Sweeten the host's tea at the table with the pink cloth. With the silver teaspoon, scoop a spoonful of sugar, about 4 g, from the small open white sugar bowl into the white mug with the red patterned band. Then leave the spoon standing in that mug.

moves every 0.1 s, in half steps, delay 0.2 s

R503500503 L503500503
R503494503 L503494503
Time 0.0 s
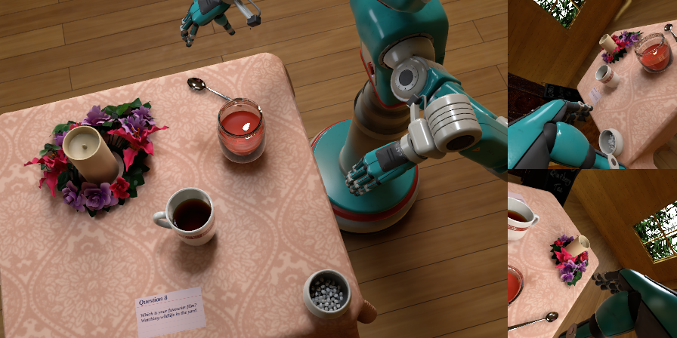C567 R481696397500600500403500475063t510492581i514569582m503570583r492570580l481569568e517688444 L546696331500600500597500524064t510508581i514431582m503430583r492430580l481431568e600698342

R505482503e505482497 L503482503e495486495
R505464505e508462500 L505464503e494472493
R505450505e512450497 L505450503e497456495
R503444503e519446487 L503442503e496444501
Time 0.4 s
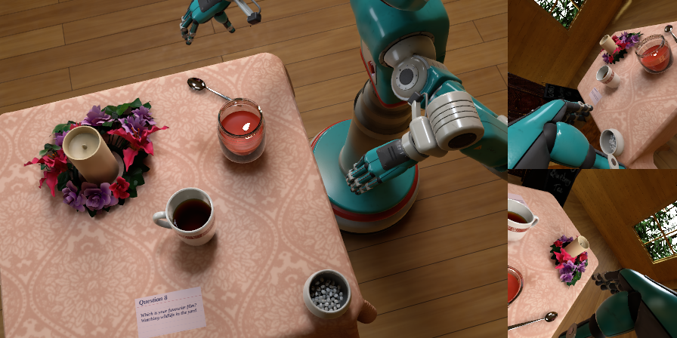C567 R481693397500600500403500475063t510492581i514569582m503570583r492570580l481569568e518687443 L546694331500600500597500524064t510508581i514431582m503430583r492430580l481431568e599697342

R501444504e519448485 L500444502e497442503
R501446504e517452485 L500446502e499446502
R503450503e513454486 L500450502e498448500
R503456503e510456491 L501454504e500452498
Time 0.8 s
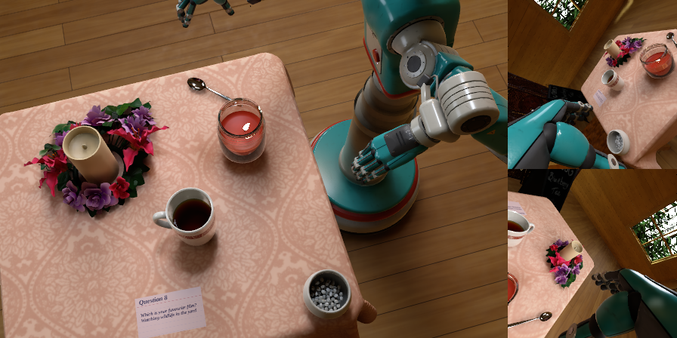C567 R481681397500600500403500475063t510492581i514569582m503570583r492570580l481569568e521675442 L546682331500600500597500524064t510508581i514431582m503430583r492430580l481431568e599686342

R503460503e507458494 L501456504e500456498
R501468504e502462500 L500464502e499464494
R501482504e498474500 L499480502e496478493
R501494504
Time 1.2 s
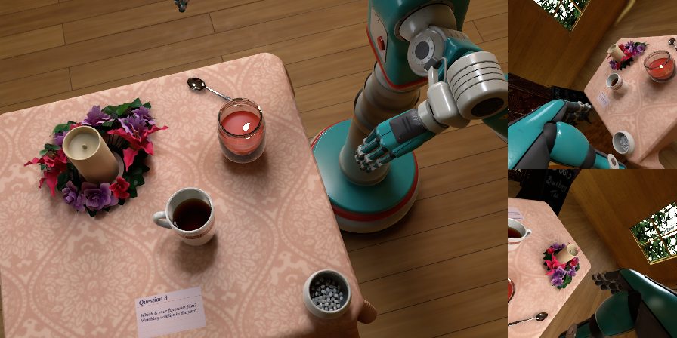C567 R481671397500600500403500475063t510492581i514569582m503570583r492570580l481569568e523663441 L546672331500600500597500524064t510508581i514431582m503430583r492430580l481431568e600674342

hold
hold
hold
hold
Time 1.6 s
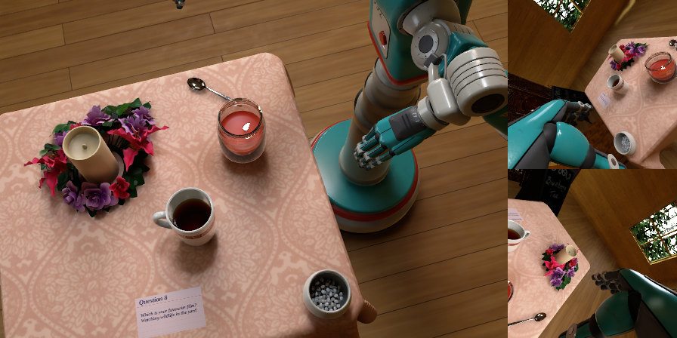C567 R481671397500600500403500475063t510492581i514569582m503570583r492570580l481569568e523662442 L545671331500600500597500524064t510508581i514431582m503430583r492430580l481431568e599673341

hold
Lr500501500
Li501500500r500513500l500505503
Lm501500500r501534491l502524504
Li502500500r502541472l505540491
Li501500500m501500500r501527466l504535473
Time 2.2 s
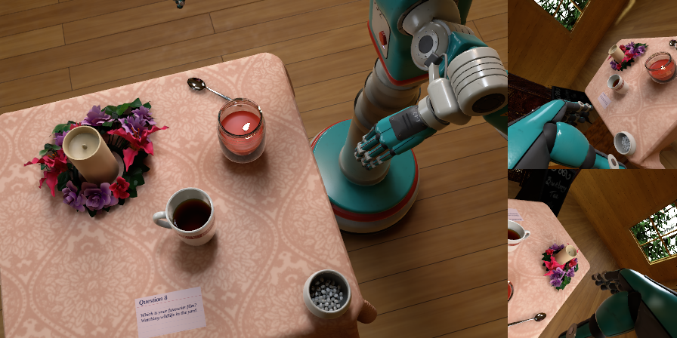C567 R481670397500600500403500475063t510492581i514569582m503570583r492570580l481569568e523662442 L546671331500600500597500524064t510508581i515431582m503430583r492446580l482440571e599673341

Lr501510476l504517470
Lr500501489
Ll500500493
R503500505 L501500504t500498501i500501501m500502500r500499498
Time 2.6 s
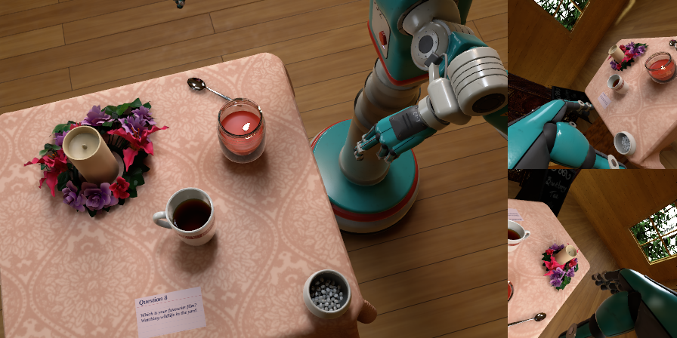C567 R481670397500600500403500475063t510492581i514569582m503570583r492570580l481569568e523662442 L546671331500600500597500524064t510508581i516431582m504430583r493474547l486475544e599673341

R501500514 L498512507505502503500r500500499l500500498
R501500527 L492526508512502505500t500497501i500503501m500501500r500500499
R500502539 L489540513518502506500t500484503i500506502m500506501r500500499
R500502548 L483548521520504505500t500499500i500501500m500502500e461576469
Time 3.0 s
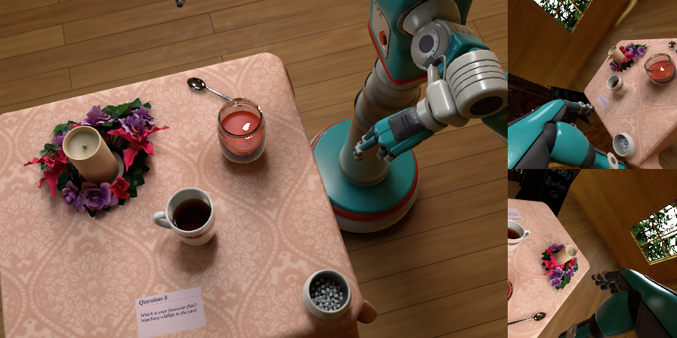C567 R481670398500600500403500475063t510492581i514569582m503570583r492570580l481569568e523662443 L545673332499600503597500523064t510506582i516433583m504432583r493474544l486475540e599674341

R499500552 L478552528522504507500t500490501i500503500m500506500l500500499e430596466
R497498563 L473560540528500505500t501473497i499512501m500514499r500500498l500500498
R496498573 L470568551536498503500t500502499i500502499m500502500r500500501l501500500e458588496
R495500580 L468564570537494499500t500507499i500499499m500501500r500500501l500500501e499554504
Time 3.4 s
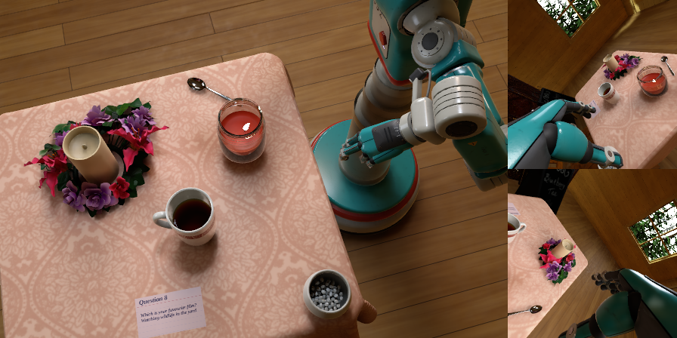C567 R480671408500600500403500475063t510492581i514569582m503570583r492570580l481569568e519662452 L540683336495598518598501522049t510496584i515437584m504437583r493474543l486474539e591689335

R497500579 L467554583535490493500t500504499i500501499m500500499r500500501l500500501
R498500573 L462542594532486490500t500498500i500502500m500502500
R496500565 L460532595528484487500t500502499i500501500m501500500
R497500546 L467524583521486486500t500494499i500505500m500505500
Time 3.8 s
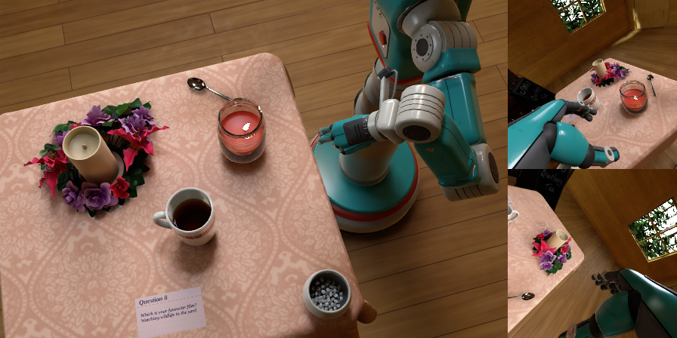C567 R478671423500600500403500475063t510492581i514569582m503570583r492570580l481569568e517663467 L533696351495591542596493526040t510492583i515442583m504442582r493474543l486475539e585703334

R499498529 L477516566515486488500t500504499i500499500m500501500e540374511
R502498518 L479514555514486490500t500503499e522368523
R501500514 L471516565514484488500i500499499e484370535
L461518582512480483500t500499500i500498499m500501500
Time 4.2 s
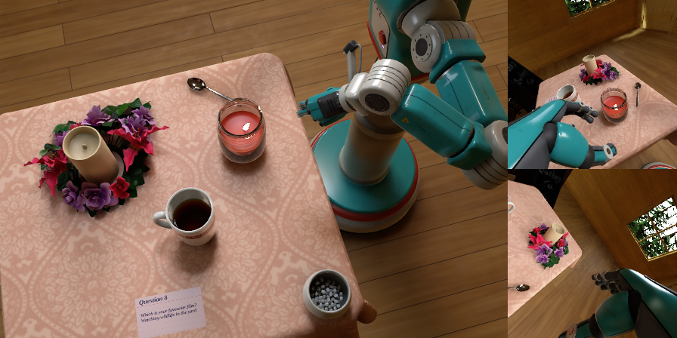C567 R478671431500600500403500475063t510492581i514569582m503570583r492570580l481569568e518665474 L526700368498584554592480534038t510492582i515444583m504445583r493474543l486475539e590688335

L453524592509480479500t500498500i500503500
L451528593507480480500t500486499i500505500m500507499e397416565
L450532587505478480500t500498500m500503500e389454559
R504498501 L450534581503478481500t501481496i500510499m500510498r500500499l500500499e386482556
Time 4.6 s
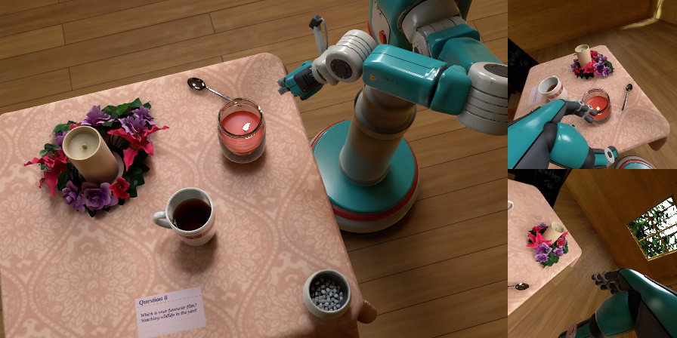C567 R477671433500600500403500475063t510492581i514569582m503570583r492570580l481569568e518665475 L517705384501580560583466544038t510492582i515444583m504445583r493474543l486475539e582662344

L451538568499482482500t500501500i500501500m500500501r500499500l501500500e390514538
L456540554496484483500t500504500i501500500e396556512
L460540545492486485500t499507502i500500501m500499501r500500501e397600493
L465536532493488489500i500502500e408630488
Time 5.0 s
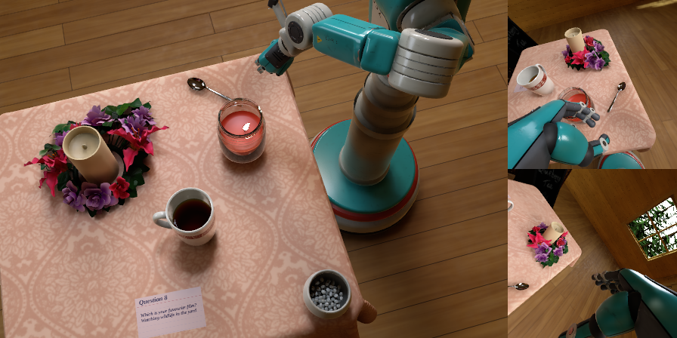C567 R477671433500600500403500475063t510492581i514569582m503570583r492570580l481569568e518665475 L506713401505579561569453555025t510484581i515450583m504450583r493473543l486475539e554660355

L477524514497490495500e440616490
L492512502e474570494
L502502500500498500500
hold
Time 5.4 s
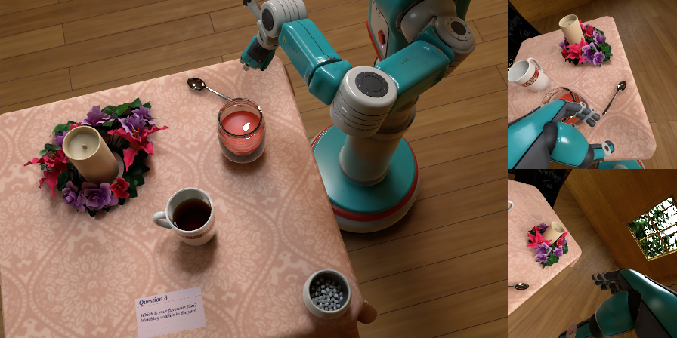C567 R477671433500600500403500475063t510492581i514569582m503570583r492570580l481569568e518665475 L500719405505581558562452562026t510487583i515452583m504451583r493474544l486475539e542681353

L502500501
hold
hold
hold
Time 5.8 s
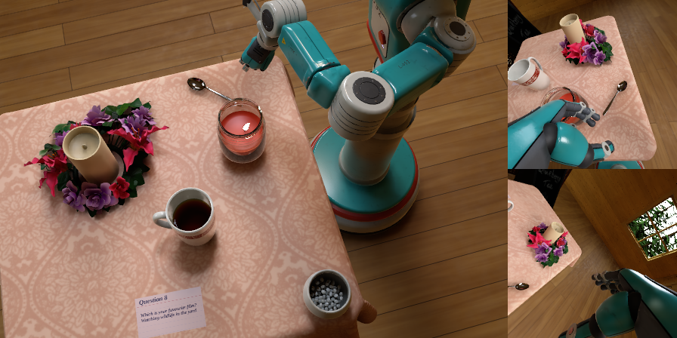C567 R477671433500600500403500475063t510492581i514569582m503570583r492570580l481569568e518665475 L500719405504581558562452562026t510487583i515452583m504451583r493474544l486475539e541681353

hold
R504498501 L504498501
R506498500 L506498500
hold
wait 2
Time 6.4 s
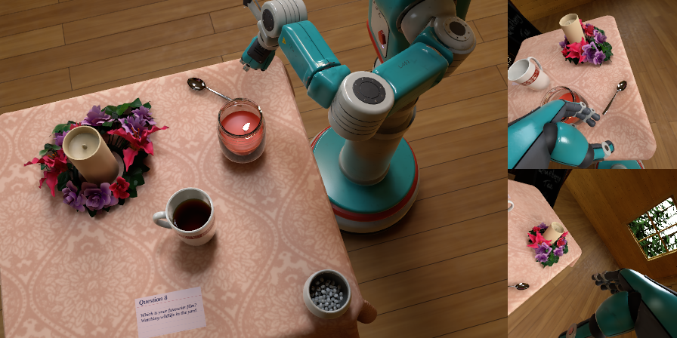C567 R478671433500600500403500475063t510492581i514569582m503570583r492570580l481569568e518665475 L500719405505581558562452562026t510487583i515452583m504451583r493474544l486475539e542681353

L502498500
L500496492498498500500
L497492472493496506500
L495486446488492511500e525480483
L493478421483488515500e539474474
L495472398482484517500e554470468
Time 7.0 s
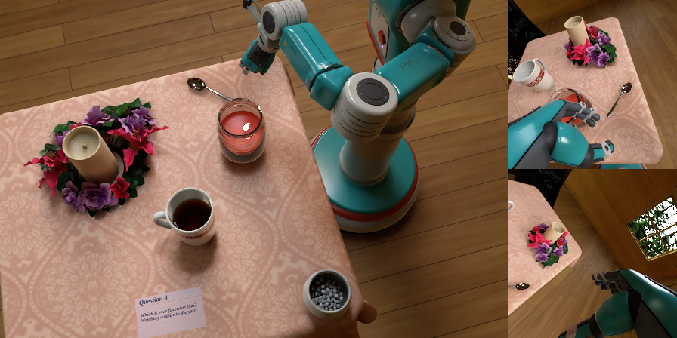C567 R478671433500600500403500475063t510492581i514569582m503570583r492570580l481569568e518665475 L499718401501583556562455565026t510487583i515452583m504451583r493474544l486475539e543680352

L501466380480480518500e567474463
L514460369482478519500e581480461
L528462365485478520500e591492461
L540468370491478521500e596508463
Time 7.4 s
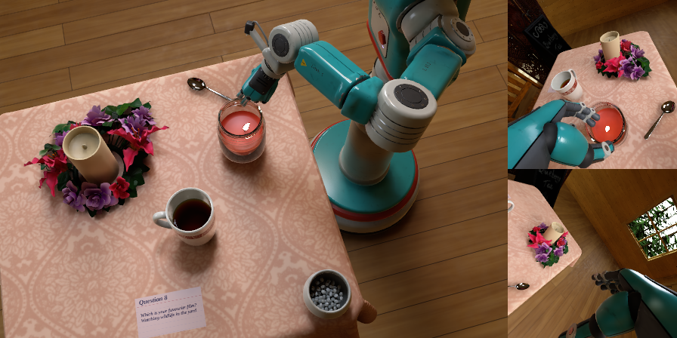C567 R478671433500600500403500475063t510492581i514569582m503570583r492570580l481569568e518665475 L499711375483589542556474578026t510487583i515452583m504451583r493474544l486475539e559674343

L549478384497480519500e595524470
L550492405504486517500e589540476
L547506432511492518500e576558481
L537516460515498519500e561570487
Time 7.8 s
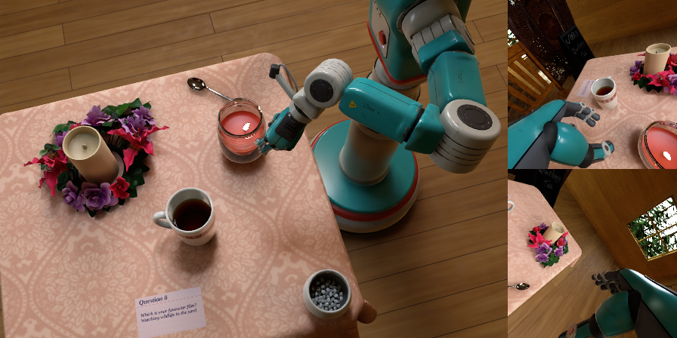C567 R478671432500600500403500475063t510492581i514569582m503570583r492570580l481569568e518665475 L506707352467587536549483586026t510487583i515452583m504451583r493474544l486475539e575676337

L524522488518506520500e539578492
Re500500498 L509524510518514520500e520578497
L499520527516518521500e505572503
L491514539513520519500e491558504
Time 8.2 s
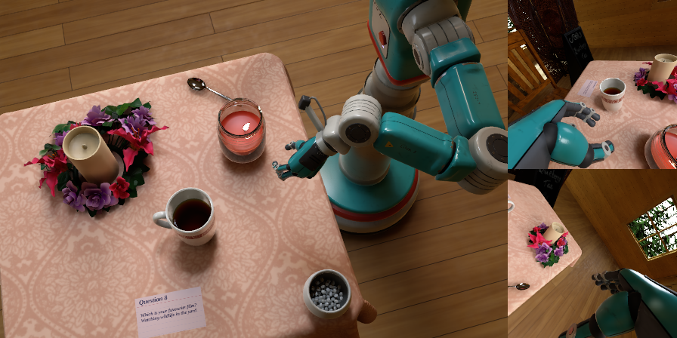C567 R478671432500600500403500475063t510492581i514569582m503570583r492570580l481569568e518665475 L512711346455575548554480582026t510487583i515452583m504451583r493474544l486475539e589695334

L490508542510520516500e487548505
L491504537507518513500e484536504
L495500528505512511500e489526505
L500500516503506505500
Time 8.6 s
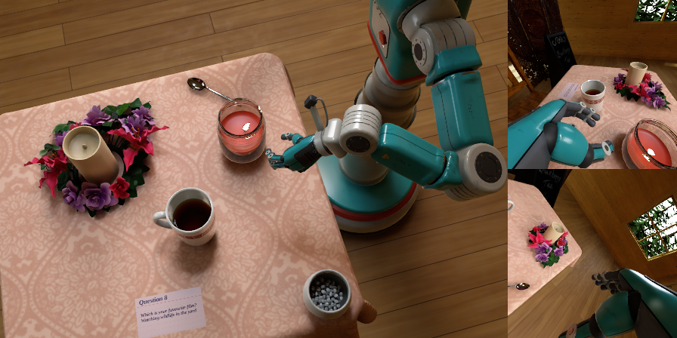C567 R478671432500600500403500475063t510492581i514569582m503570583r492570580l481569568e518665475 L509713353454566559566481573026t510487583i515452583m504451583r493474544l486475539e588705335

hold
hold
hold
L494496508498502499500t500494500i500504500m500505500
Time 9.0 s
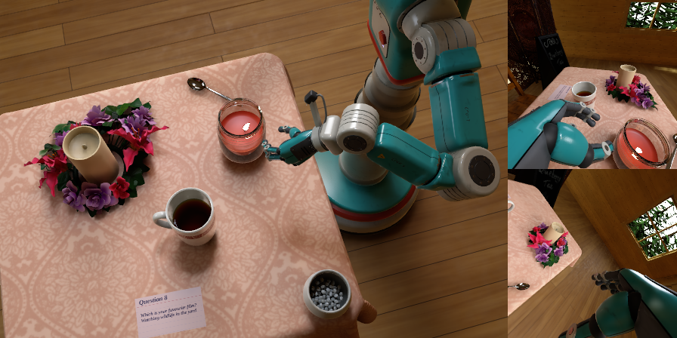C567 R478671432500600500403500475063t510492581i514569582m503570583r492570580l481569568e518665475 L509713356454564562569482570026t510487583i515452583m504451583r493474544l486475539e586708336

L481494513497502495500e462496497
L465492523495502489500i500505500m500505500e427518504
L451490535492506485500t501487496i500506499m500506498r500500499e393532519
L441488546489508482500t500500499i500501500m500501500r500500499
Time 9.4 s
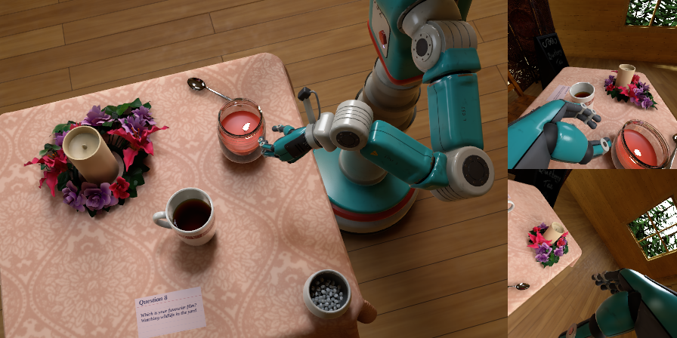C567 R478671432500600500403500475063t510492581i514569582m503570583r492570580l481569568e518665475 L506712357457566562570481569017t510482583i515455583m504456583r493474544l486475539e583707335

L438488555487510481500r500499500
L439492561486510479500r500500501
L443498562488510478500
L448506565488510478500
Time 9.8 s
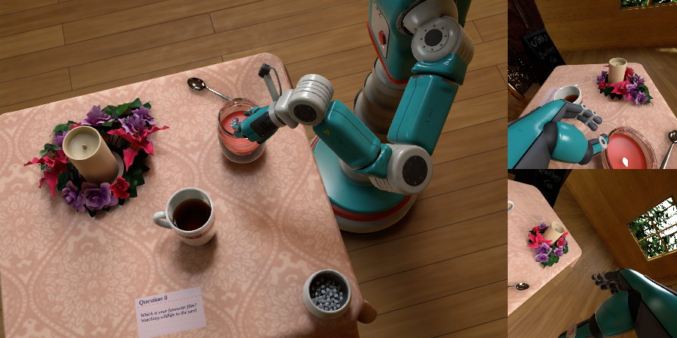C567 R478671432500600500403500475063t510492581i514569582m503570583r492570580l481569568e518665475 L493711367470575559571476566013t510480581i515457583m504458583r494473543l486475539e561711340

L451512566488510478500
L456520569488510476500
L462528569488508476500
L470538567486504477500
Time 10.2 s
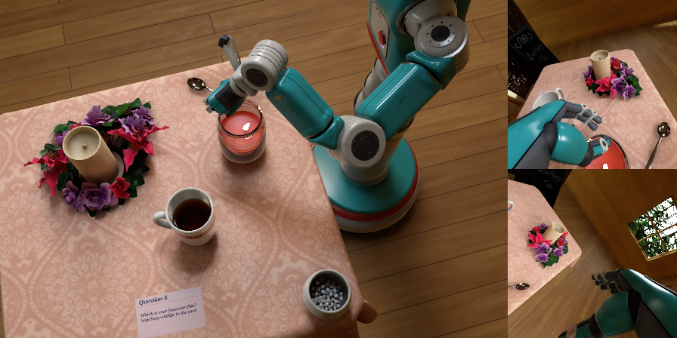C567 R478671433500600500403500475063t510492581i514569582m503570583r492570580l481569568e518665475 L481714382490584553571469563015t510481582i515457583m504457583r494474544l486475539e539706355

L475548566486498479500
L487560561486492479500e471496563
L496568557489486480500e477502557
L508576549489482482500
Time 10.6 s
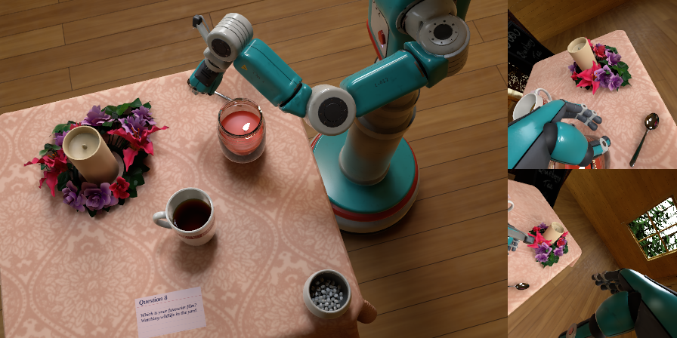C567 R478671433500600500403500475063t510492581i514569582m503570583r492570580l481569568e518665476 L476724395505590544565464567015t510481582i515457583m504457583r494474544l486475539e531704368

L517580543490478484500
L521580536491476488500
L521578528494478491500
L517568516497486495500
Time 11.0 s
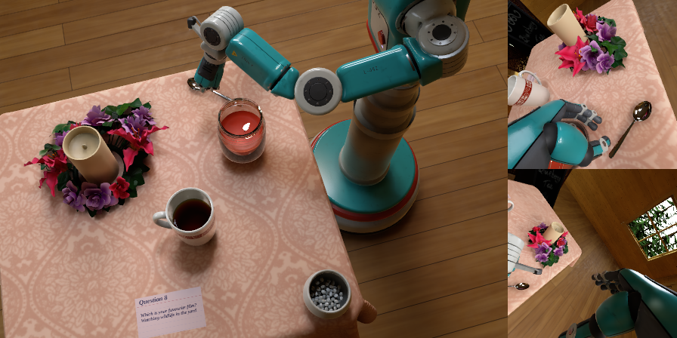C567 R478671433500600500403500475063t510492581i514569582m503570583r492570580l481569568e518665475 L478741405509592538550462578015t510481582i515457583m504457583r494474544l486475539e529709378

L510558506497494497500
L506542500
L504528499
L504512499
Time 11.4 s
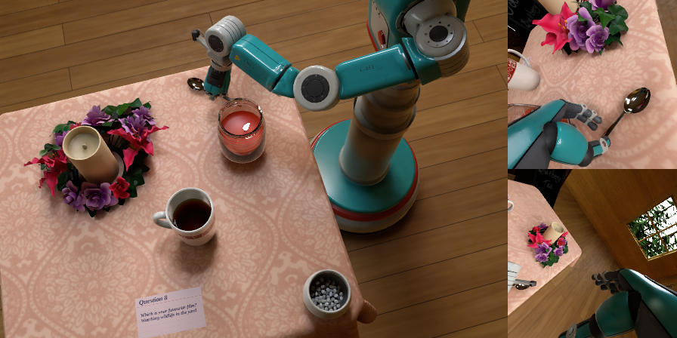C567 R478671433500600500403500475063t510492581i514569582m503570583r492570580l481569568e518665475 L479752407510593537543463582015t510481582i515457583m504457583r494474544l486475539e530714381

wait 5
L503498497
hold
hold
hold
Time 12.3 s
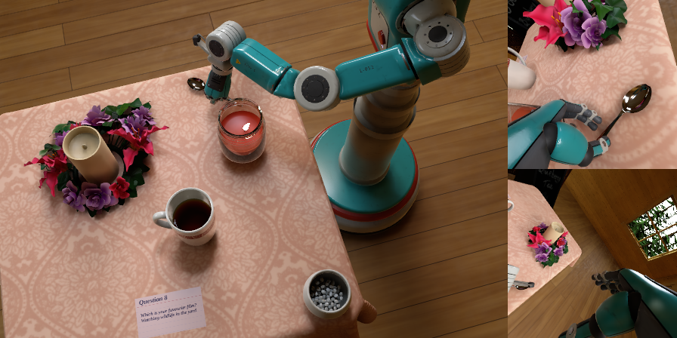C567 R478671433500600500403500475063t510492581i514569582m503570583r492570580l481569568e518665475 L479755407510593537543463582015t510481582i515457583m504457583r494474544l486475539e531716382

L506500499
L506504499
L506508499
L506510499500502500500
L506510499
L506510499
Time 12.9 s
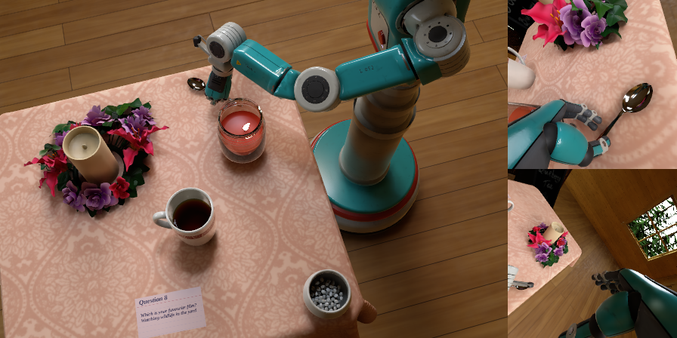C567 R478671433500600500403500475063t510492581i514569582m503570583r492570580l481569568e518665475 L480756407510593537543463582015t510481582i515457583m504457583r494474544l486475539e531716382

L504508499
L504508499
L504508499
L504508499
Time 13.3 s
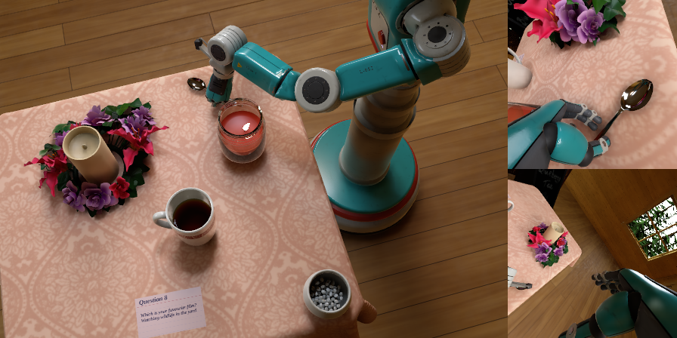C567 R478671433500600500403500475063t510492581i514569582m503570583r492570580l481569568e518665475 L480759407510593536544463582015t510481582i515457583m504457583r494474544l486475539e531717382

L504508499
L504508499
L504498499
Lm500498501
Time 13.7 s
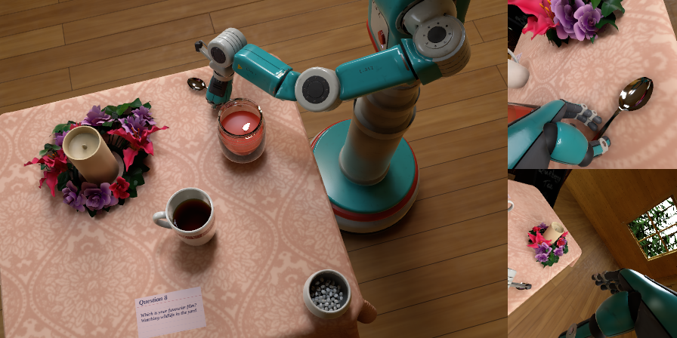C567 R478671433500600500403500475063t510492581i514569582m503570583r492570580l481569568e518665475 L480761407510593536544463582014t510481582i515458582m504458582r494474544l486475539e531718383

Lm500498501
L506498499
Lm501498500
hold
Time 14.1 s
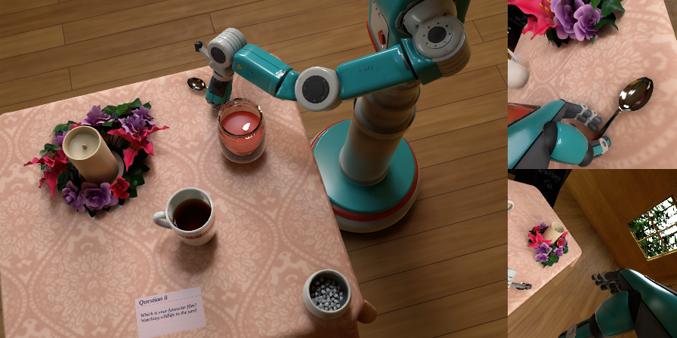C567 R478671433500600500403500475063t510492581i514569582m503570583r492570580l481569568e518665475 L480760407510593536544463582014t510481582i515457583m504458582r494474544l486475539e531718383

Lt500496500i500504500m500504500
L504500499
L504502499502502501500i500505500m500504500
Lt500497500i500505500m500505500
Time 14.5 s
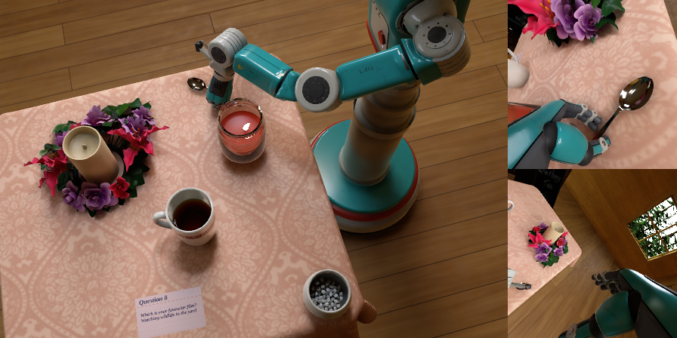C567 R478671433500600500403500475063t510492581i514569582m503570583r492570580l481569568e518665475 L480760407510593536544463582011t510480582i515459583m504459583r494474544l486475539e532718382

Lt500497500i500505500m500504500
Lt500498500i500505500m500505500
Lt500501500i500506499m500499500
Lt501494499i499503499m499503499r500500499
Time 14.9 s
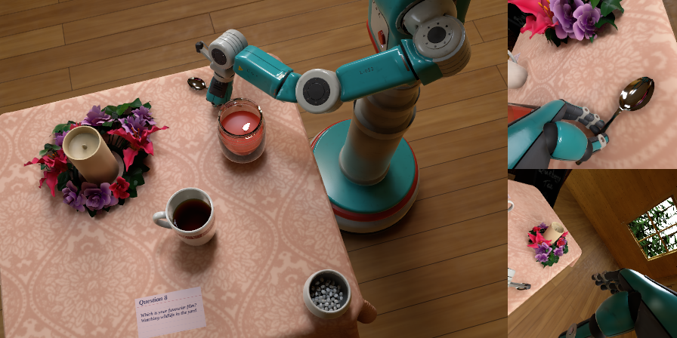C567 R478671433500600500403500475063t510492581i514569582m503570583r492570580l481569568e518665475 L480761407510592537545462581004t510478582i516464583m504464583r494474544l486475539e532718382

Lt502484494i498507496m499507496r500500498l500500499
Lt503476489i497510495m499511494l500500498
Lt504475487i497511494m499512493r500500498
L503494497m499510494r500500498l500500498
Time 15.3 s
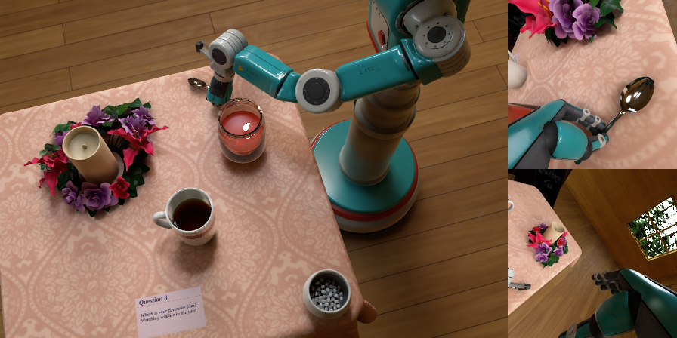C567 R478671433500600500403500475063t510492581i514569582m503570583r492570580l481569568e518665475 L480761407510592537545462581000t510476582i515467582m504466582r494474543l486475538e532718382

L504486499r500500498
L504478499t503477488r500500498l500500498
L506468499r500500498
L506456499
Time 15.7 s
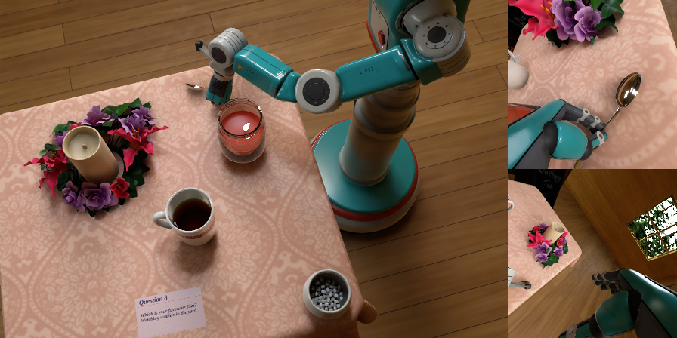C567 R478671433500600500403500475063t510492581i514569582m503570583r492570580l481569568e518665475 L480759407510592537545462581000t510475581i515467582m504467581r494474540l486474536e532718382

L504448499
L504444499
L504454499
Li497512494m499508495r500499499l500499499
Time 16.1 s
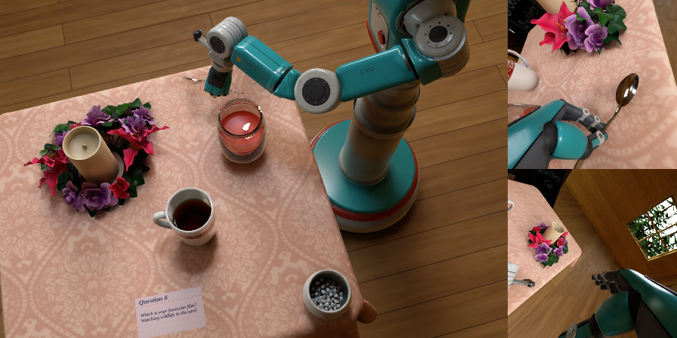C567 R478671433500600500403500475063t510492581i514569582m503570583r492570580l481569568e518665475 L480750407510592537545462581000t510475582i515467582m504467581r494474539l486475535e531715380

L504492499
hold
hold
L499488494498504500500
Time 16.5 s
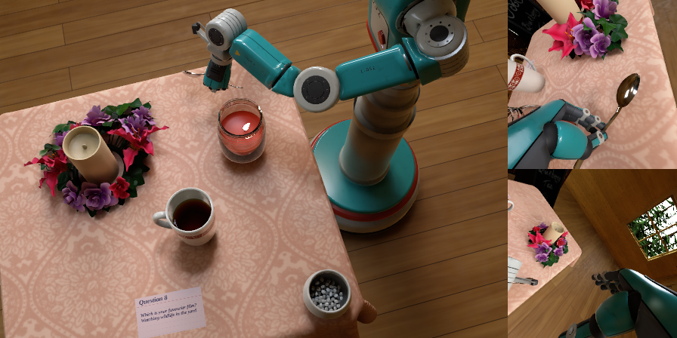C567 R478671433500600500403500475063t510492581i514569582m503570583r492570580l481569568e518665475 L480746407510592537545462581000t510475582i516467582m503467581r494473538l486474534e530713380

L494474491494510501500
L486456485491520504500
L481442480487528505500
L477434475483532506500
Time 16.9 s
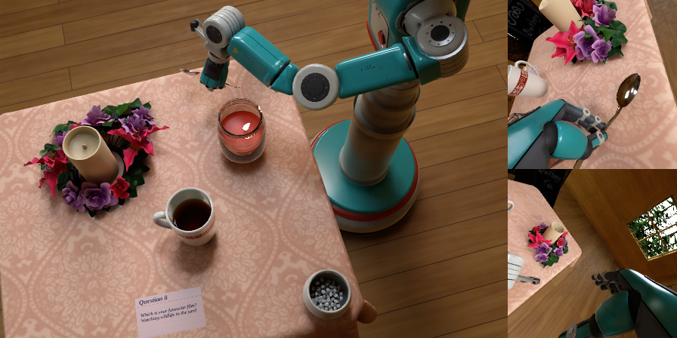C567 R478671433500600500403500475063t510492581i514569582m503570583r492570580l481569568e518665475 L478742406511593534549465580000t510475582i516467582m503467581r494473538l486474534e529711380

L479432472481534505500
L480432468481534505500
L482436463479532505500
L488440460479532505500
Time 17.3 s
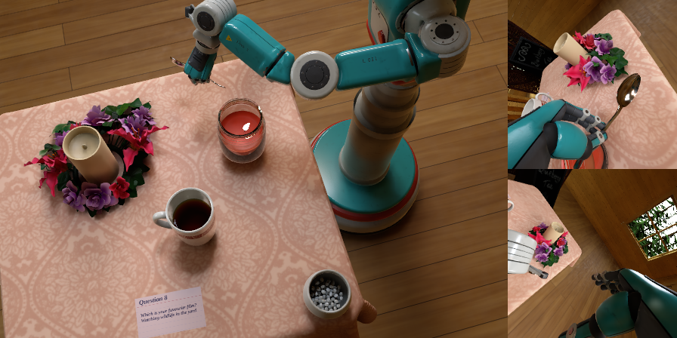C567 R478671433500600500403500475063t510492581i514569582m503570583r492570580l481569568e518665475 L472727400514597517570478568000t510475582i516467582m503467581r494473538l486474534e527700380

L493444454476532504500
L498450451476530502500
L503456446475530500500i496513493m500508496r500499499l500499499
L508464442473530501500
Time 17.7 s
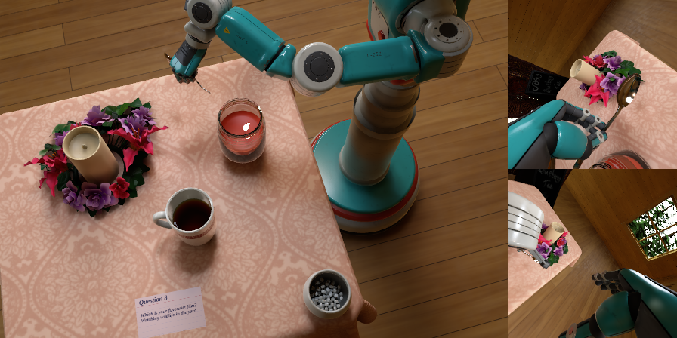C567 R478671433500600500403500475063t510492581i514569582m503570583r492570580l481569568e518665475 L470717391514599500583489555000t510475582i516467582m503467581r494473538l486474534e527694378

L513468439473530499500e513484460
L519472437472528497500e519488454
L523476434472528497500e521492451
L526482432472526497500e526498448
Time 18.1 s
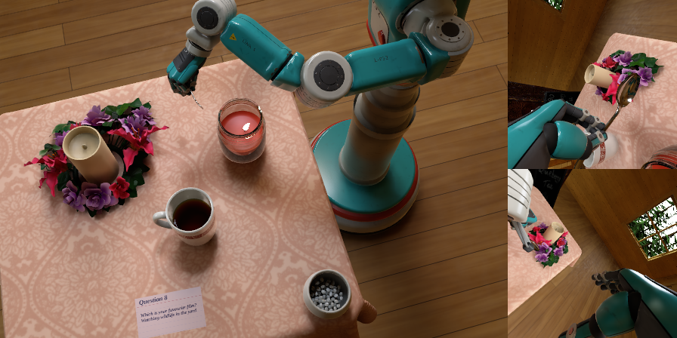C567 R478671433500600500403500475063t510492581i514569582m503570583r492570580l481569568e518665476 L471709377512596476594497535000t510475582i515467582m503467582r494472537l486473533e530690368

L528486431472526495500e529498449
L532492430471526493500
L536494429473526492500
L538498429473526492500
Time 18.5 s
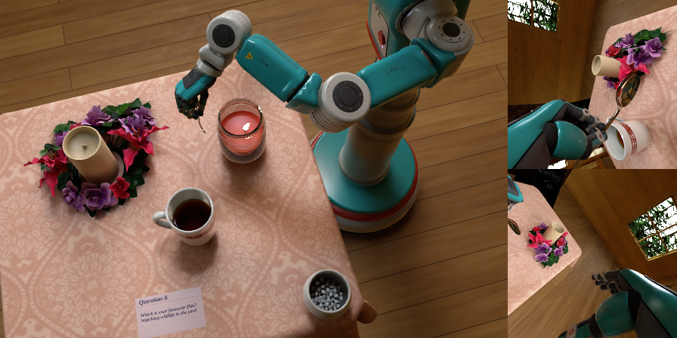C567 R478671433500600500403500475063t510492581i514569582m503570583r492570580l481569568e518665475 L475706364509590457598499519000t510475582i515467582m503467582r494472537l486473533e535689359

L540500428471526493500
L542504430471526491500
L544506429473526490500
L544508431473526490500
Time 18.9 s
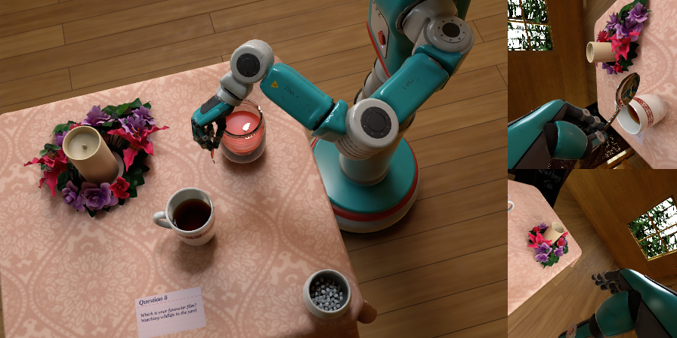C567 R478671433500600500403500475063t510492581i514569582m503570583r492570580l481569568e518665475 L484706346503577437600495498000t510475582i515467582m503467582r494472537l486473533e547691345

L545510433473526490500
L545512435471528491500
L546514437471528493500
L547516441473526492500
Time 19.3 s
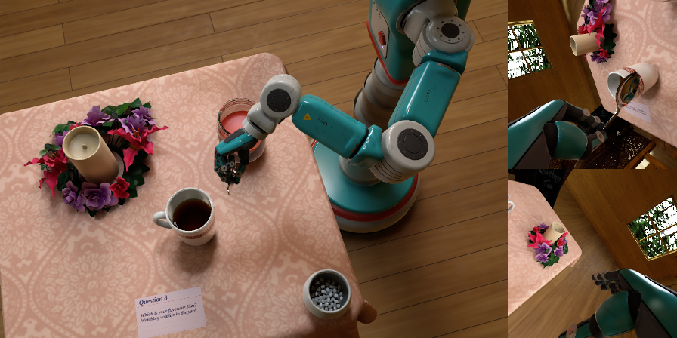C567 R478671432500600500403500475063t510492581i514569582m503570583r492570580l481569568e518665475 L493708332494563423597486481000t510475582i515467582m503467582r494472537l486473533e561693337

L547516443473526492500
L548518447473528492500
L549520448473528492500
L548520453473528492500
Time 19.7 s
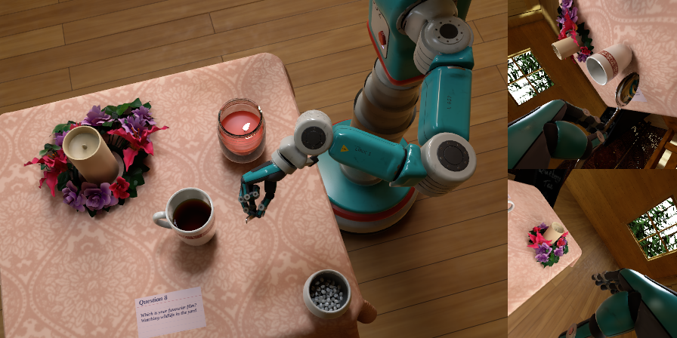C567 R478671432500600500403500475063t510492581i514569582m503570583r492570580l481569568e518665475 L500711320483550415592477468000t510475582i515467582m503467582r494472537l486473533e573694334

L547520457473528492500
L548520461474528494500
L547520465474528496500
L548520469474530496500
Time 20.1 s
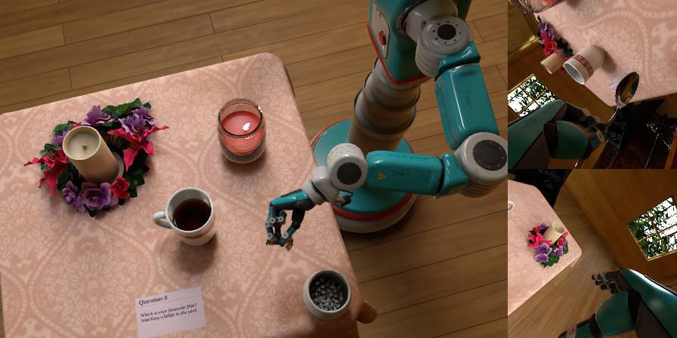C567 R478671432500600500403500475063t510492581i514569582m503570583r492570580l481569568e518665475 L510715310467535412582464455000t510475582i515467582m503467582r494472537l486473533e587695334

L547522474474530496500
L546522478474528496500
L541518481477526498500e527492510
L532514488481520499500e514488507
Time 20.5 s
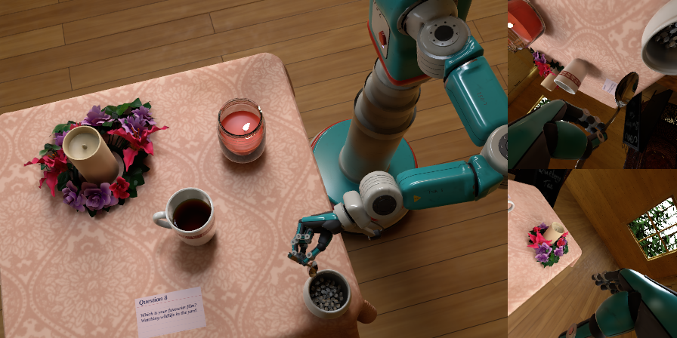C567 R478671432500600500403500475063t510492581i514569582m503570583r492570580l481569568e518665475 L519719303450520416570453447000t510475582i515467582m503467582r494472537l486473533e598693336

L523506492487514499500t501478488i497514492e503482503
L512502497494508500500
L504498501496502501500
hold
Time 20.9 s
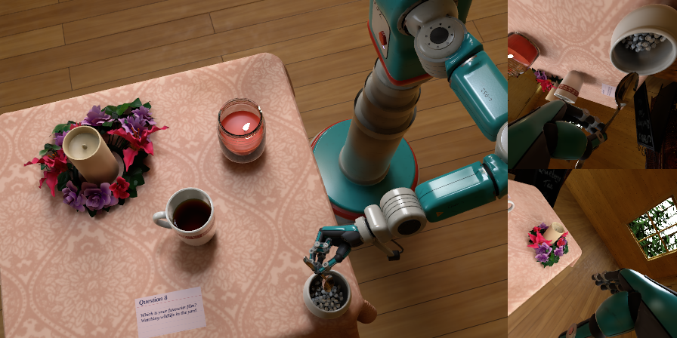C567 R478671432500600500403500475063t510492581i514569582m503570583r492570580l481569568e518665475 L525722301439511421563446444000t509475581i515467582m503467582r494472537l486473533e603689338

hold
hold
hold
L501504504500494502500
L499508504501488504500
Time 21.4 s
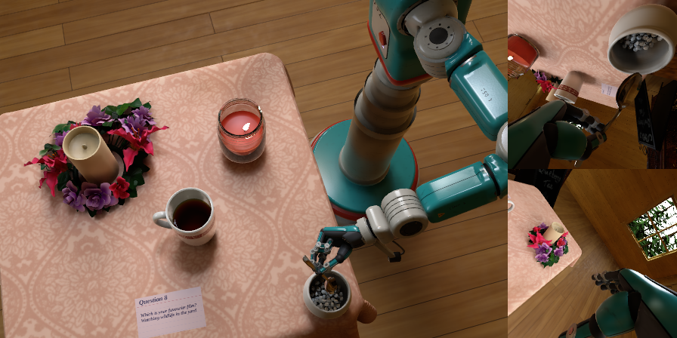C567 R478671432500600500403500475063t510492581i514569582m503570583r492570580l481569568e518665475 L525722301439510421563446444000t509475581i514468582m503467582r494472537l486473533e603689338

L495514503502480508500
L492522502501474510500t504478488i497513493m500509494
L490528502501476512500
L493536504501484510500e483526496
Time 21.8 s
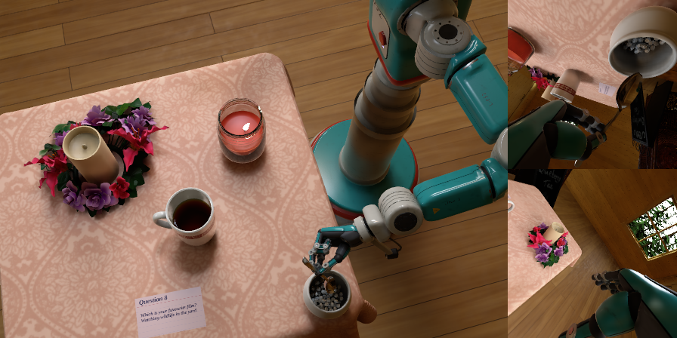C567 R478671432500600500403500475063t510492581i514569582m503570583r492570580l481569568e518665475 L525724301445510417568448449000t509475581i514468582m503467582r494472537l486473533e604696338

L495544505502494508500e480514495
L495544505501498504500t503477488i496513492m500508495e480512495
L495540505500500500500e475502492
L495534505499500496500e466484486
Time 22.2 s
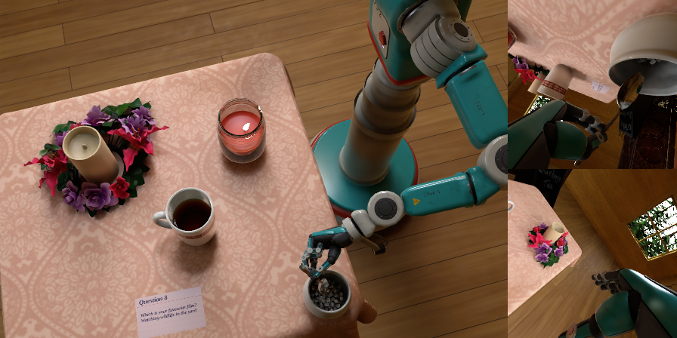C567 R478671432500600500403500475063t510492581i514569582m503570583r492570580l481569568e518665475 L523733301455507411578454457000t509475582i515468582m503467581r494472537l486473533e600704338

L495528505499500496500e466476486
L495520505e466480488
L497512505500500498500
hold
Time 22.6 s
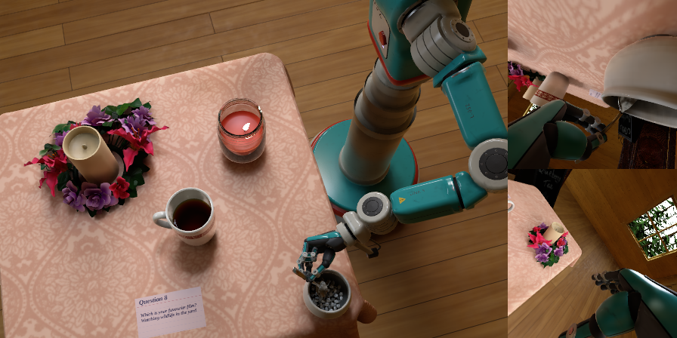C567 R478671432500600500403500475063t510492581i514569582m503570583r492570580l481569568e518665475 L521740301455507411577452458000t509476582i515469582m503467581r494472537l486473533e596701336

Lt505476487
hold
hold
hold
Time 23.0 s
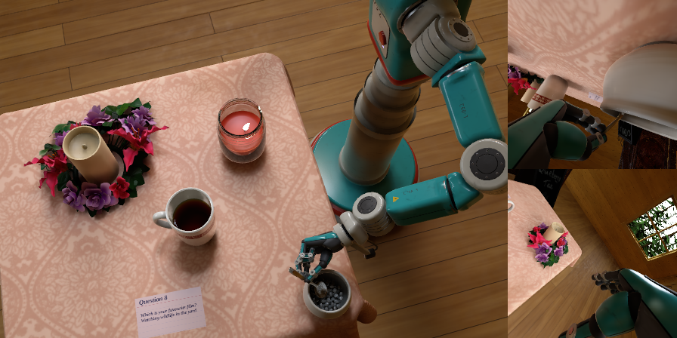C567 R478671432500600500403500475063t510492581i514569582m503570583r492570580l481569568e518665475 L521742301455507411577451458000t508476582i515469581m503467581r494472537l486473533e594700335

hold
L500496506
hold
hold
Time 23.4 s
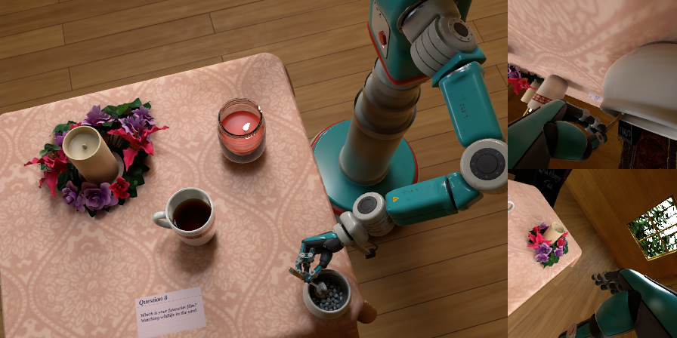C567 R478671432500600500403500475063t510492581i514569582m503570583r492570580l481569568e518665475 L521742301455507411577451458000t509476582i515469581m503467581r494472537l486473533e594700335

hold
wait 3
Lt506476487i497511494m500509495
hold
hold
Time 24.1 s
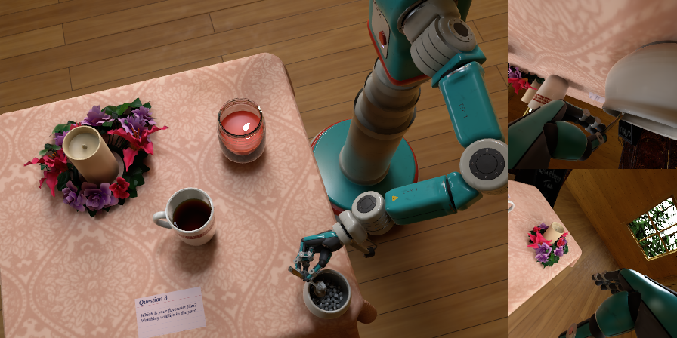C567 R478671432500600500403500475063t510492581i514569582m503570583r492570580l481569568e518665475 L520741302455507411577451458000t509476582i515469581m503467581r494472537l486473533e593700335

hold
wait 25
Lt505475486i498511494
hold
hold
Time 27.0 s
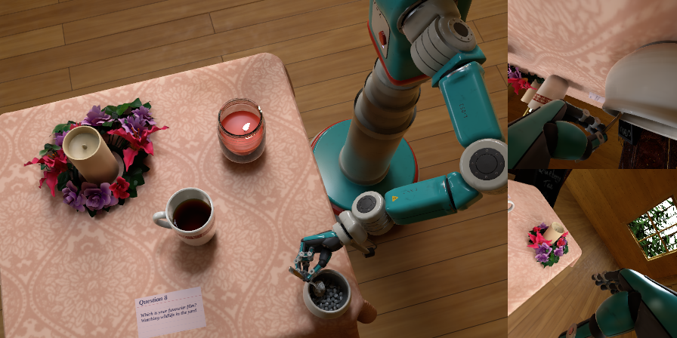C567 R478671432500600500403500475063t510492581i514569582m503570583r492570580l481569568e518665475 L520741302455507411576451458000t509476582i515469582m503467582r494472537l486473533e593700335

Li499510495
hold
hold
hold
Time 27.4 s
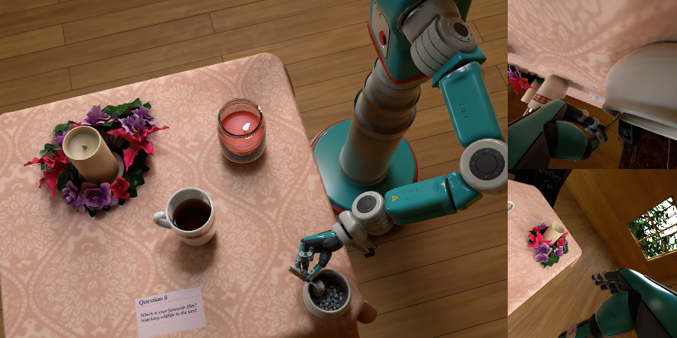C567 R478671432500600500403500475063t510492581i514569582m503570583r492570580l481569568e518665475 L520741302455507411576451458000t509475582i514468582m503467582r494472537l486473533e593700335

hold
Li499509495
hold
Li498511494
Li495513492
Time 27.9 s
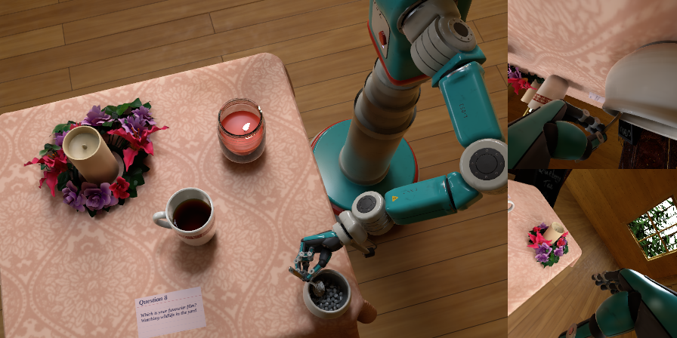C567 R478671432500600500403500475063t510492581i514569582m503570583r492570580l481569568e518665475 L520741302455507411576451458000t509475582i516468582m503467582r494472537l486473533e593700335

hold
Li497512493
Li497511494
hold
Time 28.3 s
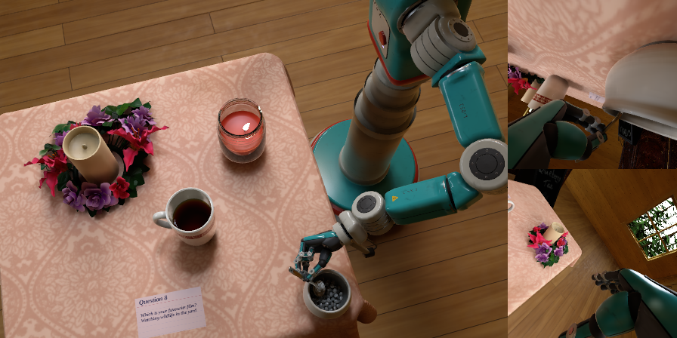C567 R478671432500600500403500475063t510492581i514569582m503570583r492570580l481569568e518665475 L520741302455507411576451458000t509475582i515469582m503467582r494472537l486473533e593700335

hold
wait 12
Lt505478489i497510495m500509495
Lt502490496i499504498m500504498
Lt500501500i500499500m500499500
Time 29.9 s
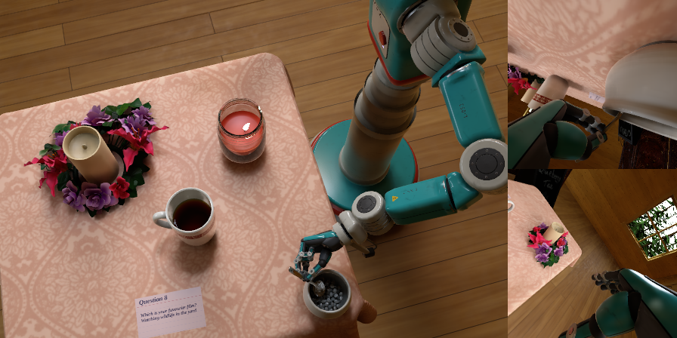C567 R478671432500600500403500475063t510492581i514569582m503570583r492570580l481569568e518665475 L520741302455507411576451458000t509475582i515468582m503467582r494472537l486473533e593700335

Lt500503500i500497500m500497500
Lt500504500i500495500m500495500
Lt500506500i500490500m500491500r500500501l500501502
Lt500504500i500491501r500501504
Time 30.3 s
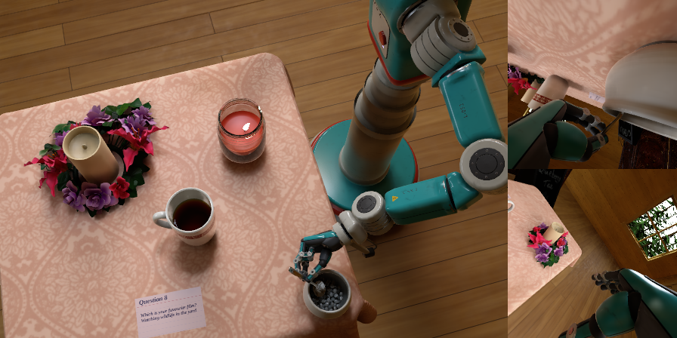C567 R478671432500600500403500475063t510492581i514569582m503570583r492570580l481569568e518665475 L520741302455507411576451458002t509478582i515467582m503465582r494472537l486473533e593700335

Lm501495501l500501504
Lr500501502l500501502
L497488505500494502500t501500500i500499500r500501503l500500503
L489480507504488499500
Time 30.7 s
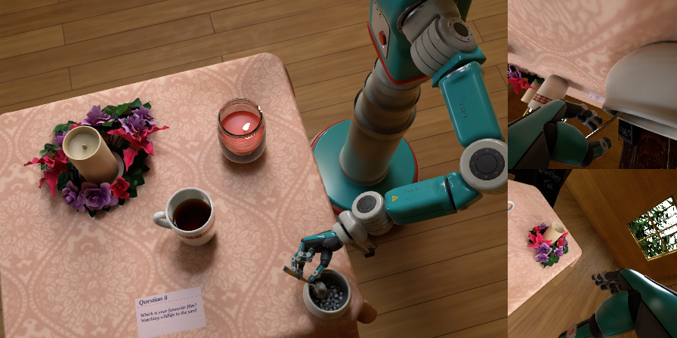C567 R478671432500600500403500475063t510492581i514569582m503570583r492570580l481569568e518665475 L520741302455507411577451458016t509483582i515457583m504456582r494473541l486474537e593700335

L484474508507482496500l501500502
L478470510507480496500
L479470507507480496500
L483474504507482496500
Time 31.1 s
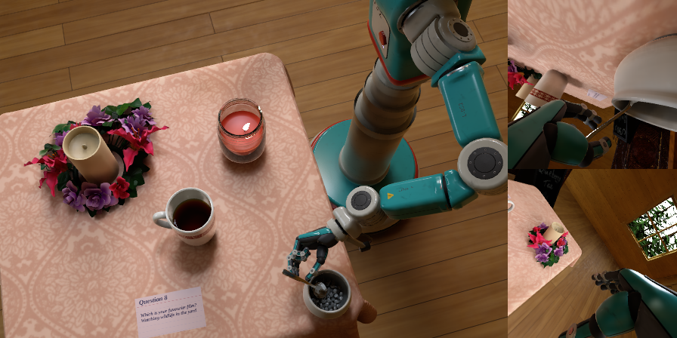C567 R478671432500600500403500475063t510492581i514569582m503570583r492570580l481569568e518665475 L518738303464511407580452464017t510483582i515456583m504456583r494474543l486474539e590698334

L490482502
L497490503502496500500
hold
hold
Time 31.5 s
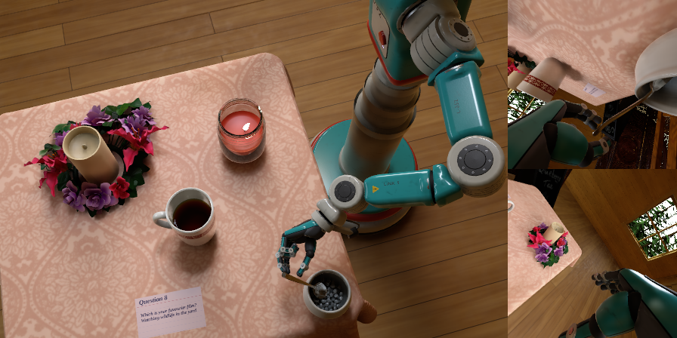C567 R478671432500600500403500475063t510492581i514569582m503570583r492570580l481569568e518665475 L515734303474515405582451470017t510483582i515456583m504456583r494474543l486474539e586696334

hold
hold
hold
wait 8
L498500500499498490500
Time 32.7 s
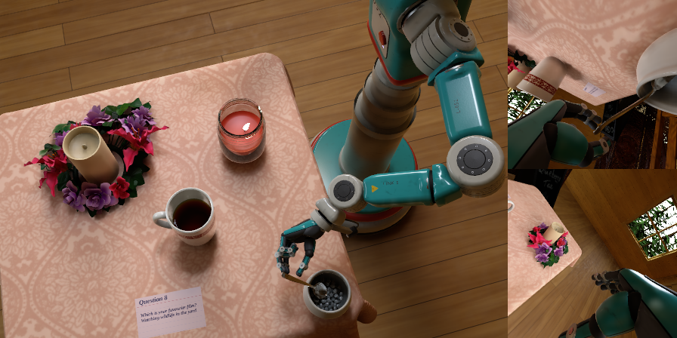C567 R478671432500600500403500475063t510492581i514569582m503570583r492570580l481569568e518665475 L515734303474515405582451470017t510483582i515456583m504456583r494474543l486474539e586696334

L495504497501498479500
L491506496501498473500
L493504496502496475500e463490501
L496500499502498483500
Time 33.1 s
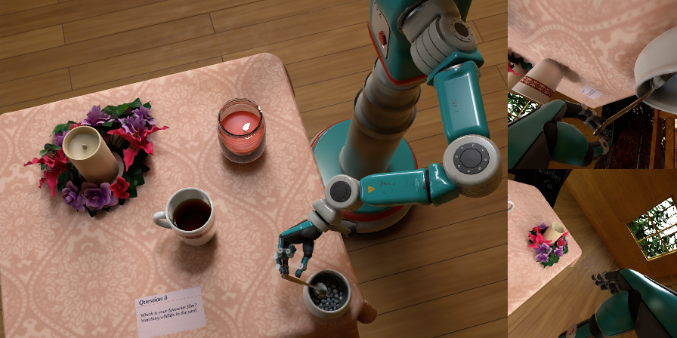C567 R478671432500600500403500475063t510492581i514569582m503570583r492570580l481569568e518665475 L514735303476518404579446470017t510483582i515456583m504456583r494474543l486474539e584695334

hold
hold
Lt500496500i500505500m500505500
hold
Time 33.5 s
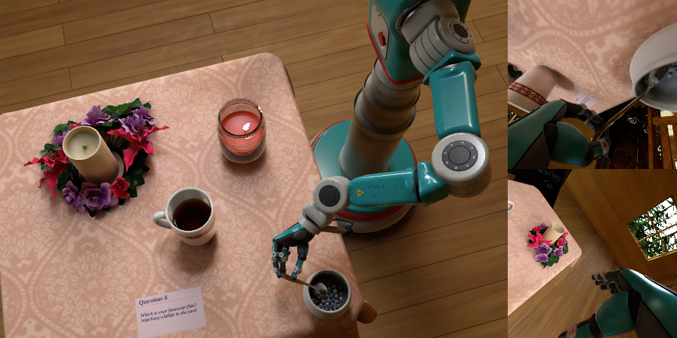C567 R478671432500600500403500475063t510492581i514569582m503570583r492570580l481569568e518665475 L513736302480522404571437471017t510483582i515456583m504456583r494474543l486474539e580694334

Lt500496500i500505500m500506500
Lt500496500i500505500m500506500
Lt500496500i500505500m500506500
Lt500496500i500505500m500505500
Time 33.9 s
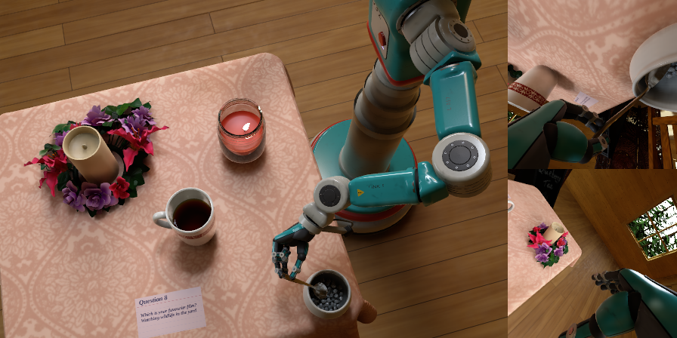C567 R478671432500600500403500475063t510492581i514569582m503570583r492570580l481569568e518665475 L513736302480522404572437471008t510479582i515461583m504461583r494474543l486474539e580694334

Lt500496500i500504499
Lt500496499m499503498
Lt501486494i498506497m499507495r500499499l500500499
Lt503477488i497510495m499511493r500500498l500500498
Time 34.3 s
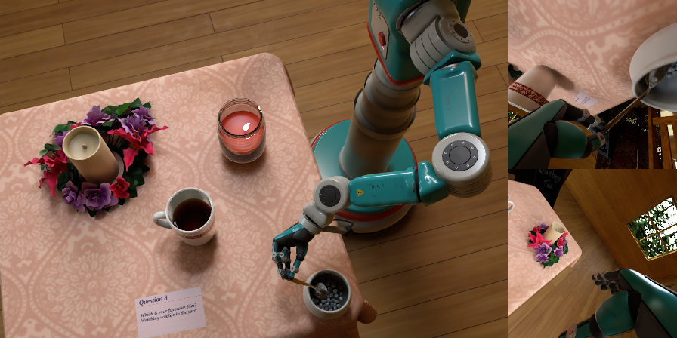C567 R478671432500600500403500475063t510492581i514569582m503570583r492570580l481569568e518665475 L513736302480522404572437471000t510476582i516466583m505466584r494474543l486474539e580694334

Lt503476486i497512494m499512492
Li497513494m498513492r500500498l500500498
Lt503478487i498513493
Lr500500498l500500498
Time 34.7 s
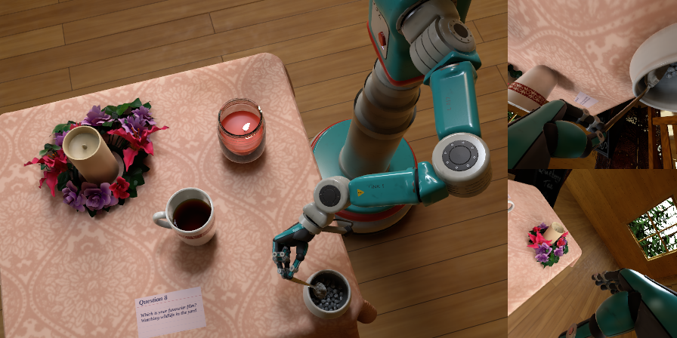C567 R478671432500600500403500475063t510492581i514569582m503570583r492570580l481569568e518665475 L513736302480522404572437471000t510473581i514466583m504467583r494474541l486474537e580694334

hold
hold
Lr499500498l500499499
hold
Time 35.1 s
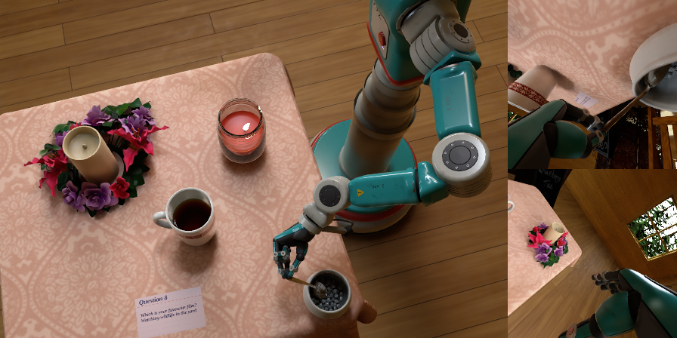C567 R478671432500600500403500475063t510492581i514569582m503570583r492570580l481569568e518665475 L513736302480522404572437471000t511473581i515467583m505467583r494474540l486474536e580694334

hold
hold
hold
hold
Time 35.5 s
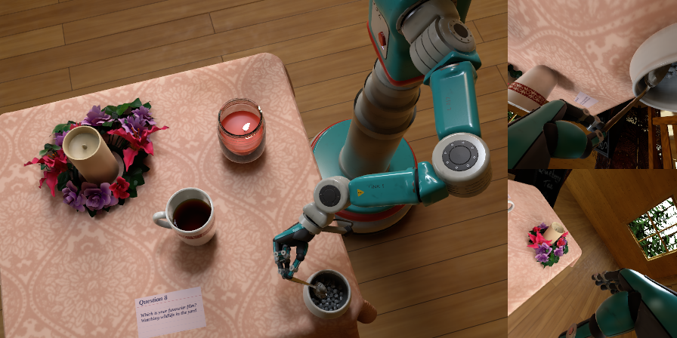C567 R478671432500600500403500475063t510492581i514569582m503570583r492570580l481569568e518665475 L513736302480522404572437471000t511473581i515467582m505467583r493474538l486473535e580694334

hold
hold
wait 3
Lt502478488i497512494r500499500l500499499
hold
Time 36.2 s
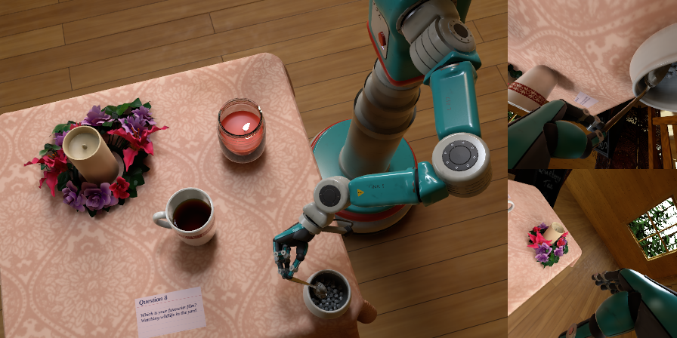C567 R478671432500600500403500475063t510492581i514569582m503570583r492570580l481569568e518665475 L513736302480522404572437471000t511473581i515467582m505467583r493474538l486473535e580694334

hold
hold
hold
hold
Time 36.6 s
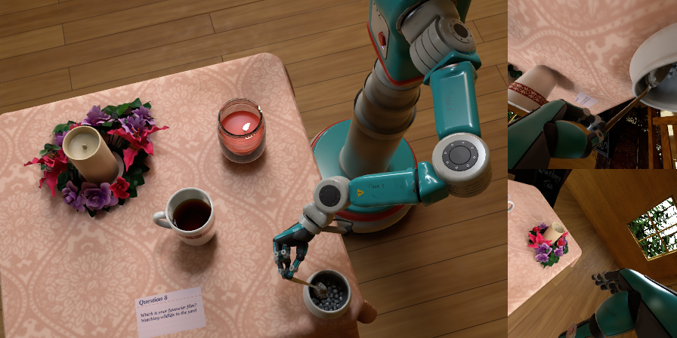C567 R478671432500600500403500475063t510492581i514569582m503570583r492570580l481569568e518665475 L513736302480522404572437471000t511473581i517467583m505467583r493473538l485472534e580694334

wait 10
L506494509499506502500
L512490514497514505500
L517484518496524507500
L521480519494528510500e549518504
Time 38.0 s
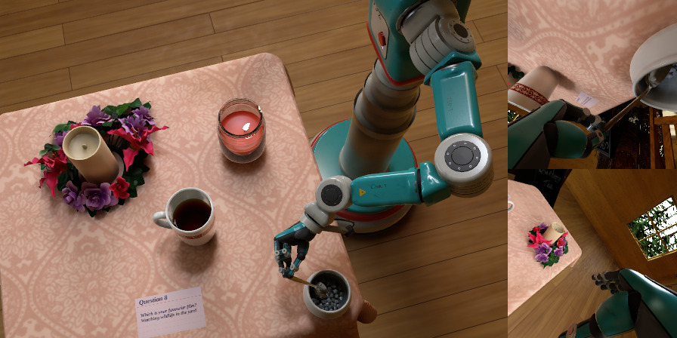C567 R478671432500600500403500475063t510492581i514569582m503570583r492570580l481569568e518665475 L513735303477521405571437469000t511473581i517467583m505467583r493473538l485472534e581694334

L523478519495528512500e549514506
Re500498498 L523480517497524513500e544508510
L519480510504516517500
L515480500512508524500
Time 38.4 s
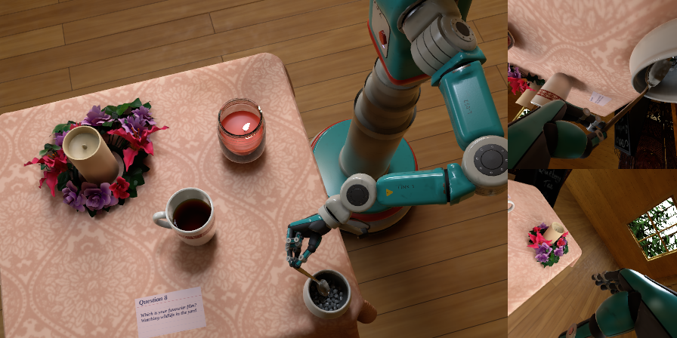C567 R478671432500600500403500475063t510492581i514569582m503570583r492570580l481569568e518665476 L517731307456515411569442456000t511473581i517467583m505467583r493473538l485472534e594698335

L512484497517502525500
L510492498514500523500
L506506499
L502518501500500502500
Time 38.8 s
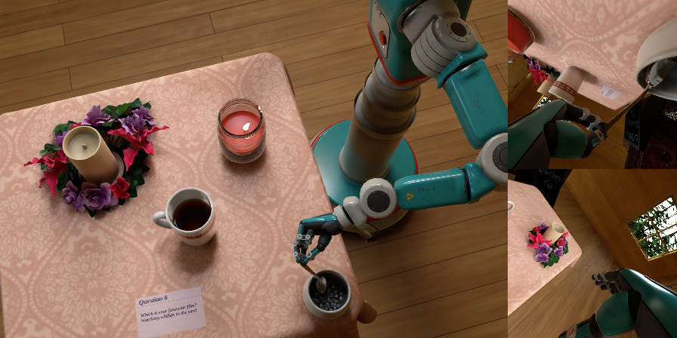C567 R478671432500600500403500475063t510492581i514569582m503570583r492570580l481569568e518665475 L519729306451516414575457449000t511473581i517467583m505467583r493473538l485472534e599699337

L497524505493500487500
L496526507486500479500
L496524507483500475500
L497518505484500477500
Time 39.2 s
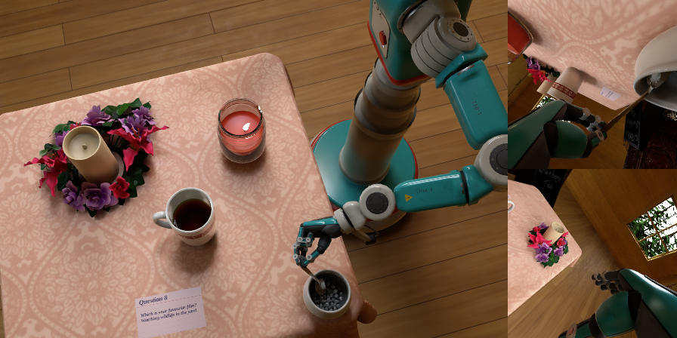C567 R478671432500600500403500475063t510492581i514569582m503570583r492570580l481569568e518665475 L519733306451515414574455450000t511474581i517467582m505467583r493473538l485472534e599701337

L499514504486500479500
L503510503489500482500
L502510501490500484500
L502510501488500485500
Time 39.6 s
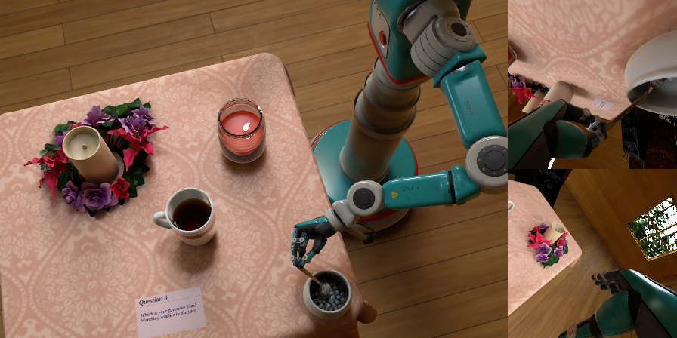C567 R478671432500600500403500475063t510492581i514569582m503570583r492570580l481569568e518665475 L518737307454514413565438456000t511474581i517467582m505467583r493473538l485472534e594699335

L500508502488500485500
L501506504490500484500
L501506504490500484500
L501506504488500485500
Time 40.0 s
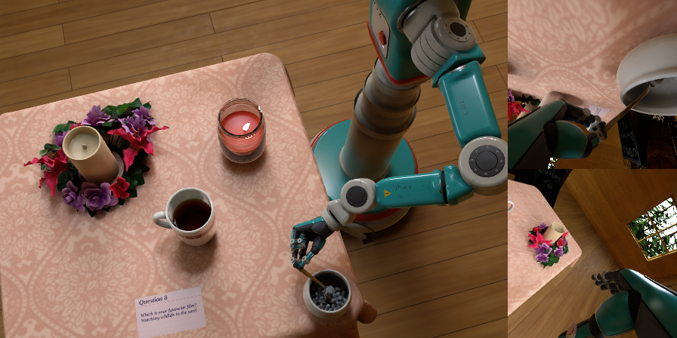C567 R478671432500600500403500475063t510492581i514569582m503570583r492570580l481569568e518665475 L518739307455512411556427462000t511474581i517467583m505467583r493473538l485472534e591698335

L500506502488500485500
L500506502490500484500
L501504504490500484500
L499504504490500484500
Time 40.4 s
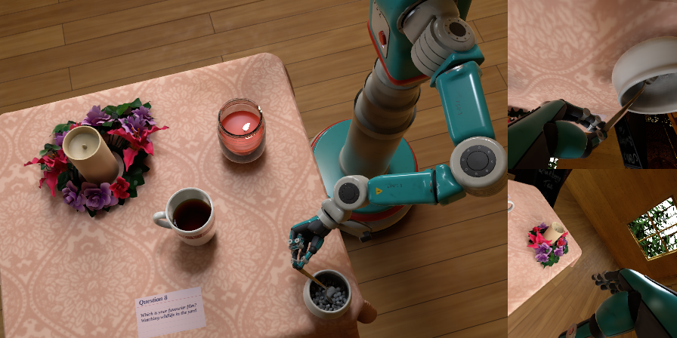C567 R478671432500600500403500475063t510492581i514569582m503570583r492570580l481569568e518665475 L518741307456510411548418468000t511474581i517467583m505468583r493473538l485472534e587697334

L499504504490500484500e477500500
L497504505488500485500
L497504505488500485500
L495502505488500485500
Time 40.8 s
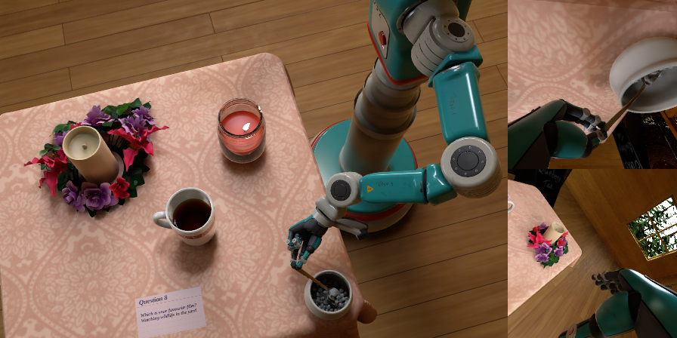C567 R478671432500600500403500475063t510492581i514569582m503570583r492570580l481569568e518665475 L517742307457509410539412473000t511474581i517467583m505468583r493473538l485472534e585697334

L494504508487500481500e468502502
L492504510486500479500
L492506510486500477500
L490506509484500477500
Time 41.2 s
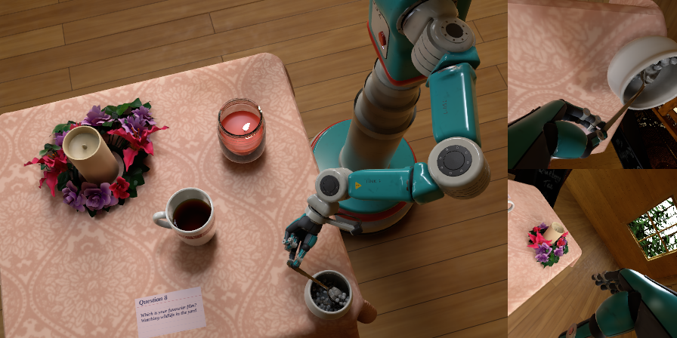C567 R478671432500600500403500475063t510492581i514569582m503570583r492570580l481569568e518665475 L516744308458506409525405482000t511474581i517467583m505468583r493473538l485472534e579697334

L492508508484500477500
L492510510484500477500
L494510508484500477500e465516509
L494512508484500477500e461516510
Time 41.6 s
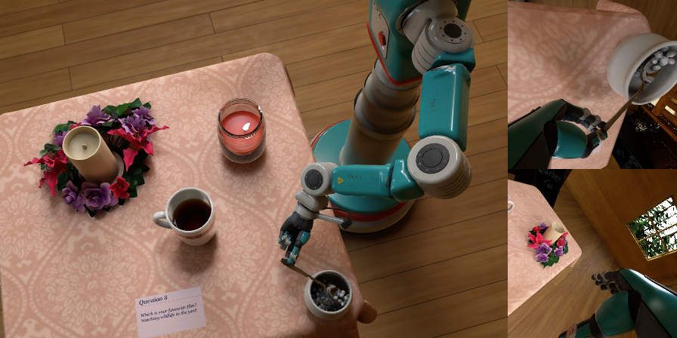C567 R478671432500600500403500475063t510492581i514569582m503570583r492570580l481569568e518665475 L513745310459502409509401493000t511474581i517467583m505468583r493473538l485472534e571697335

L498514507484498477500e464512511
L499512504484500477500e466510511
L500512502484500477500e466508513
L500510502484500477500
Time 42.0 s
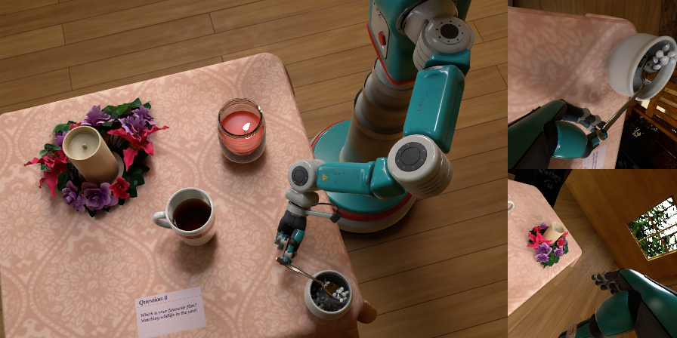C567 R478670432500600500403500475063t510492581i514569582m503570583r492570580l481569568e518665475 L512748311459499409494400503000t511474581i517467583m505468583r493473538l485472534e566699336

L500506502484500477500
L503504503484500477500e480518511
L502502501487500481500
L504500501490500486500
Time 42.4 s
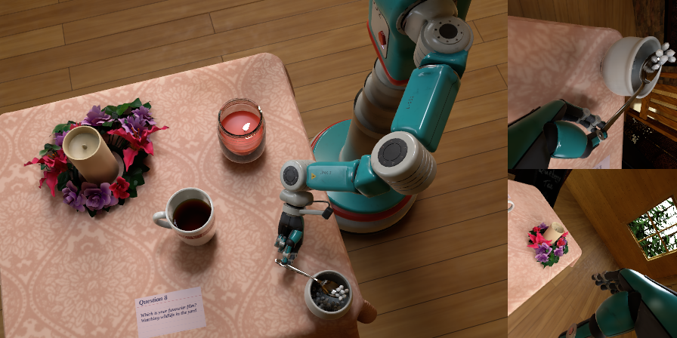C567 R478671432500600500403500475063t510492581i514569582m503570583r492570580l481569568e518665475 L512750311459495409476404516000t511474581i517467583m505468583r493473538l485472534e560702338

L502498501494500491500
hold
hold
hold
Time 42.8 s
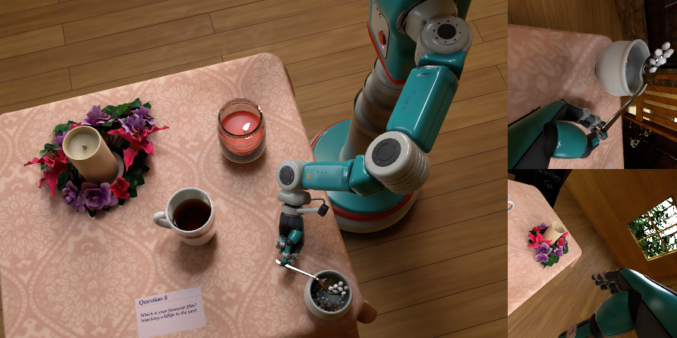C567 R478671432500600500403500475063t510492581i514569582m503570583r492570580l481569568e518665476 L512751311458494409469407520000t511474581i517467583m505468583r493473538l485472534e558703339

hold
hold
hold
hold
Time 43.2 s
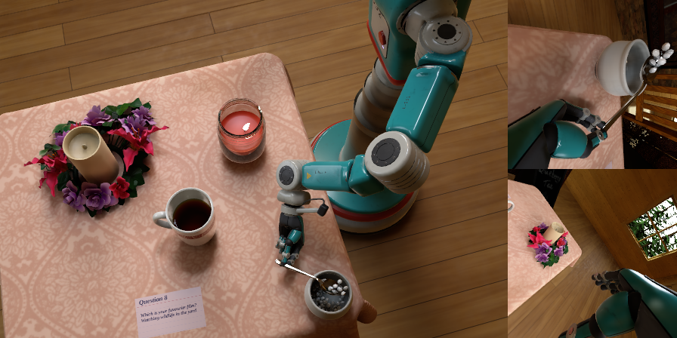C567 R478671432500600500403500475063t510492581i514569582m503570583r492570580l481569568e518665476 L512751311458494409469407520000t511474581i517467583m505468583r493473538l485472534e558703339

Lt501477487i495513493m498511493r500499499
hold
hold
hold
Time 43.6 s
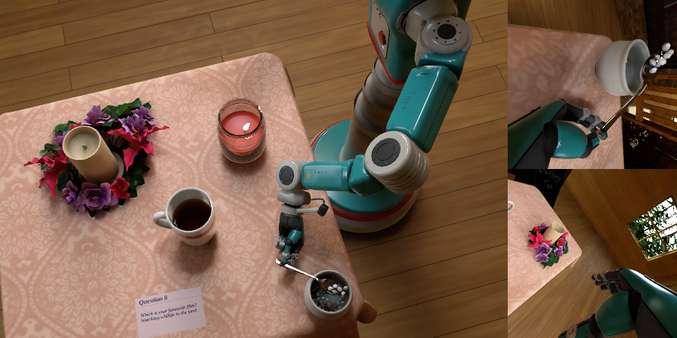C567 R478671432500600500403500475063t510492581i514569582m503570583r492570580l481569568e518665476 L512751311458494409469407520000t511474581i516467583m504468583r493472537l485472534e558703339

L496494501508496506500
L492490500517492510500
L485486500525488516500
L485484498530486519500
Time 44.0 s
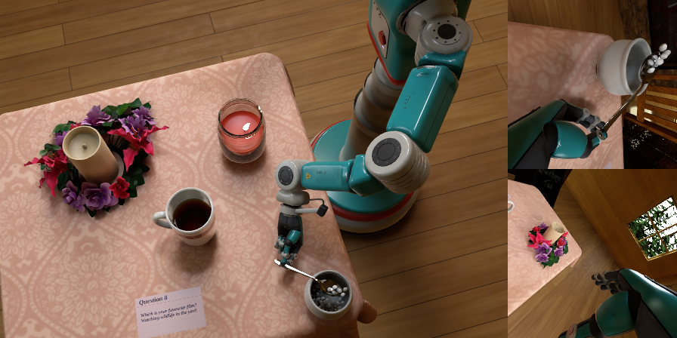C567 R478671432500600500403500475063t510492581i514569582m503570583r492570580l481569568e518665476 L511750310461498408472405514000t511474581i516466583m504468583r493472537l485472534e558702339

L486480495527486524500
L488476495522488530500
L490474494518490532500
L495472495515490535500
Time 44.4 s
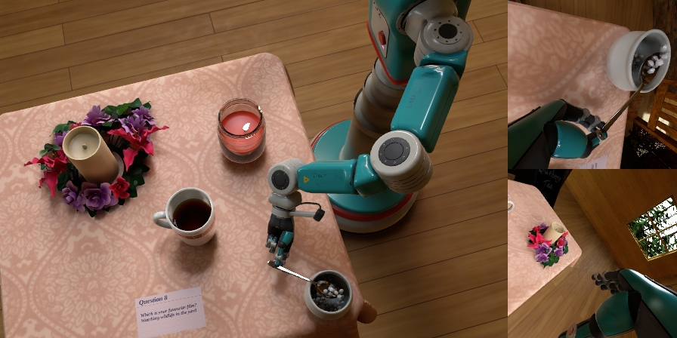C567 R478671432500600500403500475063t510492581i514569582m503570583r492570580l481569568e518665476 L508747309469509405489401494000t511474581i516466583m504468583r493472537l485472534e560700338

L499470494514490538500
L500470494514490538500t500477487
L504472491515490535500
L506474490513490536500
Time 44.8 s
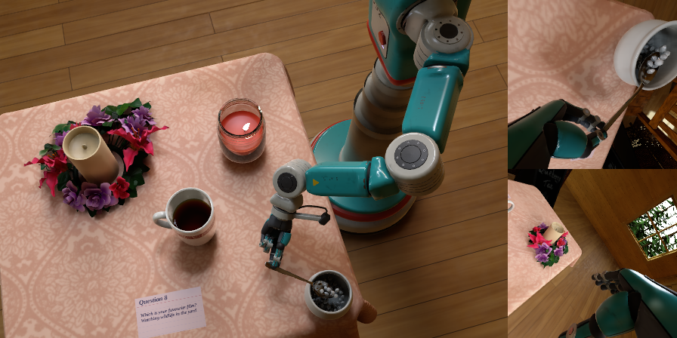C567 R478671432500600500403500475063t510492581i514569582m503570583r492570580l481569568e518665476 L507741307473512404516403483000t511474581i516467583m504468583r493472537l485472534e566698336

L506476492512492538500
L509478494512494538500
L511480493512494538500
L513482493512492538500
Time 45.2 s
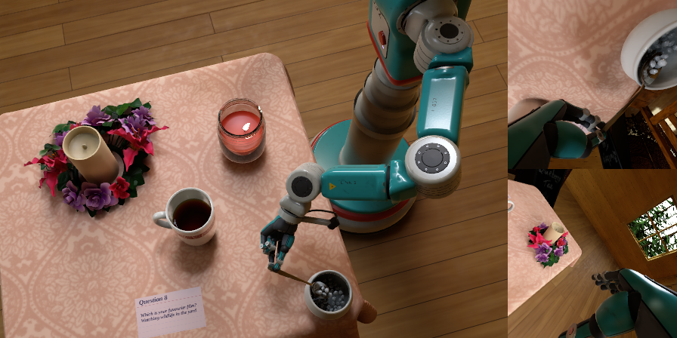C567 R478671432500600500403500475063t510492581i514569582m503570583r492570580l481569568e518665475 L508737305475514404539411477000t510474581i516467583m504468583r493472537l485472534e571698335

L517484494510494539500
L521486495510496539500
L528490495510498539500
L530492495509500535500
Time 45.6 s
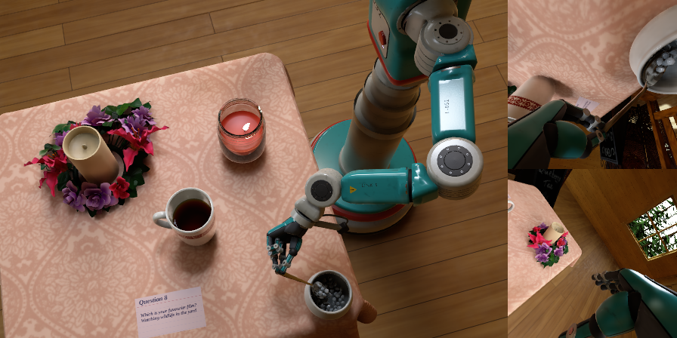C567 R478671432500600500403500475063t510492581i514569582m503570583r492570580l481569568e518665475 L510734303475515404563427472000t510474581i516467583m504467583r493472537l485472534e578697334

L524498496505500521500
L514504499501500506500
L507510502498500492500
L503512503496500484500
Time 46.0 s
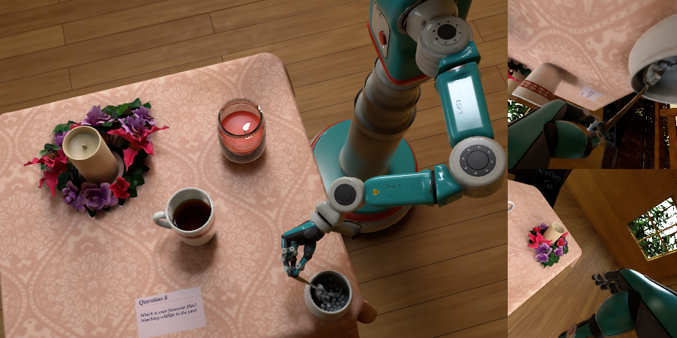C567 R478670432500600500403500475063t510492581i514569582m503570583r492570580l481569568e518665475 L515733302473515405576443469000t510474581i516467583m504467583r493472537l485472534e587697334

L502512501496500483500
L502510501496498483500
L502510501495500481500
L501510504495500481500
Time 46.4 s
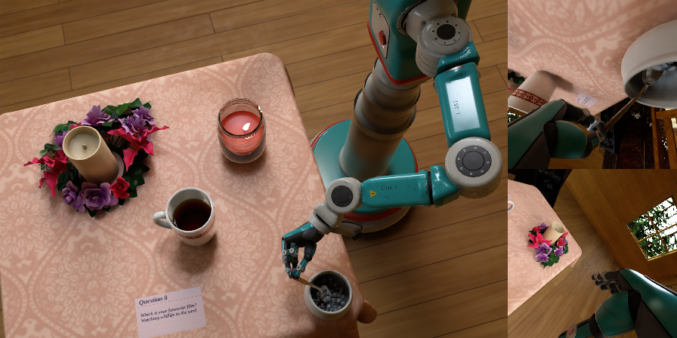C567 R478671432500600500403500475063t510492581i514569582m503570583r492570580l481569568e518665475 L516736302475516404569433471000t510474581i516467583m504467583r493472537l485472534e585697334

L501510504495500481500
L500508502495500481500
L500508502495500481500
L499506504493500481500
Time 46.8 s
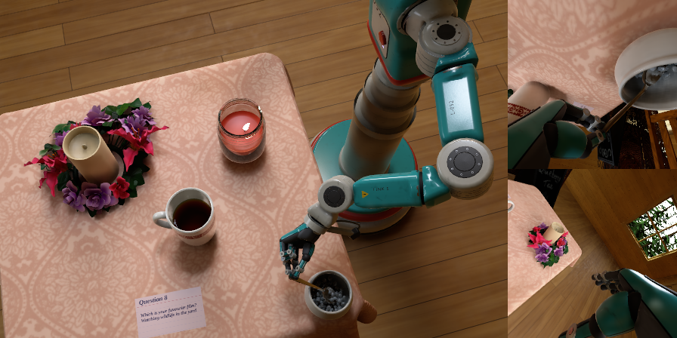C567 R478671432500600500403500475063t510492581i514569582m503570583r492570580l481569568e518665475 L516739302477516404559423473000t510474581i516467583m504467583r493472537l485472534e582698334

L499506504493500481500
L499506502496500483500
L500504502496500483500
L499504502495500481500
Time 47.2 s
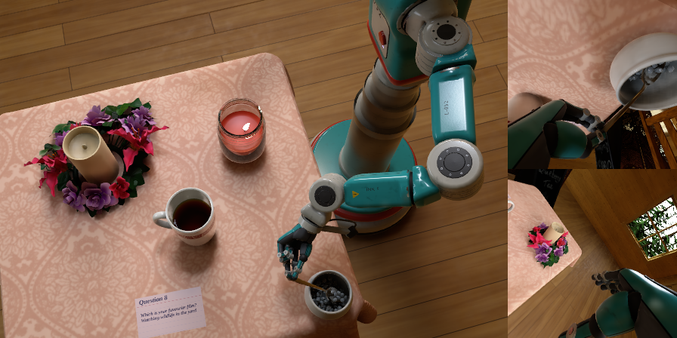C567 R478671432500600500403500475063t510492581i514569582m503570583r492570580l481569568e518665475 L515741302479515403548415476000t510474581i516467583m504468583r493472537l485472534e578699334

L499504504495500481500
L497504505495500481500
L495504505495500481500e468496504
L495504503495500481500
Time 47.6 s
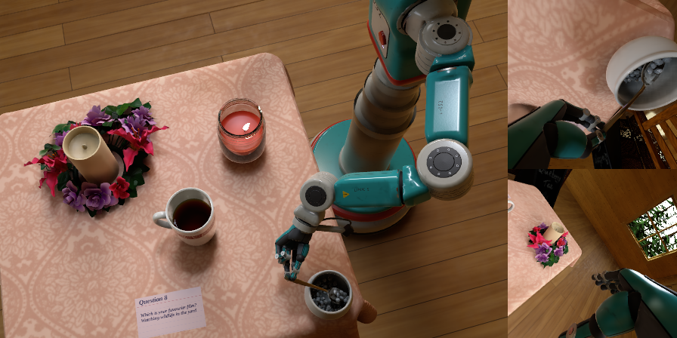C567 R478671432500600500403500475063t510492581i514569582m503570583r492570580l481569568e518665475 L514742302481515403535409479000t510474581i516467583m504467583r493472537l485472534e575699334

L493502504495500479500
L491504504494500477500
L489506507494500475500m498512491
L489506507493500473500
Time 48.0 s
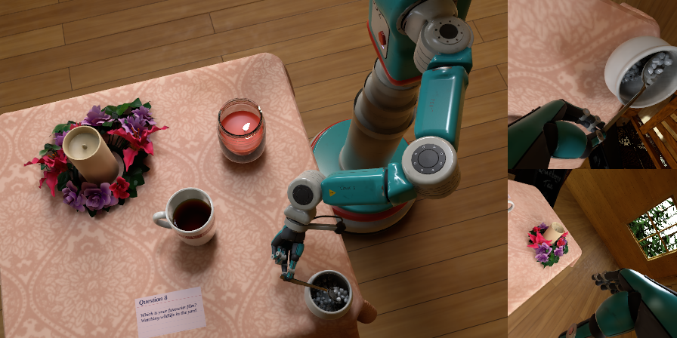C567 R478671432500600500403500475063t510492581i514569582m503570583r492570580l481569568e518665475 L513743303483514402521404483000t510474581i516467583m504467583r493472537l485472534e568699335

L489508507493500473500
L489510505493500473500
L491512504491500473500
L495512505492500475500
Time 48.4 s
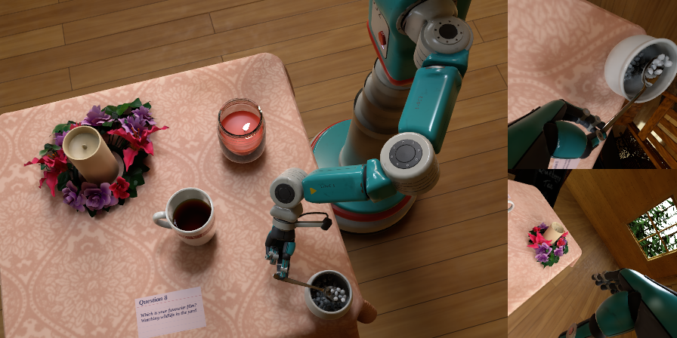C567 R478671432500600500403500475063t510492581i514569582m503570583r492570580l481569568e518665475 L510745303486512402502401487000t510474581i516467583m504468582r493472537l485472534e560700338

L499506504496500483500
L501500504
hold
hold
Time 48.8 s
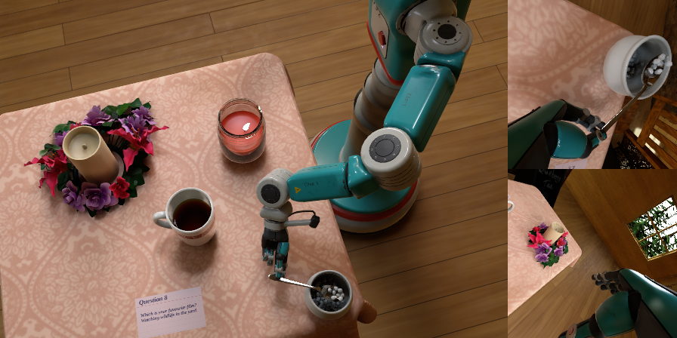C567 R478671432500600500403500475063t510492581i514569582m503570583r492570580l481569568e518665475 L509747304487511401489401491000t510474581i516467583m504468582r493472537l485472534e556701340

L500504502498500490500
L499510502495500479500
L499514504493500473500
L501512504493500473500
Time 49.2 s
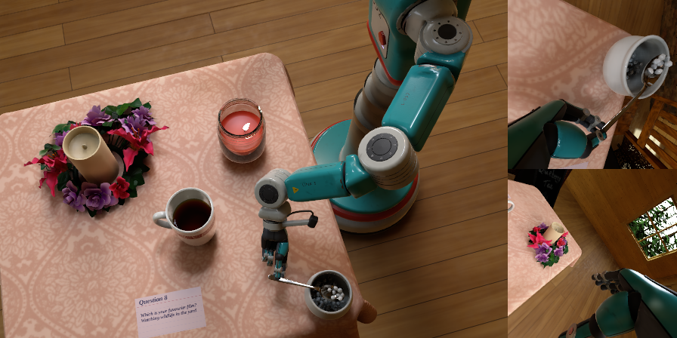C567 R478671432500600500403500475063t510492581i514569582m503570583r492570580l481569568e518665475 L508748304488510401482402492000t510474581i516467583m504468582r493472537l485472534e553702342

L503508503491500473500
L503504503491500473500
L505500503494500477500
L505498503496500483500t502477487m498511493
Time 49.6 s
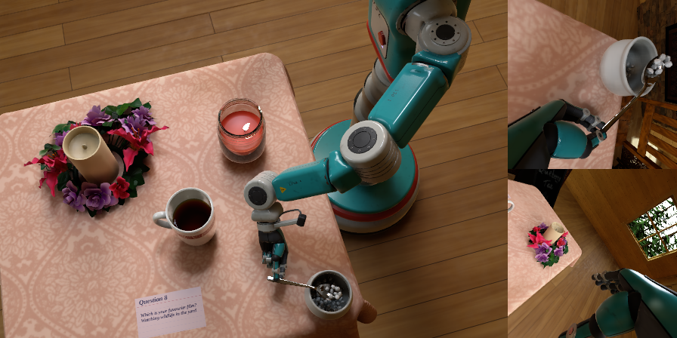C567 R478671432500600500403500475063t510492581i514569582m503570583r492570580l481569568e519665475 L508751304490507401463407498000t510474581i516467583m504468582r493472537l485472534e547706346

L505498503498500490500
hold
hold
hold
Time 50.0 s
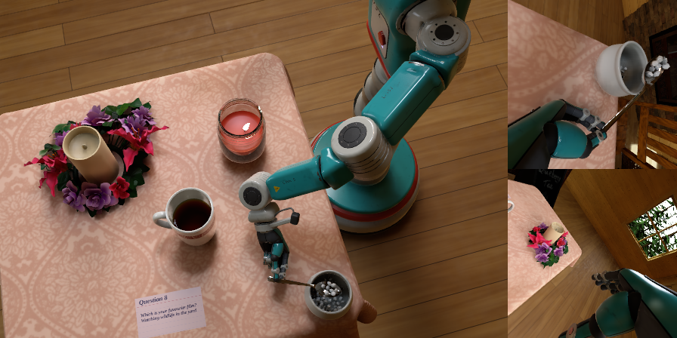C567 R478671432500600500403500475063t510492581i514569582m503570583r492570580l481569568e518665475 L508751304490506401456410499000t510474581i516467583m505468583r493472537l485472534e546707348

hold
hold
L504498501
hold
L505498503
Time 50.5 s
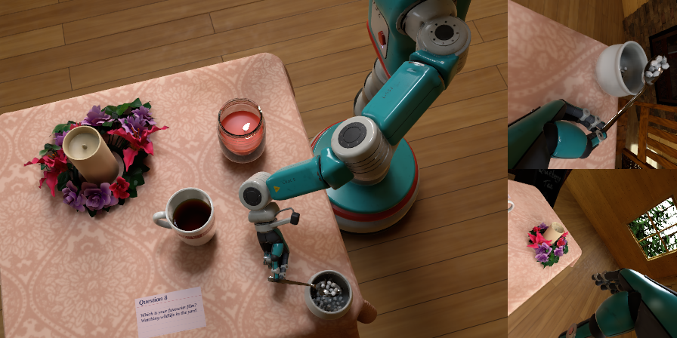C567 R478671432500600500403500475063t510492581i514569582m503570583r492570580l481569568e518665475 L508751304490506401456410499000t510474581i516467583m505468583r493472537l485472534e546707348

hold
hold
L502494508504502509500
L499492513509504518500
L500488515511506528500
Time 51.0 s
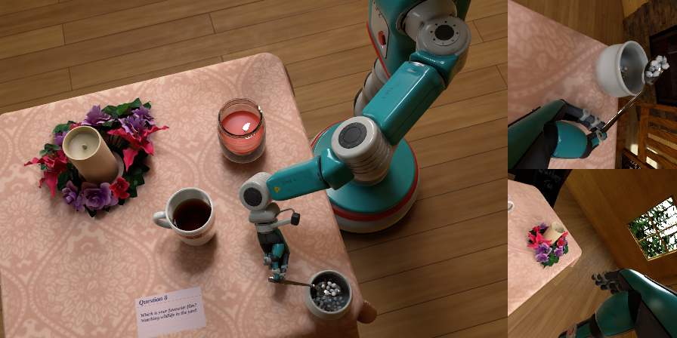C567 R478671432500600500403500475063t510492581i514569582m503570583r492570580l481569568e519665475 L508751304490506401456410499000t510474581i516467583m505468583r493472537l485472534e546706347

L500486515515508533500
L502482516516510537500
L501480514516510537500
L501474512516508537500
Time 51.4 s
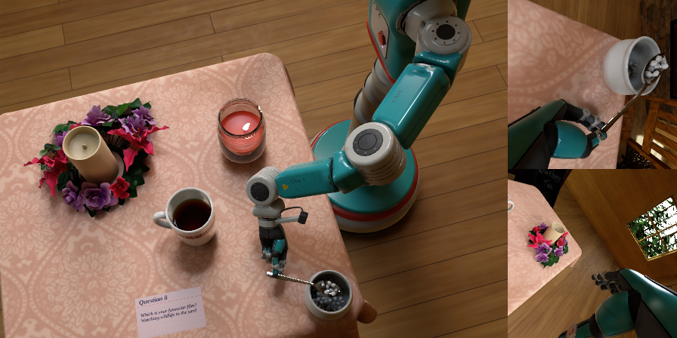C567 R478671432500600500403500475063t510492581i514569582m503570583r492570580l481569568e519665475 L508750306485512402472404493000t510474581i516467583m505468583r493472537l485472534e552703343

L502472510515508535500
L506470509516508537500
L508470506516508537500
L510470506516508537500
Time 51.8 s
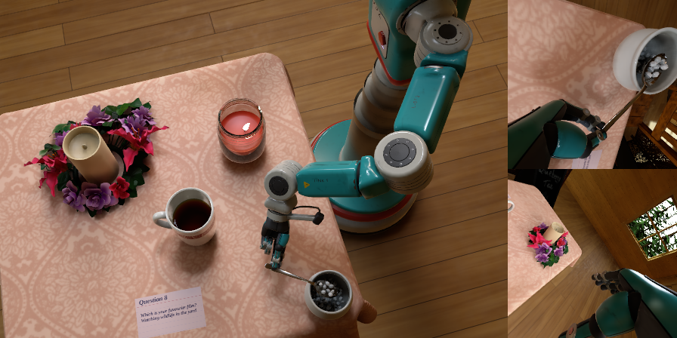C567 R478671432500600500403500475063t510492581i514569582m503570583r492570580l481569568e518665475 L507744308473518405501402482000t510474581i516467583m505468583r493472537l485472534e565699336

L512470505515508535500
L513472503515506535500
L515474500518506537500
L514476499518506537500
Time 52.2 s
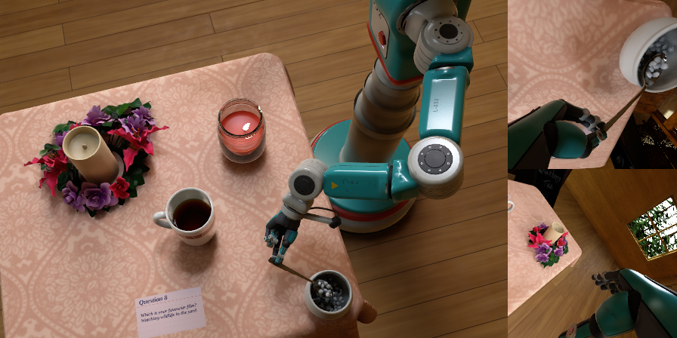C567 R478671432500600500403500475063t510492581i514569582m503570583r492570580l481569568e518665475 L509739309464520409522407471000t510474581i516467583m505468583r493472537l485472534e573698334

L516476498518504537500
L517478496519504536500
L519482495519504536500
L521486493517504535500
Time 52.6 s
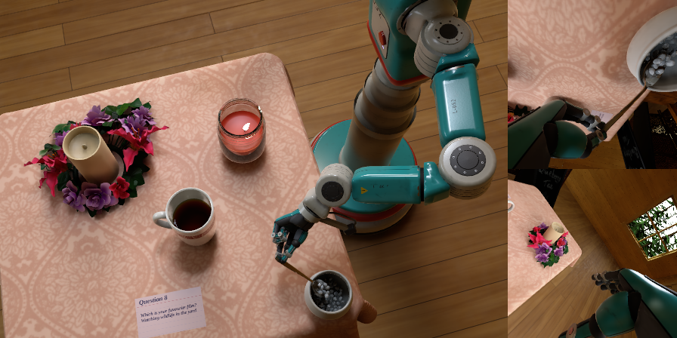C567 R478671432500600500403500475063t510492581i514569582m503570583r492570580l481569568e518665475 L511734309456520413544420459000t510474581i516467583m505467583r493472537l485472534e584697334

L524492490517502535500
L526496487517502535500
L526502489516500529500
L517506494507500511500
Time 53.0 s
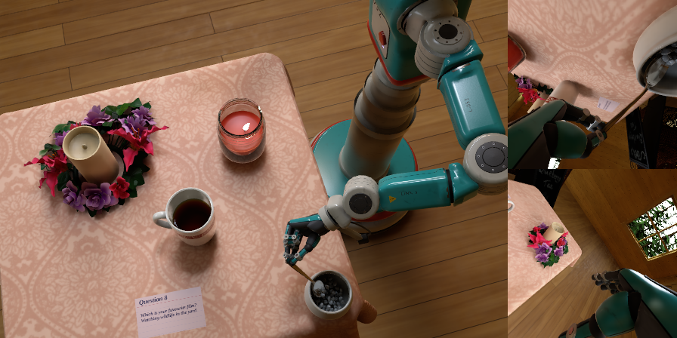C567 R478671432500600500403500475063t510492581i514569582m503570583r492570580l481569568e518665475 L515732307448519417561440448000t510474581i516467583m505467583r493472537l485472534e593696335

L506510500499500494500
L499514504492500485500
L500514506489500480500
L500514506488500478500
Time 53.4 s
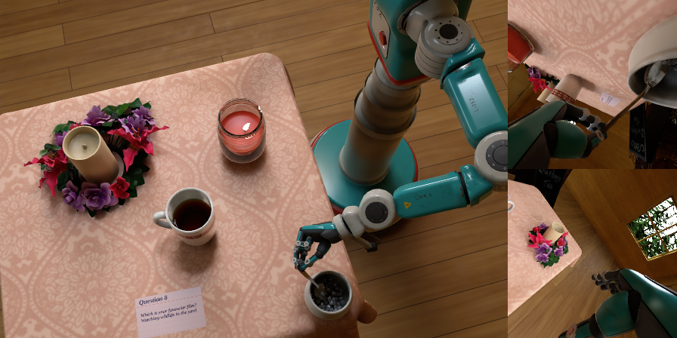C567 R478671432500600500403500475063t510492581i514569582m503570583r492570580l481569568e518665475 L518734305447519418566448445000t510474581i516467583m505467583r493472537l485472534e596696336

L501512506488500478500
L501512506489500480500
L501514506489500480500
L503512503489500480500
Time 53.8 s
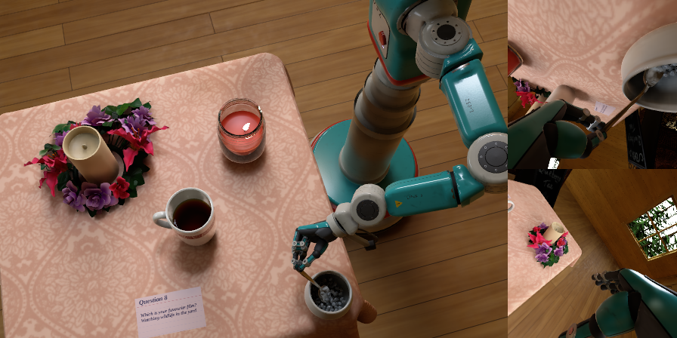C567 R478671432500600500403500475063t510492581i514569582m503570583r492570580l481569568e518665475 L518737306449520416557435450000t510474581i516467583m505467583r493472537l485472534e593696335

L503508503489500482500
L501508504490500484500
L501508504490500484500
L501506504489500482500
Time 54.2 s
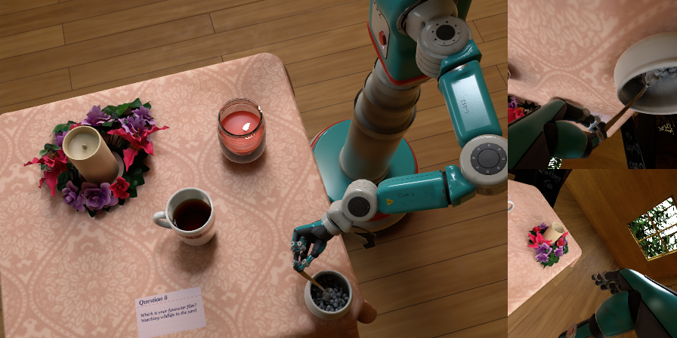C567 R478671432500600500403500475063t510492581i514569582m503570583r492570580l481569568e518665475 L518739306452520415549425455000t510474581i516467583m505467583r493472537l485472534e591697334

L501504504489500482500
L499504504489500482500
L499504504492500484500
L498504507492500484500
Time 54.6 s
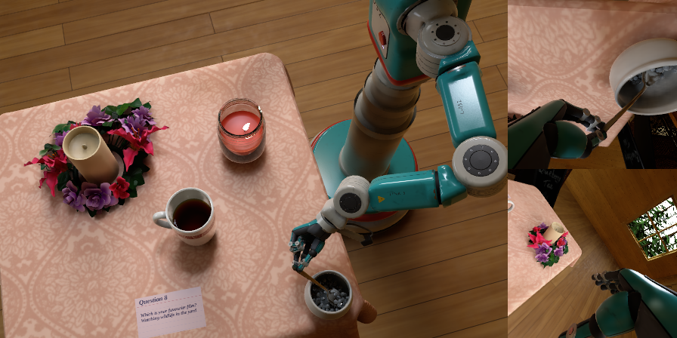C567 R478671432500600500403500475063t510492581i514569582m503570583r492570580l481569568e518665475 L518741306454520413539417460000t510474581i516467583m505467583r493472537l485472534e588697334

L498504507490500484500
L497504505489500482500
L495504505489500482500
L494504508489500480500e465498499
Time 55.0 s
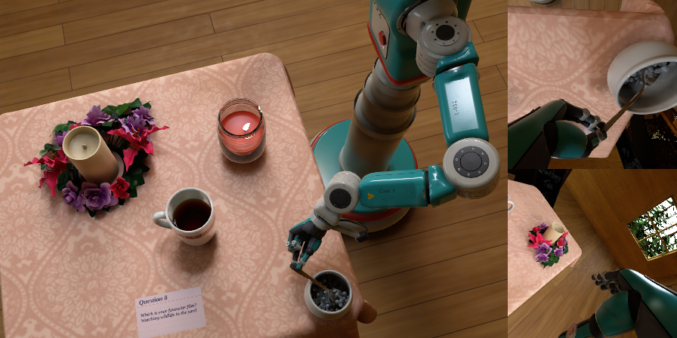C567 R478671432500600500403500475063t510492581i514569582m503570583r492570580l481569568e518665475 L517742307457520412528410466000t511474581i516467583m505468583r493472537l485472534e585698334

L492506508488500478500
L492506508486500477500
L492510508486500477500
L490510509485500475500
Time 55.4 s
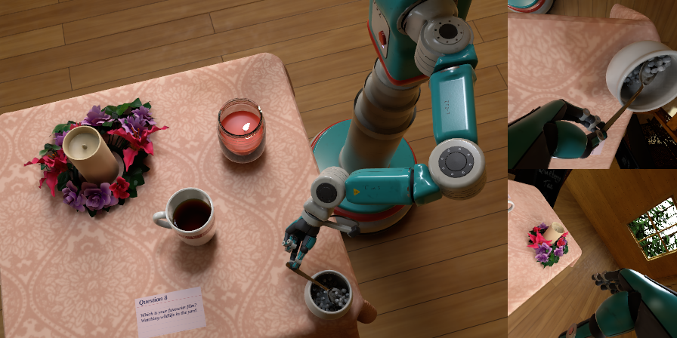C567 R478671432500600500403500475063t510492581i514569582m503570583r492570580l481569568e518665476 L515744308460518410513404475000t511474581i516467583m505468582r493472537l485472534e577698334

L490508509488500476500
L494504508492500485500
hold
L502498501
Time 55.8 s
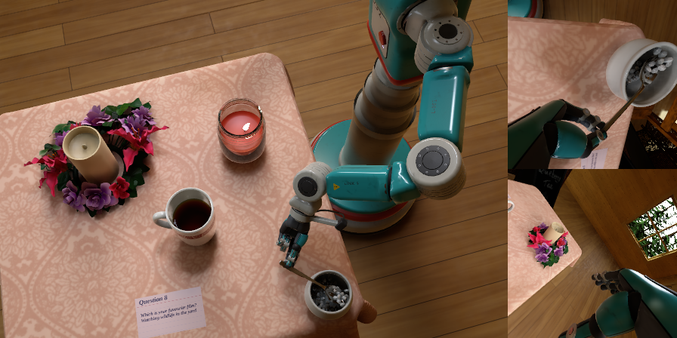C567 R478671432500600500403500475063t510492581i514569582m503570583r492570580l481569568e518665475 L513746309462517409498401483000t511474581i516467583m505468582r493472537l485472534e571699335

hold
hold
hold
hold
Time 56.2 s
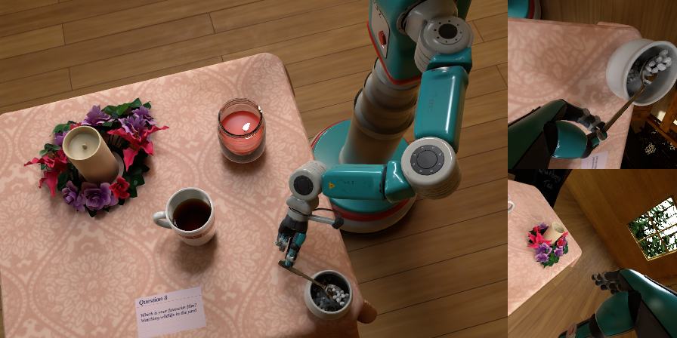C567 R478671432500600500403500475063t510492581i514569582m503570583r492570580l481569568e518665476 L513746309463516409496401484000t511474581i516467583m505468582r493472537l485472534e570699335

L500498502
hold
hold
hold
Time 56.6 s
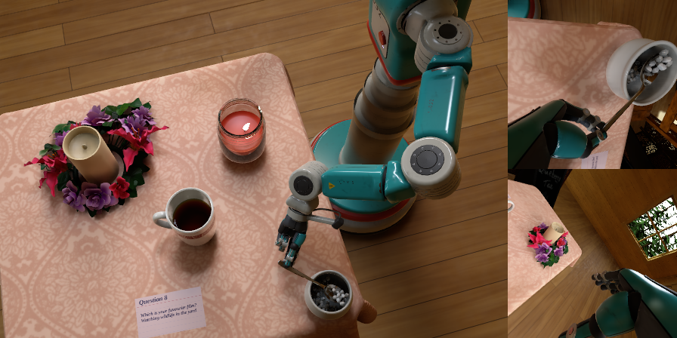C567 R478671432500600500403500475063t510492581i514569582m503570583r492570580l481569568e518665475 L513746309463516409496401484000t511474581i516467583m505468582r493472537l485472534e570699335

L497504505493500489500
L496510507489500480500
L496512507485500475500
L497512505485500475500
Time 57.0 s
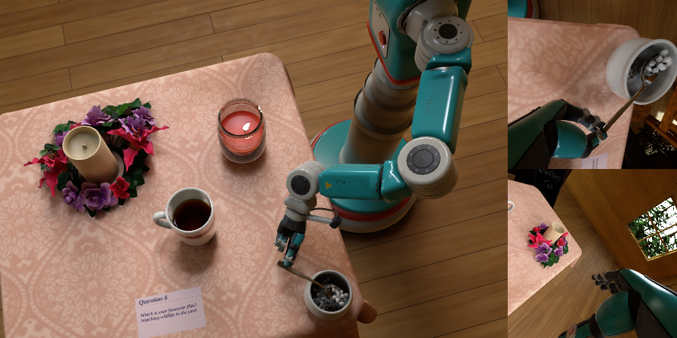C567 R478671432500600500403500475063t510492581i514569582m503570583r492570580l481569568e518665475 L512747309463516408491401487000t511474581i516467583m505468582r493472537l485472534e569699335

L499514502485500475500
L499512504485500475500
L501508504488500476500
L501504504488500476500
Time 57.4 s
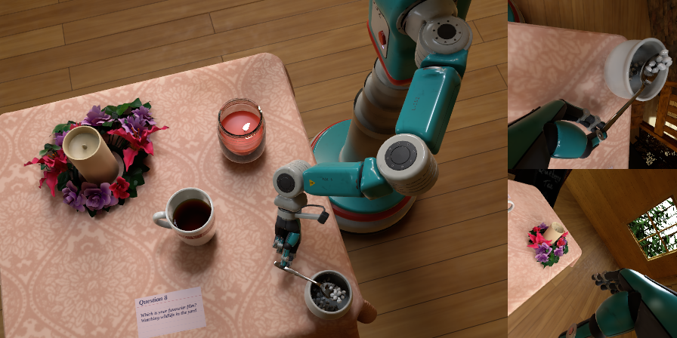C567 R478671432500600500403500475063t510492581i514569582m503570583r492570580l481569568e518665475 L511750310466512407471404498000t511474581i516467583m505468582r493472537l485472534e560702338

L502502501489500480500
L502500501490500484500
hold
hold
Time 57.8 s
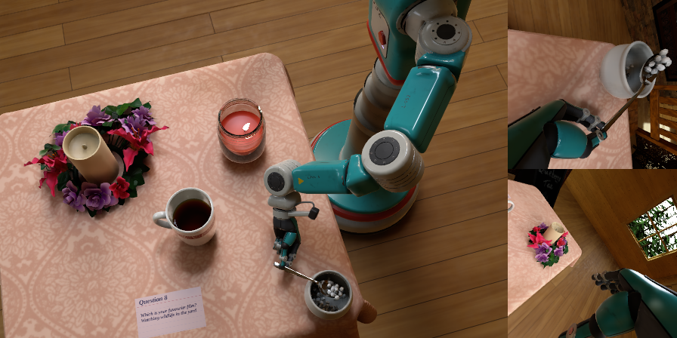C567 R478671432500600500403500475063t510492581i514569582m503570583r492570580l481569568e518665476 L511751310468510406459409504000t511474581i516467583m505468582r493472537l485472534e557703340

hold
hold
hold
hold
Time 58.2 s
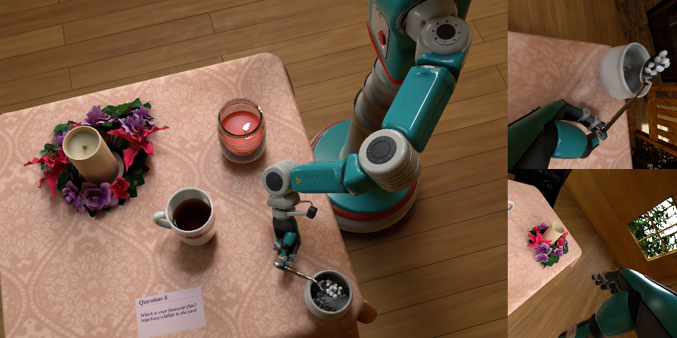C567 R478671432500600500403500475063t510492581i514569582m503570583r492570580l481569568e518665476 L511751310468509406457410506000t511474581i516467583m505468582r493472537l485472534e556703341

hold
hold
L500490506500504500500
L496480509500508500500
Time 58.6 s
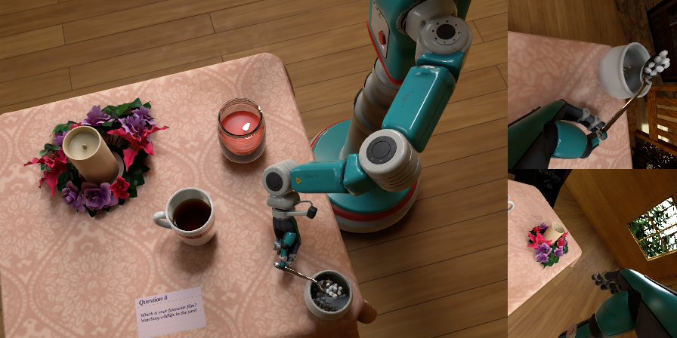C567 R478671432500600500403500475063t510492581i514569582m503570583r492570580l481569568e518665476 L511751310468509406457410506000t511474581i516467583m505468582r493472537l485472534e556703341

L489466513498516500500
L484456517498524500500
L480450519500530500500
L477450522500534500500
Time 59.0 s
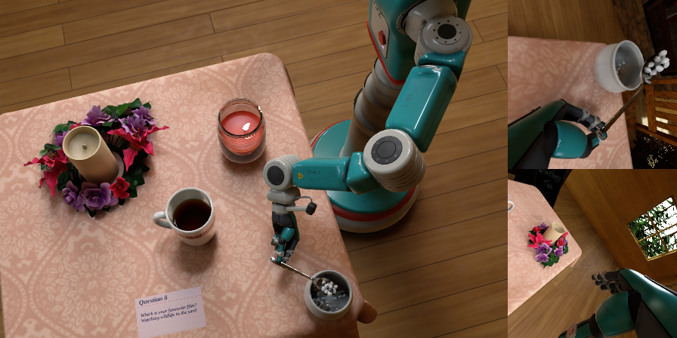C567 R478671432500600500403500475063t510492581i514569582m503570583r492570580l481569568e518665476 L509747311460509409457410510000t511474581i516467583m505468582r493472537l485472534e557702340

L476456527499536502500
L476462527499538502500
L476468527499538502500
L476472529500538502500
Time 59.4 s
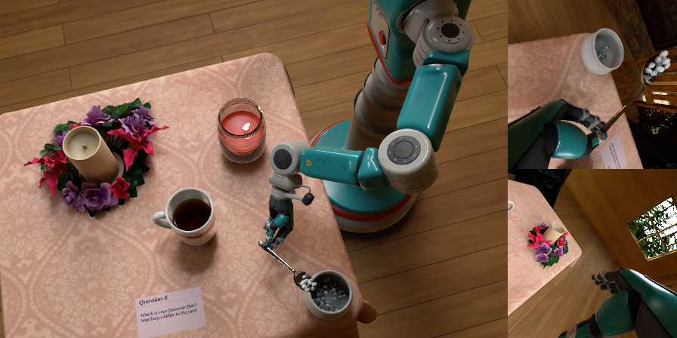C567 R478671432500600500403500475063t510492581i514569582m503570583r492570580l481569568e518665476 L503737317436508423463410521000t511474581i516467583m505468583r493472537l485472534e562697337

L477478531500538502500i496512494m498510494e507486496
L479484532500538502500
L479490532498536500500
L480494534500536500500
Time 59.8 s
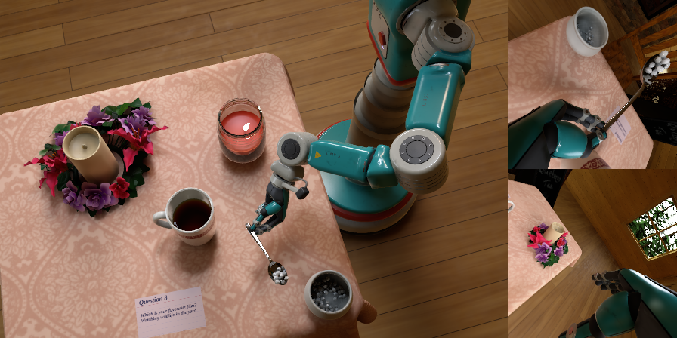C567 R478671432500600500403500475063t510492581i514569582m503570583r492570580l481569568e518665475 L498733322420508441470409529000t511474581i516466583m505468583r493472537l485472534e565695336

L480498534500538502500
L482498534500538502500
L484500535500538502500
L485500537500538502500
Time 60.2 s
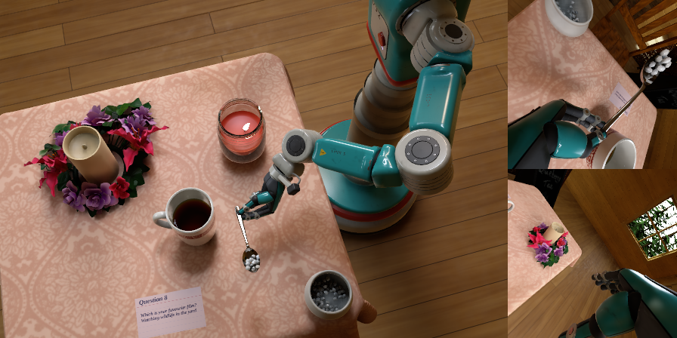C567 R478671432500600500403500475063t510492581i514569582m503570583r492570580l481569568e519665475 L492732330406507467480409537000t511473581i517466583m504467583r493472537l485472534e567694335

L485500537500538502500
L485500539500538502500
L487502538500536502500
L489502538500536500500
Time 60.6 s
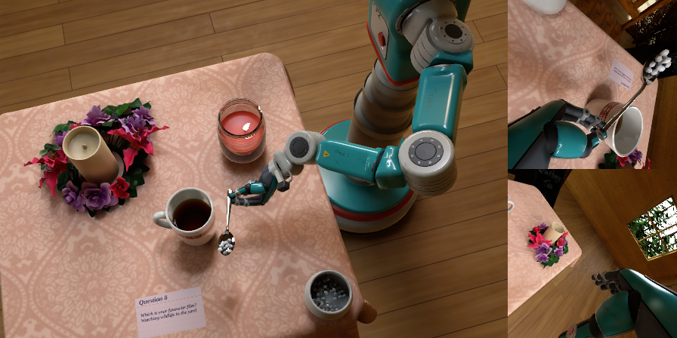C567 R478671432500600500403500475063t510492581i514569582m503570583r492570580l481569568e519665475 L489732337401506490491409540000t511473581i517466583m504467583r493472537l485472534e568695335

L489502538500538500500t500477487i495513493m498511493
L491502537500536502500
L492502533500532502500
L493502529500528500500
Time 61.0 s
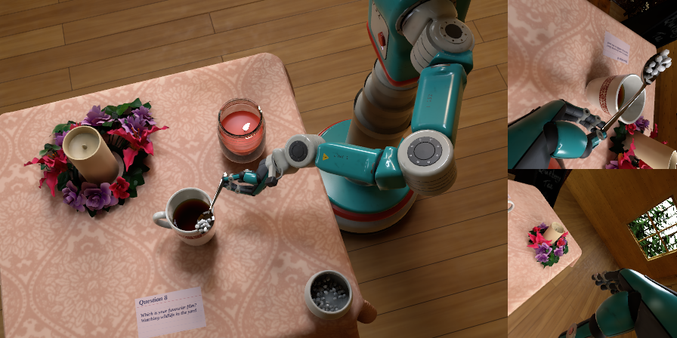C567 R478671432500600500403500475063t510492581i514569582m503570583r492570580l481569568e519665475 L486733346402506517502409540000t510473581i516467583m505467583r493472537l485472534e568694335

L495500522500520500500
L498500515500514500500
L500498508
hold
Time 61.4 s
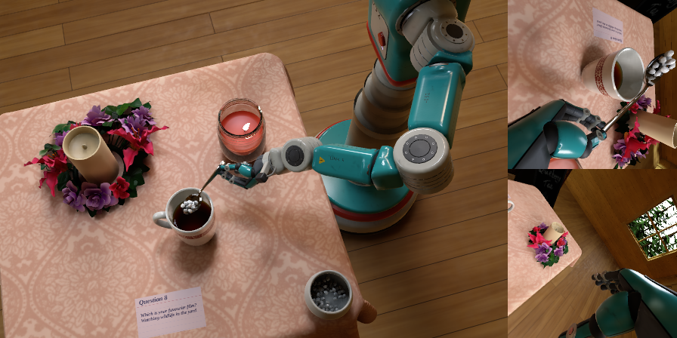C567 R478671432500600500403500475063t510492581i514569582m503570583r492570580l481569568e519665475 L484733351406505534509408539000t510474581i516467583m505467583r493472537l485472534e566694336

hold
hold
L502496508508496498500
L499492513516492496500
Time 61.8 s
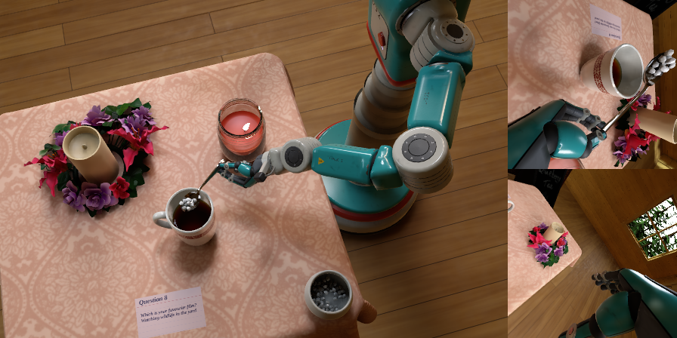C567 R478671432500600500403500475063t510492581i514569582m503570583r492570580l481569568e519665475 L484733351407505536510408539000t510474581i516467583m505467583r493472537l485472534e566693336

L494488516523488492500
L492484517528484489500t502477486
L491482515530482488500
L489480515531482490500
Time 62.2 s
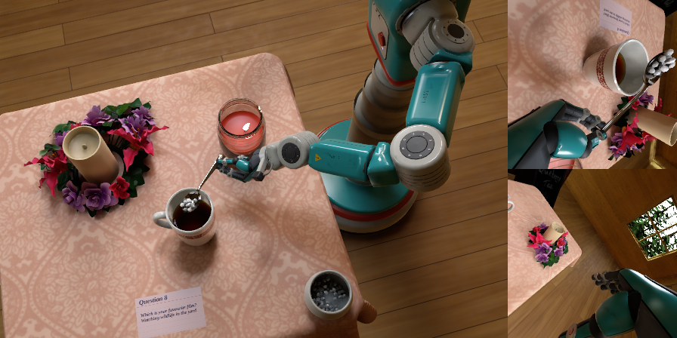C567 R478671432500600500403500475063t510492581i514569582m503570583r492570580l481569568e519665475 L483732353405505530504404527000t510474581i516467583m505467583r493472537l485472534e565692336

L489480513531482490500
L488480511531484490500
L488482509532484490500
L487482507532482488500
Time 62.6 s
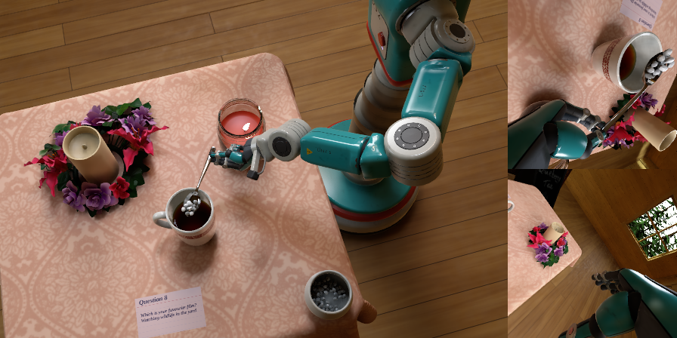C567 R478671432500600500403500475063t510492581i514569582m503570583r492570580l481569568e519665475 L480728355402507519494400505000t511473581i516467583m505467583r493472537l485472534e561689338

L487482505530482488500
L486482503531482490500
L486484501531482492500
L487484497532482494500
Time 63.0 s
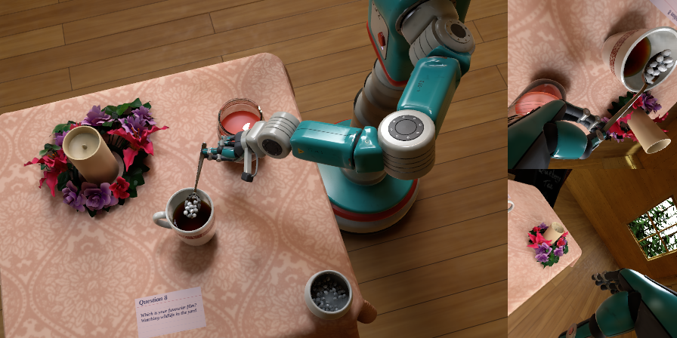C567 R478671432500600500403500475063t510492581i514569582m503570583r492570580l481569568e519665475 L477725356401512509487403481000t511473581i516467583m505467583r493472537l485472534e558686339

L486486495530480497500
L486488495530478497500
L488490493530478497500
L489492490530478497500
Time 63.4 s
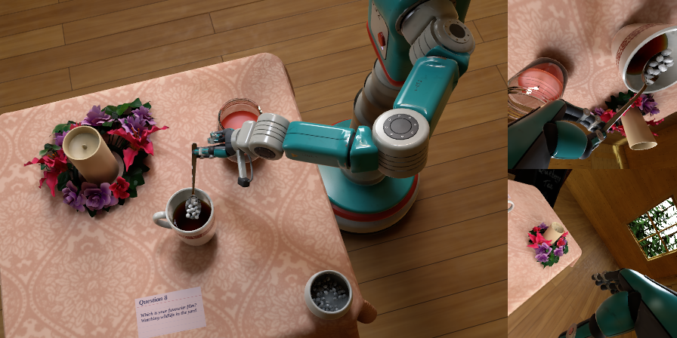C567 R478671432500600500403500475063t510492581i514569582m503570583r492570580l481569568e519665475 L473722355401515498488410458000t511473581i516467583m505467583r493472537l485472534e556687340

L489492488529478499500
L488492486529480499500
L490494484531480498500
L492498484531480498500
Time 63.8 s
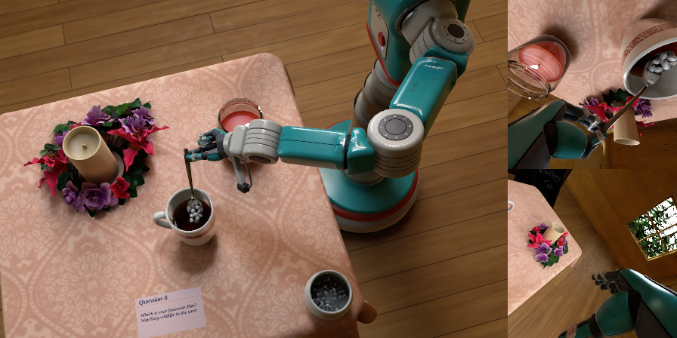C567 R478671432500600500403500475063t510492581i514569582m503570583r492570580l481569568e519665475 L470721352403518486494422438000t511473581i516467583m505467583r493472537l485472534e554688341

L495504481532482502500
L497508478532484504500
L498512478534484504500
L498512478533484502500
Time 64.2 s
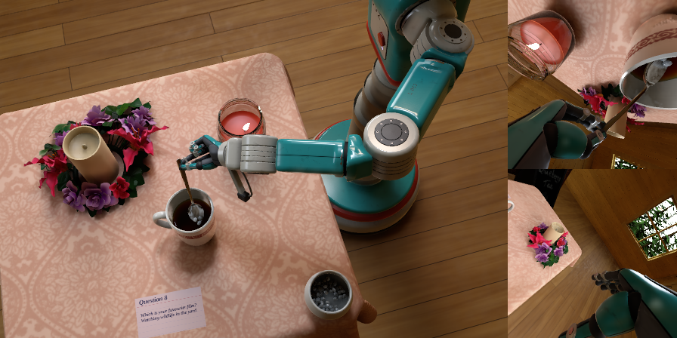C567 R478671432500600500403500475063t510492581i514569582m503570583r492570580l481569568e519665475 L468721347405522478504438422000t510473581i516467583m505467583r493472537l485472534e553691341

L498514476532484504500
L500516475532484504500
L502518475534482504500t502478487i495514492m498512492
L502518477532484504500
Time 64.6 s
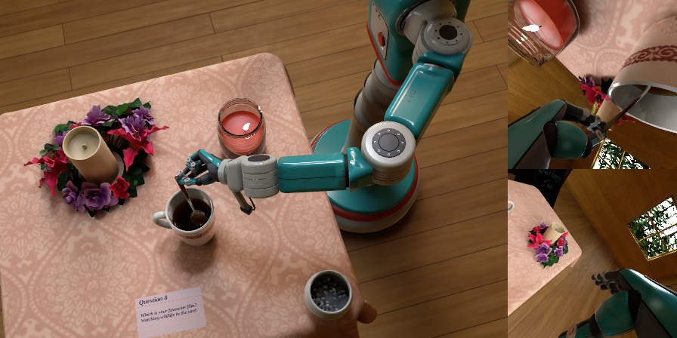C567 R478671432500600500403500475063t510492581i514569582m503570583r492570580l481569568e519665475 L467725341407526473515459410000t510473581i516467583m505467583r493472537l485472534e553698341

L501516481526486504500
L502512485519490501500e489528515
L504506493513494501500i496513493m499513492
hold
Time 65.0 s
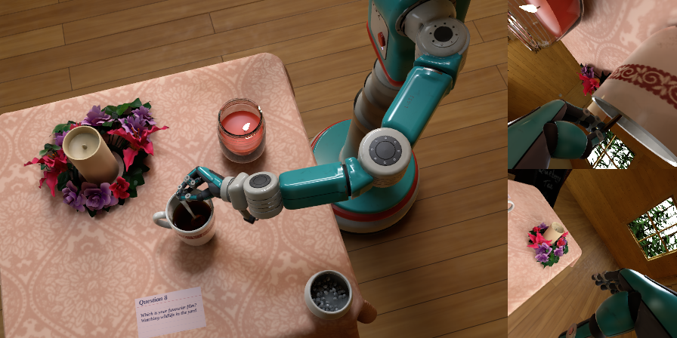C567 R478670432500600500403500475063t510492581i514569582m503570583r492570580l481569568e519665475 L467729336410530469526480405000t510473581i516467582m504467583r493472537l485472534e553705342

L503498503500500500500
hold
hold
Lt502483492i497510495m499510494
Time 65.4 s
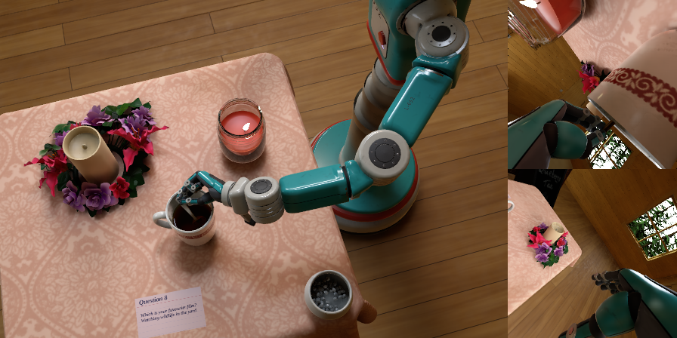C567 R478671432500600500403500475063t510492581i514569582m503570583r492570580l481569568e518665476 L467730335410531469527483405000t510473581i516467582m504467583r493472537l485472534e553706343

Lt500494498i499503499m500504498
Lt500501500i501499500m500499500
Lt500503500i501497500m500497500
Lt500504500i501496500m500495500
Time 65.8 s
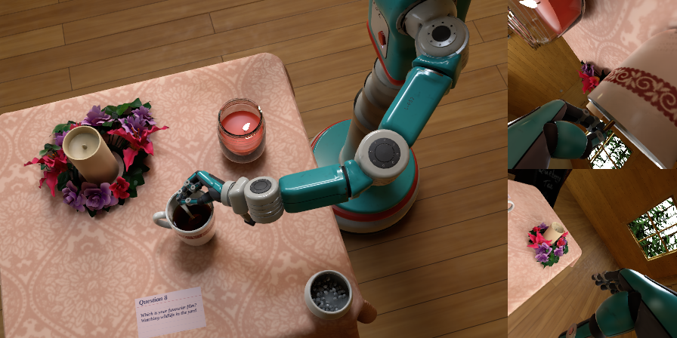C567 R478671432500600500403500475063t510492581i514569582m503570583r492570580l481569568e518665476 L467730335410531469527483405000t510475582i516466583m504467583r493472537l485472534e553706343

Lt500509500i500490499m499488499r500500502l500501502
Lt500507501i500492500m500491500r500501502l501502503
Lt500503500r500501505l500501502
L505496503m500499500r500500503l501501502
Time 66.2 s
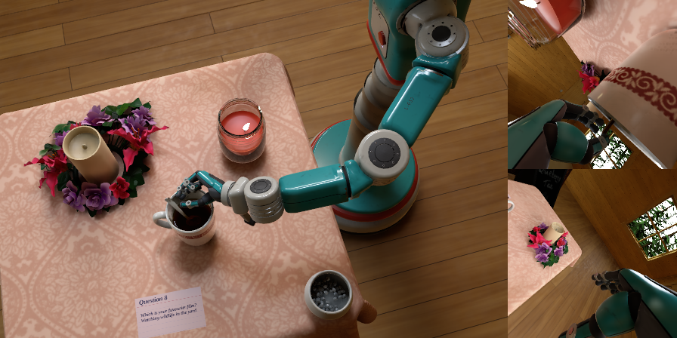C567 R478671432500600500403500475063t510492581i514569582m503570583r492570580l481569568e518665476 L467729335410531469527482405013t510481582i516459582m504458583r493472538l485473535e553706343

L510490506r500500502l501501502
L518482508t500503500i500497500m500497500r500500501
L528470512r500500501l500500501
L539460515t499506501i500495500m500495500r500500501l500500501
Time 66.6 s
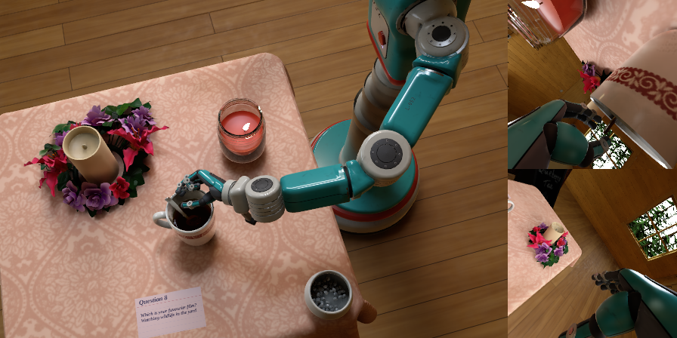C567 R478671432500600500403500475063t510492581i514569582m503570583r492570580l481569568e518665476 L468728335410531469527483405017t510482582i516456583m504455583r493473542l486475537e553705342

L555446521r500500501
L566438525t500505500i500495500m500495500l500500501
L564442525t500504500i500496500m500496500
L550456520
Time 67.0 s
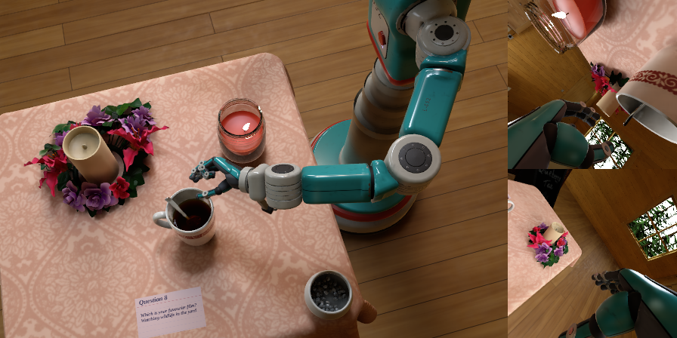C567 R478671432500600500403500475063t510492581i514569582m503570583r492570580l481569568e519665476 L477719338410531469527482405028t510488582i516450583m504450583r493473543l486475539e563700337

L528476514
L510490508
hold
hold
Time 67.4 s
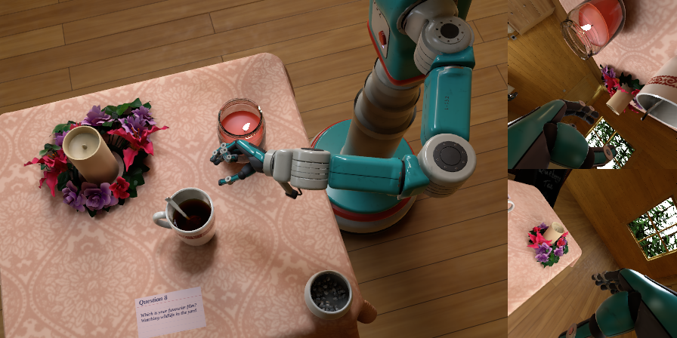C567 R478671432500600500403500475063t510492581i514569582m503570583r492570580l481569568e518665475 L485712341410531469527482405035t510491582i516447583m504447583r493473543l486475539e573695334

hold
hold
hold
hold
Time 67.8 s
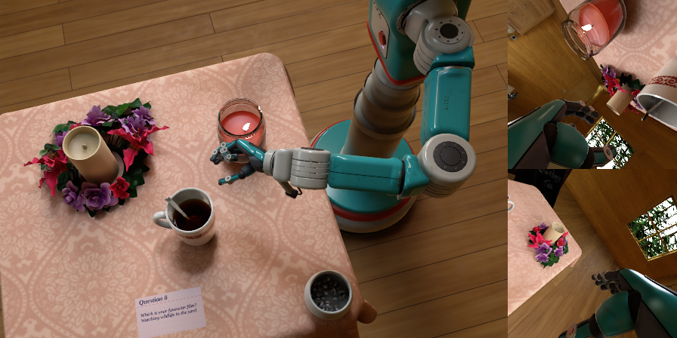C567 R478671432500600500403500475063t510492581i514569582m503570583r492570580l481569568e518665475 L485712341410531469527482405035t510491582i516447583m504447583r493473543l486475539e573695334

hold
hold
hold
hold
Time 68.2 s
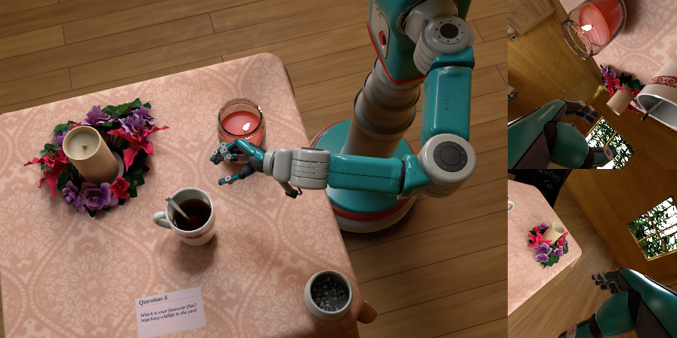C567 R478671432500600500403500475063t510492581i514569582m503570583r492570580l481569568e518665475 L485712341410531469527482405035t510491582i516447583m504447583r493473543l486475539e573695334

hold
hold
hold
hold
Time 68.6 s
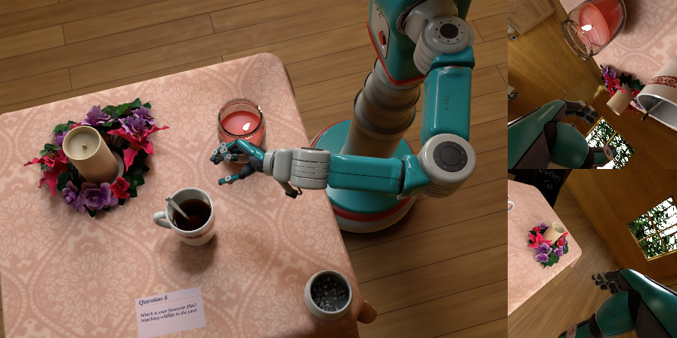C567 R478671432500600500403500475063t510492581i514569582m503570583r492570580l481569568e518665475 L485712341410531469527482405035t510491582i516447583m504447583r493473543l486475539e573695334

hold
hold
hold
hold
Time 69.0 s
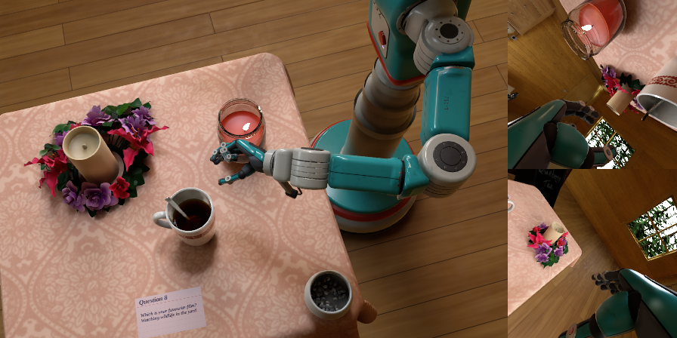C567 R478671432500600500403500475063t510492581i514569582m503570583r492570580l481569568e518665475 L485712341410531469527482405035t510491582i516447583m504447583r493473543l486475539e573695334

done
